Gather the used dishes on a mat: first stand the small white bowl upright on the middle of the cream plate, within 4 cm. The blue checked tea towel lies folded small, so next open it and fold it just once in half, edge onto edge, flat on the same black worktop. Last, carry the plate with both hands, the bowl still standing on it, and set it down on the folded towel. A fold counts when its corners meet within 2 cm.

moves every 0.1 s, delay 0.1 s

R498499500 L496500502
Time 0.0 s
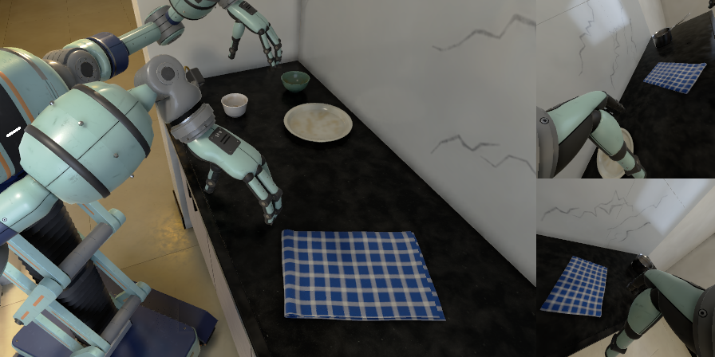C543 R488611358499600500592501462096t515488623i521606624m504606625r487607622e407585312 L489609481500600500407500537096t515512623i521394624m504394625r487393622e418610538

Lt500501499i500498499
R498499501 L496500501t500508497i500491496m500495498r500498499
Lt499515492i500485492m500486492r500491495
Lt500520488i500479487m500484489r500485490
Lt500517487i500482485m500485488r500483488
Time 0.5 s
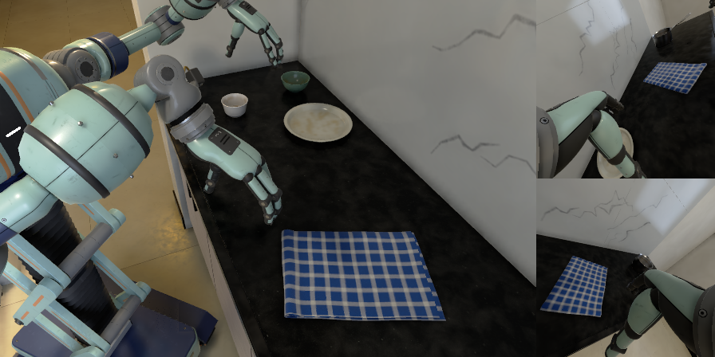C543 R488611358499600500592501462096t515488623i521606624m504606625r487607622e407585312 L489609481500600500407500537096t515519620i521389622m504388623r487390620e418610538

Lt499509491
Lt500503496i500499496m500492494r500492494
Lt500501498i500497497r500494495
hold
L497501502500501500500m500499499r500498498
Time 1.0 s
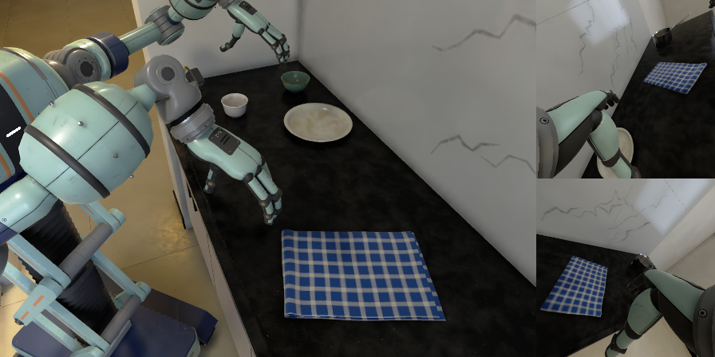C543 R488611358499600500592501462096t515488623i521606624m504606625r487607622e407585312 L489609481500600500407500537096t515536607i521372609m504370609r487370606e418610538

L497502503500502500500
L497504505500504500500
Re504505504 L498506509501506501500e496490502
Re504506504 L500509513501508501500e495491503
L500513517501510501500e496497502
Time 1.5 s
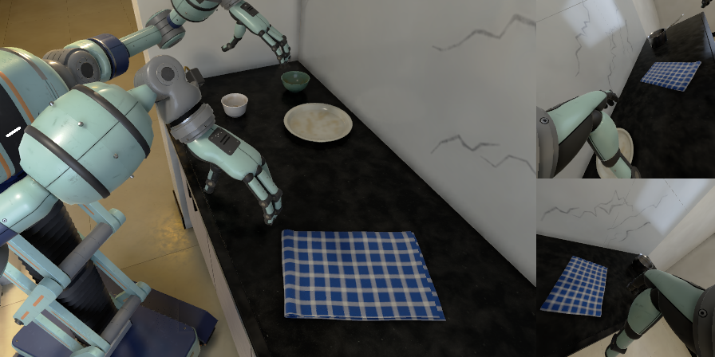C543 R488611358499600500592501462096t515488623i521606624m504606625r487607622e407585312 L490611483499600501410498543096t515536607i521370607m504370608r487369605e419612538

L499516522500512502500e497505501
L498519527500512502500e494508502
L496523532500512501500e491510503
L492526538500512501500e488515503
L489527543499512501500e486515503
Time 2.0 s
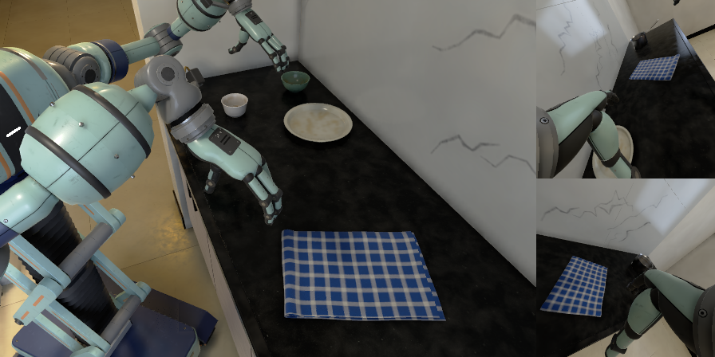C543 R488611358499600500592501462096t515488623i521606624m504606625r487607622e407586312 L490620495497600501419496559096t515536607i521370607m504370608r487369605e415622539

L486528546499511500500e483512504
L482530547500510499500e480513504
L478528547500509499500e479511504
L475526545500508499500e479508504
L474523542500506499500e480505504
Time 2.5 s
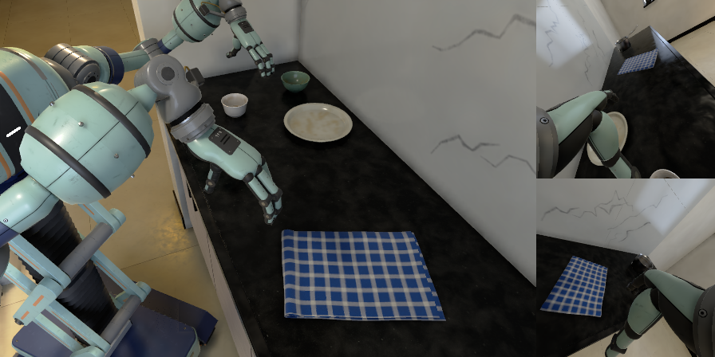C543 R488611358499600500592501462096t515488623i521606624m504606625r487607622e407586312 L481637521497600500433498574096t515536607i521370607m504370608r487369605e403635540

L475518537500505499500e483502503
L478513530500504499500e487499503
L483509522e492498502
L489506514501501499500e497497502
L495502506
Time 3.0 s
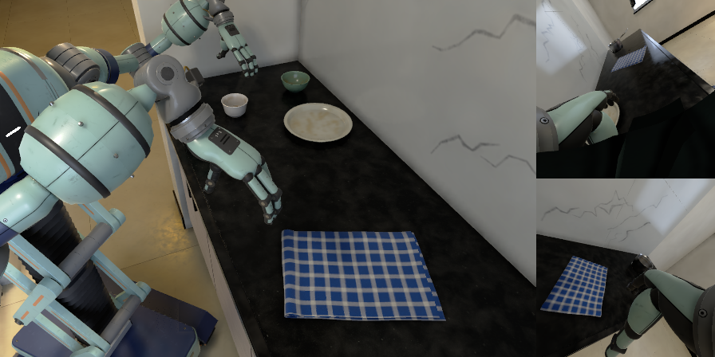C543 R488611359499600500592501462096t515488623i521606624m504606625r487607622e407586312 L471645537500600499438500579096t515536607i521370607m504370608r487369605e392640541

hold
hold
hold
hold
L497498500
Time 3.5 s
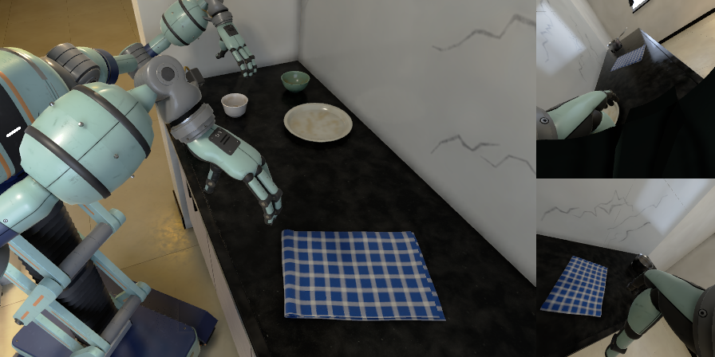C543 R488611358499600500592501462096t515488623i521606624m504606625r487607622e407586312 L470645538500600500439500579096t515536607i521370607m504370608r487369605e391640541

hold
hold
hold
L499505500
L499511500
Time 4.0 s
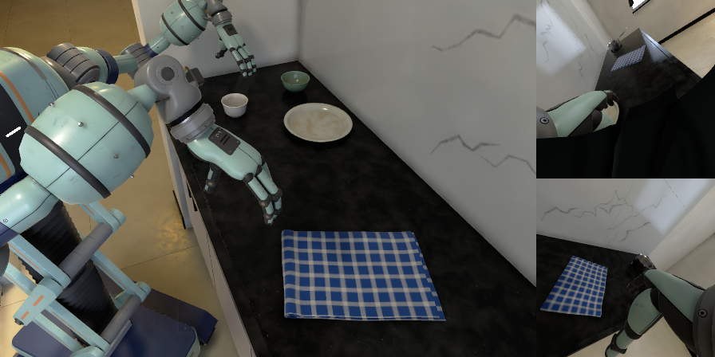C543 R488611358499600500592501462096t515488623i521606624m504606625r487607622e407586312 L470645538500600500439500579096t515536607i521370607m504370608r487369605e391640541

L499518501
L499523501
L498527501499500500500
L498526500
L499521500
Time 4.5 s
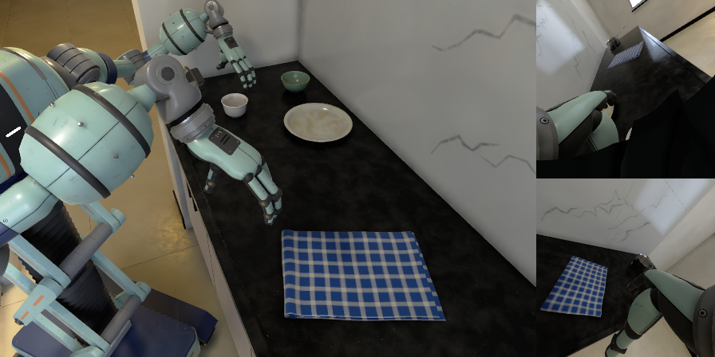C543 R488611358499600500592501462096t515488623i521606624m504606625r487607622e407586312 L470655538500600500439500579096t515536607i521370607m504370608r487369605e388644539

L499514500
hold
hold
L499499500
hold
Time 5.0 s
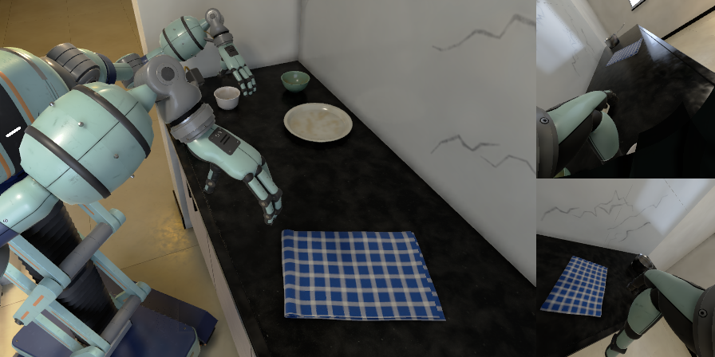C543 R488611358499600500592501462096t515488623i521606624m504606625r487607622e407586312 L470662538500600500439500579096t515536607i521370607m504370608r487369605e386647538

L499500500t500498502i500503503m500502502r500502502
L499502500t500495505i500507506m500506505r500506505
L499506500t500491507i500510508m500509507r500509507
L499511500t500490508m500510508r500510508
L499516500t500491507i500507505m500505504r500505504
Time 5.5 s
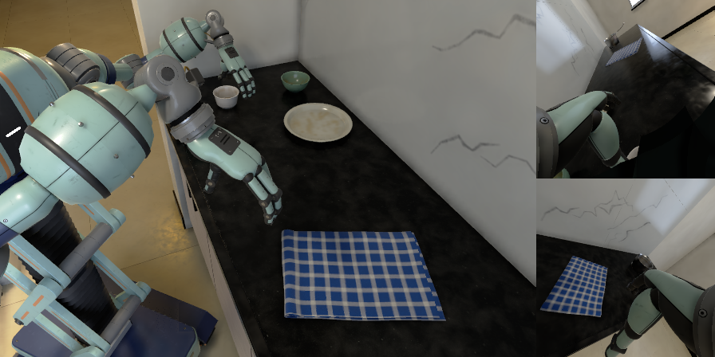C543 R488611358499600500592501462096t515488623i521606624m504606625r487607622e407586312 L470664538500600500439500579096t515530612i521378614m504377614r487376610e385647538

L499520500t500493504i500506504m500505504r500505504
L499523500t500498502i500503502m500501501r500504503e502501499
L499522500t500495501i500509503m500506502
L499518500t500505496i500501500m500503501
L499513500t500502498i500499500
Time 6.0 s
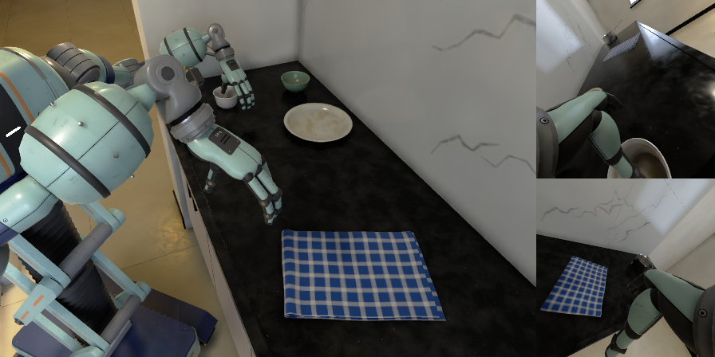C543 R488611358499600500592501462096t515488623i521606624m504606625r487607622e407586312 L470675537500600500439500579096t515520618i521388620m504384619r487384616e383650537

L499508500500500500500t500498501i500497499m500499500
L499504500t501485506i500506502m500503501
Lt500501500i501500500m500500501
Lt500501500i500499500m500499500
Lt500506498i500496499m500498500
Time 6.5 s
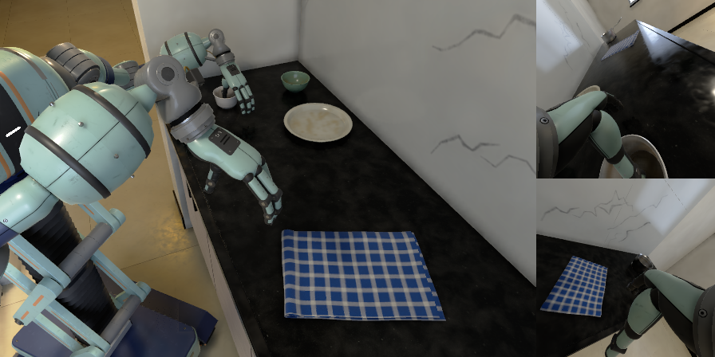C543 R488611358499600500592501462096t515488623i521606624m504606625r487607622e407586312 L470678537500600500439500579096t515518619i521388620m504386620r487384616e382651536

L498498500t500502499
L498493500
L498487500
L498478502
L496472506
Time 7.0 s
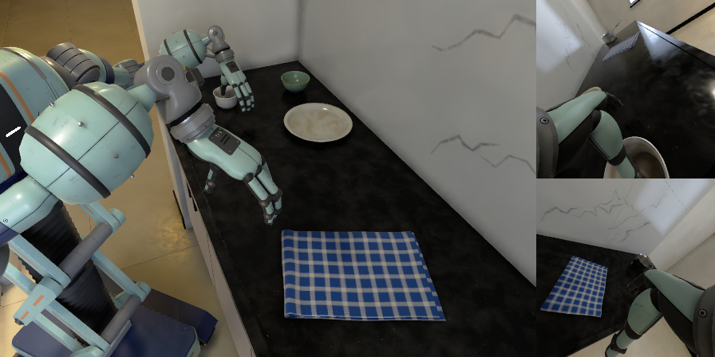C543 R488611358499600500592501462096t515488623i521606624m504606625r487607622e407586312 L470674537500600500439500579096t515521618i521385619m504384620r487384616e383651536

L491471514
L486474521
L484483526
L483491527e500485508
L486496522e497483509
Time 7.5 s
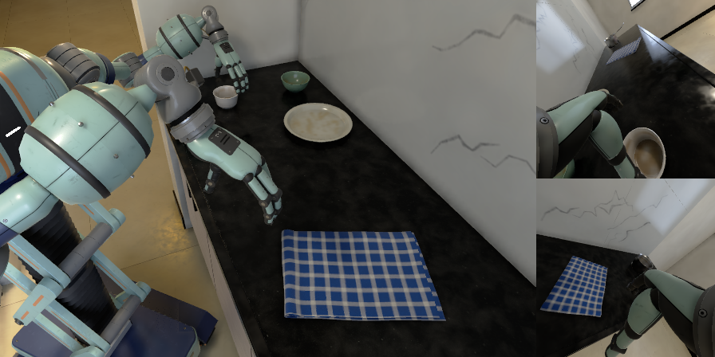C543 R488611358499600500592501462096t515488623i521606624m504606625r487607622e407586312 L464663547500600499439500579096t515521618i521385619m504384620r487384616e383646539

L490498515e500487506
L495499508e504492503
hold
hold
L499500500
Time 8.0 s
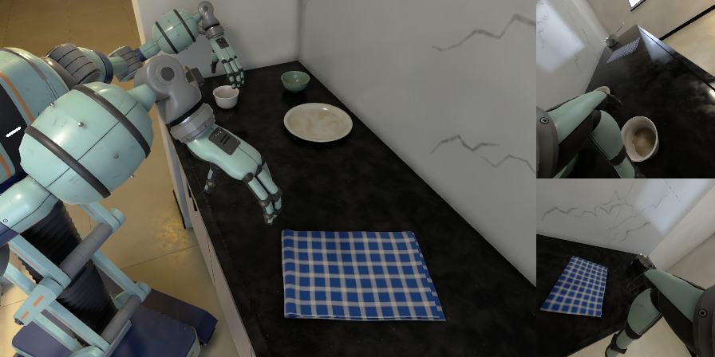C543 R488611358499600500592501462096t515488623i521606624m504606625r487607622e407586312 L461662552500600500439500579096t515521618i521385619m504384620r487384616e381642541

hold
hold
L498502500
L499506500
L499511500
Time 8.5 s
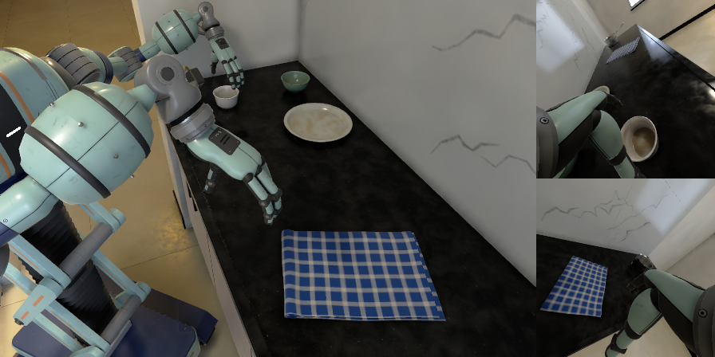C543 R488611358499600500592501462096t515488623i521606624m504606625r487607622e407586312 L461663552500600500439500579096t515521618i521385619m504384620r487384616e380642541

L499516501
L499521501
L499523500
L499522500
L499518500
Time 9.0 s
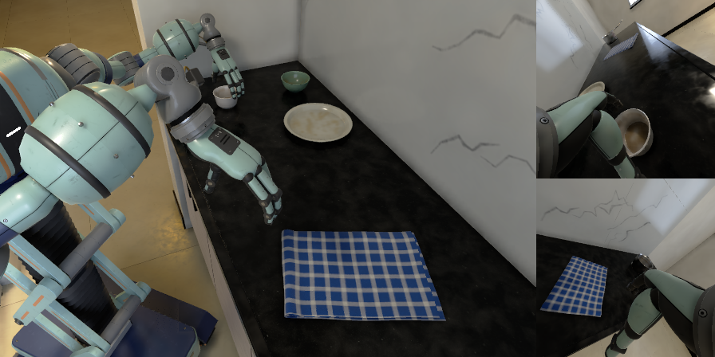C543 R488611358499600500592501462096t515488623i521606624m504606625r487607622e407586312 L461673552500600500439500579096t515521618i521385619m504384620r487384616e379646539

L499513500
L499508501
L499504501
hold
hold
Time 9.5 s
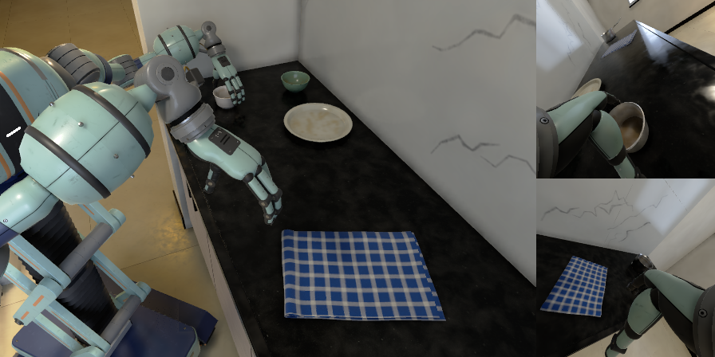C543 R488611358499600500592501462096t515488623i521606624m504606625r487607622e407586312 L461678552500600500439500579096t515521618i521385619m504384620r487384616e378648538

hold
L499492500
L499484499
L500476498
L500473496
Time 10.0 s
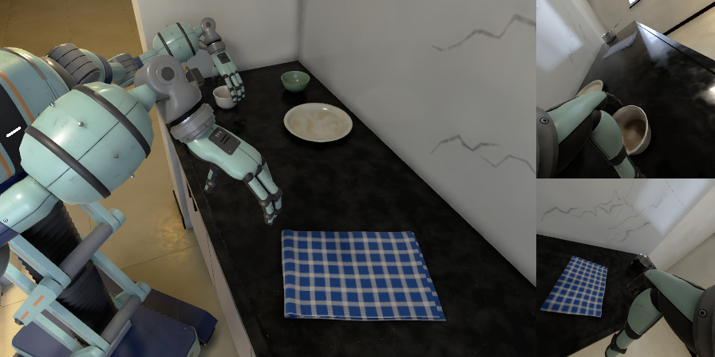C543 R488611359499600500592501462096t515488623i521606624m504606625r487607622e407586312 L461674552500600500439500579096t515521618i521385619m504384620r487384616e379647539

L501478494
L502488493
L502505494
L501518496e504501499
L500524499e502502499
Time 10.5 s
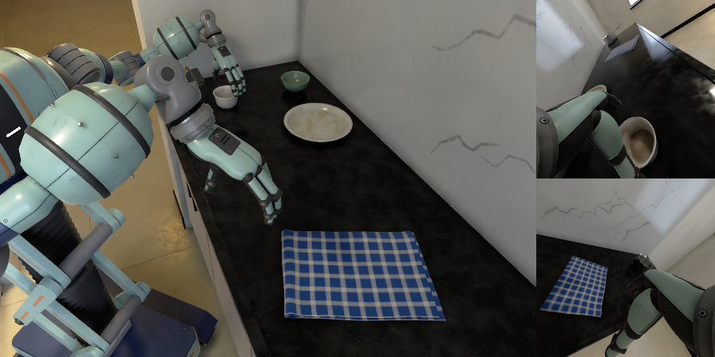C543 R488611358499600500592501462096t515488623i521606624m504606625r487607622e407586312 L462669549500600500439500579096t515521618i521385619m504384620r487384616e380645539

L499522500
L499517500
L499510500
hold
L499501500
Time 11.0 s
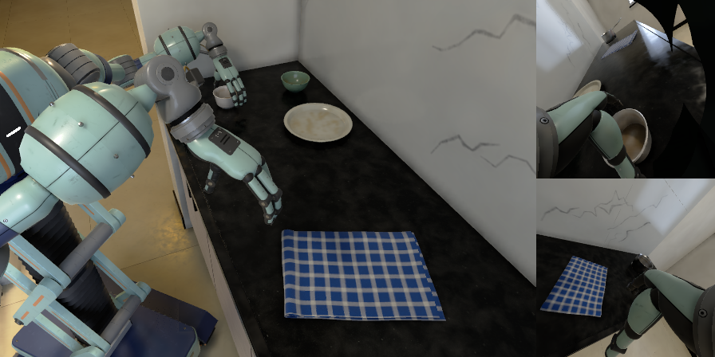C543 R488611358499600500592501462096t515488623i521606624m504606625r487607622e407586312 L463678549500600500439500579096t515521618i521385619m504384620r487384616e378648538

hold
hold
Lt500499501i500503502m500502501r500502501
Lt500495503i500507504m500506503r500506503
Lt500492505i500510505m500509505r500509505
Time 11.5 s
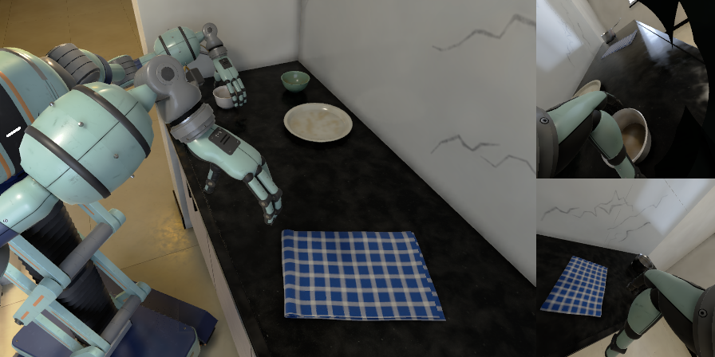C543 R488611358499600500592501462096t515488623i521606624m504606625r487607622e407586312 L463678549500600500439500579096t515521618i521386620m504385621r488385617e378648538

Lt500490505i500510505m500511504r500511504
Lt500495502i500510503m500511502r500511502
Lt500502498i500511501m500511500r500511501
Li500498499m500511500r500510500
Lm500511500r500510500
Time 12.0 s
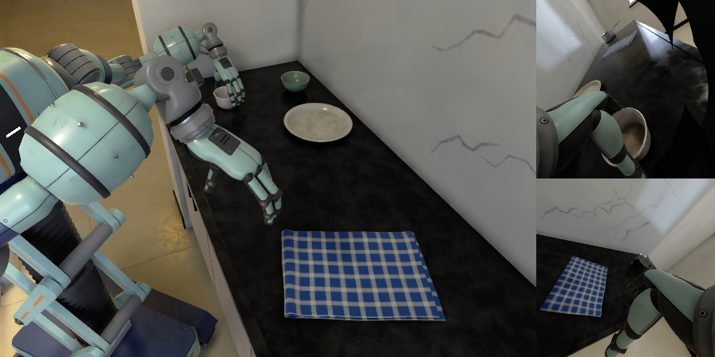C543 R488611358499600500592501462096t515488623i521606624m504606625r487607622e407586312 L463678549500600500439500579096t515516621i521402626m504402625r488402622e378648538

Lm500506500r500505500
Lt500499500i500506501m500500501
Lt500492502i500511502m500499500
Lt500499501i500499500m500502500r500502500
Lt500498502i500497500
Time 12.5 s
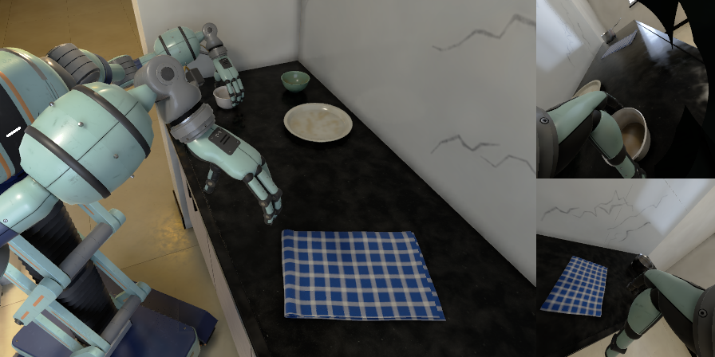C543 R488611358499600500592501462096t515488623i521606624m504606625r487607622e407586312 L463678549500600500439500579092t515512621i521402625m504409625r488409622e378648538

Lt500497502i500501500
Lt500499501i500508501
Lt500502499i500510500
Lt500498501i500499500
Lt500488503i500499501m500503500
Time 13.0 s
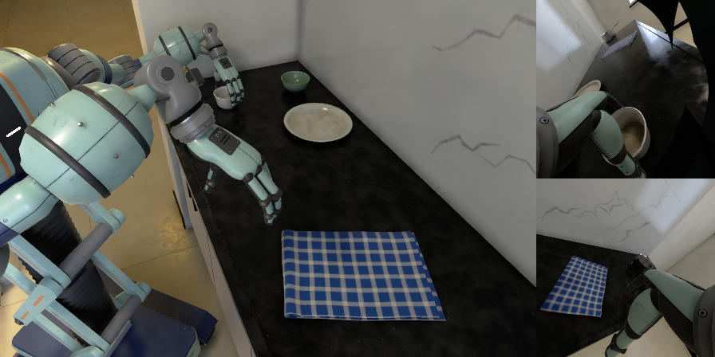C543 R488611358499600500592501462096t515488623i521606624m504606625r487607622e407586312 L463678549500600500439500579091t515515622i521406625m504411625r488410622e378648538

Lt500481504i500502501m500504499
Lt501481504i499510502m500505500
Lt500483504i499516501m500511499r500501500
Lm500512499r500505500
Lt500483504i500513501
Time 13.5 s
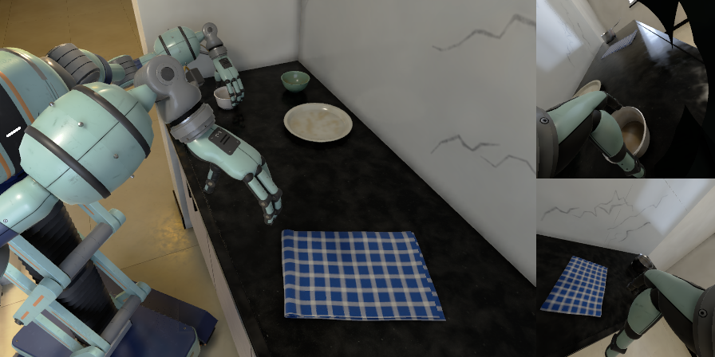C543 R488611358499600500592501462096t515488623i521606624m504606625r487607622e407586312 L463678549500600500439500579088t515509624i521403626m504410625r488411622e378648538

Li500508501m501510499r500503500
hold
L499500501
L499496500
L501491499
L506483497
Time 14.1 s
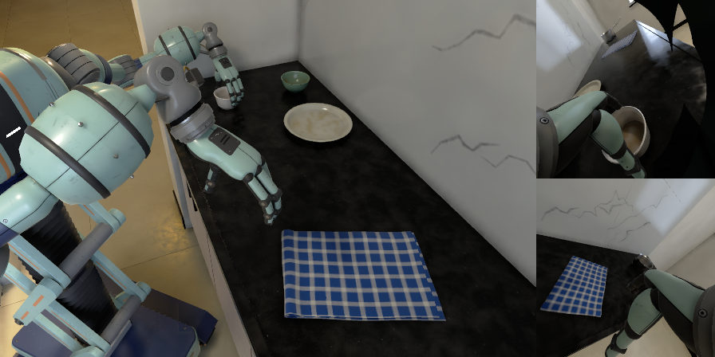C543 R488611358499600500592501462096t515488623i521606624m504606625r487607622e407586312 L463677549500600500439500579090t515513623i521405625m504410625r488414622e378648538

L512477495500498500500
L522477491500496500500
L533480487500494500500
L543487483500491499500
L550492479500489499500e537480503
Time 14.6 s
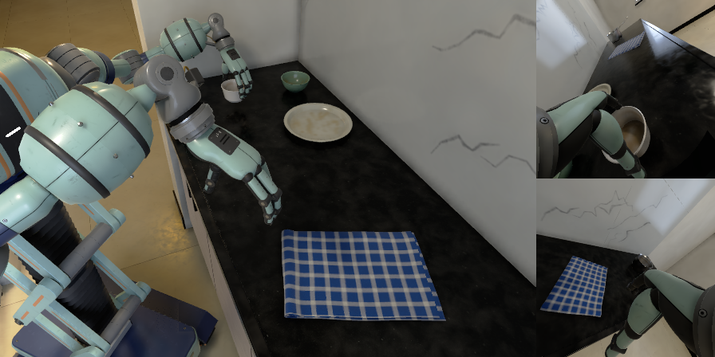C543 R488611358499600500592501462096t515488623i521606624m504606625r487607622e407586312 L472668545499600500435500576090t515512623i521405625m504410625r488414622e386644540

L554496477500488500500r500502500e540474503
L555496477500488500500e542470501
L555497476499488499500e543466499
L553496475499488499500e543452499
L547496478500489499500e541432499
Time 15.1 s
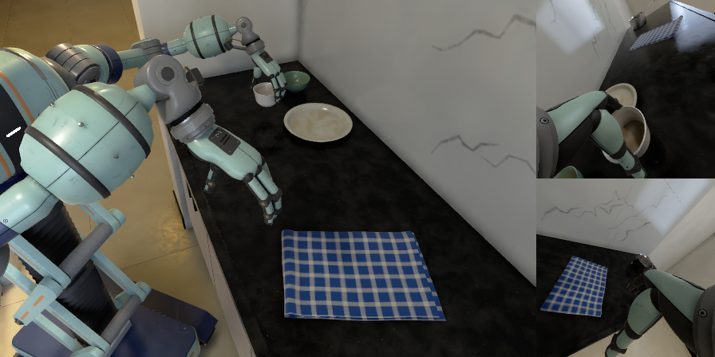C543 R488611358499600500592501462096t515488623i521606624m504606625r487607622e407586312 L501666533499600499421499561090t515512623i521405625m504410625r488415622e403632541

L542495481500490499500e543422492
L539498483500490499500
L540497485500489498500e555430467
L538502485500491498500e555450459
L533508485500493499500
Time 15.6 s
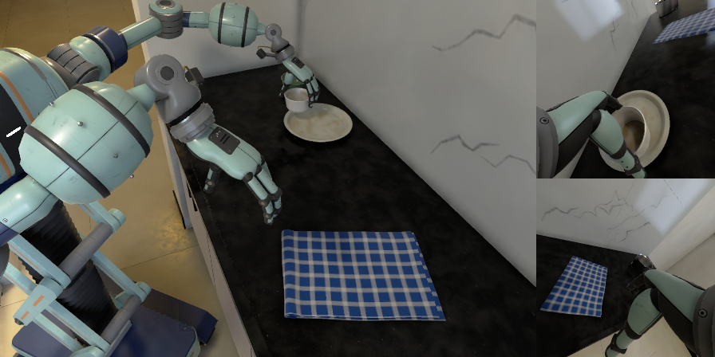C543 R488611359499600500592501462096t515488623i521606624m504606625r487607622e407586312 L525665524498600499411499545090t515512623i521405625m504410625r488415622e423601535

L526515486500495499500
L517517490t498480504i499509501
L509516494e530507472
L504512496e527503473
L501505497e523500476
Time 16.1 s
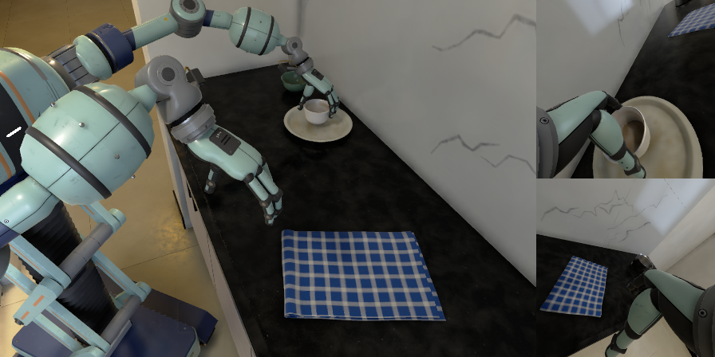C543 R488611359499600500592501462096t515488623i521606624m504606625r487607622e407586312 L539673518499600499407500538088t515510623i521405625m504410625r488415622e439596522

L498501499e516503483
Lt500482504i500509502m500511499r500503500e511506489
hold
L496497501
Lt500480504i500511501r501501500
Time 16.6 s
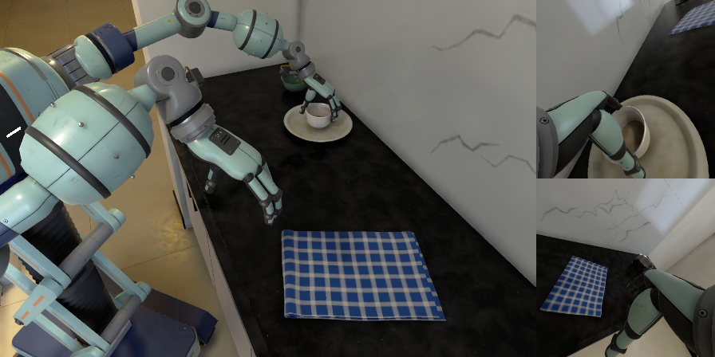C543 R488611358499600500592501462096t515488623i521606624m504606625r487607622e407586312 L541675517500600499408500538089t514512623i521404625m504410625r487415622e442595519

L496499500
L496500500501500500500
hold
L496498500
hold
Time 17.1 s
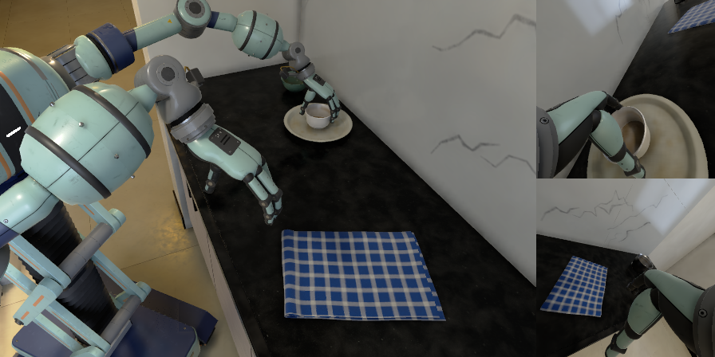C543 R488611358499600500592501462096t515488623i521606624m504606625r487607622e407586312 L540676517500600500408500538087t515510624i521406625m504411626r488415622e442595519

hold
Lt499484503i499508501m500510499r500502500
Lt500493502i500503501m500504500r500501500
Lt500501500i501500500m500499500r500499500
Li501500500
Lt500499500i499500500m500499500r500498500
Lt500499500i499500500m500499500
Lt500500499i500499500m500498500r500497500
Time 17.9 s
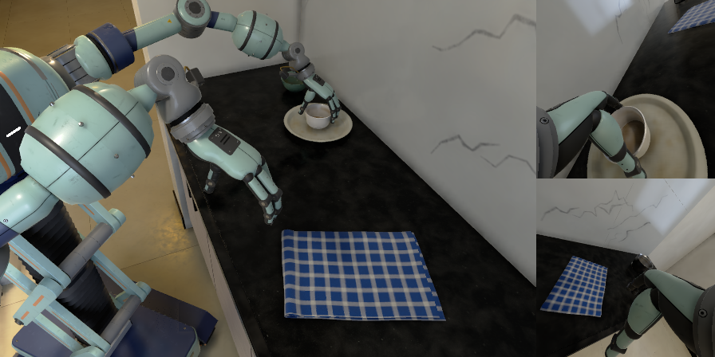C543 R488611358499600500592501462096t515488623i521606624m504606625r487607622e407586312 L540676517500600500408500538093t515514622i522403625m504409626r488414622e442595519

Lt500505496i500494500m500494500r500493500
Lt500510495i500488498m500487500r500487500
Lt500511494i500487496m500484498r500487500
Lt497507496m500485496r500485498
Lt499503498i500496497r500486496
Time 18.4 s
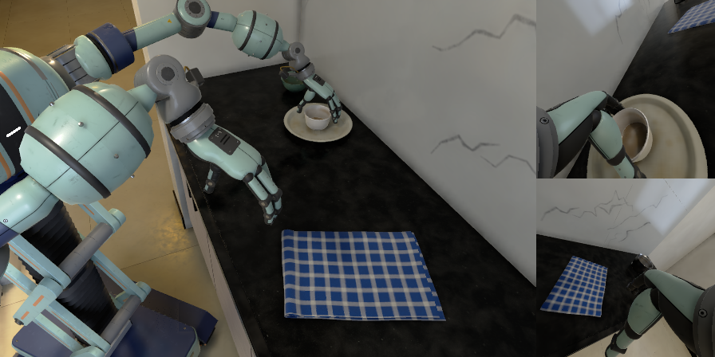C543 R488611358499600500592501462096t515488623i521606624m504606625r487607622e407586312 L540676517500600500408500538096t515521618i521392623m504396625r488401622e442595519

Lt501499501m500496498
Lt504498501
Lt499497501
Lt500498501
Lt502498501
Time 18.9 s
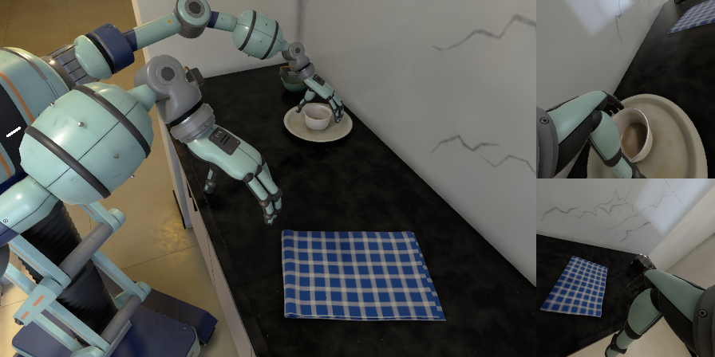C543 R488611358499600500592501462096t515488623i521606624m504606625r487607622e407586312 L540676517500600500408500538096t516523617i521389620m504387622r488388618e442595519

Lt503498502
R496501499500498500500 L496495500t500498501
R492503497500494500500 L496491500t498498501
R485506494500488500500 L496484500
R479509491500483499500 L496478500e503499495
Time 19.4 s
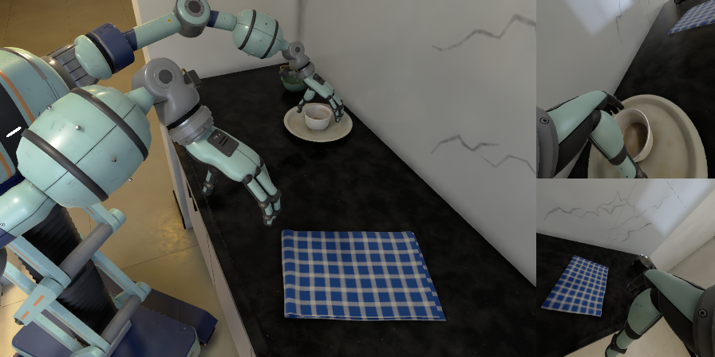C543 R487612358499600499594501465096t515488623i521606624m504606625r487607622e406586310 L540675517500600500408500538096t516519619i521389620m504387622r488388618e442594519

R472513488500477499500 L496472500e502499497
R467516486500473500500 L495467500e502496497
R465518484500470500500 L496464500e503494495
R466517484500470500500 L496464500
R469516485500472500500 L496468500
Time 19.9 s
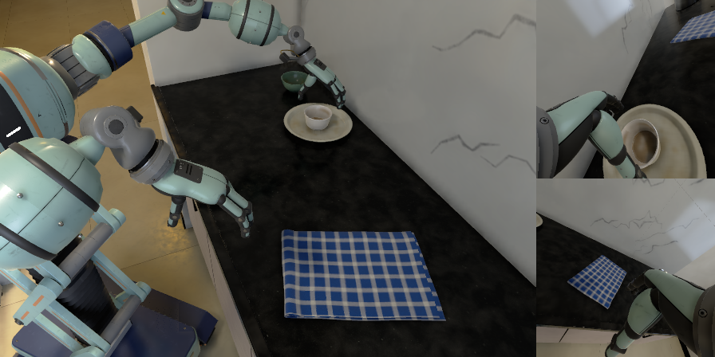C543 R473619351500600499600500508096t515488623i521606624m504606625r487607622e393596292 L540661517500600500408500538096t515518619i521389620m504387622r488387618e438591522

R473514488500476501500 L496472500
R479510491500482501500 L496479501
R485506494500488500500 L496485501
R492503497501494500500 L496491501
hold
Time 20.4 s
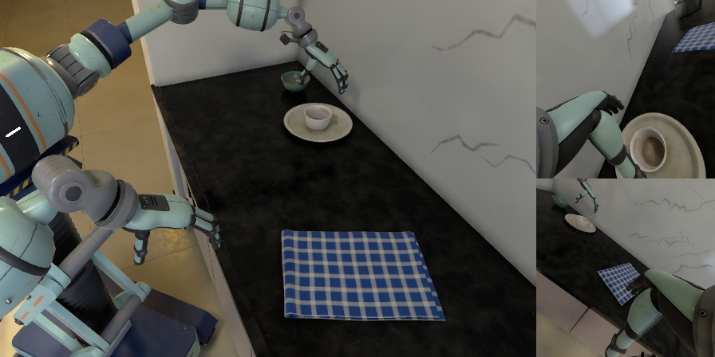C543 R461626345501600499589500545096t515488623i521606624m504606625r487607622e381604282 L540649517500600500408500538096t515518619i521388620m504387622r488387618e436586523

hold
hold
hold
hold
R497498501
hold
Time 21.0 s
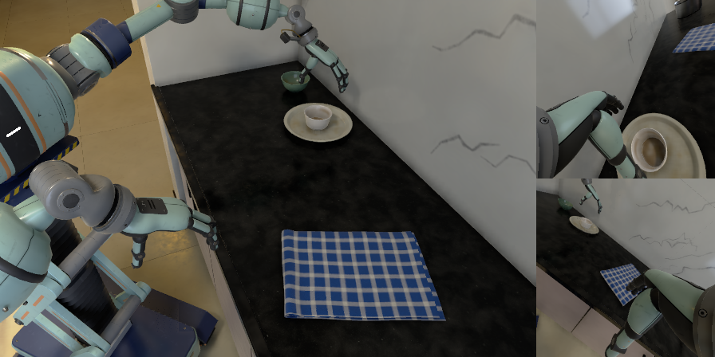C543 R461627345500600500589500546096t515488623i521606624m504606625r487607622e380605282 L540648517500600500408500538096t515518619i521388620m504387622r488387618e436586523

hold
R498499501
hold
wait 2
L495497502500499500500
L493496505
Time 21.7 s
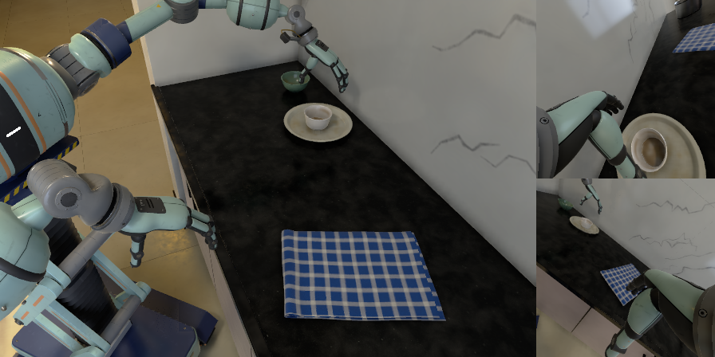C543 R460626345500600500589500546096t515488623i521606624m504606625r487607622e380605281 L540648517500600500408500538096t515518619i521388620m504387622r488387618e436586523

L490495508500499500500
L488494511
L486493514501498501500
L484493516
L482493516500498501500
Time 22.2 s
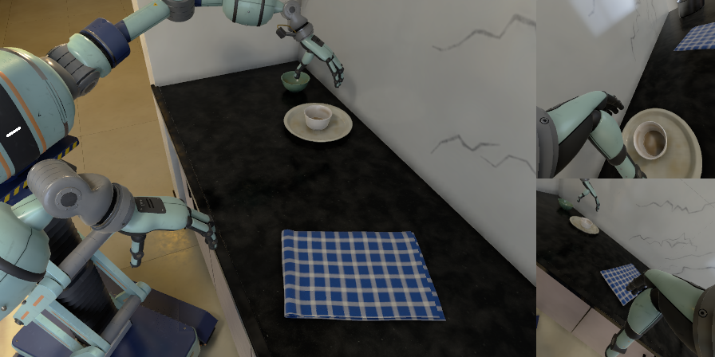C543 R460626345500600500589500546096t515488623i521606624m504606625r487607622e380605281 L537646522499600500407499536096t515518619i521388620m504387622r488387618e433586525

L480495517500498501500
L478496519500498502500
L477497518500498502500
L476499516499497502500e494508507
L475502514499498503500e493512507
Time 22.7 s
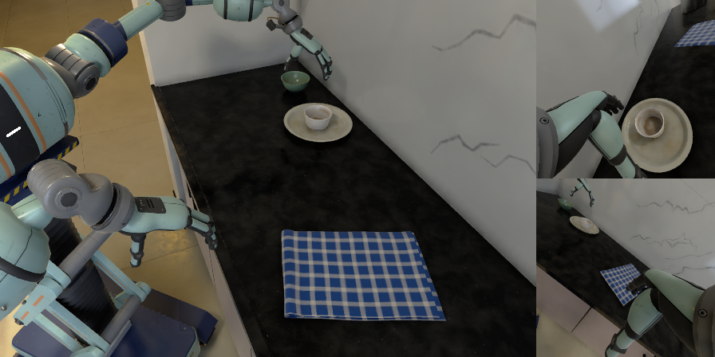C543 R460626345500600500589500546096t515488623i521606624m504606625r487607622e380605282 L529645530497600500406497533096t515518619i521388620m504387622r488387618e426588532

L475504513499498503500e494512506
L476506509499499503500
L476508505499499503500
L477509500499500503500
L490493496500501499500
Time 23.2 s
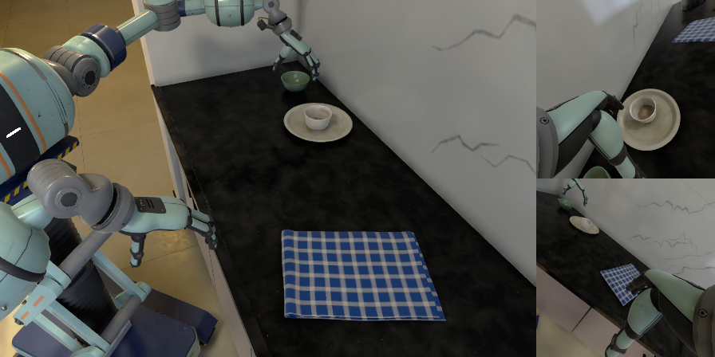C543 R460626345500600500589500546096t515488623i521606624m504606625r487607622e380605282 L520649535491600497405492531096t515518619i521388620m504387622r488387618e419599538

L487511496505501502500e506476495
L484517482499501504500e504483496
L483516477496501502500e499499500
L487506478497502499500e498513502
L488506482499502498500e500525503
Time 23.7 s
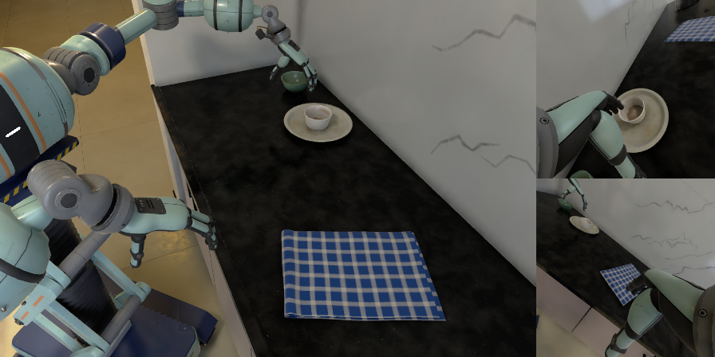C543 R460626345500600500589500546096t515488623i521606624m504606625r487607622e380605282 L518654528488599496406490533096t515518619i521388620m504387622r488387618e418598538

L490510484500502500500e506543498
L484535480504504508500e513564492
L494516475502503502500e517566488
L509479474499502491500e515543488
L512468478498501489500e517526487
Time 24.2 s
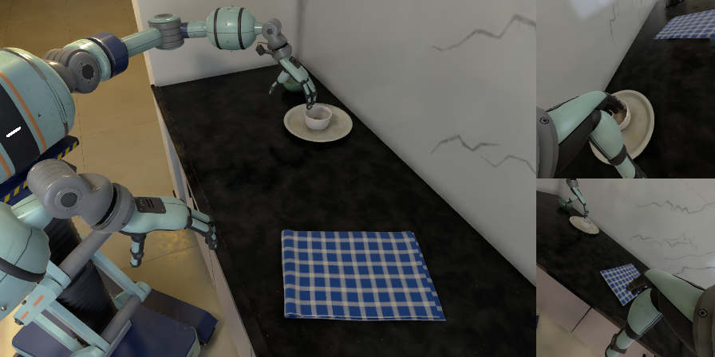C543 R460626345500600500589500546096t515488623i521606624m504606625r487607622e380605282 L517662518485599499408486537096t515518619i521388620m504387622r488387618e419614538

L504483479500502494500
L502492480501502497500
L504492483501501497500
L504493485500501497500
L502493488500501497500
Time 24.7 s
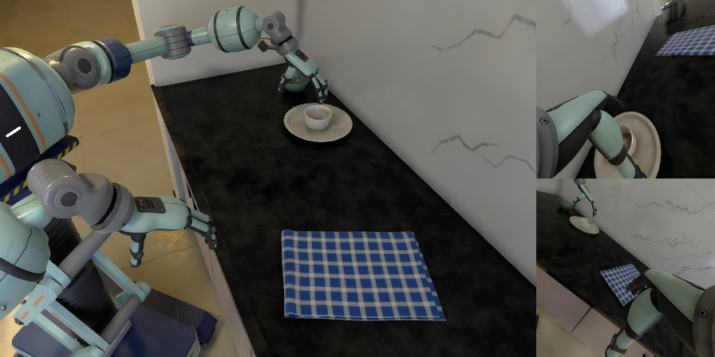C543 R460626345500600500589500546096t515488623i521606624m504606625r487607622e380605281 L524651506496600499408497540096t515518619i521388620m504387622r488387618e424620534

L500494491
L498496495500500499500
L498499499500500499500
hold
L497501502
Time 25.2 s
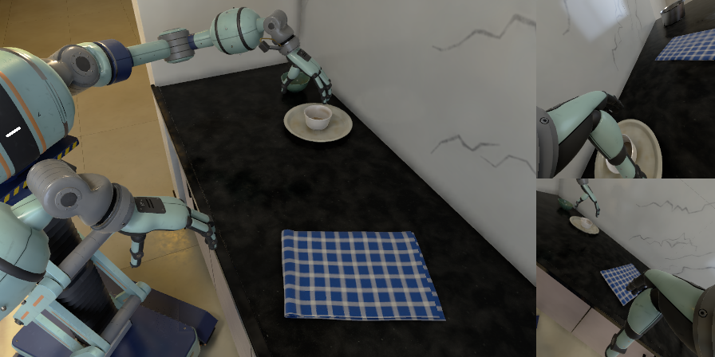C543 R460626345500600500589500546096t515488623i521606624m504606625r487607622e380605282 L526648501499600500409499541096t515518619i521388620m504387622r488387618e426622532

hold
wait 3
L496501503
hold
hold
hold
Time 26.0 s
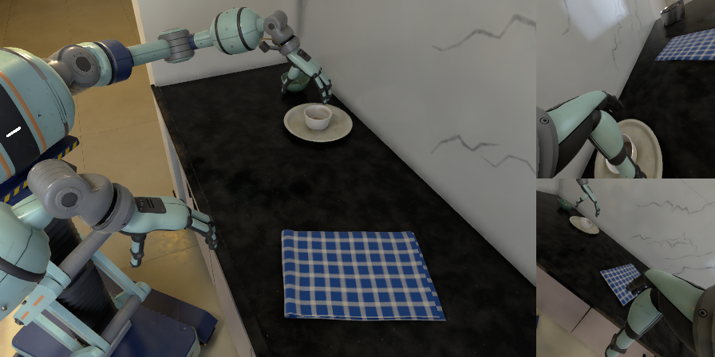C543 R460626345500600500589500546096t515488623i521606624m504606625r487607622e380605282 L526648501499600500409500541096t515518619i521388620m504387622r488387618e426622532

hold
Lt500499501i500501501m500501500
Lt500497502i500503502m500503501r500501501
Lt500494504i500506504m500505503r500503502
Lt500494503m500505503r500505503
Lt500496502r500505503
hold
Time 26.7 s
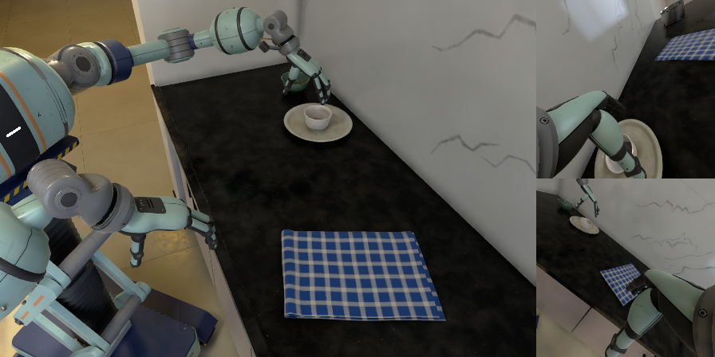C543 R460626345500600500589500546096t515488623i521606624m504606625r487607622e380605282 L526648501499600500409499541096t515514622i521393624m504392624r488390620e426622532

hold
hold
L497502495
L498503487500501499500
L500505475
L501506465500502500500
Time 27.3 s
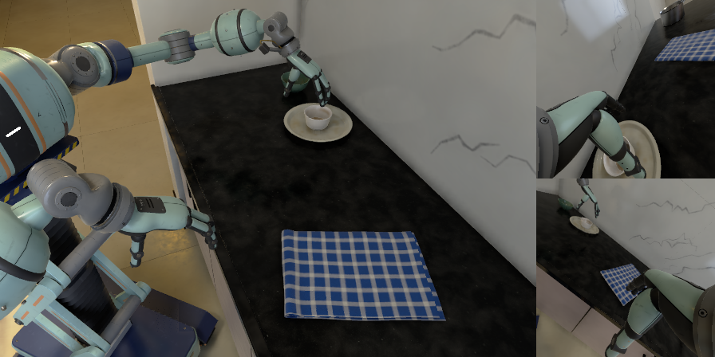C543 R460626345500600500589500546096t515488623i521606624m504606625r487607622e380605282 L526649498500600500409500542096t515512623i521395624m504393625r488393622e427623532

L502508454500502500500
L503509447500503499500
L503510443500503499500
L503510443500503500500
L503510443499503500500
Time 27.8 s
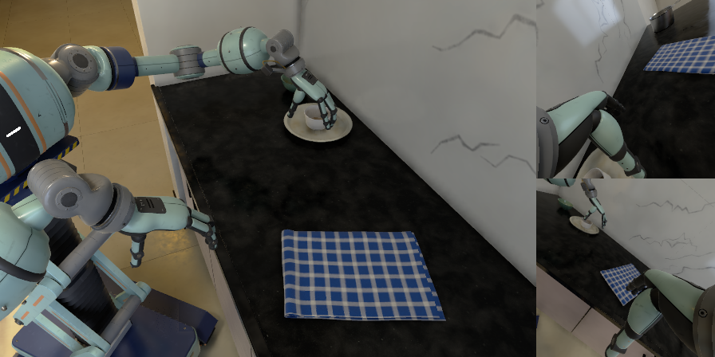C543 R460626345500600500589500546096t515488623i521606624m504606625r487607622e380605282 L528653474500600500411500546096t515512623i521395624m504393625r488393622e436632521

L503510443499503499500
L504510443500503499500
L504510443500503499500
L503510443499503500500
L503510443499503500500
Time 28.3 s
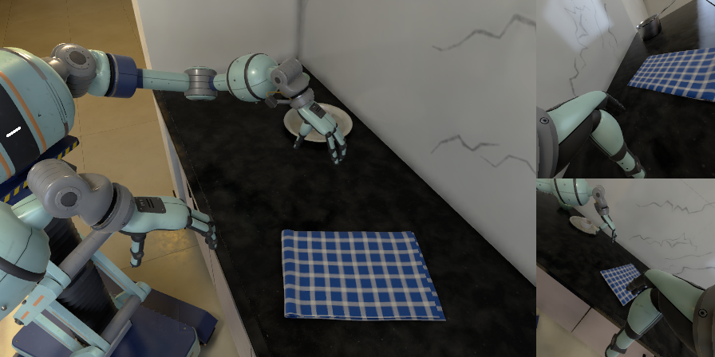C543 R460626345500600500589500546096t515488623i521606624m504606625r487607622e380605282 L531659443501600500414501551096t515512623i521395624m504393625r488393622e447639503

L503510443500503499500
L503510443500502499500
L503510443500502499500
L504509443499503499500
L503509443499503500500
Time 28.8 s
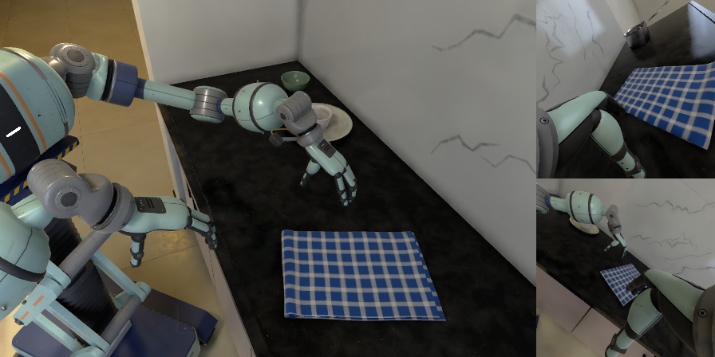C543 R460626345500600500589500546096t515488623i521606624m504606625r487607622e380605281 L534665413501600500416501555096t515512623i521395624m504393625r488393622e455643481

L503510443500503500500
L502510445500503499500
L502511450500503499500
L501514460499502499500
L499516471
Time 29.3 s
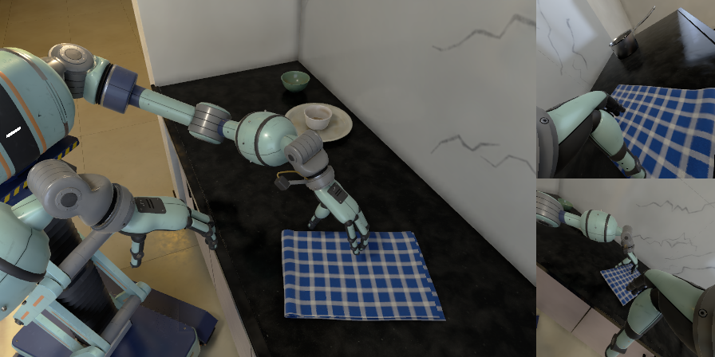C543 R460626345500600500589500546096t515488623i521606624m504606625r487607622e380605281 L536670386501600500419501559096t515512623i521395624m504393625r488393622e458640456

L499517484499501499500
L498516493
L498513499500500500500
L497508500
hold
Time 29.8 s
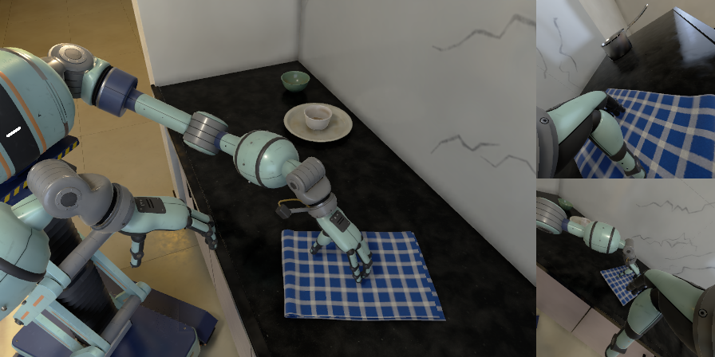C543 R460626345500600500589500546096t515488623i521606624m504606625r487607622e380605281 L537679374501600499420501560096t515512623i521395624m504393625r488393622e457641447

L497500502
hold
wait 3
L498498501
hold
hold
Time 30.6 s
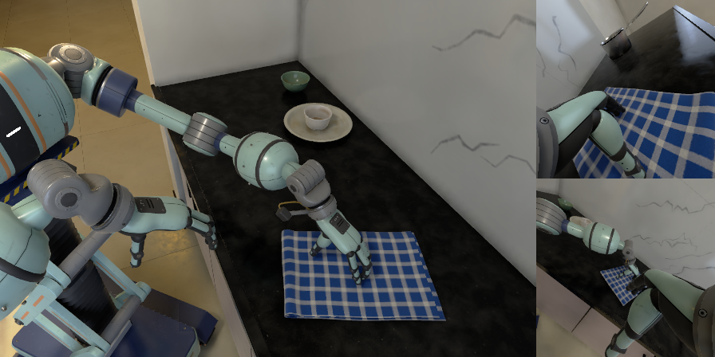C543 R460626345500600500589500546096t515488623i521606624m504606625r487607622e380605281 L537680374501600499420501560096t515512623i521395624m504393625r488393622e457641447

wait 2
L497501501
L497503501
L497504501
L498503501
L497503501
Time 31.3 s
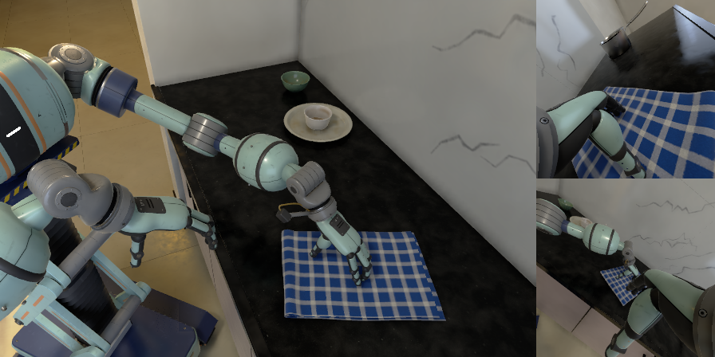C543 R460626345500600500589500546096t515488623i521606624m504606625r487607622e380605281 L537681374501600499420501560096t515512623i521395624m504393625r488393622e456642447

L497503502
L497503502
L497505502
L497499501t500501500
R499500500
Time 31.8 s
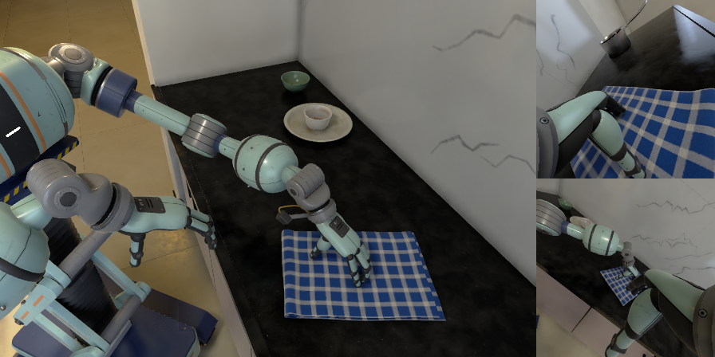C543 R460626345500600500589500546096t515488623i521606624m504606625r487607622e380605281 L537683374502600499420502560096t515512623i521395624m504393625r488393622e456642447

Lm501501501
hold
L497499502
hold
Lt501500500m500501500
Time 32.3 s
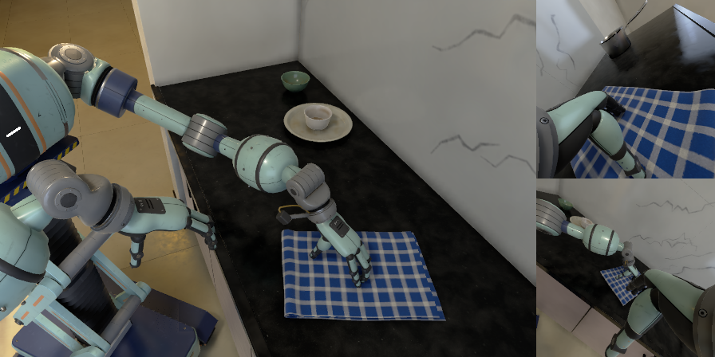C543 R460626345500600500589500546096t515488623i521606624m504606625r487607622e380605281 L537682374502600499420502560096t515513623i521395624m504393626r488393622e456642447

L497500501
L497502502
hold
L497503502500500501500
Lt500499501m500501500
hold
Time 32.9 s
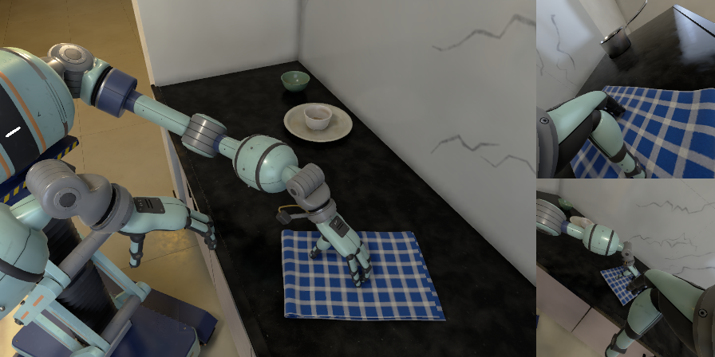C543 R460626345500600500589500546096t515488623i521606624m504606625r487607622e380605281 L537683374501600499420502560096t515513623i521395624m504393625r488393622e456642447

hold
hold
hold
L495503503500502500500
L493503506500504500500
L489504511500507501500m501502501
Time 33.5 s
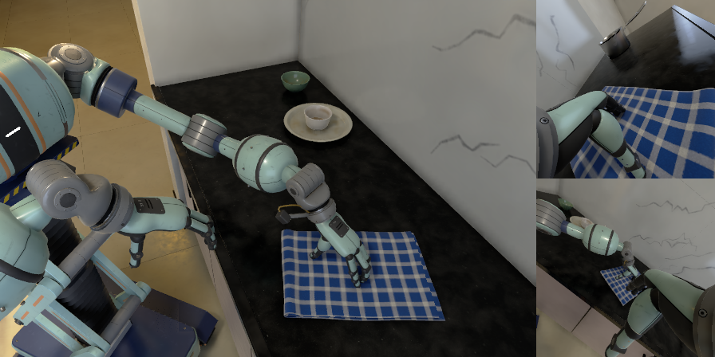C543 R460626345500600500589500546096t515488623i521606624m504606625r487607622e380605281 L537683374502600499421502562096t515512623i521395624m504393625r488393622e456643447

L485504516500510501500
L481504520500514500500
L479505524500516500500
L479505526500517501500m500503501
L479505526501518501500t499502499
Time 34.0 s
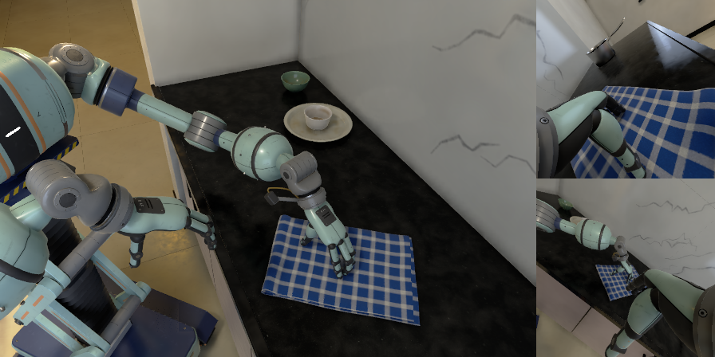C543 R460626345500600500589500546096t515488623i521606624m504606625r487607622e380605281 L529683383502600499437502577096t515511623i521395624m504393625r488393622e455648458

L480505526500519501500t499503499
L482505526500519501500t499505498m500504500
L482505526500518501500t500505498
L482505526501518501500t500505498
L481505525501518501500m501503501
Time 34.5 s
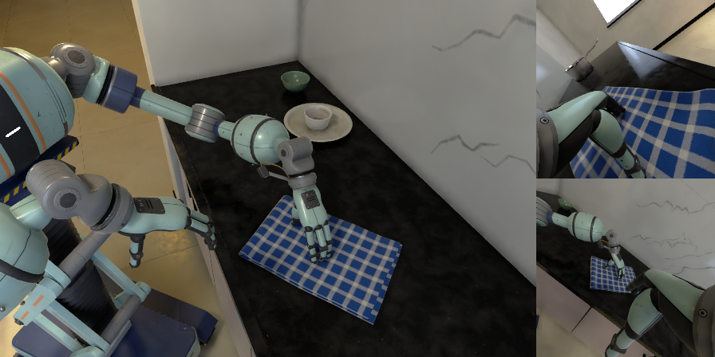C543 R460626345500600500589500546096t515488623i521606624m504606625r487607622e380605281 L521683395501600498465502594096t514515622i521395624m504394625r488393622e453651472

L480504524501519501500t500502499
L478504523501519501500
L478504522501518501500i500499500
L477505521501518502500t501499500
L477505521502519502500m502505502
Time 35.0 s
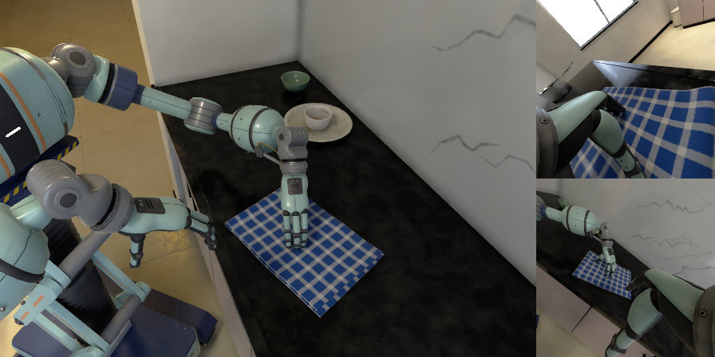C543 R460626345500600500589500546096t515488623i521606624m504606625r487607622e380605281 L511683406501600498496503600096t514517620i521394624m503393625r488393622e450651482

L480505519502517501500
L483505517502515501500
L486505514502512501500t500499500m502506502
L490505510502508501500
L494505506502504501500m502507502
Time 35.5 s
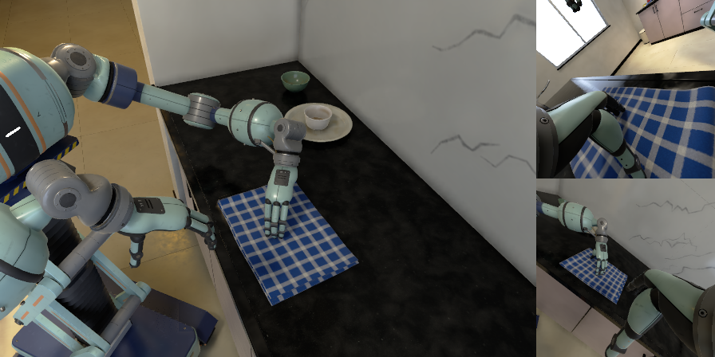C543 R460626345500600500589500546096t515488623i521606624m504606625r487607622e380605281 L503683414500600497522503598096t515516620i521394624m504392625r488393622e448651488

L496505504502502501500
hold
hold
Lt501500500
Lm501507501
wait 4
Lt501500500
L498499501500500500500
L498496501502500500500m501507502
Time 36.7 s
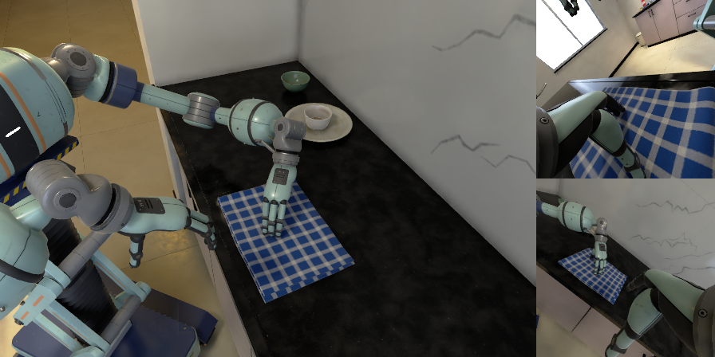C543 R460626345500600500589500546096t515488623i521606624m504606625r487607622e380605281 L502683414500600497524503597096t515516620i521394624m504393625r488393622e448651489

L499493502
L499486501t500498502m501502501
L498479500t500497502m500498499
L498478500t500497502m499495499
L498482500m499495499
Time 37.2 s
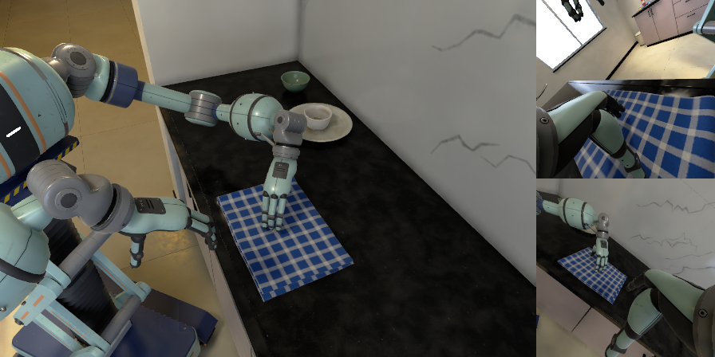C543 R460626345500600500589500546096t515488623i521606624m504606625r487607622e380605281 L502677415500600499524501597096t515513622i521394624m505398626r488393622e449649489

L499489501m499496499
L499495501
hold
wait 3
L498500500
hold
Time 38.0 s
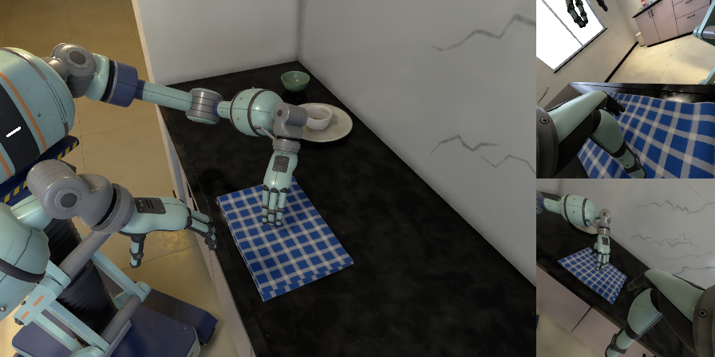C543 R460626345500600500589500546096t515488623i521606624m504606625r487607622e380605281 L502673415500600499524501597096t515512623i521394624m504393625r488393622e450647488

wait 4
Li499500500m500505500r500501500
Li497500500m500529496r500519501
Li495501500m501554477r501552487
Li495501500m502552460r502561462
Lm502531456r502542447
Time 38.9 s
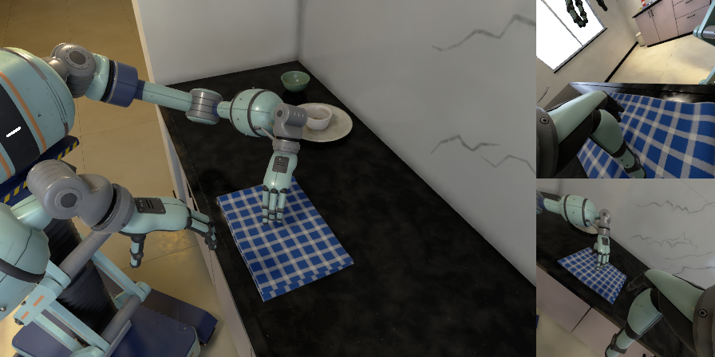C543 R460626345500600500589500546096t515488623i521606624m504606625r487607622e380605281 L502673415500600499524501597088t515512623i518394624m504425619r488418622e450648488

Lm501510472r502515459
hold
Lr500500494
Lt500494501i500501500m500500499
L502499498500498500500t500490501i500504501
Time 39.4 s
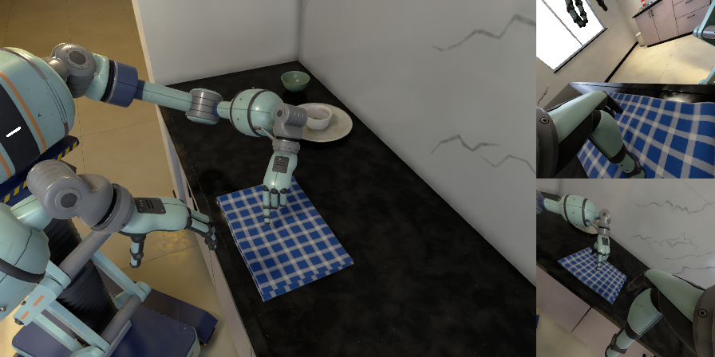C543 R460626345500600500589500546096t515488623i521606624m504606625r487607622e380605281 L502673415500600499524501597071t515512623i515395624m506456575r490460567e450648488

L508499493500495500500t500488501i500507501
L517498487500491500500t500489500i500509501
L524497481500487500500t500489500i500510500
L532497475501482500500t500489500i500510500
L539497471501479500500i500510500
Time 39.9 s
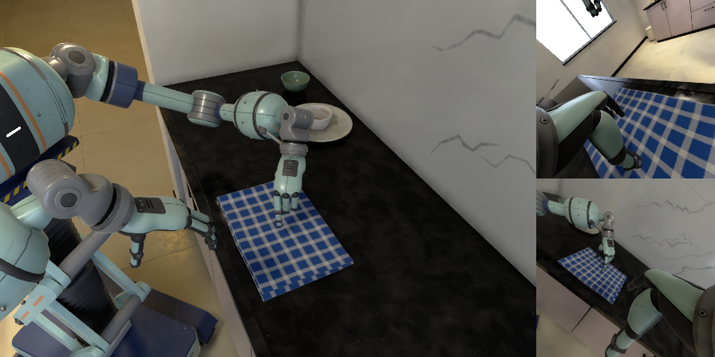C543 R460626345500600500589500546096t515488623i521606624m504606625r487607622e380605281 L508673411499600499515501599052t515497624i515404625m506456575r490460566e453646483

L542496469500478499500t500493500i500511500
L541496468500477499500t500495500i500511500
L535497472500479499500i500505500
L528497477501483499500t500498500i500504500
L520497484501488499500t500502500i500501500
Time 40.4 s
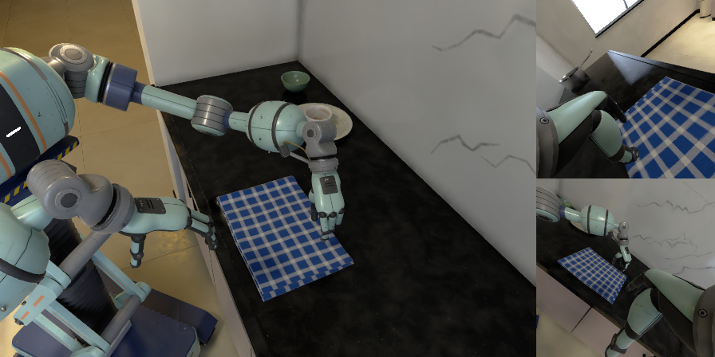C543 R460626345500600500589500546096t515488623i521606624m504606625r487607622e380605281 L531672393499600500474500597031t515485624i515422625m506456575r490460566e459638463

L512497489500492499500t500494499i500508499m500500499r500500499
L505498496499495499500t500500501i499500500r500499500
Lt500498500i500502500
L497498502i500498501
L496498501500500499500m500500501
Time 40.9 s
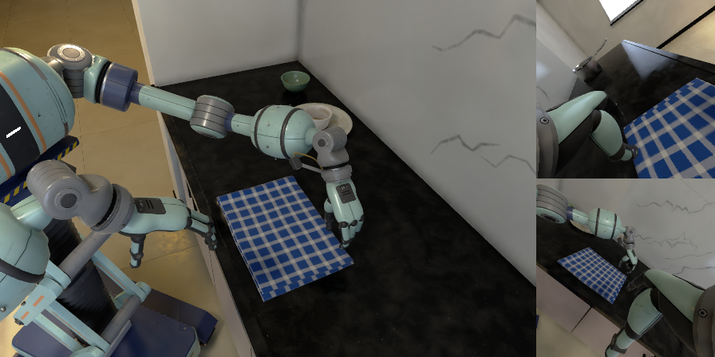C543 R460626345500600500589500546096t515488623i521606624m504606625r487607622e380605281 L538672388499600500461500592028t515483625i515425625m506456574r490459566e461633454

Lr500501500
L496499501
L496501502
L497504502
L497508503
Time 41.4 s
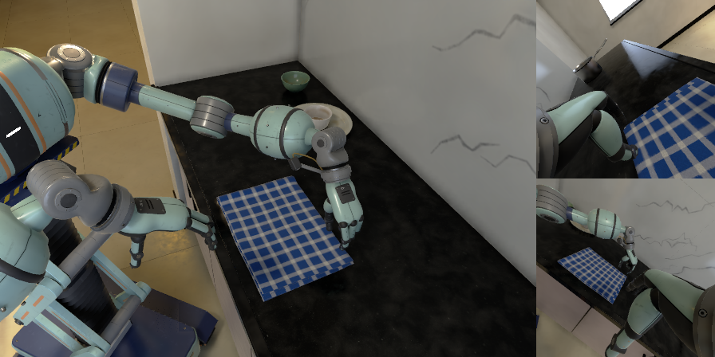C543 R460626345500600500589500546096t515488623i521606624m504606625r487607622e380605281 L538672388500600500461500592027t515482624i515424626m506456575r490460566e461634455

L497511503
L497513503500499500500
L498513503
L497510503
L496506502
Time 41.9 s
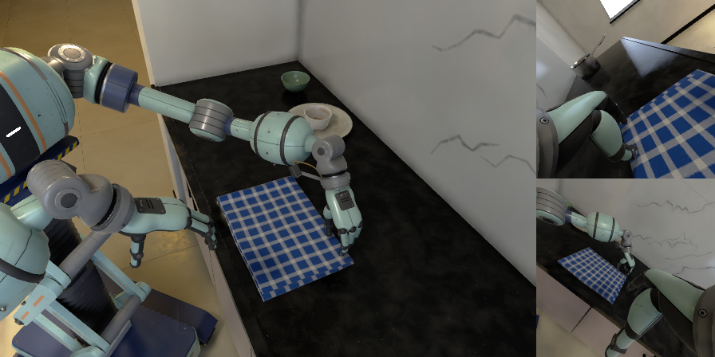C543 R460626345500600500589500546096t515488623i521606624m504606625r487607622e380605281 L539678389500600500461500592027t515483624i515424626m506456575r490460566e460636454

L496502501
hold
hold
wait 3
L496497502
hold
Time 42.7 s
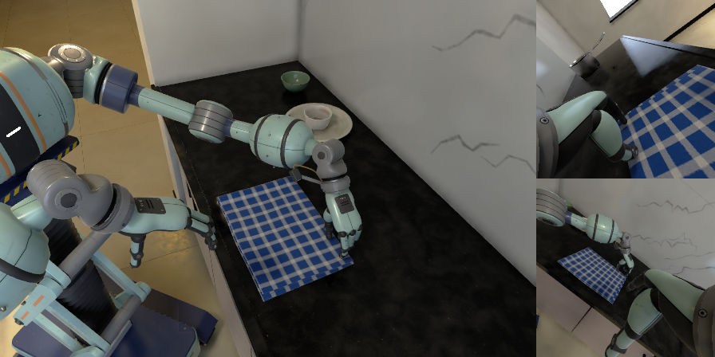C543 R460626345500600500589500546096t515488623i521606624m504606625r487607622e380605281 L539681389500600500461500592027t515483624i515424626m506456575r490460566e460636453

hold
hold
L496499502
L496500502
L496501501
L495502501
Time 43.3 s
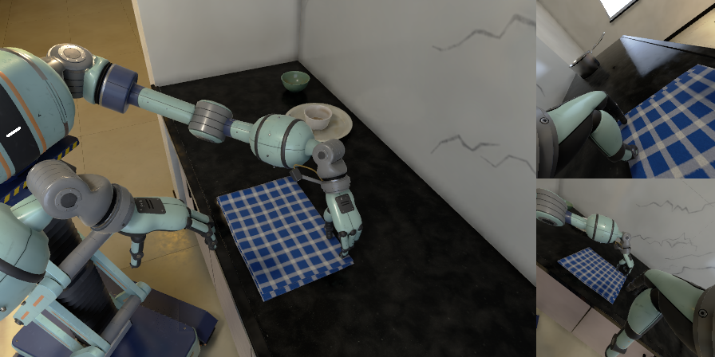C543 R460626345500600500589500546096t515488623i521606624m504606625r487607622e380605281 L539681389500600500461500592027t515483624i515424626m506456575r490460566e460636453

L495502501
L495502502
L495502502
L496498502
R499500500
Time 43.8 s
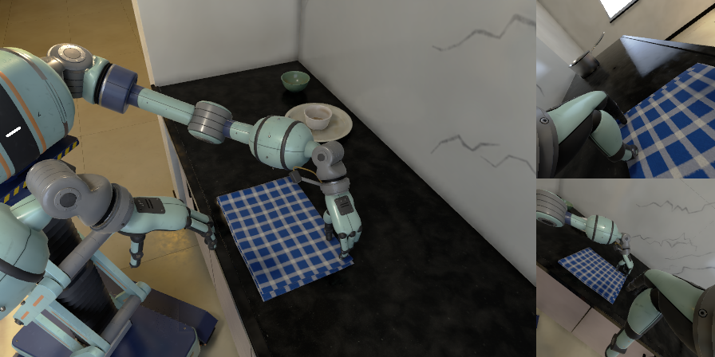C543 R460626345500600500589500546096t515488623i521606624m504606625r487607622e380605281 L539682389500600500461500592027t515483624i515424626m506456575r490460566e459637453

hold
hold
L495498502i499499499
hold
Lt500498500i500503500
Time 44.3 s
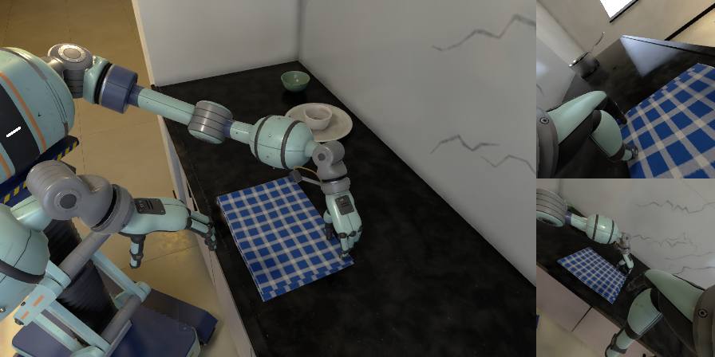C543 R460626345500600500589500546096t515488623i521606624m504606625r487607622e380605281 L539682389500600500461500592027t515483624i515424625m506456575r490460566e459637453

L495499502t500495500
L495500501i500504500
L496501502t500496500i500505500
Lt500497500i500505500
Lt500497500
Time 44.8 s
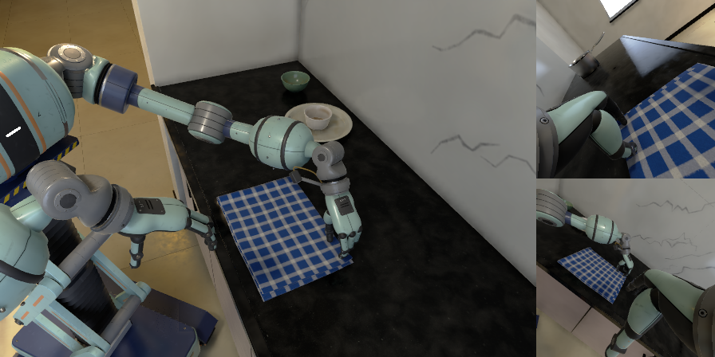C543 R460626345500600500589500546096t515488623i521606624m504606625r487607622e380605281 L539682389500600500461500592021t515478624i515427625m506456575r490460566e459637453

L495501502t500497500i500505500
Lt500497500i500505500
Lt499497500i500506500
Lt499496500i500506500
Lt500496500i501507500
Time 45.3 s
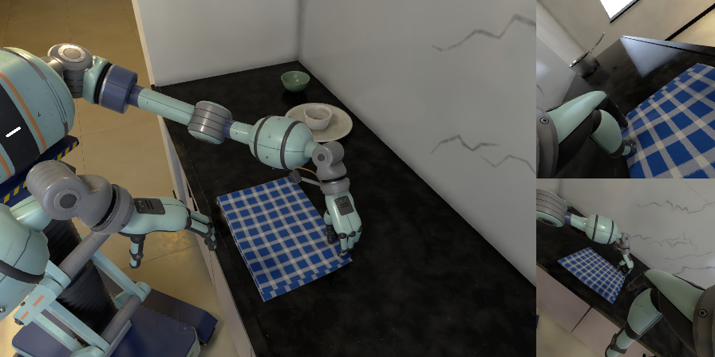C543 R460626345500600500589500546096t515488623i521606624m504606625r487607622e380605281 L539682389500600500461500592015t515474624i515432626m506456575r490460566e459637453

Lt500496500i501507499
Lt500496500i501507499
Lt500496500i500507500
Lt500496500i500505500
Lt500495500i501506500
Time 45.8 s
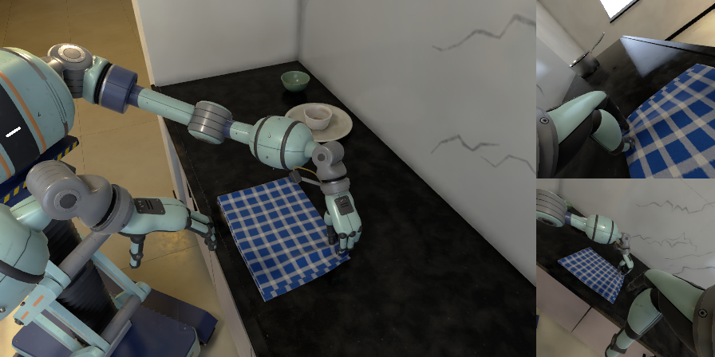C543 R460626345500600500589500546096t515488623i521606624m504606625r487607622e380605281 L539682389500600500461500592006t515469624i515439626m506456575r490460566e459637453

Lt500495500i501508499
Lt500495500i501508499
Lt500495500i501509499
Lt500495500i501507499
Lt500494499i501507498
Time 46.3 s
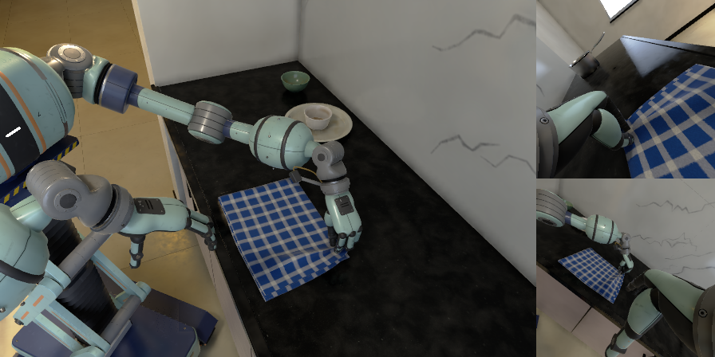C543 R460626345500600500589500546096t515488623i521606624m504606625r487607622e380605281 L539682389500600500461500592000t515463625i516445626m506456575r490460566e459637453

Li501507498
Lt502480492i504522491m500500498r500499498
Lt504467484i507534482m500500497r500500497
Lt505462479i509540476m500500497r500500497
Lm500500497r500500497
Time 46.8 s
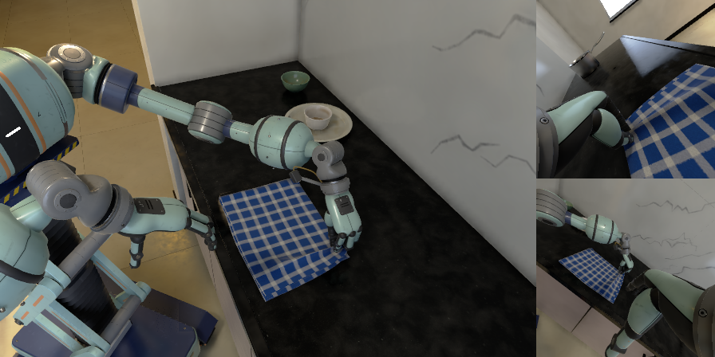C543 R460626345500600500589500546096t515488623i521606624m504606625r487607622e380605281 L539682389500600500461500592000t515461625i516447626m506456572r490460564e459637453

Lm500500497r500500497
L496501501m500500497r500500497
Lm500500497r500500497
Lm500500497r500499497
L495501502m500500497r500499497
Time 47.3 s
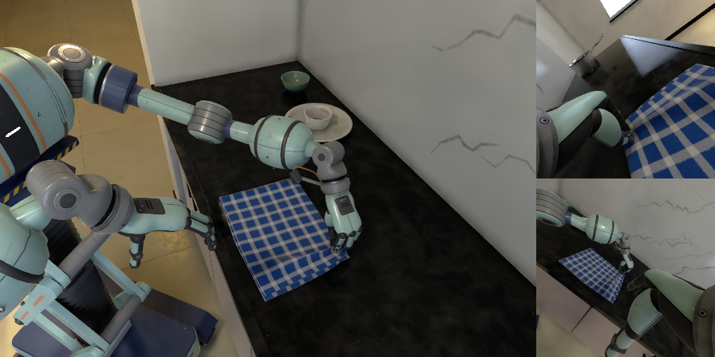C543 R460626345500600500589500546096t515488623i521606624m504606625r487607622e380605281 L539682389500600500461500592000t515461625i516447626m506456568r490460559e459637453

Lm500500497
Lm500500497r500499498
hold
Lm500499498r500498499
hold
L496498502
L495497504
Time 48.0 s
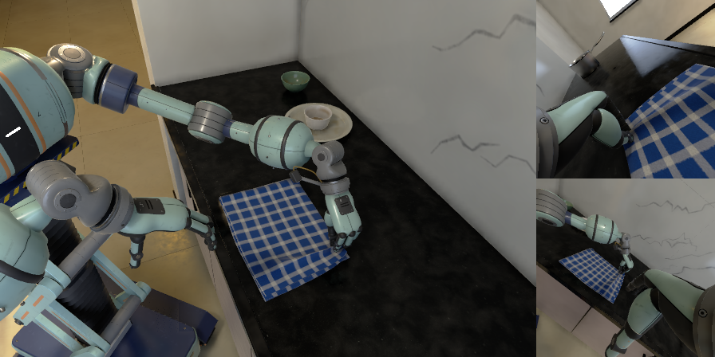C543 R460626345500600500589500546096t515488623i521606624m504606625r487607622e380605281 L539682389500600500461500592000t515461625i516447626m506455563r490457556e459637453

L494495507
L493491510
L492485513
L491481515
L491481516500499500500
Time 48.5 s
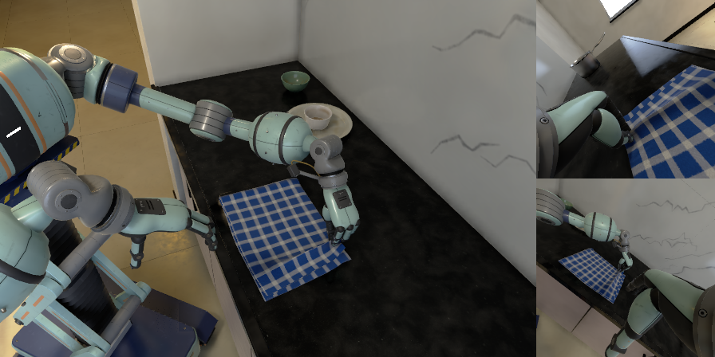C543 R460627345500600500589500546096t515488623i521606624m504606625r487607622e380605281 L538680392500600500460500592000t515461625i516447626m506455563r490457556e459638458

L492483515
L494486512
L495489509
L496493505
L497496503
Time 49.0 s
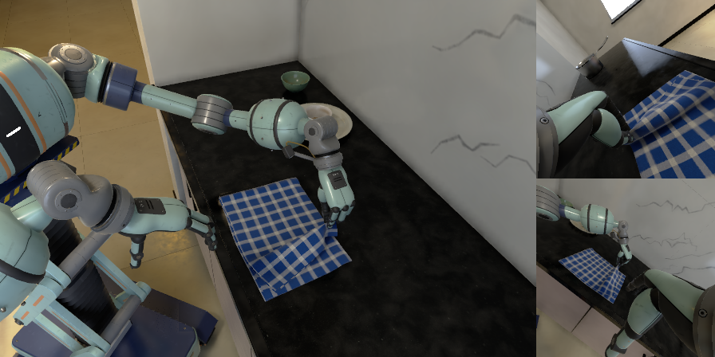C543 R460626345500600500589500546096t515488623i521606624m504606625r487607622e380605281 L535671399500600500460500592000t515461625i516447626m506455563r490457556e459639466

hold
hold
hold
hold
L497496504
L495493507
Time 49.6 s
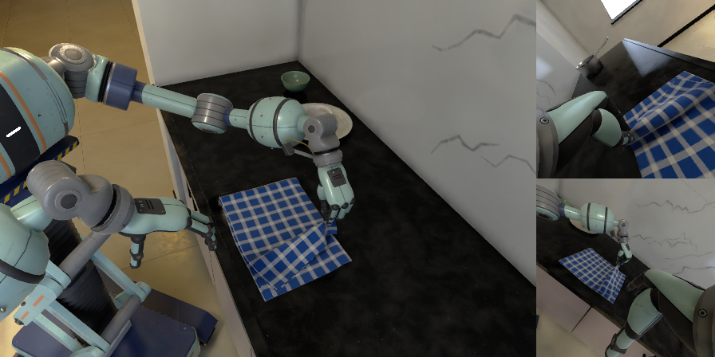C543 R460627345500600500589500546096t515488623i521606624m504606625r487607622e380605281 L535671399500600500460499592000t515461625i516447626m506455563r490457556e459639466

L494488512
L493484516
L491478522
L489474526499500500500
L489470531
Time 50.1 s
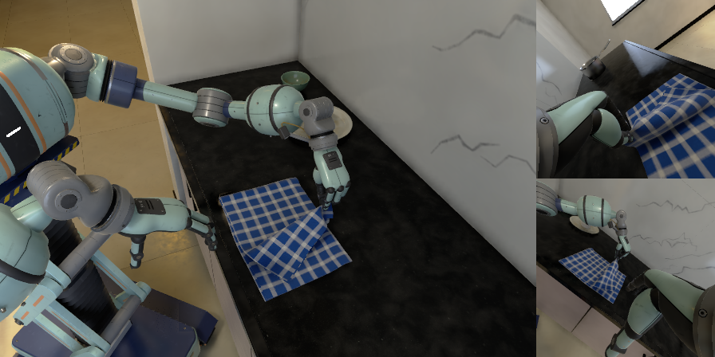C543 R460627345500600500589500546096t515488623i521606624m504606625r487607622e380605281 L532663407500600500460500592000t515461625i516447626m506455563r490457556e459638473

L488467534
L487464535
L486465535
R498499501 L487467536
L488470538
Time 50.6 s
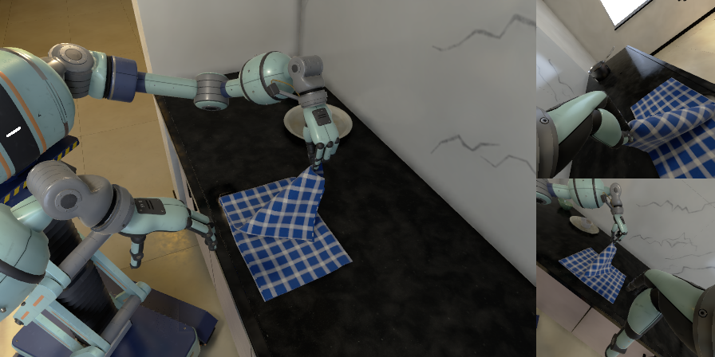C543 R460627345500600500589500546096t515488623i521606624m504606625r487607622e380605281 L526646425500600500460500591000t515461625i516447626m506455563r490457556e457634487

L489474540
L490479541
L492485543
L493490545
L493496547
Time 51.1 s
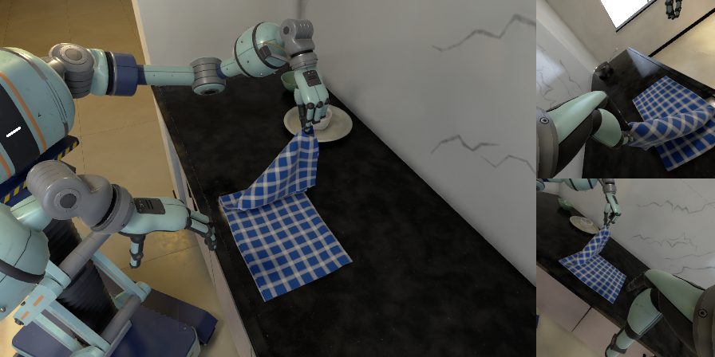C543 R460626345500600500589500546096t515488623i521606624m504606625r487607622e380605281 L522635446500600500460500592000t515461625i516447626m506455563r490457556e453630500

L494503548e490496518
L494509548e489497518
L494513546
L493519544
L493523542
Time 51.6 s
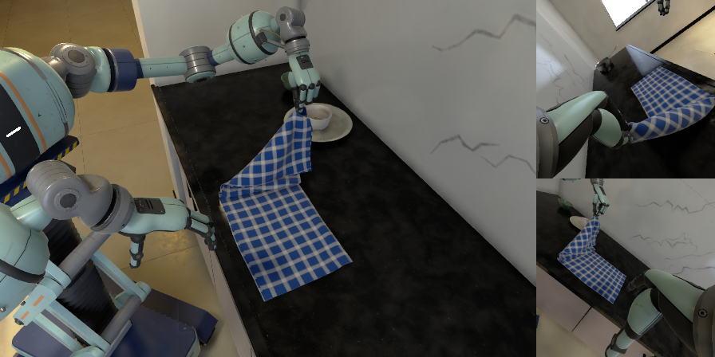C543 R460626345500600500589500546096t515488623i521606624m504606625r487607622e380605281 L520638470500600500460500592000t515461625i516447626m506455563r490457556e444628514

L492528540
L491531539
L489533538
L487533537
L482533535
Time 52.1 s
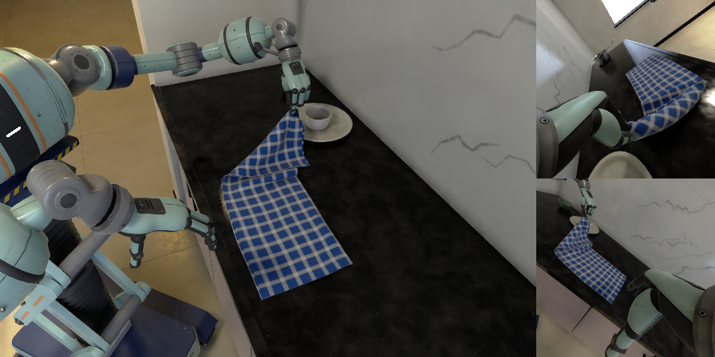C543 R460626345500600500589500546096t515488623i521606624m504606625r487607622e380605281 L516654491500600500460500592000t515461625i516447626m506455563r490457556e433630525

L478532533
L474529530
L472527526e483516505
L470526523e483530499
L468526522e482532497
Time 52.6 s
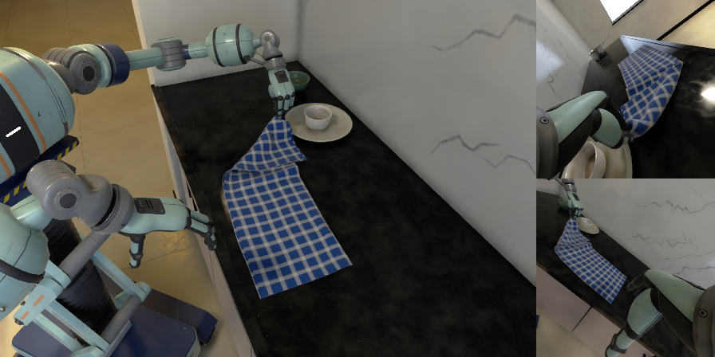C543 R460626345500600500589500546096t515488623i521606624m504606625r487607622e380605281 L506669506500600500460500592000t515461625i516447626m506455563r490457556e419630535

L469521520
L472516516
L477512512501500500500
L483508508
L488505505
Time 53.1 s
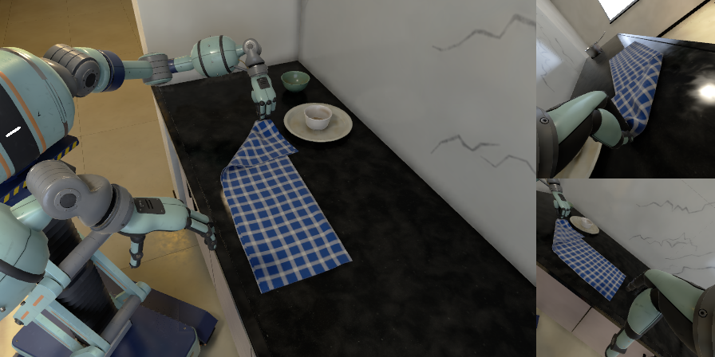C543 R460626345500600500589500546096t515488623i521606624m504606625r487607622e380605281 L493678515500600500459500591000t515461625i516447626m506455563r490457556e406643535

L492503503
L495501502
hold
L498499500
hold
hold
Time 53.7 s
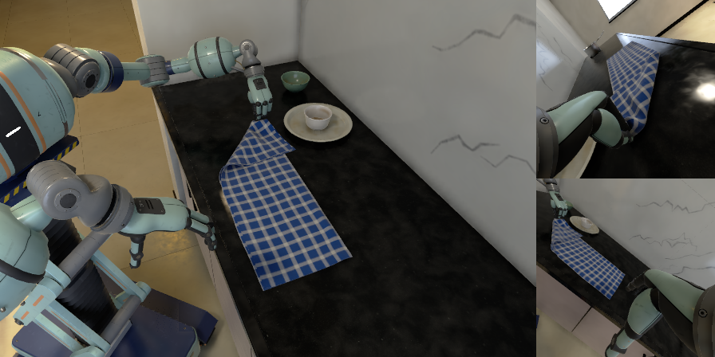C543 R460627345500600500589500546096t515488623i521606624m504606625r487607622e380605281 L491679517500600500459500591000t515461625i516447626m506455563r490457556e403645535

hold
L497500500
L497500499
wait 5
Lt504464481i508537478
Lt502479490i504522489m500501504r500502503
Lt500505499i500493500m500502507r500503506
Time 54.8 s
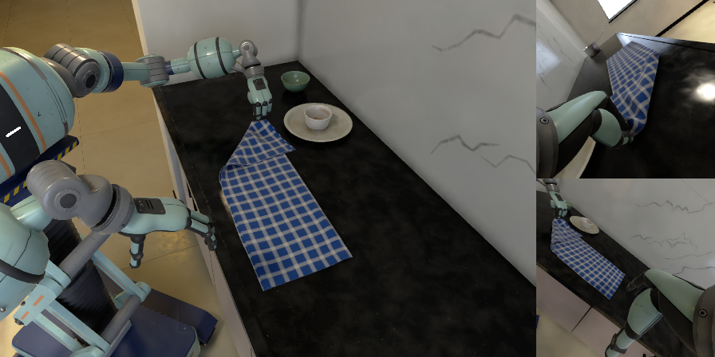C543 R460627345500600500589500546096t515488623i521606624m504606625r487607622e380605281 L491679516500600500459500591000t515461625i516447626m506455563r490457556e403645535

Lt499519500i498479500m500501507r500501506
Lt499521500i498477499m500500506r500502507
Lm500499504r500501505
Lt500506500i499494499m500500502
Lt500501500i500500501m500500502
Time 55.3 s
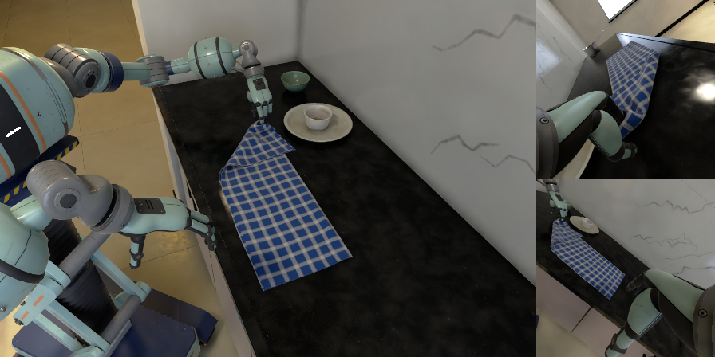C543 R460626345500600500589500546096t515488623i521606624m504606625r487607622e380605281 L491679516500600500459500591025t515481624i515426625m506456572r490460565e403645535

Lt500499500i500501500
Li500501500
Lm500500501
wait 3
L498494500t500502500i500498500
L498487499
L501481496i500499500
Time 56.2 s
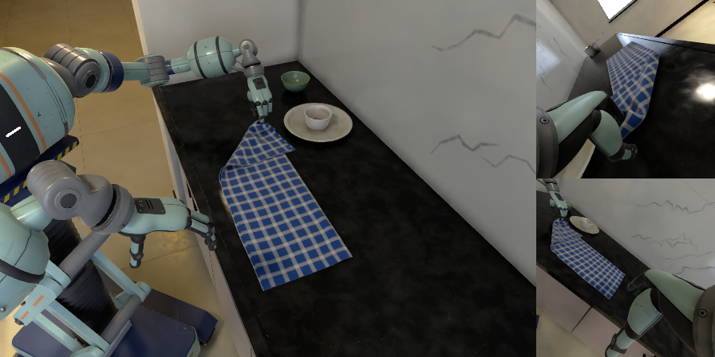C543 R460627345500600500589500546096t515488623i521606624m504606625r487607622e380605281 L491678517500600500459500591026t515482624i515424625m506457574r490460566e403645535

L505478491499499500500
L512478483499498500500
L518481476500497500500
L524488469500496500500
L527495466499496500500
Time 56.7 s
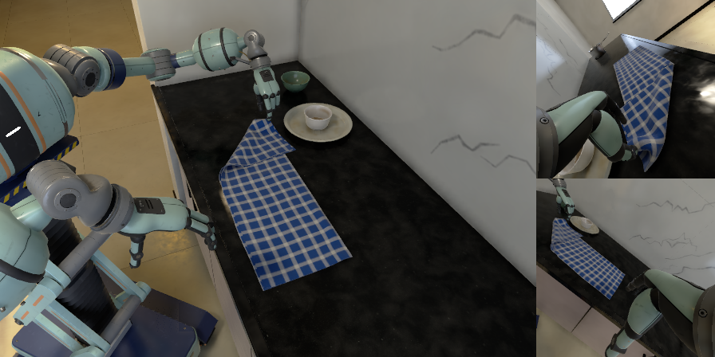C543 R460626345500600500589500546096t515488623i521606624m504606625r487607622e380605281 L498668508500600500456500590028t515483624i515424625m506456574r490460566e409640536

L526500468499496500500
L522501474500496499500
L515501481500497499500
L508500487500498499500
L503500494
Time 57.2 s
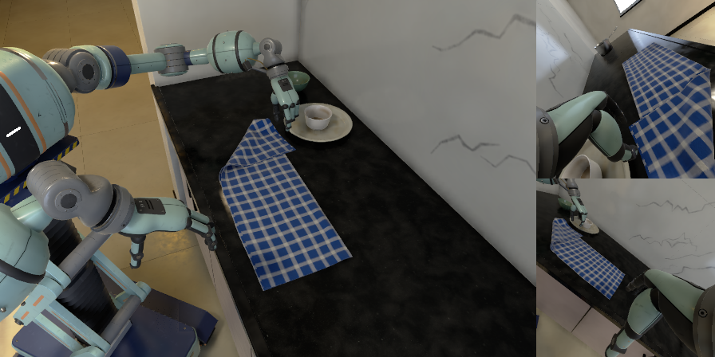C543 R460627345500600500589500546096t515488623i521606624m504606625r487607622e380605281 L511668494499600500451499587028t515483624i515424625m506456574r490460566e421634532

hold
hold
hold
L496505500
L496511499
L496518499
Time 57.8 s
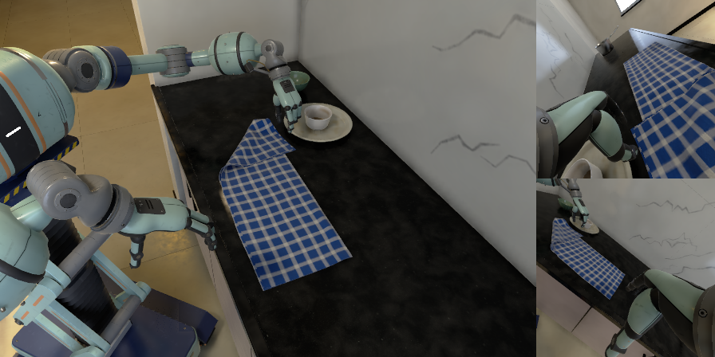C543 R460626345500600500589500546096t515488623i521606624m504606625r487607622e380605281 L512668493500600500450499587028t515483624i515424625m506456574r490460566e422635531

L497522499
L497522499e507512490
L497520499e508510491
L497515501
L496510501499501500500
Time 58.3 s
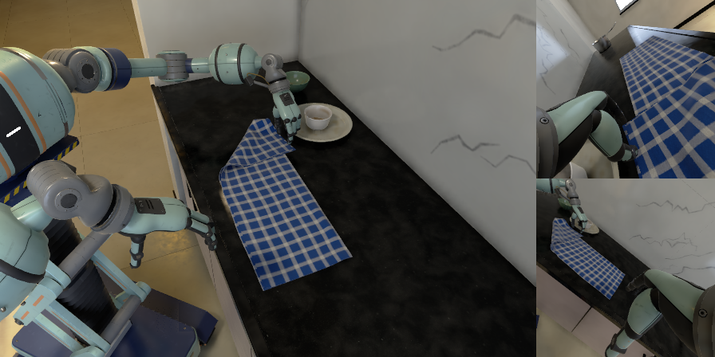C543 R460627345500600500589500546096t515488623i521606624m504606625r487607622e380605281 L512679491500600500451500587028t515483624i515424625m506456574r490460566e421638530

hold
L497501501
hold
hold
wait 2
L497499502
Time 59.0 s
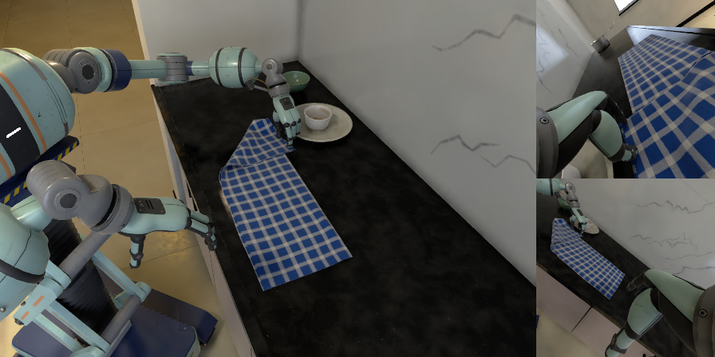C543 R460626345500600500589500546096t515488623i521606624m504606625r487607622e380605281 L512682491499600500451500587028t515483624i515424625m506456574r490460566e421640530

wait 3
L497500502
L497502502
L497503501
L496504501
L497503501
L497503501
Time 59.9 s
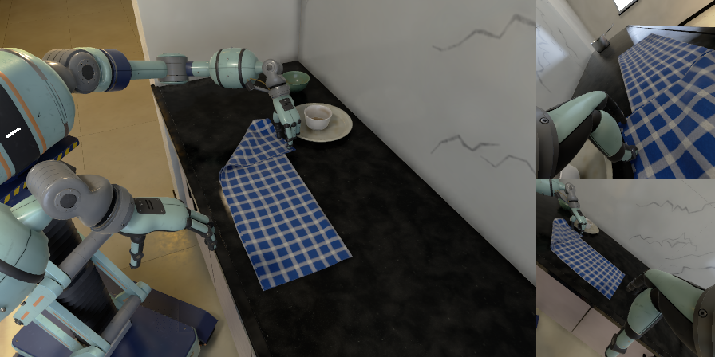C543 R460627345500600500589500546096t515488623i521606624m504606625r487607622e380605281 L512683492499600500451500587028t515483624i515424625m506456574r490460566e421640530

L497499501
R499500501
hold
hold
hold
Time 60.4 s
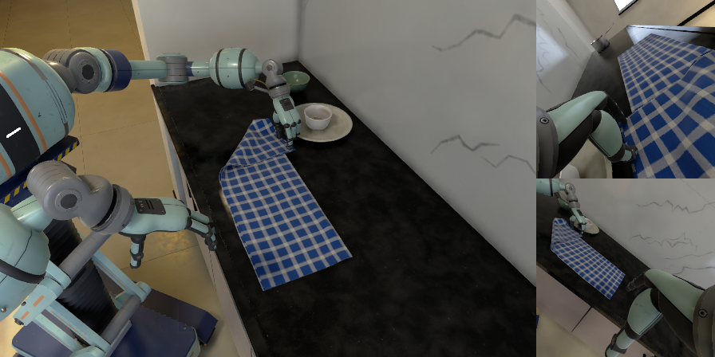C543 R460627345500600500589500546096t515488623i521606624m504606625r487607622e380605281 L512682492499600500451500587028t515483624i515424625m506456574r490460566e421640530

hold
Lt500497500i500502500
L497502501t500495500i500505500
L497503501
L497503502t500496500i500504500
L497504502t500496500i500505500
R499499501
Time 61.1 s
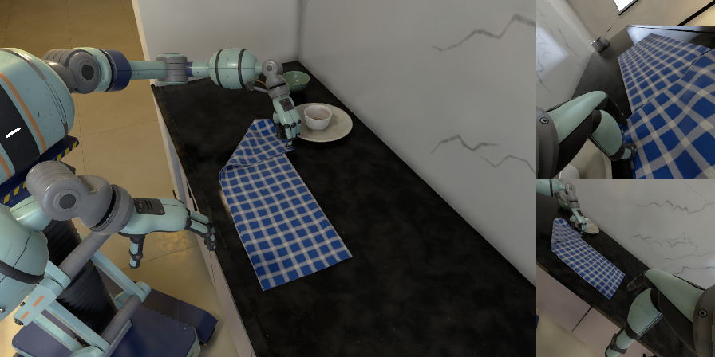C543 R460627345500600500589500546096t515488623i521606624m504606625r487607622e380605281 L512683492500600500451500587022t515479624i515428625m506457574r490460566e421640529

Lt500496500i500505500
Lt500496500i500505500
Lt500496500i500505500
Lt500495500i500506500
Li500506500
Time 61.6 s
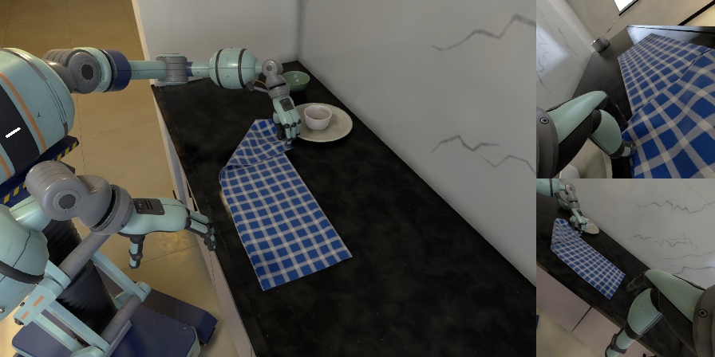C543 R460627345500600500589500546096t515488623i521606624m504606625r487607622e380605281 L512683492500600499451500587016t515475624i515433626m506457574r490460566e421640529

Lt501495500i501506500
Lt501495500i501507500
Lt500495500i501507500
L496504502t500495500i501507500
Lt500495500i501508499
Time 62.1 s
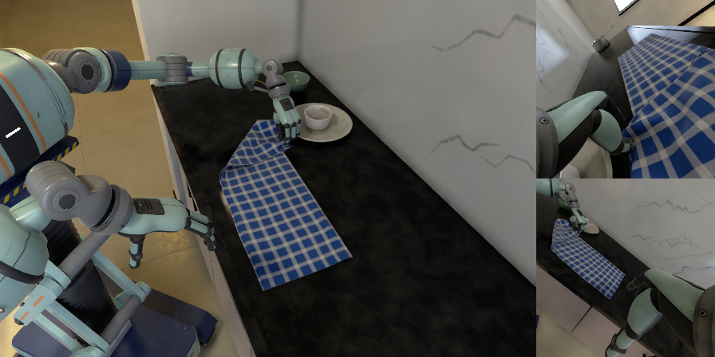C543 R460627345500600500589500546096t515488623i521606624m504606625r487607622e380605281 L512682492500600499451501587006t515470625i516440626m506456574r490460566e421640529

Lt500494500i501509499
Lt500493500i500503499
Lt500492499
L497504501t501485495i503516495m500500499r500500499
L497504501t503473488i506530487m500500497r500500497
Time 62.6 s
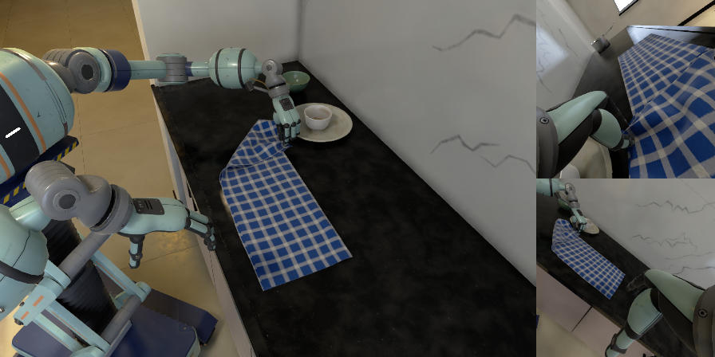C543 R460627345500600500589500546096t515488623i521606624m504606625r487607622e380605281 L512682492500600499451500587001t515466625i516443626m506456574r490460566e421640530

Lt505462480i509541477
Li508539476m500500497r500500497
Li508537477m500500497r500500497
L497504501m500500497
Lm500500497r500500497
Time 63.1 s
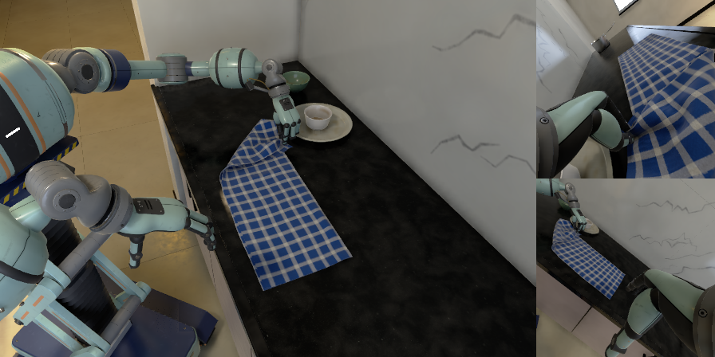C543 R460627345500600500589500546096t515488623i521606624m504606625r487607622e380605281 L512682492500600500451500587000t516463624i517448626m506456570r490460561e421640530

Lm500500497r500499497
Lm500500497
Lm500500497r500499498
Lm500500497r500499498
Lm500499498
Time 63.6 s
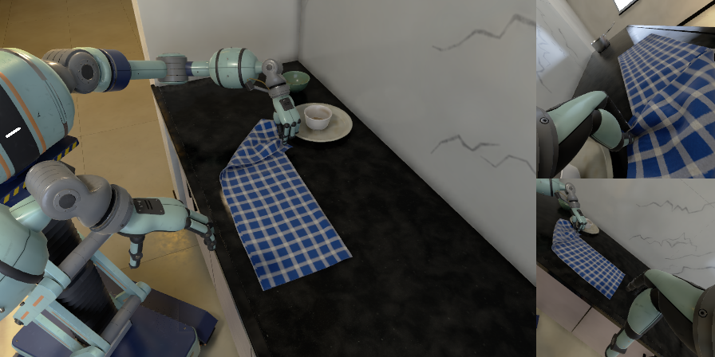C543 R460627345500600500589500546096t515488623i521606624m504606625r487607622e380605281 L512682492500600500451500587000t516463624i517448626m506456565r490459558e421640530

Lm500499498r500499499
Lr500498499
L497499501
L495498502
L491496503
L487489505
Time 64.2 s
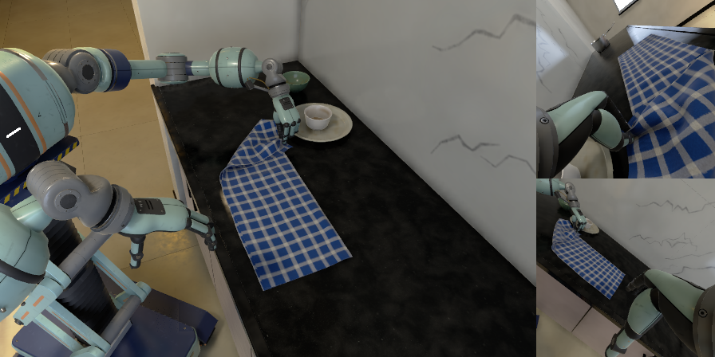C543 R460627345500600500589500546096t515488623i521606624m504606625r487607622e380605281 L511682492499600500451500587000t516463624i517448626m506455563r490456555e421640530

L485481506
L484479507
L485482506
L488487505500500500500
L491492503
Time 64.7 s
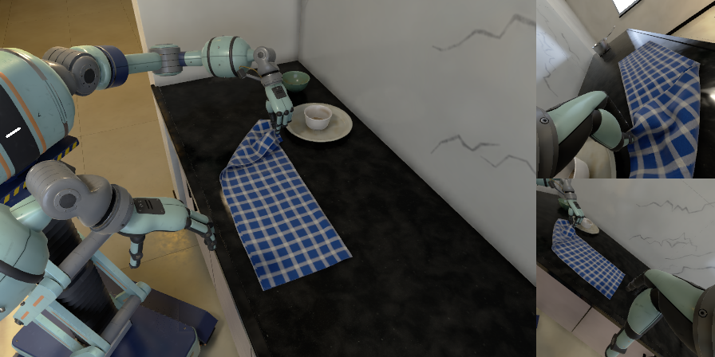C543 R460627345500600500589500546096t515488623i521606624m504606625r487607622e380605281 L505673494500600500451500587000t516463624i517448626m506455562r490456555e416635535

L494496502
hold
hold
hold
L493497501
L490494503
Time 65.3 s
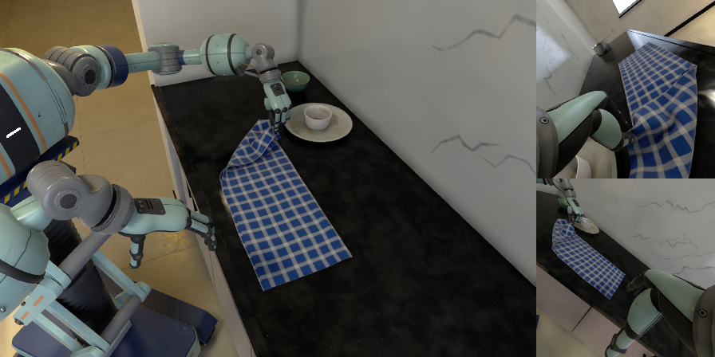C543 R460627345500600500589500546096t515488623i521606624m504606625r487607622e380605281 L505672495500600500451500587000t516463624i517448626m506455562r490456555e415634535

L485491505
L481488506
L478485507
L474483509500500500500
L469483511
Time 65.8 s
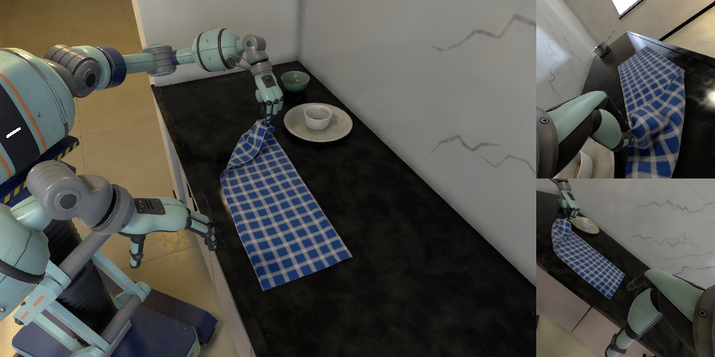C543 R460627345500600500589500546096t515488623i521606624m504606625r487607622e380605281 L497666498500600500451500587000t516463624i517448626m506455562r490456555e410636537

L465486512
L463491513
L462496515
L462504515
L463512514e477513498
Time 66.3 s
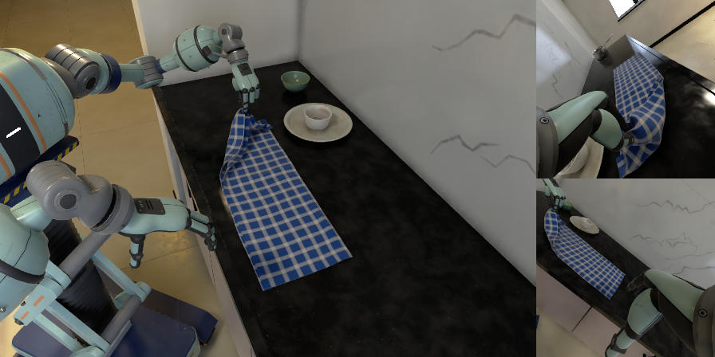C543 R460627345500600500589500546096t515488623i521606624m504606625r487607622e380605281 L481661505501600500451500587000t516463624i517448626m506455562r490456555e397647536

L465518513
L466521513
L469523512
L472525511
L477523510
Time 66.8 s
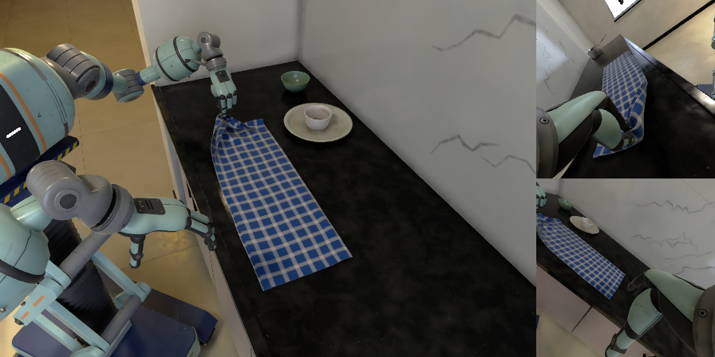C543 R460627345500600500589500546096t515488623i521606624m504606625r487607622e380605281 L462672512500600500451500587000t516463624i517448626m506455562r490456555e380657533

L480520508
L484515506
L488511505
L492508504
L495505502
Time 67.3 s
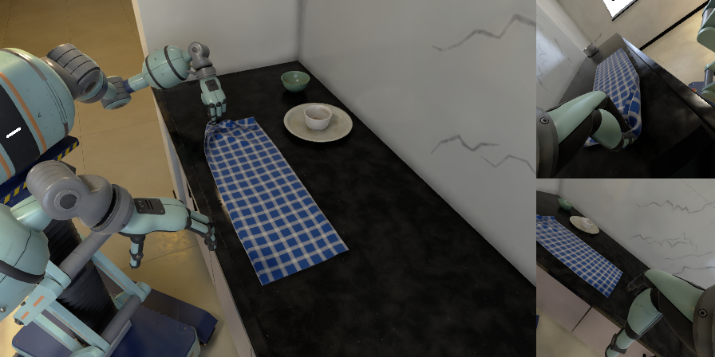C543 R460627345500600500589500546096t515488623i521606624m504606625r487607622e380605281 L454680515500600500451500587000t516463624i517448626m506455562r490456555e370662529

L497502501
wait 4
Rt501500500i500501500
Rt520512503i501507497m500504500r500501500
Rt550542495i502517492m500514497r499509497
Rt558571477i504531479m500534488r498516493
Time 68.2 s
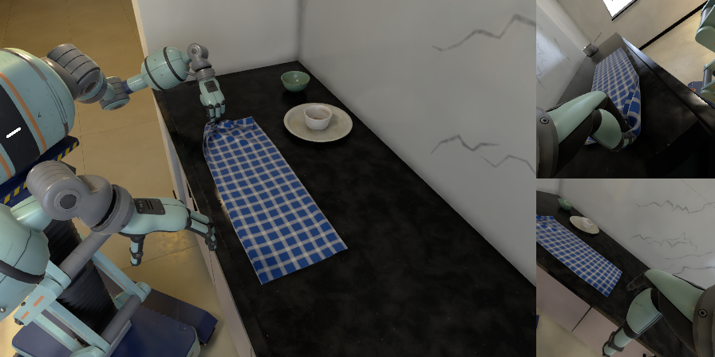C543 R460627345500600500589500546096t520490624i521606624m504607625r487607622e380605281 L453681516500600500451500587000t516463624i517448626m506455562r490456555e368662528

Rt533588458i505530478m500534485r496529483
Rt494577456m500528483
Rt478547472m501514488r497519484
Ri500503496
Rt491507497i500503496m500503497r499506494
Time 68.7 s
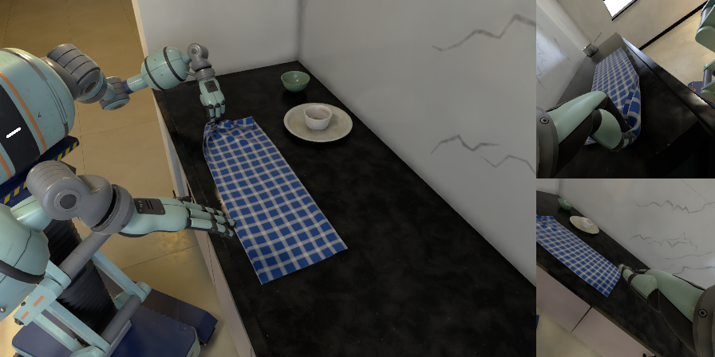C543 R460627345500600500589500546031t562600577i527641600m504651606r483641601e380605281 L453681516500600500451500587000t516463624i517448626m506455562r490456555e368662528

R499500502
R501504506500502500500i500503496
R504510511500504499500m500503496
R509517520500506498500m500502497
R514524527500509498500
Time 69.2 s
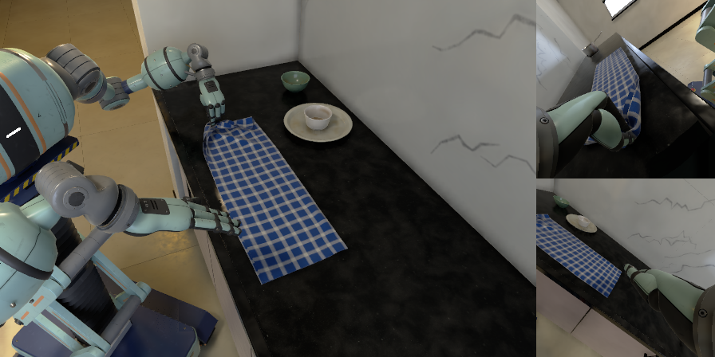C543 R461630348501600500590499543028t556603575i526641601m504652604r482645597e381606282 L453681516500600500451500587000t516463624i517448626m506455562r490456555e368662528

R518532535501512498500
R520536539501513497500
R521538541500514496500m500503497
R521539541500514496500
R521539541501514497500m500503496
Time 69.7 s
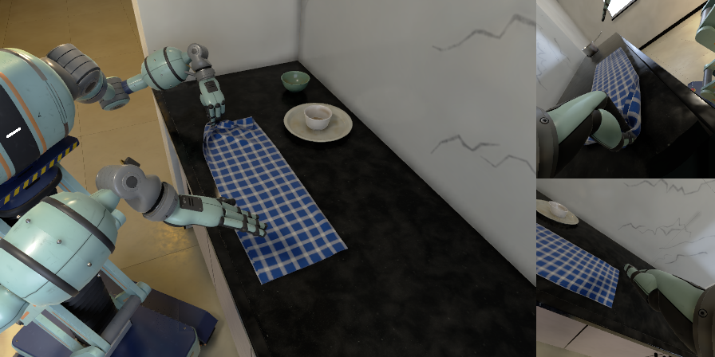C543 R472648366506600500598494521028t556603575i526641601m504653604r482645597e395613293 L453681516500600500451500587000t516463624i517448626m506455562r490456555e368662528

R521538541501514497500m500502497
R521538541500515497500m500500499
R521538541500514496500m500499501
R519538539500513496500
R517538534500512497500
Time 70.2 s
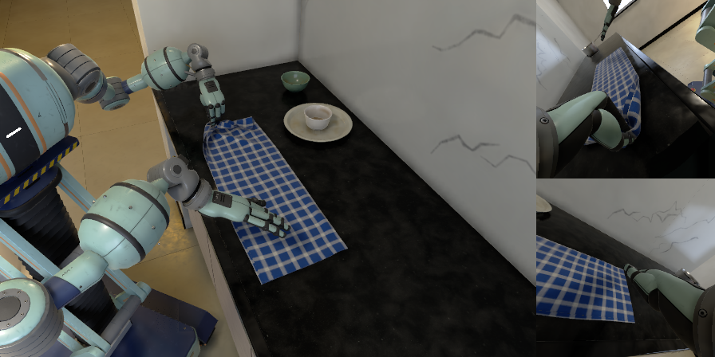C543 R483666385510599499599490498029t556603575i526641601m504654601r482645597e410624315 L453681516500600500451500587000t516463624i517448626m506455562r490456555e368662528

R514536527501510498500
R510532519501507498500
R505526511500504498500e504507519
R501521505
R500513501
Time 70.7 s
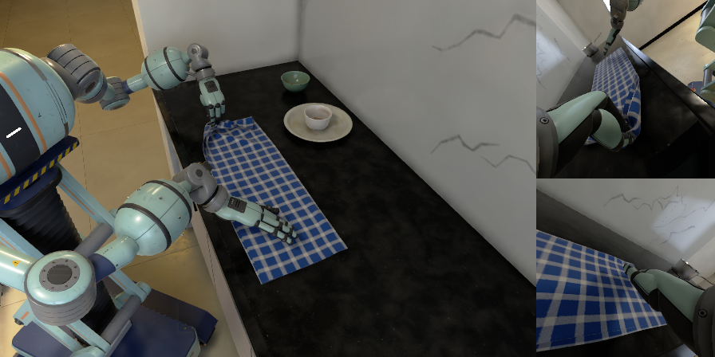C543 R490685398514599498597486482028t556603575i526641601m504653602r482645597e415633332 L453681516500600500451500587000t516463624i517448626m506455562r490456555e368662528

R498509500
hold
hold
R499499500
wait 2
R498501500
R498502501
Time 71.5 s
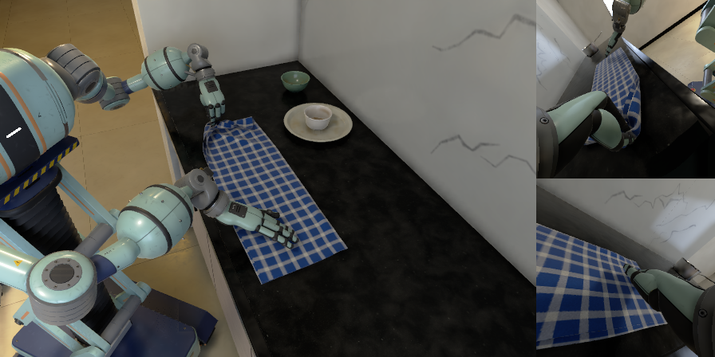C543 R490688398514599498597486482028t556603575i526641601m504653602r482645597e415634333 L453681516500600500451500587000t516463624i517448626m506455562r490456555e368662528

R498503501
R499503501
R499503500
R499503500
R498503500
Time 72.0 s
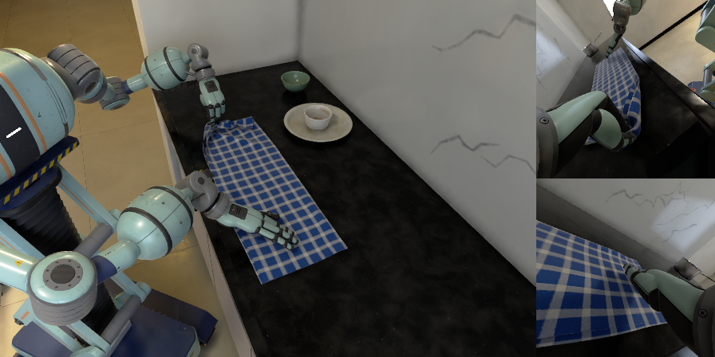C543 R490690398514599498597486482028t556603575i526641601m504653602r482645597e415634334 L453681516500600500451500587000t516463624i517448626m506455562r490456555e368662528

R498503501
R498502501
R499502500
R499503500
R499503500
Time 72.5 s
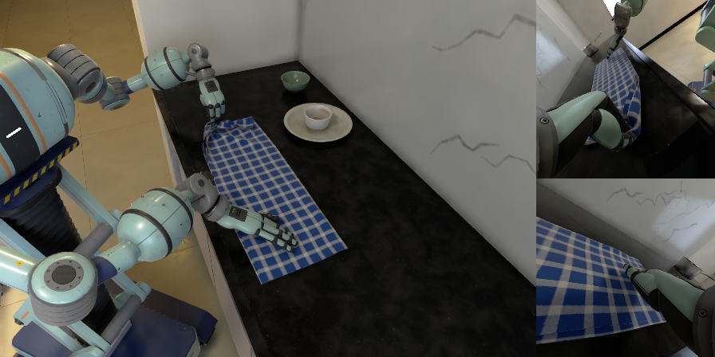C543 R490692398514599498597486482028t556603575i526641601m504653602r482645597e414635334 L453681516500600500451500587000t516463624i517448626m506455562r490456555e368662528

R499502501
R499502501
R498503501
R498503500i501503496
Ri501504495
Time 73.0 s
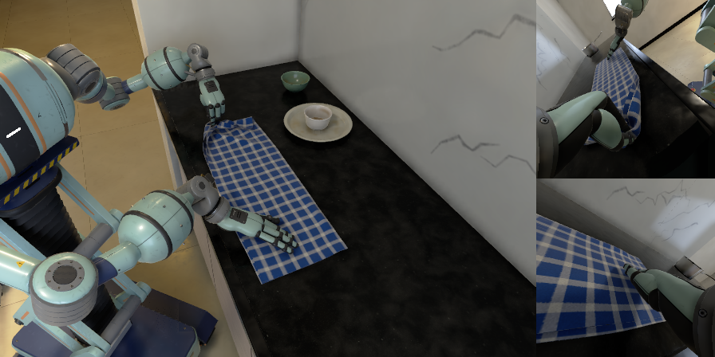C543 R490694398515599498597485482029t556603575i526641600m504654601r482645597e414636334 L453681516500600500451500587000t516463624i517448626m506455562r490456555e368662528

R499498500i501504494
Ri501504493
Ri501503496
Ri500502497
hold
hold
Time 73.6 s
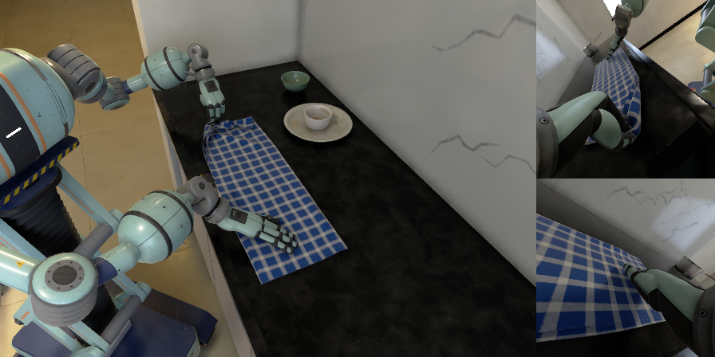C543 R490694398514599498597485482030t556603575i527643597m504654601r482645597e414636334 L453681516500600500451500587000t516463624i517448626m506455562r490456555e368662528

R498500501i500502498m500499501
hold
R498501501
Ri500501498
Ri500500499m501498502
Ri500499501
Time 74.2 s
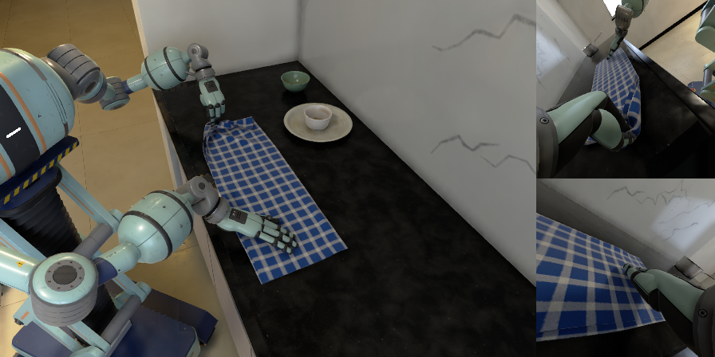C543 R490694398515599498597485482031t556603575i527645596m504654601r482645597e414636334 L453681516500600500451500587000t516463624i517448626m506455562r490456555e368662528

hold
hold
R498501500500500501500m501498503 Lt504466483i507534480m500500501r500501501
Lt501481492i503517491m500501505r500502504
Rm500497504 Lt500500499i500495499m500502508r500501507
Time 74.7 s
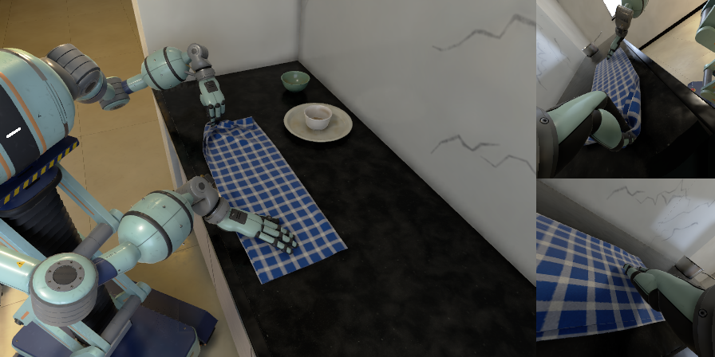C543 R490694398514599498597485482031t556603575i526644597m505655600r482645597e414636334 L453681516500600500451500587000t516463624i517448626m506455563r490457556e368662528

Rm500496504 Lt499507500i498488500m500500506r500502509
R499501500m500496504 Lt498510500i496488499m500500506
Lt498510501i497489500m500500505
Rm500496505 Lt499503501i499496500
Li500500501
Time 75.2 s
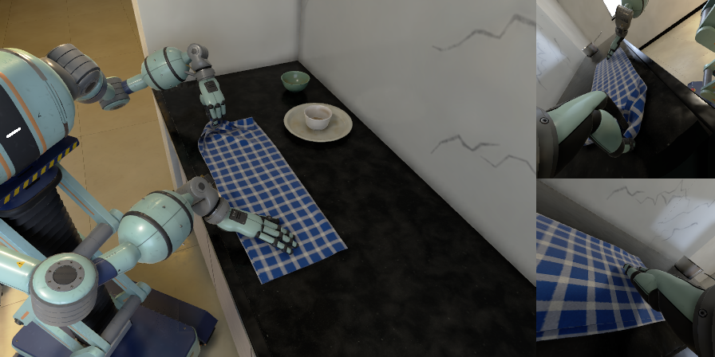C543 R490694398515599498597485482031t556603575i526644597m505654600r482645597e414636334 L453681516500600500451500587012t515472624i515434625m506457574r490460566e368662528

R499502500m500495505 Lt501494499i501503500
R499502500m500495505 Lt501489497i501508498m500500497r500500498
Rm500495506 Lt501489498i501508498r500500497
Lt500495499i500504499m500500497
R498501500 Lt500501500i500499500m500500497r500500497
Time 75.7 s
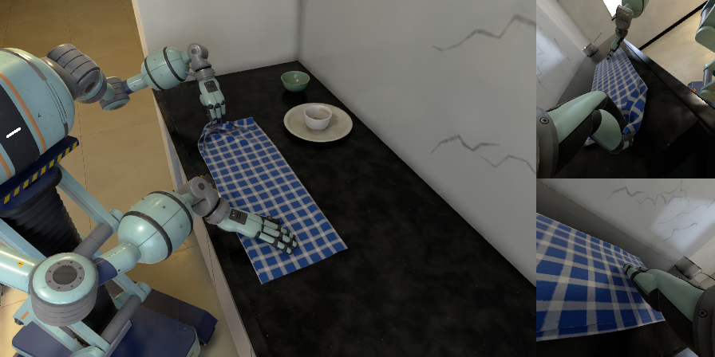C543 R490694398515599498597485482031t556603575i526644597m504654601r482645597e414636334 L453681516500600500451500587000t516462623i516441624m506457572r490459563e368662528

Rm500494506 Lt500502501m500500497r500500497
Lt500502501i500498501r500499498
Lt499502501i499498501r500499500
Lm500500501r500500502
Rm500494507 Lt500501500m500500502
L500499500m500500503r500501502
hold
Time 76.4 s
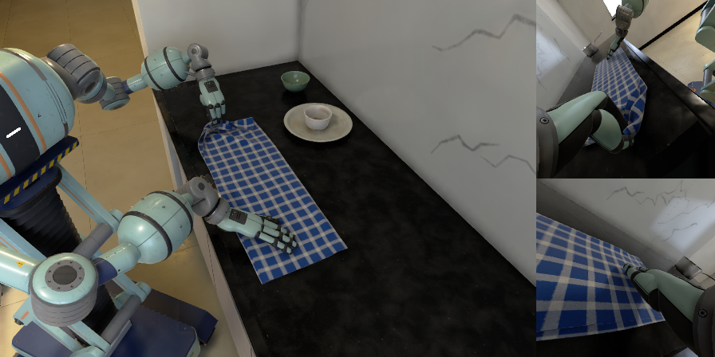C543 R490694398515599498597485482030t556603575i526644597m505654601r482645597e414636334 L453681516500600500451500587002t515465624i515439625m507457570r490459562e368662528

Rm500493507 Lr500500502
L499500500m500500501
Li500499500
L496500502
L493500503
L489500505m500500501
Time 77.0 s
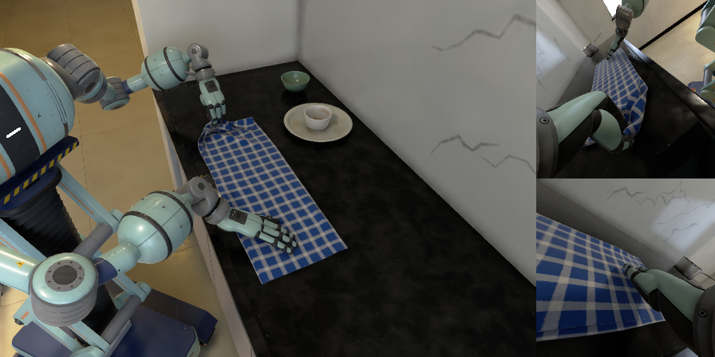C543 R490694398515599497597484482030t556603575i526644597m504654601r482645597e414636334 L453681516500600500451500587003t515465624i516438625m507457572r490459564e368662528

L486500507
Rm499493507 L483499509
L482500510
L481500510
L482499509e491492504
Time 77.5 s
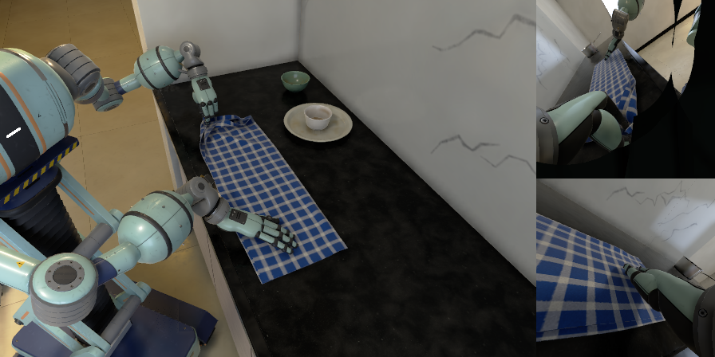C543 R490694398515599497597484482030t556603575i526644597m504653602r482645597e414636334 L446681520500600500451500587003t515465624i515437625m507457573r490459564e362662527

Rm500494508 L483497509e489485509
L484493509t500505501i500498501m500500501r500500502e492486508
L487485506
R499502500m500493507 L491477504
Rm500494506 L495476502
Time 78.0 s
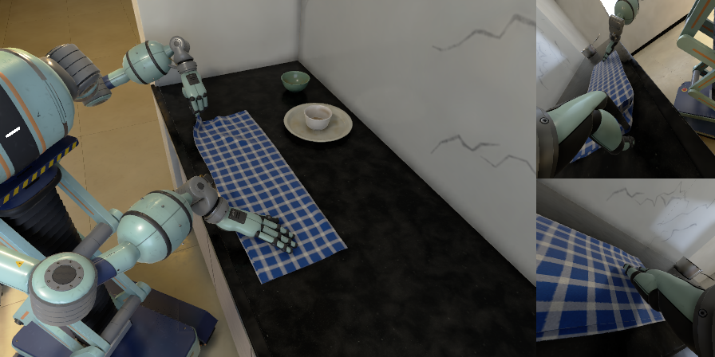C543 R490694398516599497597484482030t556603575i526644597m504653603r482645597e414636334 L437678524500600500451500587007t515469624i516436626m507457574r490459566e354658528

Rm500494505 L498480501
L500489501
L500496501
R498501500
hold
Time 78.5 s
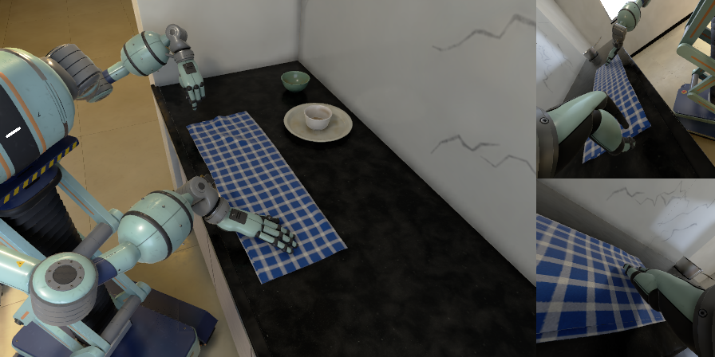C543 R490694398515599497597484482030t556603575i526644597m504653602r482645597e414636334 L437670524500600500451500587009t515470625i516435626m507457574r490459566e355655530

hold
R499502497m500495506
R501502494
R503502488
R505502482
R507502476
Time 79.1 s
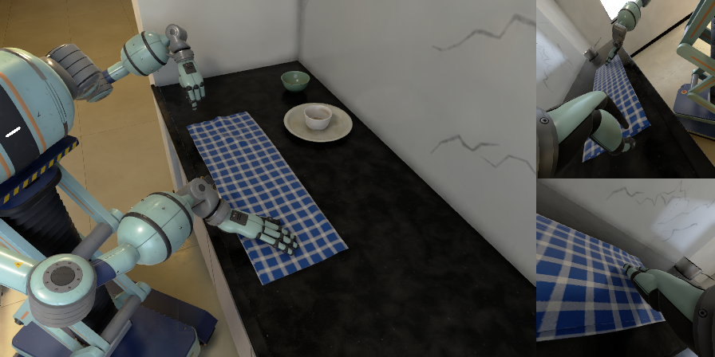C543 R491694397515599498597484483030t556603575i526644597m506653602r482645597e414636333 L436670524500600500451500587009t515470625i516435626m507457574r490459566e355655530

R508502473
R509502468
R510502466m498494506
R511502464m497494506
R511502463
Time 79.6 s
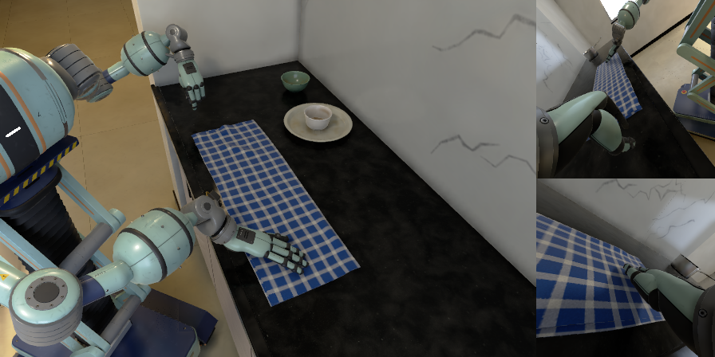C543 R496694383515599497597484483030t556603575i526644597m506653602r482645597e412634324 L437670524500600500451500587009t515470625i516435626m507457574r490459566e355655530

R511502463
R511502463m497495505
R511502463
R511503463
R511503464m497496505
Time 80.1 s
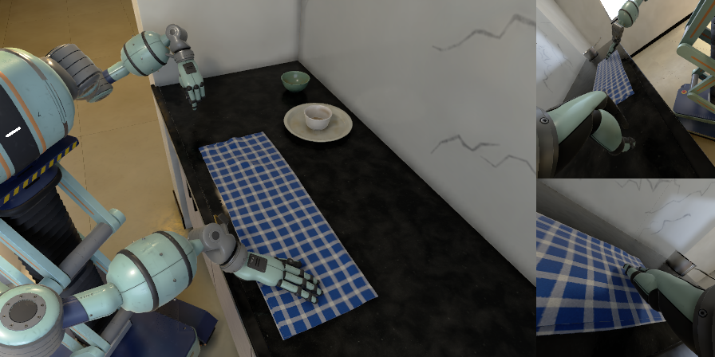C543 R503694365515599498597484483030t556603575i526644597m505653602r482645597e408632316 L437670524500600500451500587009t515470625i516435626m507457574r490459566e355655530

R510502463
R510502463
R510502463
R510502464
R509502464m499494506
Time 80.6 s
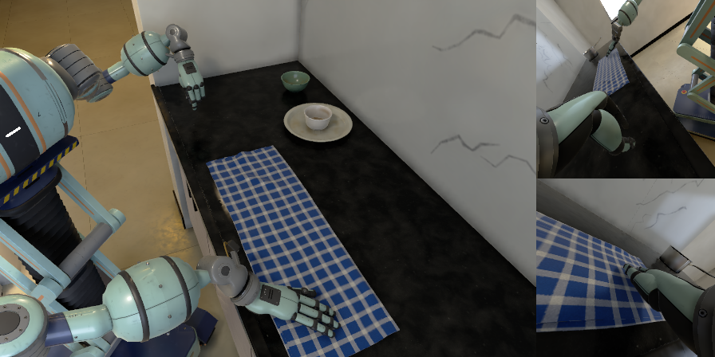C543 R509694347515599498597485483030t556603575i526644597m504654601r482645597e406630311 L437670524500600500451500587009t515470625i516435626m507457574r490459566e355655530

R509502464
R508503464
R507503467
R506502470
R504502475
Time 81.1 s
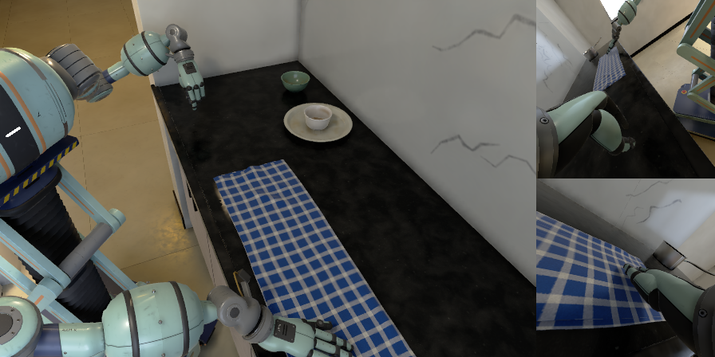C543 R516694329515599498597484483030t556603575i526644597m504654602r482645597e406628310 L437670524500600500451500587009t515470625i516435626m507457574r490459566e355655530

R502502480m498494506
R499502486
R498502490
hold
R495502498m498495506
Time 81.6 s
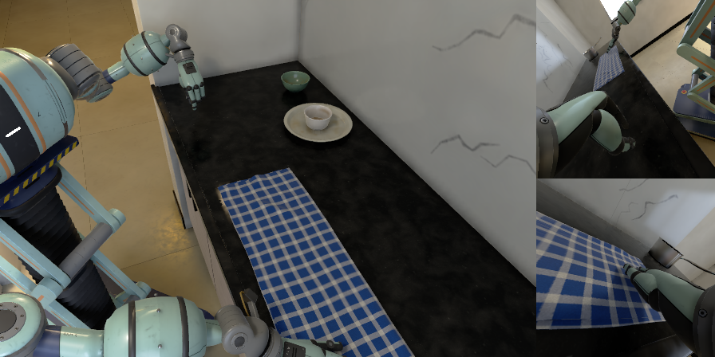C543 R519694320516599498597484483030t556603575i526644597m504653602r482645597e407628311 L436670524500600500451500587009t515470625i516435626m507457574r490459566e355655530

hold
hold
R494499500 L504499499500497500500
R494497500 L510499497500492500500t500504500i500497500
R495492500m499495506 L519500494500486500500t500507500i500494500
R495487500 L527500492500480500500t500510500i500491500
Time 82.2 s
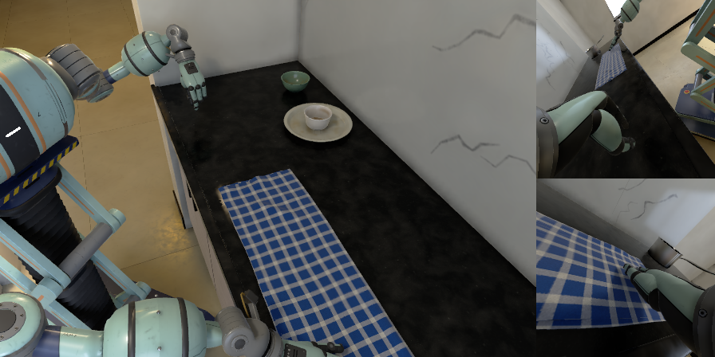C543 R519694320515599498597485483030t556603575i526644597m504653603r482645597e407628311 L439670524500600500447500585010t515471625i516435626m507457574r490459566e356656530

R496482501m500497503 L535500491500475499500t500509500i499491500
R496479502m501501498 L540500489500471499500
R495477502500500501500m501503496 L542500488500468499500
R494477502500500502500m501505495 L543500488500468499500
R494478503501500502500 L543500488500468499500
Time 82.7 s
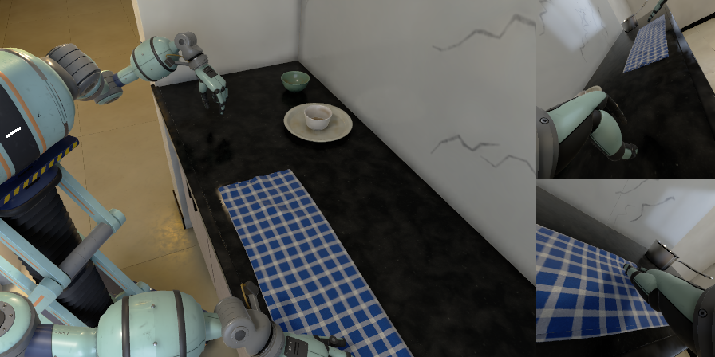C543 R519687319514599498597486482028t556603575i526644597m504649607r482645597e406623308 L455670519500600500418499557026t515482625i515424626m507457574r490459566e364658530

R493478503501500503500 L543500488500468499500
R492479503500500503500 L543500487500468499500
R492479504500500503500 L544500487500468499500
R492480504500500504500 L544500488500468500500
R492479504501500504500 L543500488500468500500
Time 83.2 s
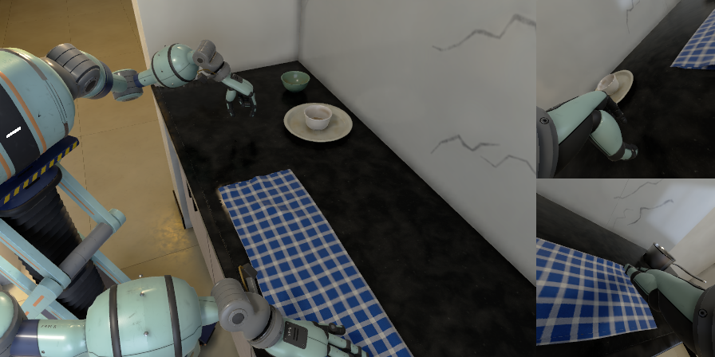C543 R516675320509600499598491482030t556603575i526644597m504654602r482645597e406617306 L481671511500600500400500497027t515482625i515424626m507457574r490459566e382656533

R493480503501500503500 L540499489500470499500
R493482502500500503500 L537499490500472499500
R493483503500500503500 L532499491500475499500
R493485503 L527500493500477499500e550477490
R494486503500500502500 L525500495500479499500e546487483
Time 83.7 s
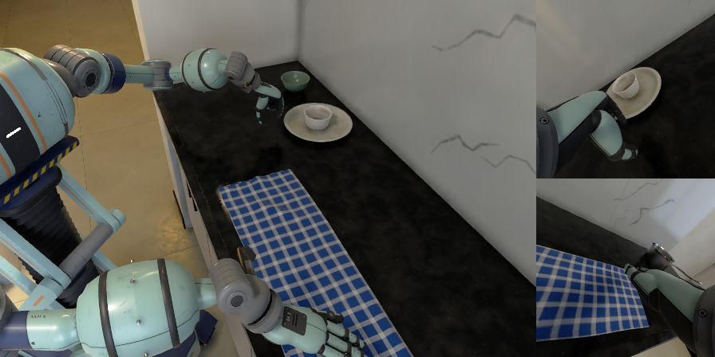C543 R514666322503600500598497482030t556603575i526644597m504654602r482645597e406611305 L502671505499600500415500447027t515482625i515424626m507457574r490459566e409646533

R494487502500500503500 L525500495500480499500e546501472
R494486503 L527500492499480500500e547510462
R494487502500500502500 L525501491499481500500e543511460
R495489501 L518499492500486499500
R496494501501500501500 L509499495500492499500
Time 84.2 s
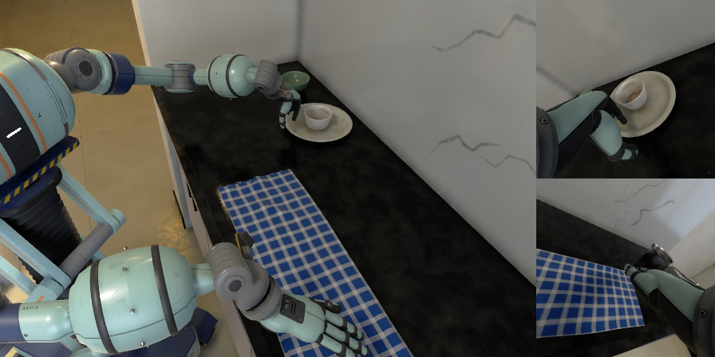C543 R512659322499600500598501482030t556603575i526644597m504654602r482645597e405607305 L517672502499600500441500419027t515482625i515424626m507457574r490459566e429644522

R496496502
L499500501
hold
hold
hold
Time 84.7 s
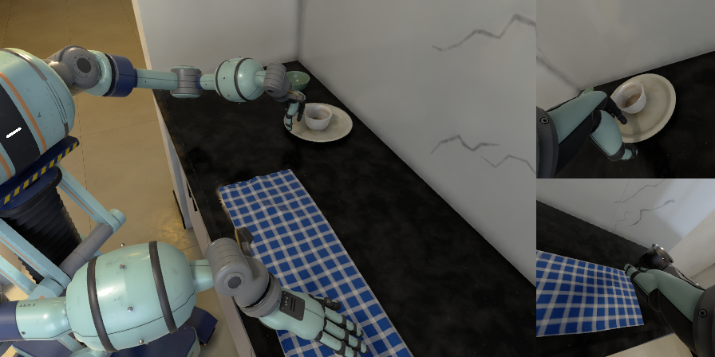C543 R511657323498600501598502482030t556603575i526644597m504654602r482645597e406607305 L520671501500600500447500415027t515482625i515424626m507457574r490459566e433645518

hold
L497500501
hold
L497500501
hold
hold
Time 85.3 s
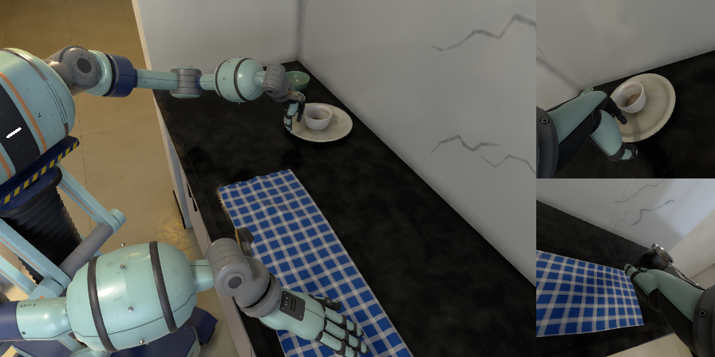C543 R511657323498600501598502482030t556603575i526644597m504654602r482645597e406607305 L520672501500600500447500415027t515482625i515424626m507457574r490459566e433645518

Rm500500499
Rt509494503i499496505m500498502
Rt522471518i498487513m500491508r501495505
Rt516441536i496472522m500476515r502486513
Rt484417545i496472520m500463516r504471520
Rt445414532m500468511
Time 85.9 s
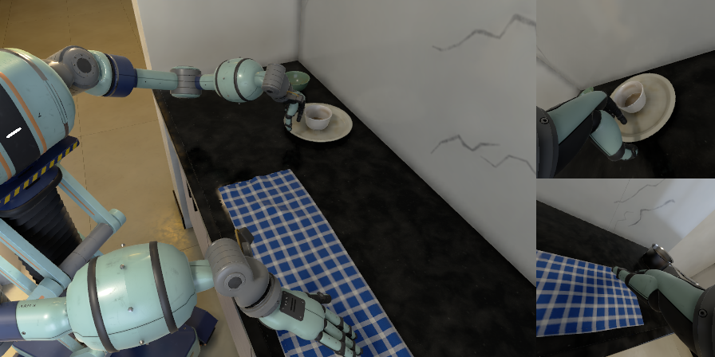C543 R511658323498600501598502482044t576577592i524630610m504641615r483639603e406607305 L520672501500600500447500415027t515482625i515424626m507457574r490459566e433645518

Rt445440513i498487506r503481509
Rt468468500m500492501r502488505
Rt490487497r501492503
Rt494495499
hold
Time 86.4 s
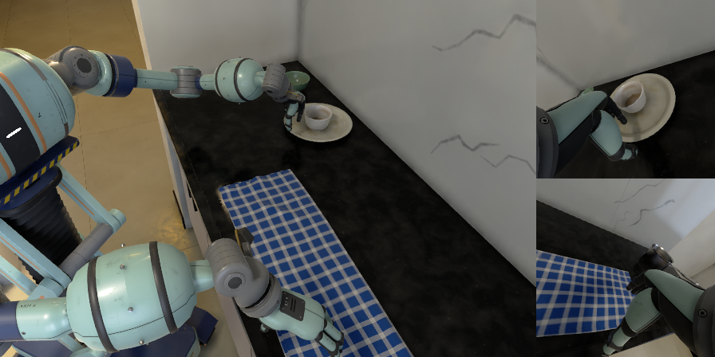C543 R511658323498600501598502482096t521489624i521606624m504607625r488608621e406607305 L520672501500600500447500415027t515482625i515424626m507457574r490459566e433645518

Rt496500500 L498500501
L498502501
L498506501
L498511501
L498513501
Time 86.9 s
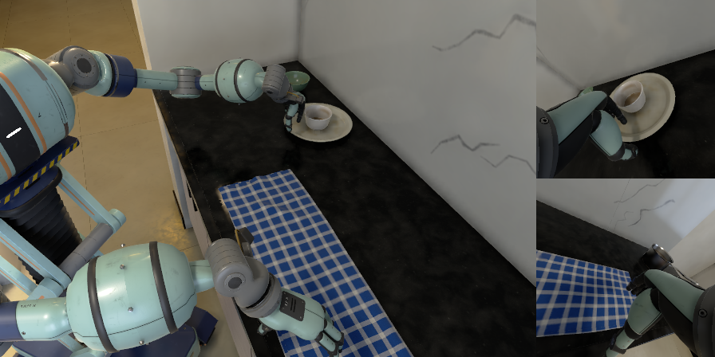C543 R511657323498600501598502482096t516487623i521606624m504607625r488607622e406607305 L520672501500600500447500415027t515482625i515424626m507457574r490459566e432645518

L498514501
L498513501
L498510501
L498507501
hold
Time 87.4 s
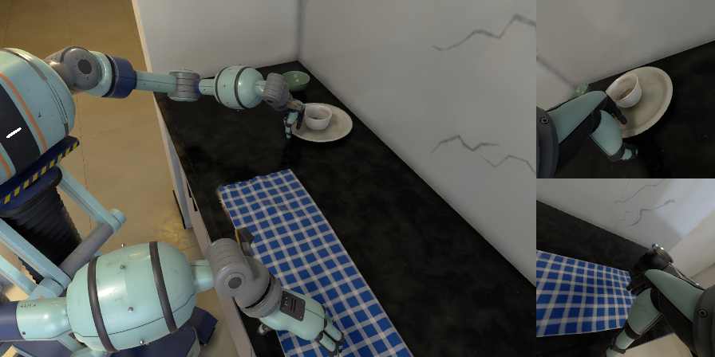C543 R511658323498600501598502482096t516487623i521606624m504607625r488607622e406607305 L520679501500600500447500415027t515482625i515424626m507457574r490459566e431648517

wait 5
L498499501
hold
hold
hold
L498500502
L498502502
L498503501
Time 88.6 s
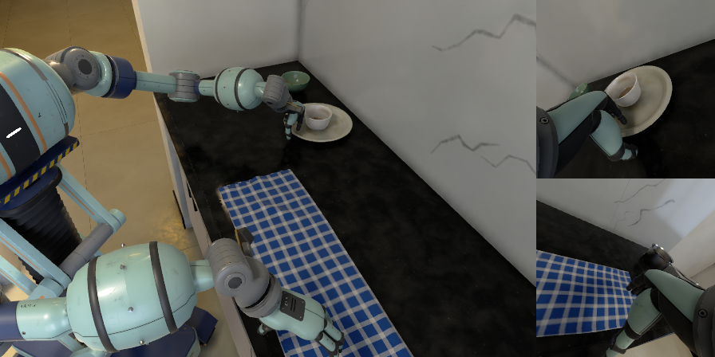C543 R511658323498600501598502482096t516487623i521606624m504607625r488607622e406607305 L520680501500600500447500415027t515482625i515424626m507457574r490459566e431648517

L498504500
L498503501
L498503501
L498503501
L498499500i500500499
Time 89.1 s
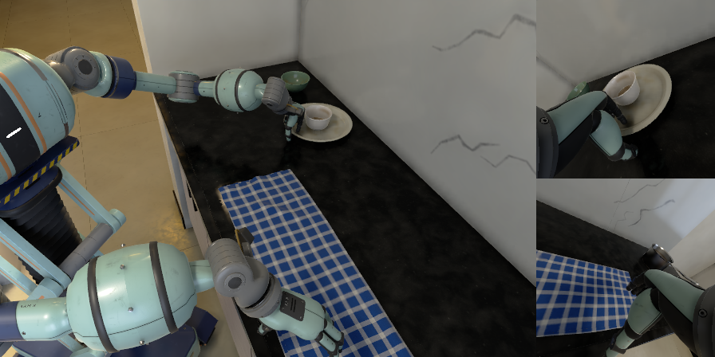C543 R511658323498600501598502482096t516487623i521606624m504607625r488607622e406607305 L520682501500600500447500415027t515482625i515424626m507457574r490459566e431649517

hold
L498499501
R497499501
hold
hold
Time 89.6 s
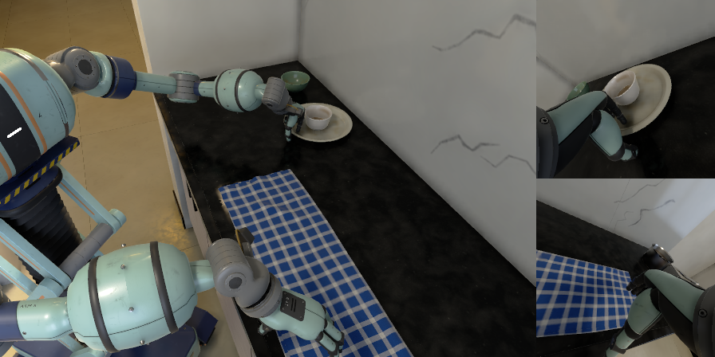C543 R512658323498600501598502482096t516487623i521606624m504607625r488607622e405607305 L520682501500600500447500415027t515483625i515424625m507457574r490459566e431649517

hold
L497500501
L495501499
L491502497
L488502495
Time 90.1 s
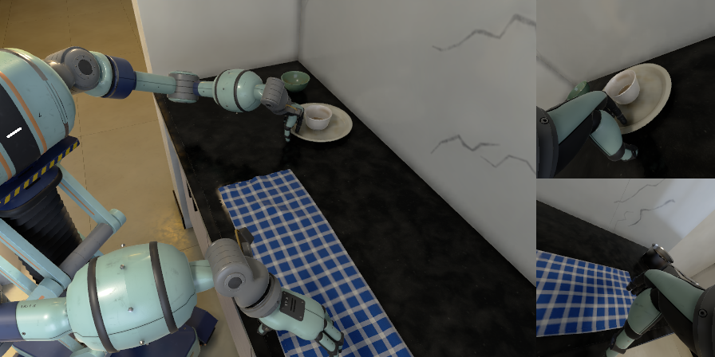C543 R511658323498600501598502482096t516487623i521606624m504607625r488607622e405607305 L519682500500600500447500415027t515483625i515424625m507457574r490459566e430649518

L485502492
L482502490i500501501
L478502488
L475502486i501503501
L472503484i501505500
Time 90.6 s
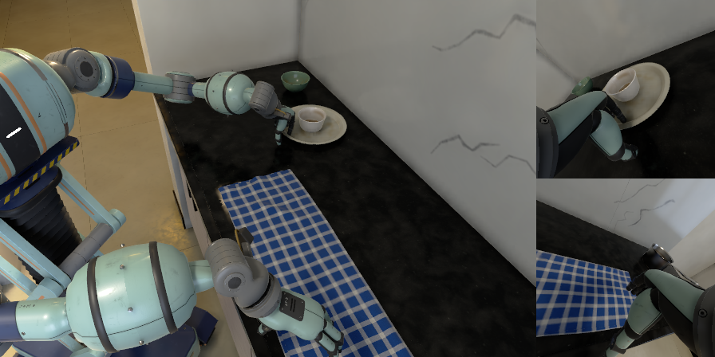C543 R511658323498600501598502482096t516487623i521606624m504607625r488607622e405607305 L511682495501600501447501416029t515483625i515420626m507457574r490459566e427650519

L469503482
L467503481i500506499
L467502480
L467502480i500505499
L468502480
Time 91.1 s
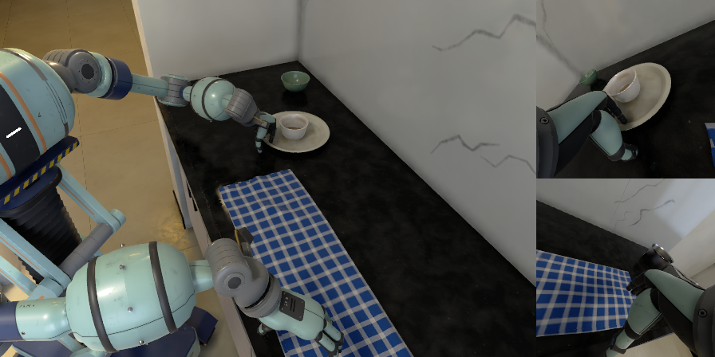C543 R511658323498600501598502482096t516487623i521606624m504607625r488607622e405607305 L496682485501600501447501416027t515483625i515424625m507457574r490459566e422654521

L467502480
L467502481
L467502481i500503500
L468501481
L469501482
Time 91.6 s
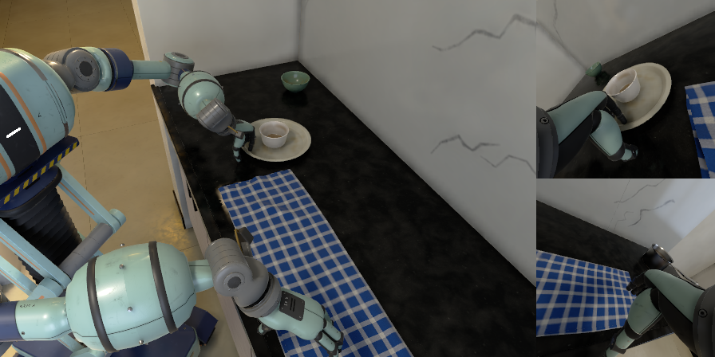C543 R511657323498600501598502482096t516487623i521606624m504607625r488607622e405607305 L480682475501600501447502415027t515483625i515424625m507457574r490459566e425639527

L472501483
L475501485
L478501487
L482501489
L485501491
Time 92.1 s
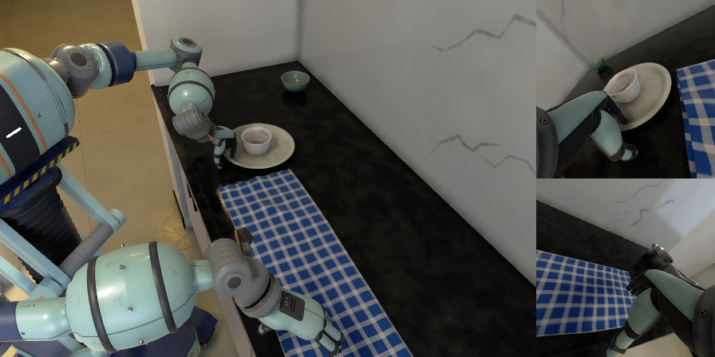C543 R511658323498600501598502482096t516487623i521606624m504607625r488607622e405607305 L467682467501600501447501415027t515483625i515424625m507457574r490459566e432628526

L489501493
L491501494i500502501
hold
hold
L498502499
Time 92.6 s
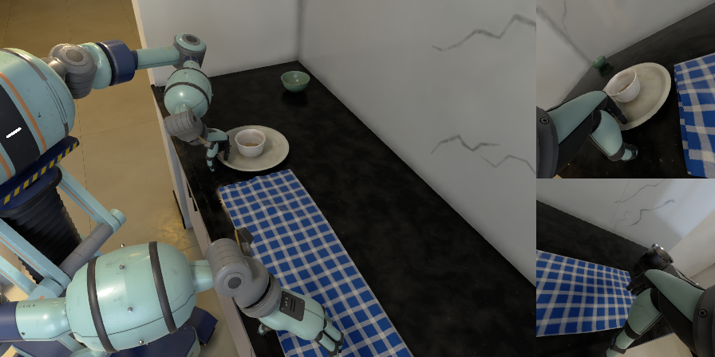C543 R511658323498600501598502482096t516487623i521606624m504607625r488607622e405607305 L463682465501600501447501415028t515483625i515423626m507457574r490459566e436624524

hold
Rt500501500i500496501m500499500r500499500 Li500503499e508496493
R496499505500499500500t499504501i500491502m500496500r500496500 L499500500i500504499
R494500512500498500500t500508501i500488501m500492500r500492500 L501498501
R491500522501496499500t500510501i500488500m500490500r500490500 L504492502
R489500533501493499500t500511501i500489500m500489500r500490500 L506486504
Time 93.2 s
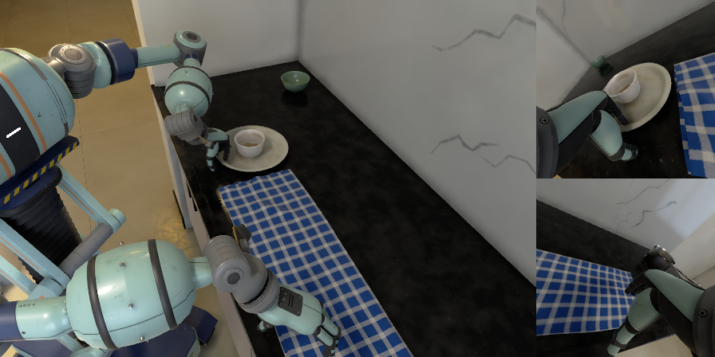C543 R511658325498600501599502483094t515491624i521597625m504602625r488602622e405606305 L463682465500600500447500415026t515483625i515425625m507457574r490459566e437622524

R486501543502491499500t500509501i500490500m500489500r500490500 L508482506i500498500
R483502552502490498500t500505499i500489500m500489500r500490500 L510480508i500497500
R481502556502489498500t500503498i500490500m500489500r500489500 L512478508499500500500
R481502557502488499500t500505499i500495500m500489500r500489500 L512479509
R482503557503488499500t500508500i500497500m500495500r500495500 L513480510
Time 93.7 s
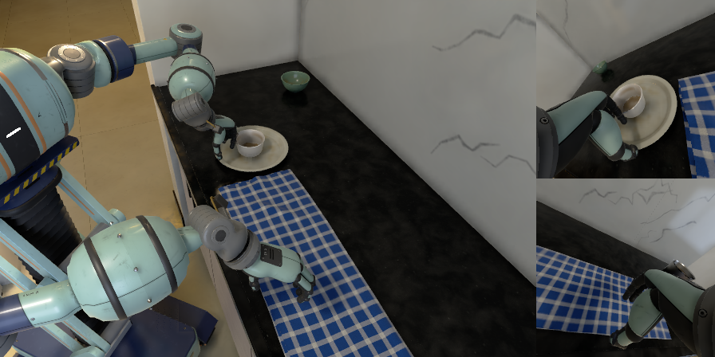C543 R503659350501600504600499501061t515505624i521579625m504583625r488584622e405608304 L469672468500600499447499415027t515483625i515424625m507457574r490459566e434618527

R482502557503488498500t500510500m500495500r500495500 L514482511
R481502557502488498500t500502500m500499500 L516484512
R481502556502488499500t500511499i500492499m500495499 L516488514500501499500
R481503556502489499500t500501500i500499500m499499500 L516493516499502499500
R482502557502489498500t500504500 L517497518499503498500
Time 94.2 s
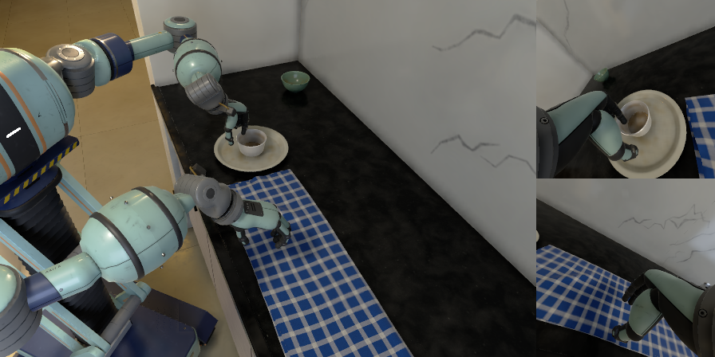C543 R495660380502600508597496523043t515516624i521573625m504576625r488577622e409610310 L478664474500600499446499416027t515483625i515424625m507457574r490459566e431613530

R481503557502488498500 L517499518499503498500
R482503556503488499500t500501500 L517500519499503498500
R482503556503488499500 L517500519498503498500
R482502556502489498500 L517500519498503497500
R481502556502489498500 L517501519499503497500
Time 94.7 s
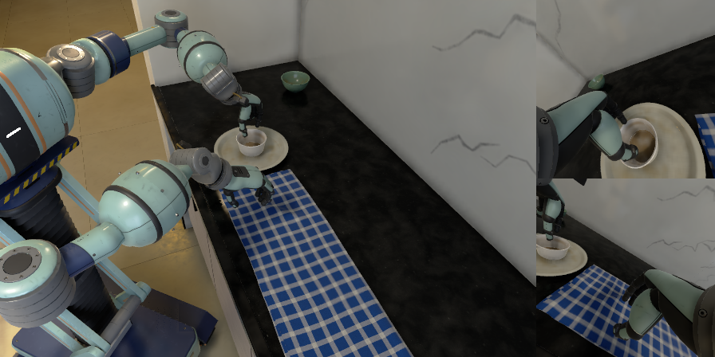C543 R486662410503599513590492543044t515517624i521576625m504576625r488577622e415612322 L488664483503600496441499419027t515483625i515424625m507457574r490459566e424611535

R481502557502488499500 L517501519499503498500
R482503556502488499500 L518501519499503498500
R482503556502489498500 L518500519498503498500
R482503556503489498500 L517501519498504498500
R481502556503488498500 L516500519499504498500
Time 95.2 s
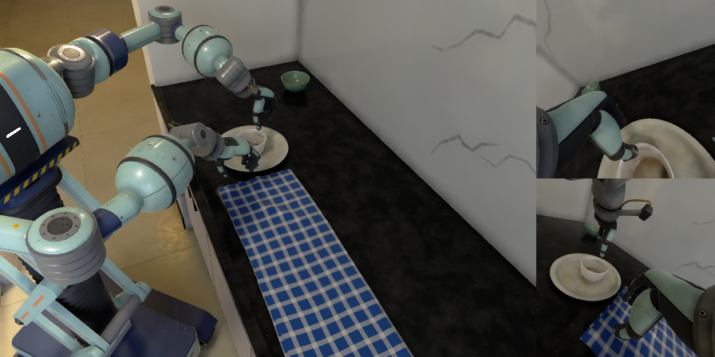C543 R477664440502598517579488560044t515517624i521576625m504576625r488577622e420615340 L498665493505600494437499423027t515483625i515424625m507457574r490459566e419609538

R483502550502489498500 L515500517499503498500
R485502544502491499500e500511533 L513500514499502498500
R489501532501494499500e499511526 L510501511
R492500522501496499500e498508516 L506500508500501499500
R495499511501497499500 L502499504
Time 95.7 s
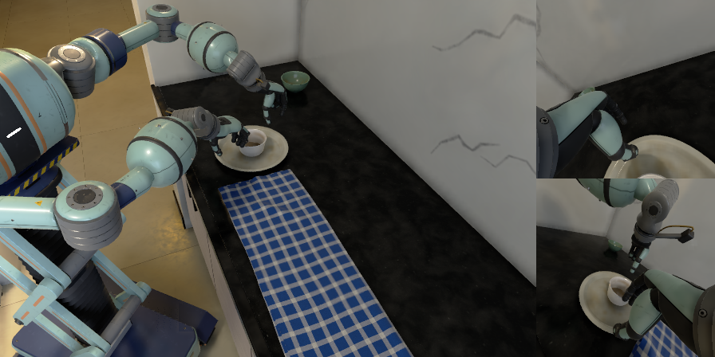C543 R470665462501598521568484571044t515517624i521576625m504576625r488577622e421618358 L505666500507599492434499425027t515483625i515424625m507457574r490459566e417608539

R496500504
R497500500500500500500
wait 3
L499499500
L500499500
hold
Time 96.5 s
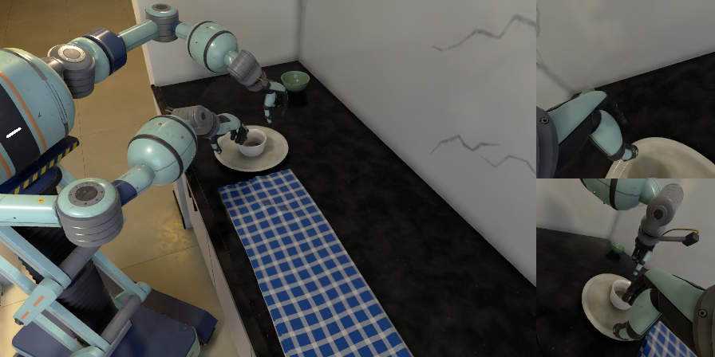C543 R470665464501598521567483573044t515517624i521576625m504576625r488577622e421619360 L506666501508599492433499426027t515483625i515424625m507457574r490459566e417608539

hold
R498499501
hold
hold
Lt500505500i500494501m499500507r500501502
Lt500514501i502486502m498492527r500501518
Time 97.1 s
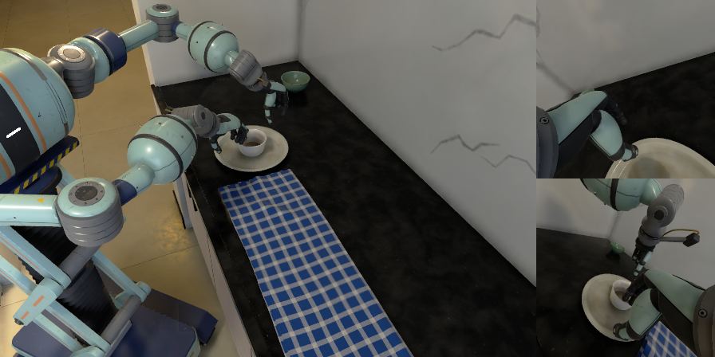C543 R470665464501598521567483572044t515517624i521576625m504576625r488577622e421619360 L506665501508599492433499426027t515483625i515424625m507457574r490459566e417608539

Lt500524500i505477500m498466546r498484544
Lt500524498i505479498m498444541r497452552
Lt500516497i504485497m499451522r497440534
Lm500469504r500455511
Lm500486500r501479499
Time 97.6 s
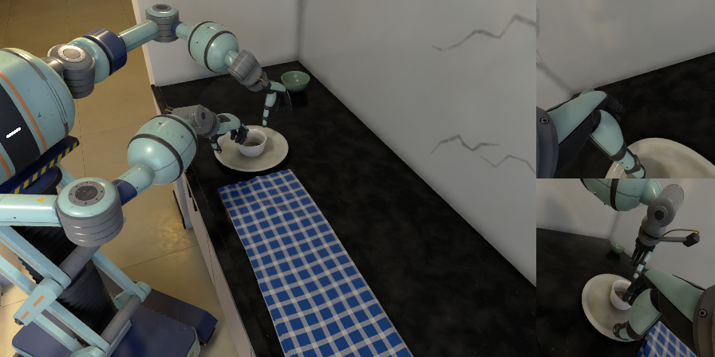C543 R470665464501598521567483572044t515517624i521576625m504576625r488577622e421619360 L506665501508599492433499426093t515510624i520397625m504407626r487419623e417608539

Lr500488498
Lr500493499
hold
hold
hold
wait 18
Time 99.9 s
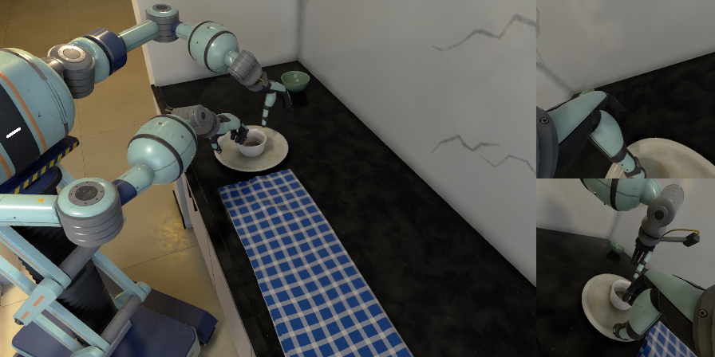C543 R470665464501598521567483572044t515517624i521576625m504576625r488577622e421619360 L506665501508599492433499426096t515512623i521394624m504394626r488393622e417608539

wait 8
Lt500492502i500507502m500503500r500503500
Lt500488502i500511502m500507500r500507500
L498500500t500486501i500513501m500510500r500509500
Lt500488500i500511500m500510500r500510500
Lt500491500i500509500m500510500r500510500
L499499501t500491500i500509500m500511500r500511500
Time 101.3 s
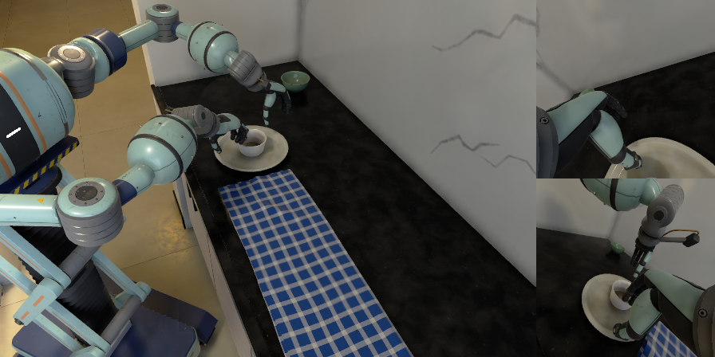C543 R470665464501598521567483572044t515517624i521576625m504576625r488577622e421619360 L506666501508599492433499426073t515496625i521410626m504405625r488405622e417608539

Lt500490500i500510500m500511500r500511500
Lt500491500i500509500m500511500r500511500
Lt500497500i500503500m500505500r500505500
Lt500498500i500503500m500505500r500505500
Li500503499m500501499r500504500
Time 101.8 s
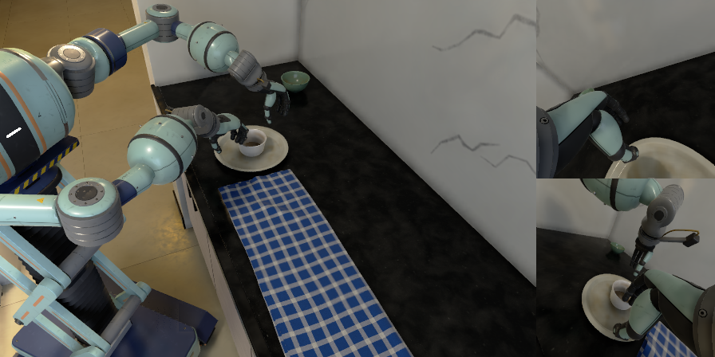C543 R470665464501598521567483572044t515517624i521576625m504576625r488577622e421619360 L506666501508599492433499426049t515485625i521422626m504419626r488419622e417608539

Lt501489498i500509498m500504499
Lt500499500i500501500m500503500
Lt500495499i500502500
Lt499504501i500496501
L498501500
Lt500503500
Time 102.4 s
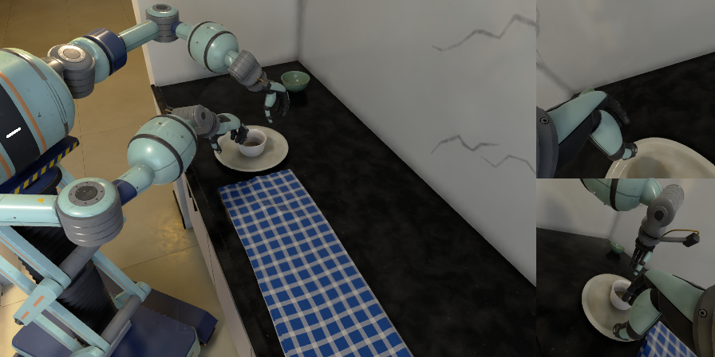C543 R470665464501598521567483572044t515517624i521576625m504576625r488577622e421619360 L506666501508599492433499426039t515480624i521426625m504424625r488423622e417608539

L498502501
L498502501
L498502500
L498502500
L499502500
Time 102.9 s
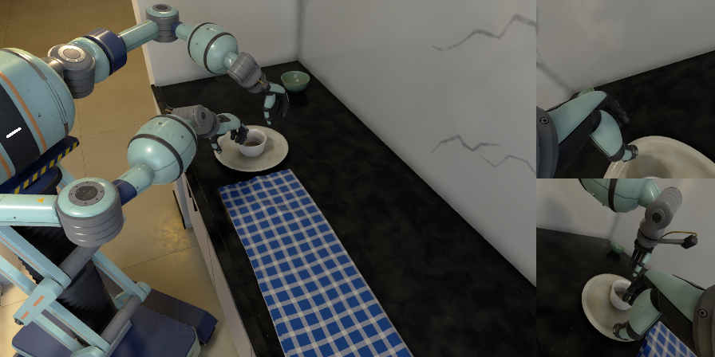C543 R470665464501598521567483572044t515517624i521576625m504576625r488577622e421619360 L505667501508599492433499426044t515483624i521424626m504424625r488423622e417608539

L499503500
L498507500
L498512501
L498517501
L498520500
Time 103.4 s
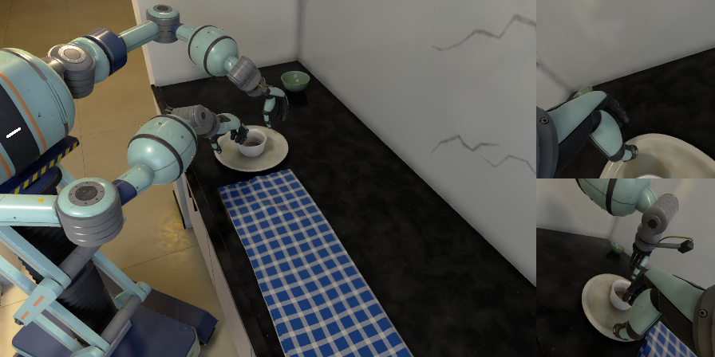C543 R470665464501598521567483572044t515517624i521576625m504576625r488577622e421619360 L505670500508599492433499426044t515483624i521424626m504424625r488423622e418609539

L499520500
L499518500
L499512501
L498507501
hold
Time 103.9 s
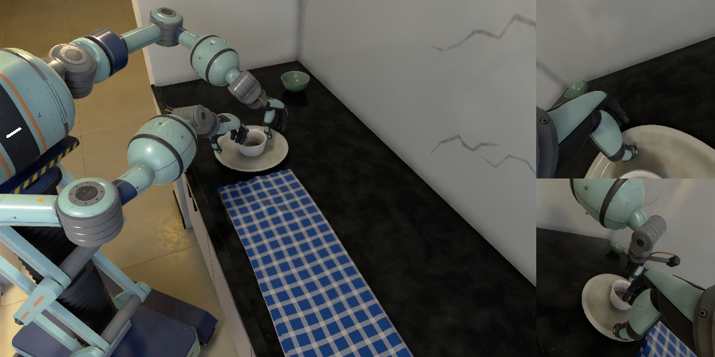C543 R470665464501598521567483572044t515517624i521576625m504576625r488577622e421619360 L505680500508599492433499426044t515483624i521424626m504424625r488423622e419610538

hold
hold
L499500500
L499502500
L499504501
L499504501
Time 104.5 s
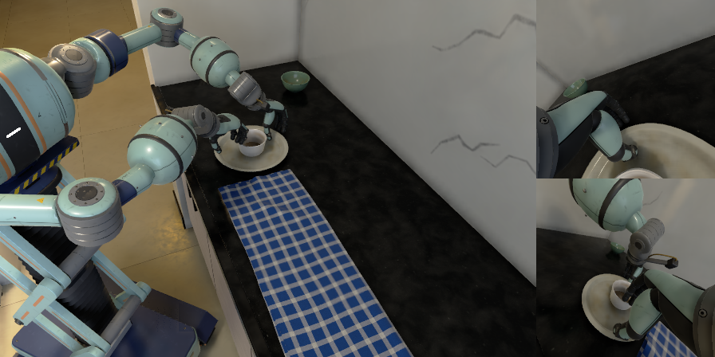C543 R470665464501598521567483572044t515517624i521576625m504576625r488577622e421619360 L505681500508599492433499426044t515483624i521424626m504424625r488423622e419611538

L499504501
L498504500
L498499500
hold
Lt500501501
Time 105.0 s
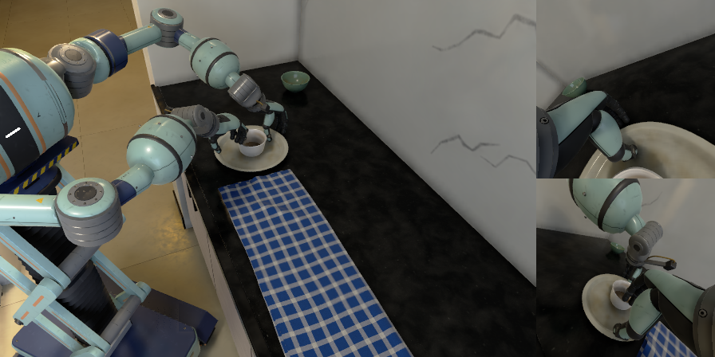C543 R470665464502598521567483572044t515517624i521576625m504576625r488577622e421619360 L505682500508599492433499426043t515482624i521424626m504424625r488423622e420611538

hold
hold
hold
Lt500496500i500505500m500504500r500504500
L499499501t500494500i500506500m500505500r500505500
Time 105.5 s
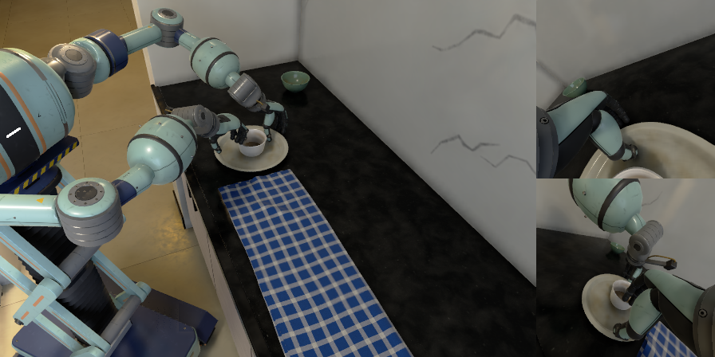C543 R470665464501598521567483572044t515517624i521576625m504576625r488577622e421619360 L505682500508599492433499426044t515483625i521424626m504424625r488423622e420611538

Li500506500m500505500r500505500
Lt500494500i500506500m500505500r500505500
Lt500495500i500506500m500505500r500505500
Lt500494500i500507500m500505500r500505500
Lt500494500i500507500m500505500r500505500
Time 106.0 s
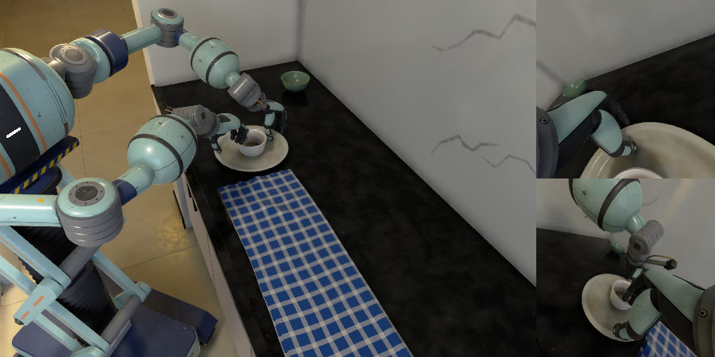C543 R470665464501598521567483572044t515517624i521576625m504576625r488577622e421619360 L505682500508599492433499426028t515475625i521433626m504432625r488431622e419611538

Lt500494500i500507500m500505500r500505500
Lt500494500i500507500m500505500r500505500
Lt500494500m500505500r500505500
Lt500494499i500501499m500505500r500505500
Lt500498499m500505500r500505500
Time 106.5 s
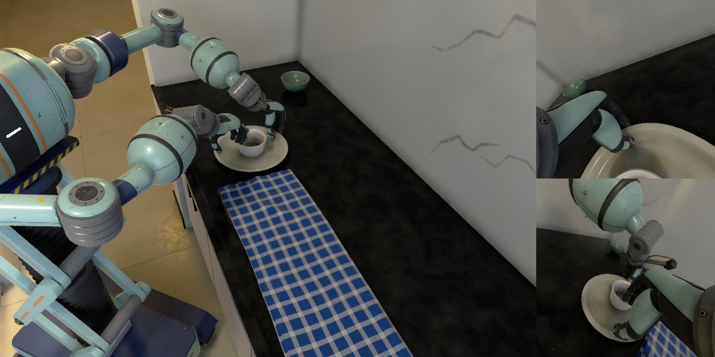C543 R470665464501598521567483572044t515517624i521576625m504576625r488577622e421619360 L505682500508599492433499426012t515467625i521442626m504439625r488439622e419611538

Lt500499499m500505500r500505500
Lm500506500r500506500
Lm500506500r500500499
Lt501485495i500508497m500503498r500503499
Lt503471488i499515494m501505496r500504498
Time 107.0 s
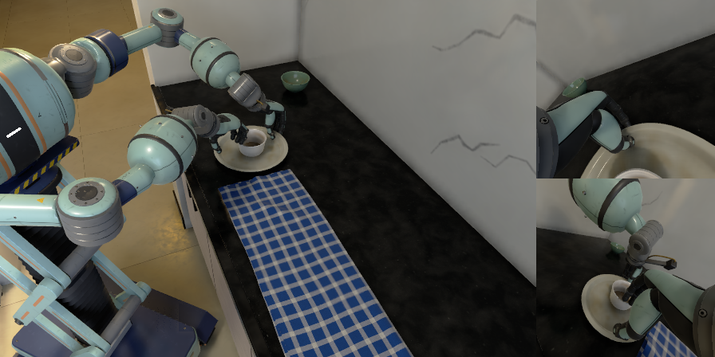C543 R470665464501598521567483572044t515517624i521576625m504576625r488577622e421619360 L505682500508599492433499426009t515467625i521441625m504446626r488444622e419611538

Lt505462481i499520491m501508494r501505498
Lt505466483i499520491r501506497
L499499501500500499500i497521491m500509495
Lt504469484
Li491521490
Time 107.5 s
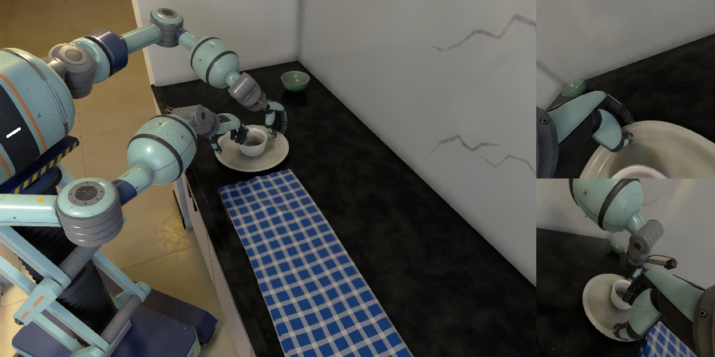C543 R470665464501598521567483572044t515517624i521576625m504576625r488577622e421619360 L505682500508599491433498426001t516461623i528443625m504447624r488445621e419611538

Lt506471485
hold
hold
L500500501i494523489
hold
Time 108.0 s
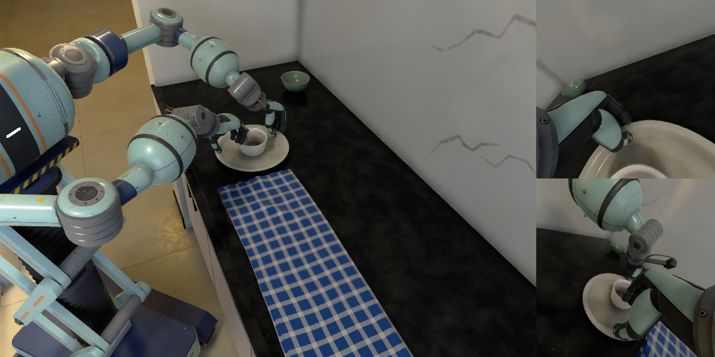C543 R470665464501598521567483572044t515517624i521576625m504576625r488577622e421619360 L505682500508599491433498426000t515460622i525443625m503447624r488445621e419611538

hold
hold
R497505499
R495511499500500499500
R494517499
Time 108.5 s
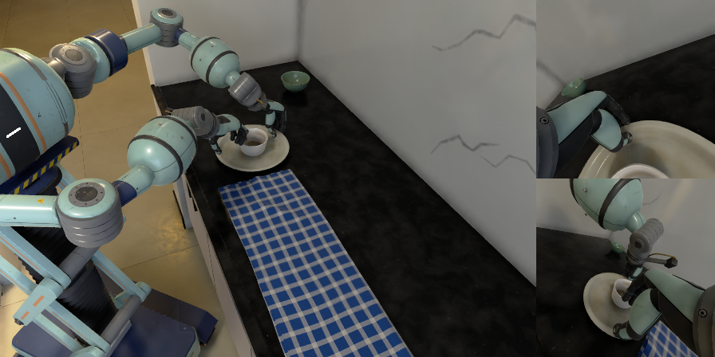C543 R470666464502598521567483572044t515517624i521576625m504576625r488577622e421619360 L505682500508599491433498426000t514460622i523442625m503447624r488445621e419611538

R493521499
R494523499499500499500 Lt507471485i497524488m502509495
R495521499e496520500
R496516499e495522500
R498510499e496518501
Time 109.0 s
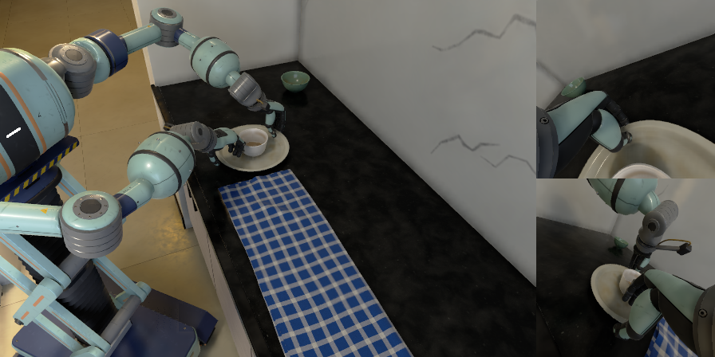C543 R467677464503598521566483573044t515517624i521576625m504576625r488577622e420626360 L505682500508599491433498426000t514460622i520442625m505447624r488445621e419611538

L499500501t508472486i500523489
hold
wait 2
R498500500
R498502500
R498504500
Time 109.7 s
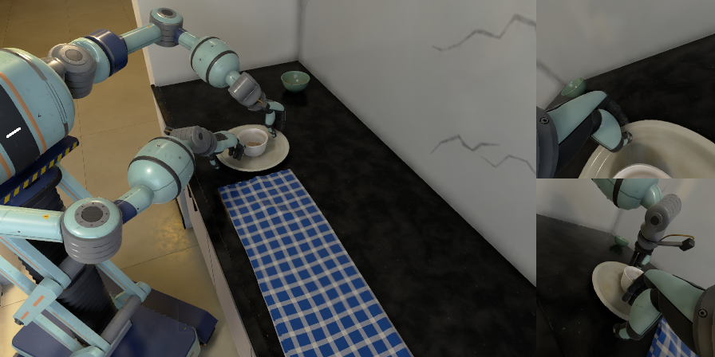C543 R468679463503598521566483573044t515517624i521576625m504576625r488577622e419630360 L505682500507599491433498426000t514460622i520442625m505447624r488445621e419611538

R498504500
R498504501
R498504500
R498504500
R498505500 Lt509472486i499524488r501506497
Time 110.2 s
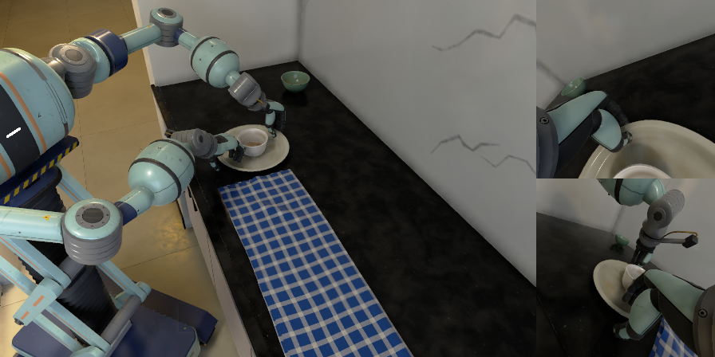C543 R467681463503598521566483573044t515517624i521576625m504576625r488577622e419631360 L505682500507599491433498426000t514460622i520442625m505447624r488445621e419611538

R498505500
R498504500
R498499500 L499499500500500500500
hold
hold
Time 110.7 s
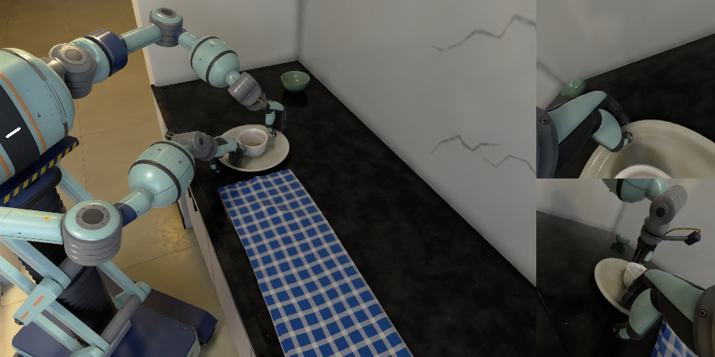C543 R467682463503598521567483573044t515518624i521576625m504576625r488577622e418632360 L505682500507599490433497426000t515460622i522443625m505447624r488445621e419611538

hold
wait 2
Rt500501500i500499500m500499500r500499500 Lt508473487i497524488
Rt500505500i500496500m500495500r500495500
hold
Rt500504500i500496500m500495500r500495500
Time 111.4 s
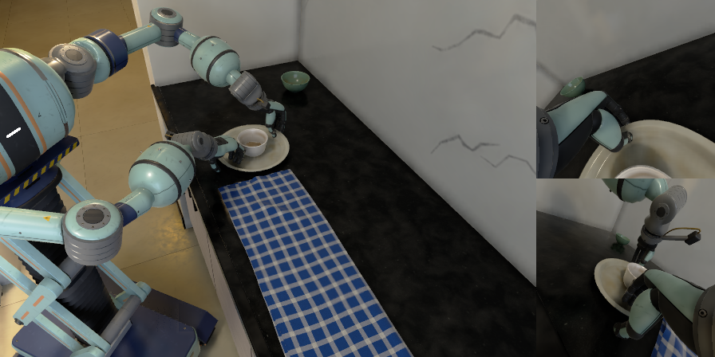C543 R467682463503598521566483573039t515520624i521573625m504574625r488574622e418632360 L505682500506599490432497426000t515460622i522443625m506447624r488445621e419611538

Rt500504500i500496500m500495500r500495500
Ri500496500m500495500r500495500
Rt500504500i500496500m500495500r500495500
Rt500504500i500496500m500495500r500495500
Rt500504500i500496500m500495500r500495500
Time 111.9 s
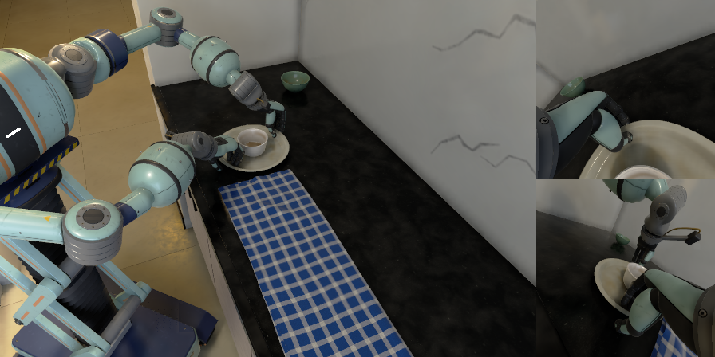C543 R467682463503598521567483573026t515525624i521567625m504566625r488567622e418632360 L505682500506599490432497426000t515460622i522443625m506447624r488445621e419611538

Rt500504500i500496500m500495500r500495500
Rt499504500i500496500m500495500r500495500
Rt499504500i500496500m501500500r500499500
Rt500504500i500495500
Rt500505500i500495500m500501499 L499500501t509473487i498525487m499509495
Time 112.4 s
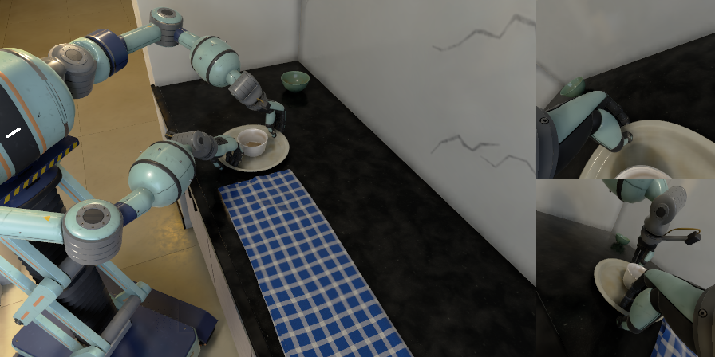C543 R467682463503598521566482573015t515531624i521561625m504562626r488562622e418632360 L505682500506599490432497426000t515460622i522443625m505447624r488446621e419611538

Rt500505500i500499500
Rt500505500i500501500
Rt500505500
Rt500505498i500495498m500499499r500498499 Lt510473487m501508496
Rt502518492i500486495m501494498r500496499
Rt504530485i499479492m501491497r500494498
Rt505534482i499478491m501490496
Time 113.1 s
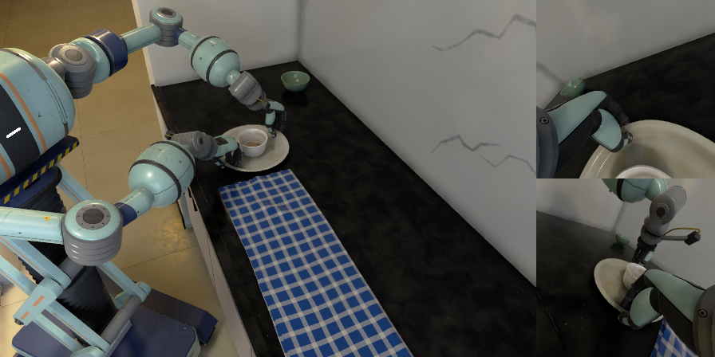C543 R467682463503598521566482573008t515538624i521559625m504562625r488562622e418632360 L505682500506599490432497426000t515460622i521443625m504448624r488446621e419611538

Ri499480491m500491496r500494498
hold
hold
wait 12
R498497500 L499497501
R498494499499501500500 L499494500501499498500
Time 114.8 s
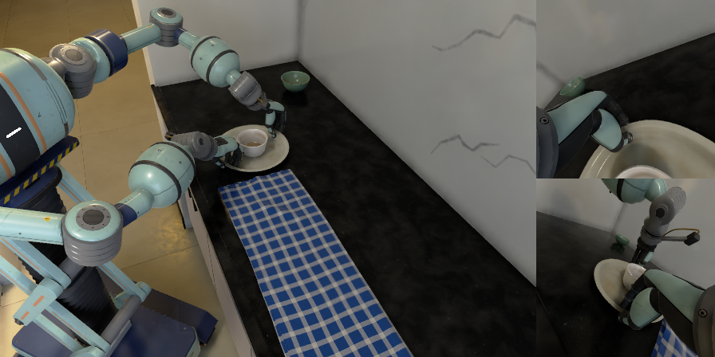C543 R468682463504598521566482573006t515538624i521557625m504561624r487562622e418632360 L505682500506599489432497426000t515460622i521443625m504448624r488446621e419611538

R498489499498501499500 L499490500500499497500
R498486499498500499500 L498487499499500497500
R498484500498500499500 L498485499499500497500
R498484500497500499500 L498486499499499497500i499526486
R498486500t506535481i499481492m500492497r501494498 L499489499
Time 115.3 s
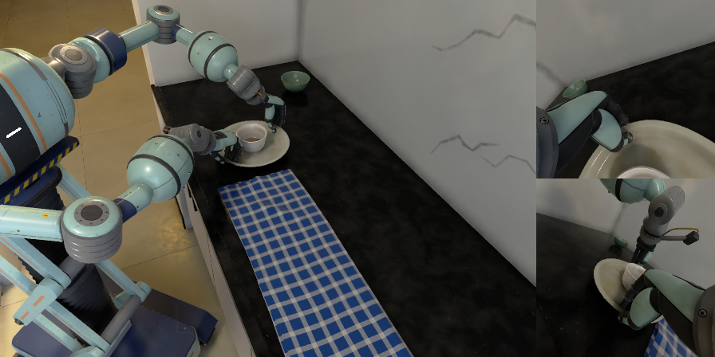C543 R468677463506598520566482573006t515538624i521557625m504560624r487561621e419629359 L505677500509599487432497427000t515460622i521443625m504448624r488446621e417609539

R498490500498501499500 L499493499500500498500
R499495500499501500500
L498498500
L498499500
hold
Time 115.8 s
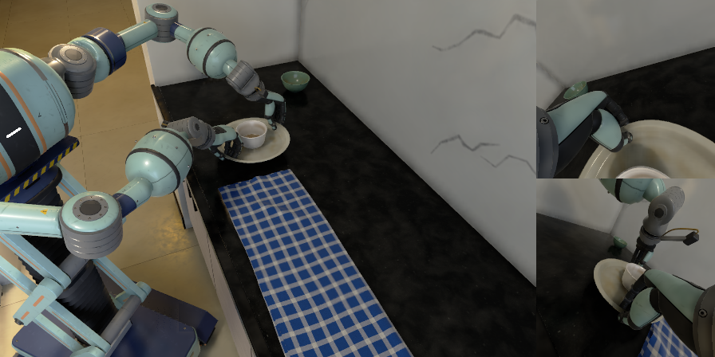C543 R468674463507598518566482573006t514537624i520557625m504560624r488560621e420626359 L505674499510598486432496427000t515460622i520442625m504448624r488446621e416608540

R498498500
R499498498 L499499496
R500497494499501500500 L501498492
R501496489500502500500 L503496487501501499500
R502495485500503501500 L505495482502502499500
R503495480500503501500 L507495475502502499500
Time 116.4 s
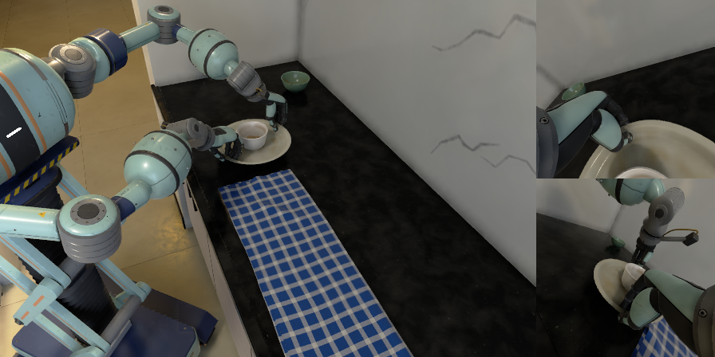C543 R469673459508598518567482572006t514537624i520557625m504560624r488560621e420625357 L506673496509599486431496428000t515460622i520442625m504448624r488446621e418609539

R505494475499504501500 L509495469501503498500
R506495471499505501500 L511495464501504498500t510474488i499527486r500504498
R507495468500505501500 L512495460501504499500
R508496466500505501500 L512496458501504499500
R508497465500505500500 L512497457501504498500
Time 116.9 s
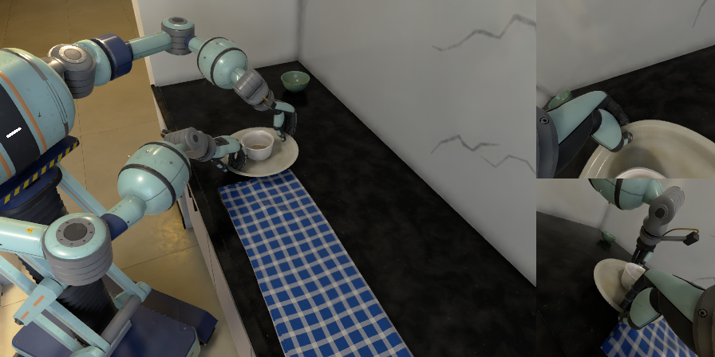C543 R472671445508598518572482567006t514537624i520557625m504560624r488560621e420624345 L513671478508599485426496433000t515460622i521442625m504448624r487446621e429615532

R508498466499505500500 L512498457501504498500
R508499466499505501500e494504477 L511499456501504499500e535513463
R509498466499505501500e493505478 L511499456501504499500
R508499466500505501500e493502478 L511499456501504498500
R509498466500506501500 L511499456501504498500
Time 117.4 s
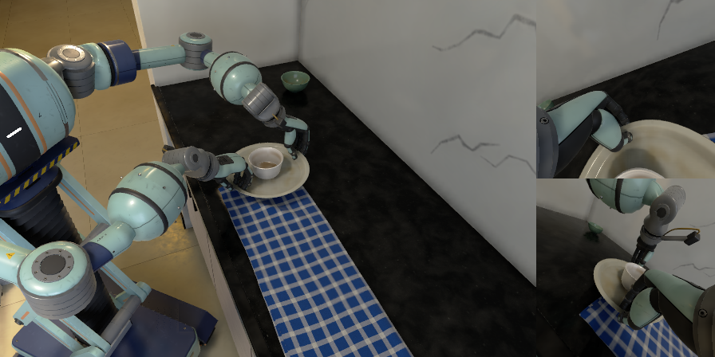C543 R477670427509598517577482561006t514537624i520556625m504560624r488560621e417625331 L520670457507599485421497439000t515460622i521442625m504447625r487445621e443620518

R508499466500505501500t508536480i500483492 L511499456501505499500
R509498466500505500500 L511498456501505499500
R509498466499505500500 L511499456501504498500
R509498466499505501500 L511499456500504498500
R508498466500505501500 L510499456500505498500
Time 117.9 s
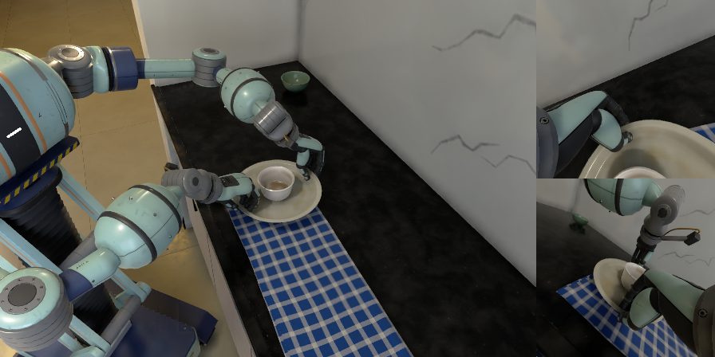C543 R482671411511598516582482555006t515536624i521556625m504559624r488559621e412624319 L526670437506599485416497445000t515460622i521442625m504447625r487446621e454623501

R508498466500505500500 L510498456501505498500
R508499466500505500500 L510498456501504498500e516502449
R509499466500506501500 L511498456500504498500e514499449
R509499466500506501500 L511499456500504498500
R508500467499505501500 L510500458501504498500
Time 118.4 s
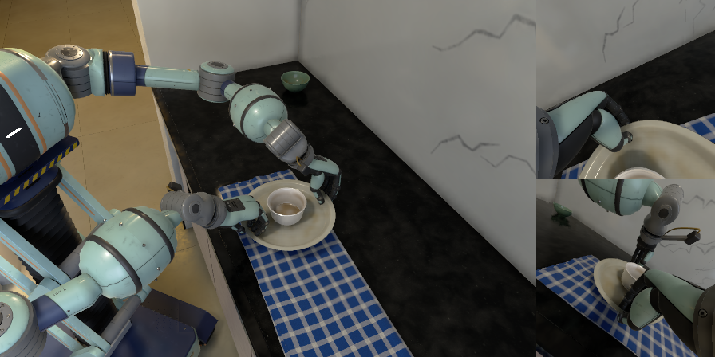C543 R487670393512598516586482547006t515536624i521556625m504559624r488559621e407623309 L534670415505599485412497452000t515460622i521442625m504447625r487446621e461624482

R508501469499504501500 L509501461501504498500
R507504472500504501500 L507504466500503498500
R506506475500504501500 L506506470500503498500
R504508480 L504508475
R503509485499502500500 L502508481500501498500
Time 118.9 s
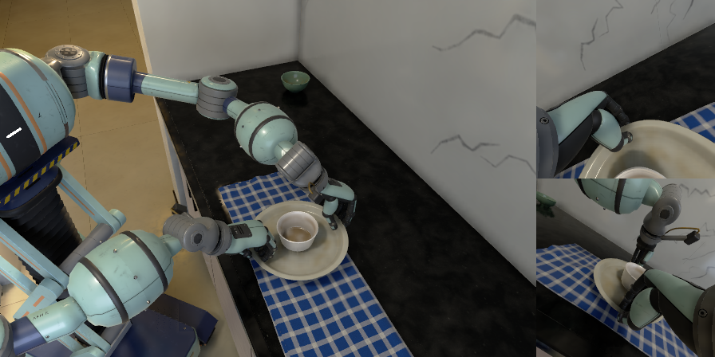C543 R491673376513598515589482541006t515536624i521556625m504559624r488559621e402623303 L540672395504599485409497459000t515460622i521442625m504447625r487446620e463624463

R502510490 L500509487
R501509494 L499508492
R499506496500501501500 L497507495
R499504498 L497505497
hold
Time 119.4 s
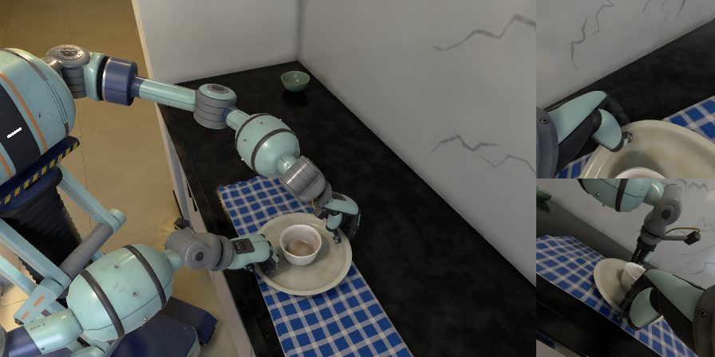C543 R493677371513598515590482540006t515536624i521556625m504559624r488560621e400625301 L541676390504599485408497460000t515460622i521442625m504447625r487446620e463626455

hold
hold
R498500501i499484493m500494497r500497499 L496500500
R498502501 L496502500
R499504501 L496504500t509475488i498527485m501509495
R499504501 L497504500
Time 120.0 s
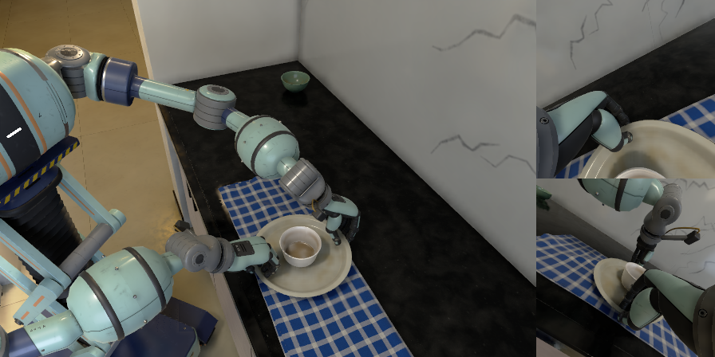C543 R493678371513598515590482540006t515537624i521556625m504560624r488560621e400626301 L541677389504599484408497460000t515460622i521442625m504447625r487446620e463626454

R499504501 L497504499
R498503501 L496504499
R498503501 L496504500
R499503501 L496504500
R499504502 L496504500
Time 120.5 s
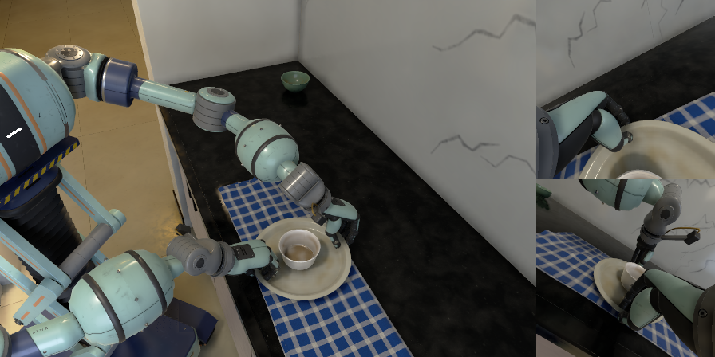C543 R493681371513598515590482540006t515537624i521556625m504560624r488560621e400627301 L542680389504599485408497460000t515460622i522443625m505447625r487446620e462627454

R498504502 L496504499
R498503501 L496504499
R498498501 L497497501500500500500
L496496501500500499500
hold
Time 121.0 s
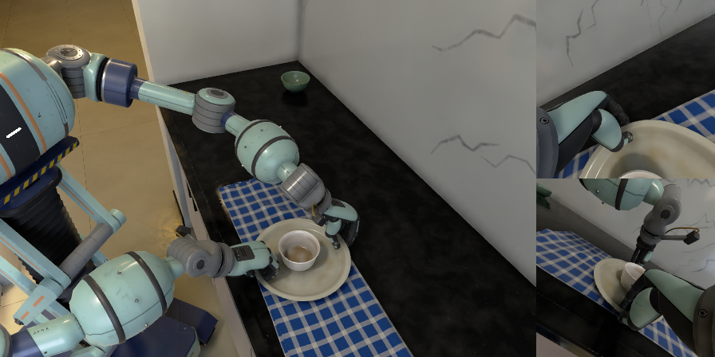C543 R493682371513598515590482540006t515537624i521556625m504560624r488560621e400628302 L542680390503599484408496460000t515460622i522443625m505448624r487446620e462628454

L496500500
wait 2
L496501498
L496503499
L496503499
hold
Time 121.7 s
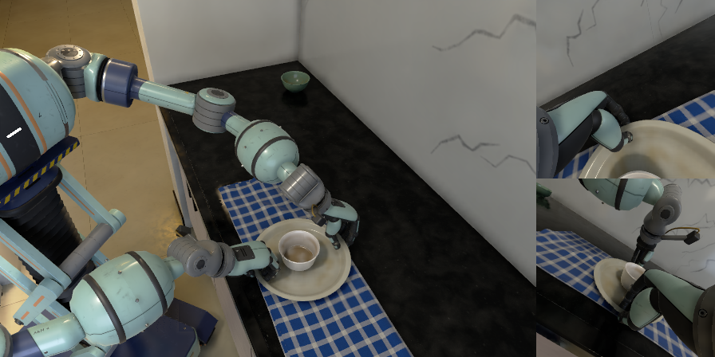C543 R493682371513598515590482540006t515537624i521556625m504560624r488560621e400628302 L542681389503599484408497460000t515460622i522442625m505447624r487446620e462628454

hold
Rt506537480m501494498
Rt504529487i500487495m500495499r500497499 Lt506481492i498521490m500507496r501503499
Rt501510497i500496499m500498500r500499500 Lt502493498i499508497m500503499r500501500
Rt500499500i499500500m500501500r500501500 Lt500501500i500500501m500499500r500499500
Ri499501500 Li500500499
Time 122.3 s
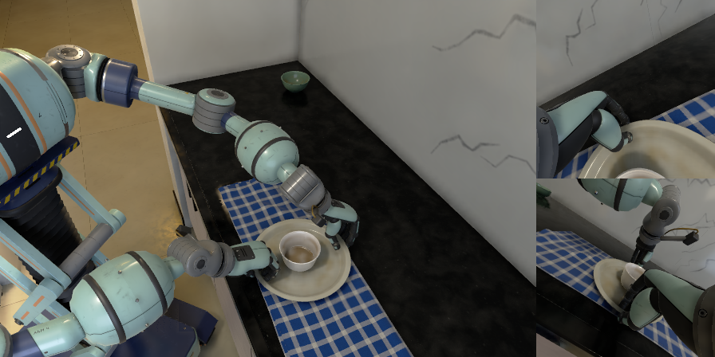C543 R493682371513598515590482540007t515536624i521557625m504559624r488560621e400628302 L542682389503599484408497460001t515460622i522441625m505447625r488445621e462628454

Rm500502500r500502500 Lt500501500i500501499m500500499r500500499
R498500501t500501499i500502500m500502500r500502500 Lt501501500i500501499m500500499r500500499
Rt501499499i500504500m500504500r500504500 Lt501504500i500499499m500498499r500498499
Rt500493499i500508500m500507500r500507500 Lt501510501i499495499m500491499r500494500
Rt500488500i500510500m500511501r500510500 Lt501516502i499490499m500488499r500492500
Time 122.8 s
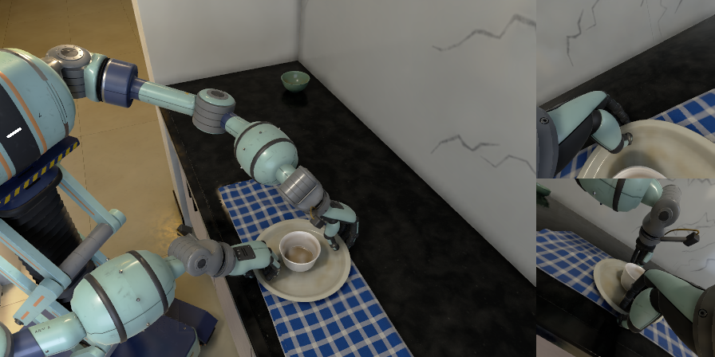C543 R493682371513598515590482540013t515533624i520559625m504562624r488563621e400627302 L541682389504599484408498460005t515461622i522438625m505444625r487443620e462629454

Rt500487500i500510500m500511501r500510500 Lt500519502i499486500m499483500r500486501
Rt500493501m500507501r500505500 Lt499512501i500492501m499490501
Rt500498500i501504500m500502500 Lt499507501i500498501m499496501
Rm500499500 Li500503501
Rt500501500m500498500
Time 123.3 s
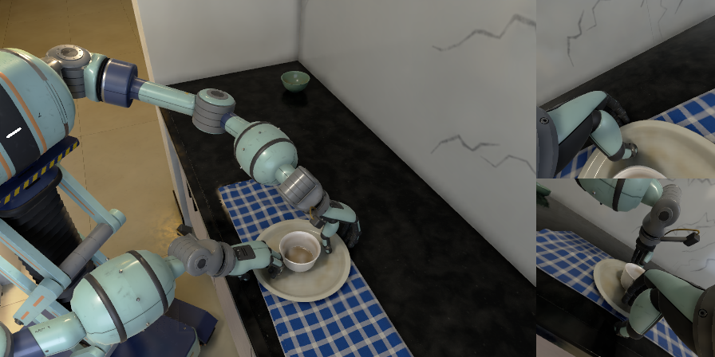C543 R493682371513598515590482540038t515521624i521572625m504575625r488574621e400627302 L541682389505599485408498460039t515481624i521426625m504427625r487427621e462629454

hold
hold
R498494501t500496500i500504500m500503500r499503500 L498494501t500504500i500496500m500496501r500496500
R498487501 L497487501t500505500
R497476500m500503500 L497475502t500503500m500497500
R494467499 L496467504t500499500
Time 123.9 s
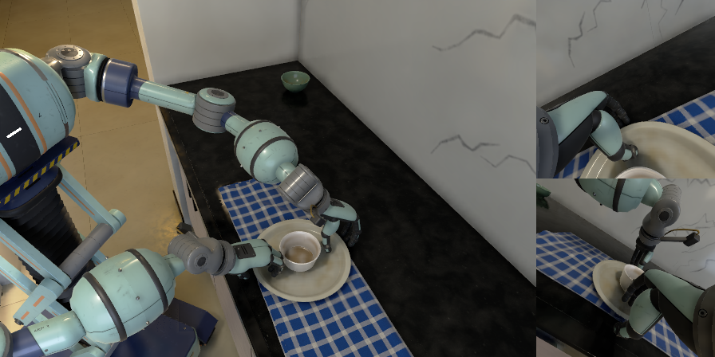C543 R493680371513598515590483540042t515518624i521575625m504575625r487576621e400626302 L541680389505599485408498460044t515484625i521425626m504425626r487424621e462628454

R488459496 L494459510
R482456493 L492456517
R476457489 L491455526e503482517
R471461486 L489460531e502483522
R470467485 L489466531
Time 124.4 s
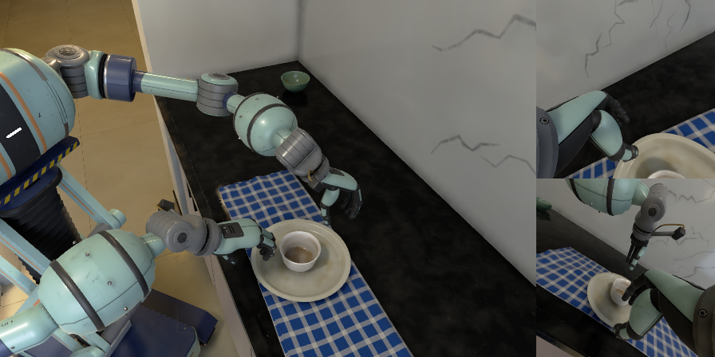C543 R487660368513598515590482540044t515517624i521576625m504576625r487576621e396615295 L539660396505599485408498460044t515483625i521424626m504424625r487423621e464620463

R473473487 L490473527
R480481491 L493481521
R487489494 L495488514
R494494497 L497494507
hold
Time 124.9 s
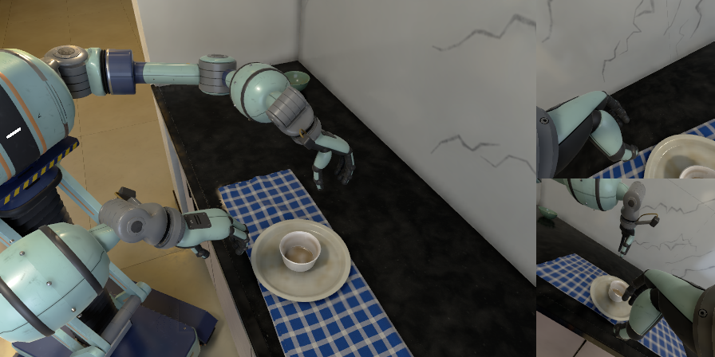C543 R476648362513598515590482540044t515517624i521576625m504576625r487576621e387609286 L535648408505599485408498460044t515483625i521424626m504424625r487423621e464615476

hold
R498500501
hold
hold
L498499500
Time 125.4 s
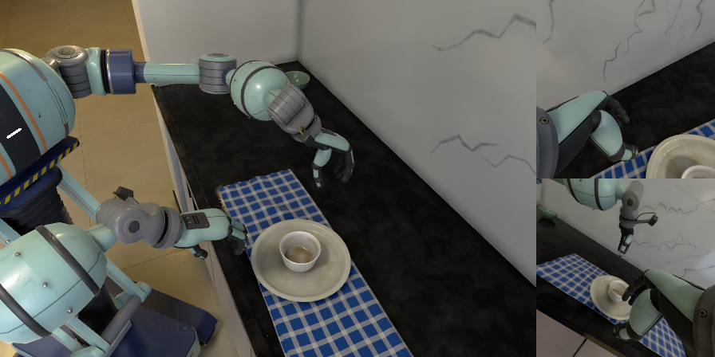C543 R475647361513598515590483540044t515517624i521576625m504576625r487576621e387609286 L535647409505599485408498460044t515483625i521424626m504424625r487423621e463615476

hold
hold
hold
hold
hold
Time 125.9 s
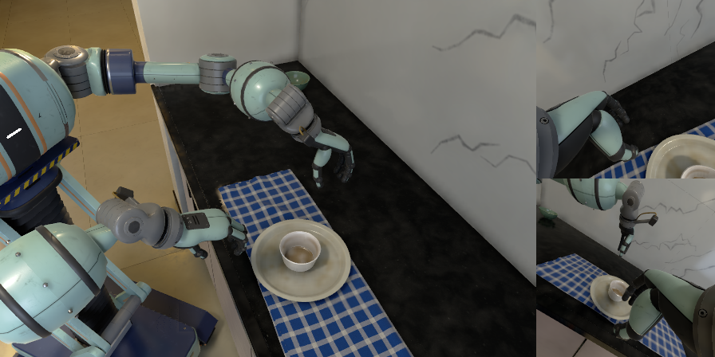C543 R475647361512598515590483540044t515517624i521576625m504576625r487576621e387609286 L535647408505599485408498460044t515483625i521424626m504424625r487423621e463615476

done
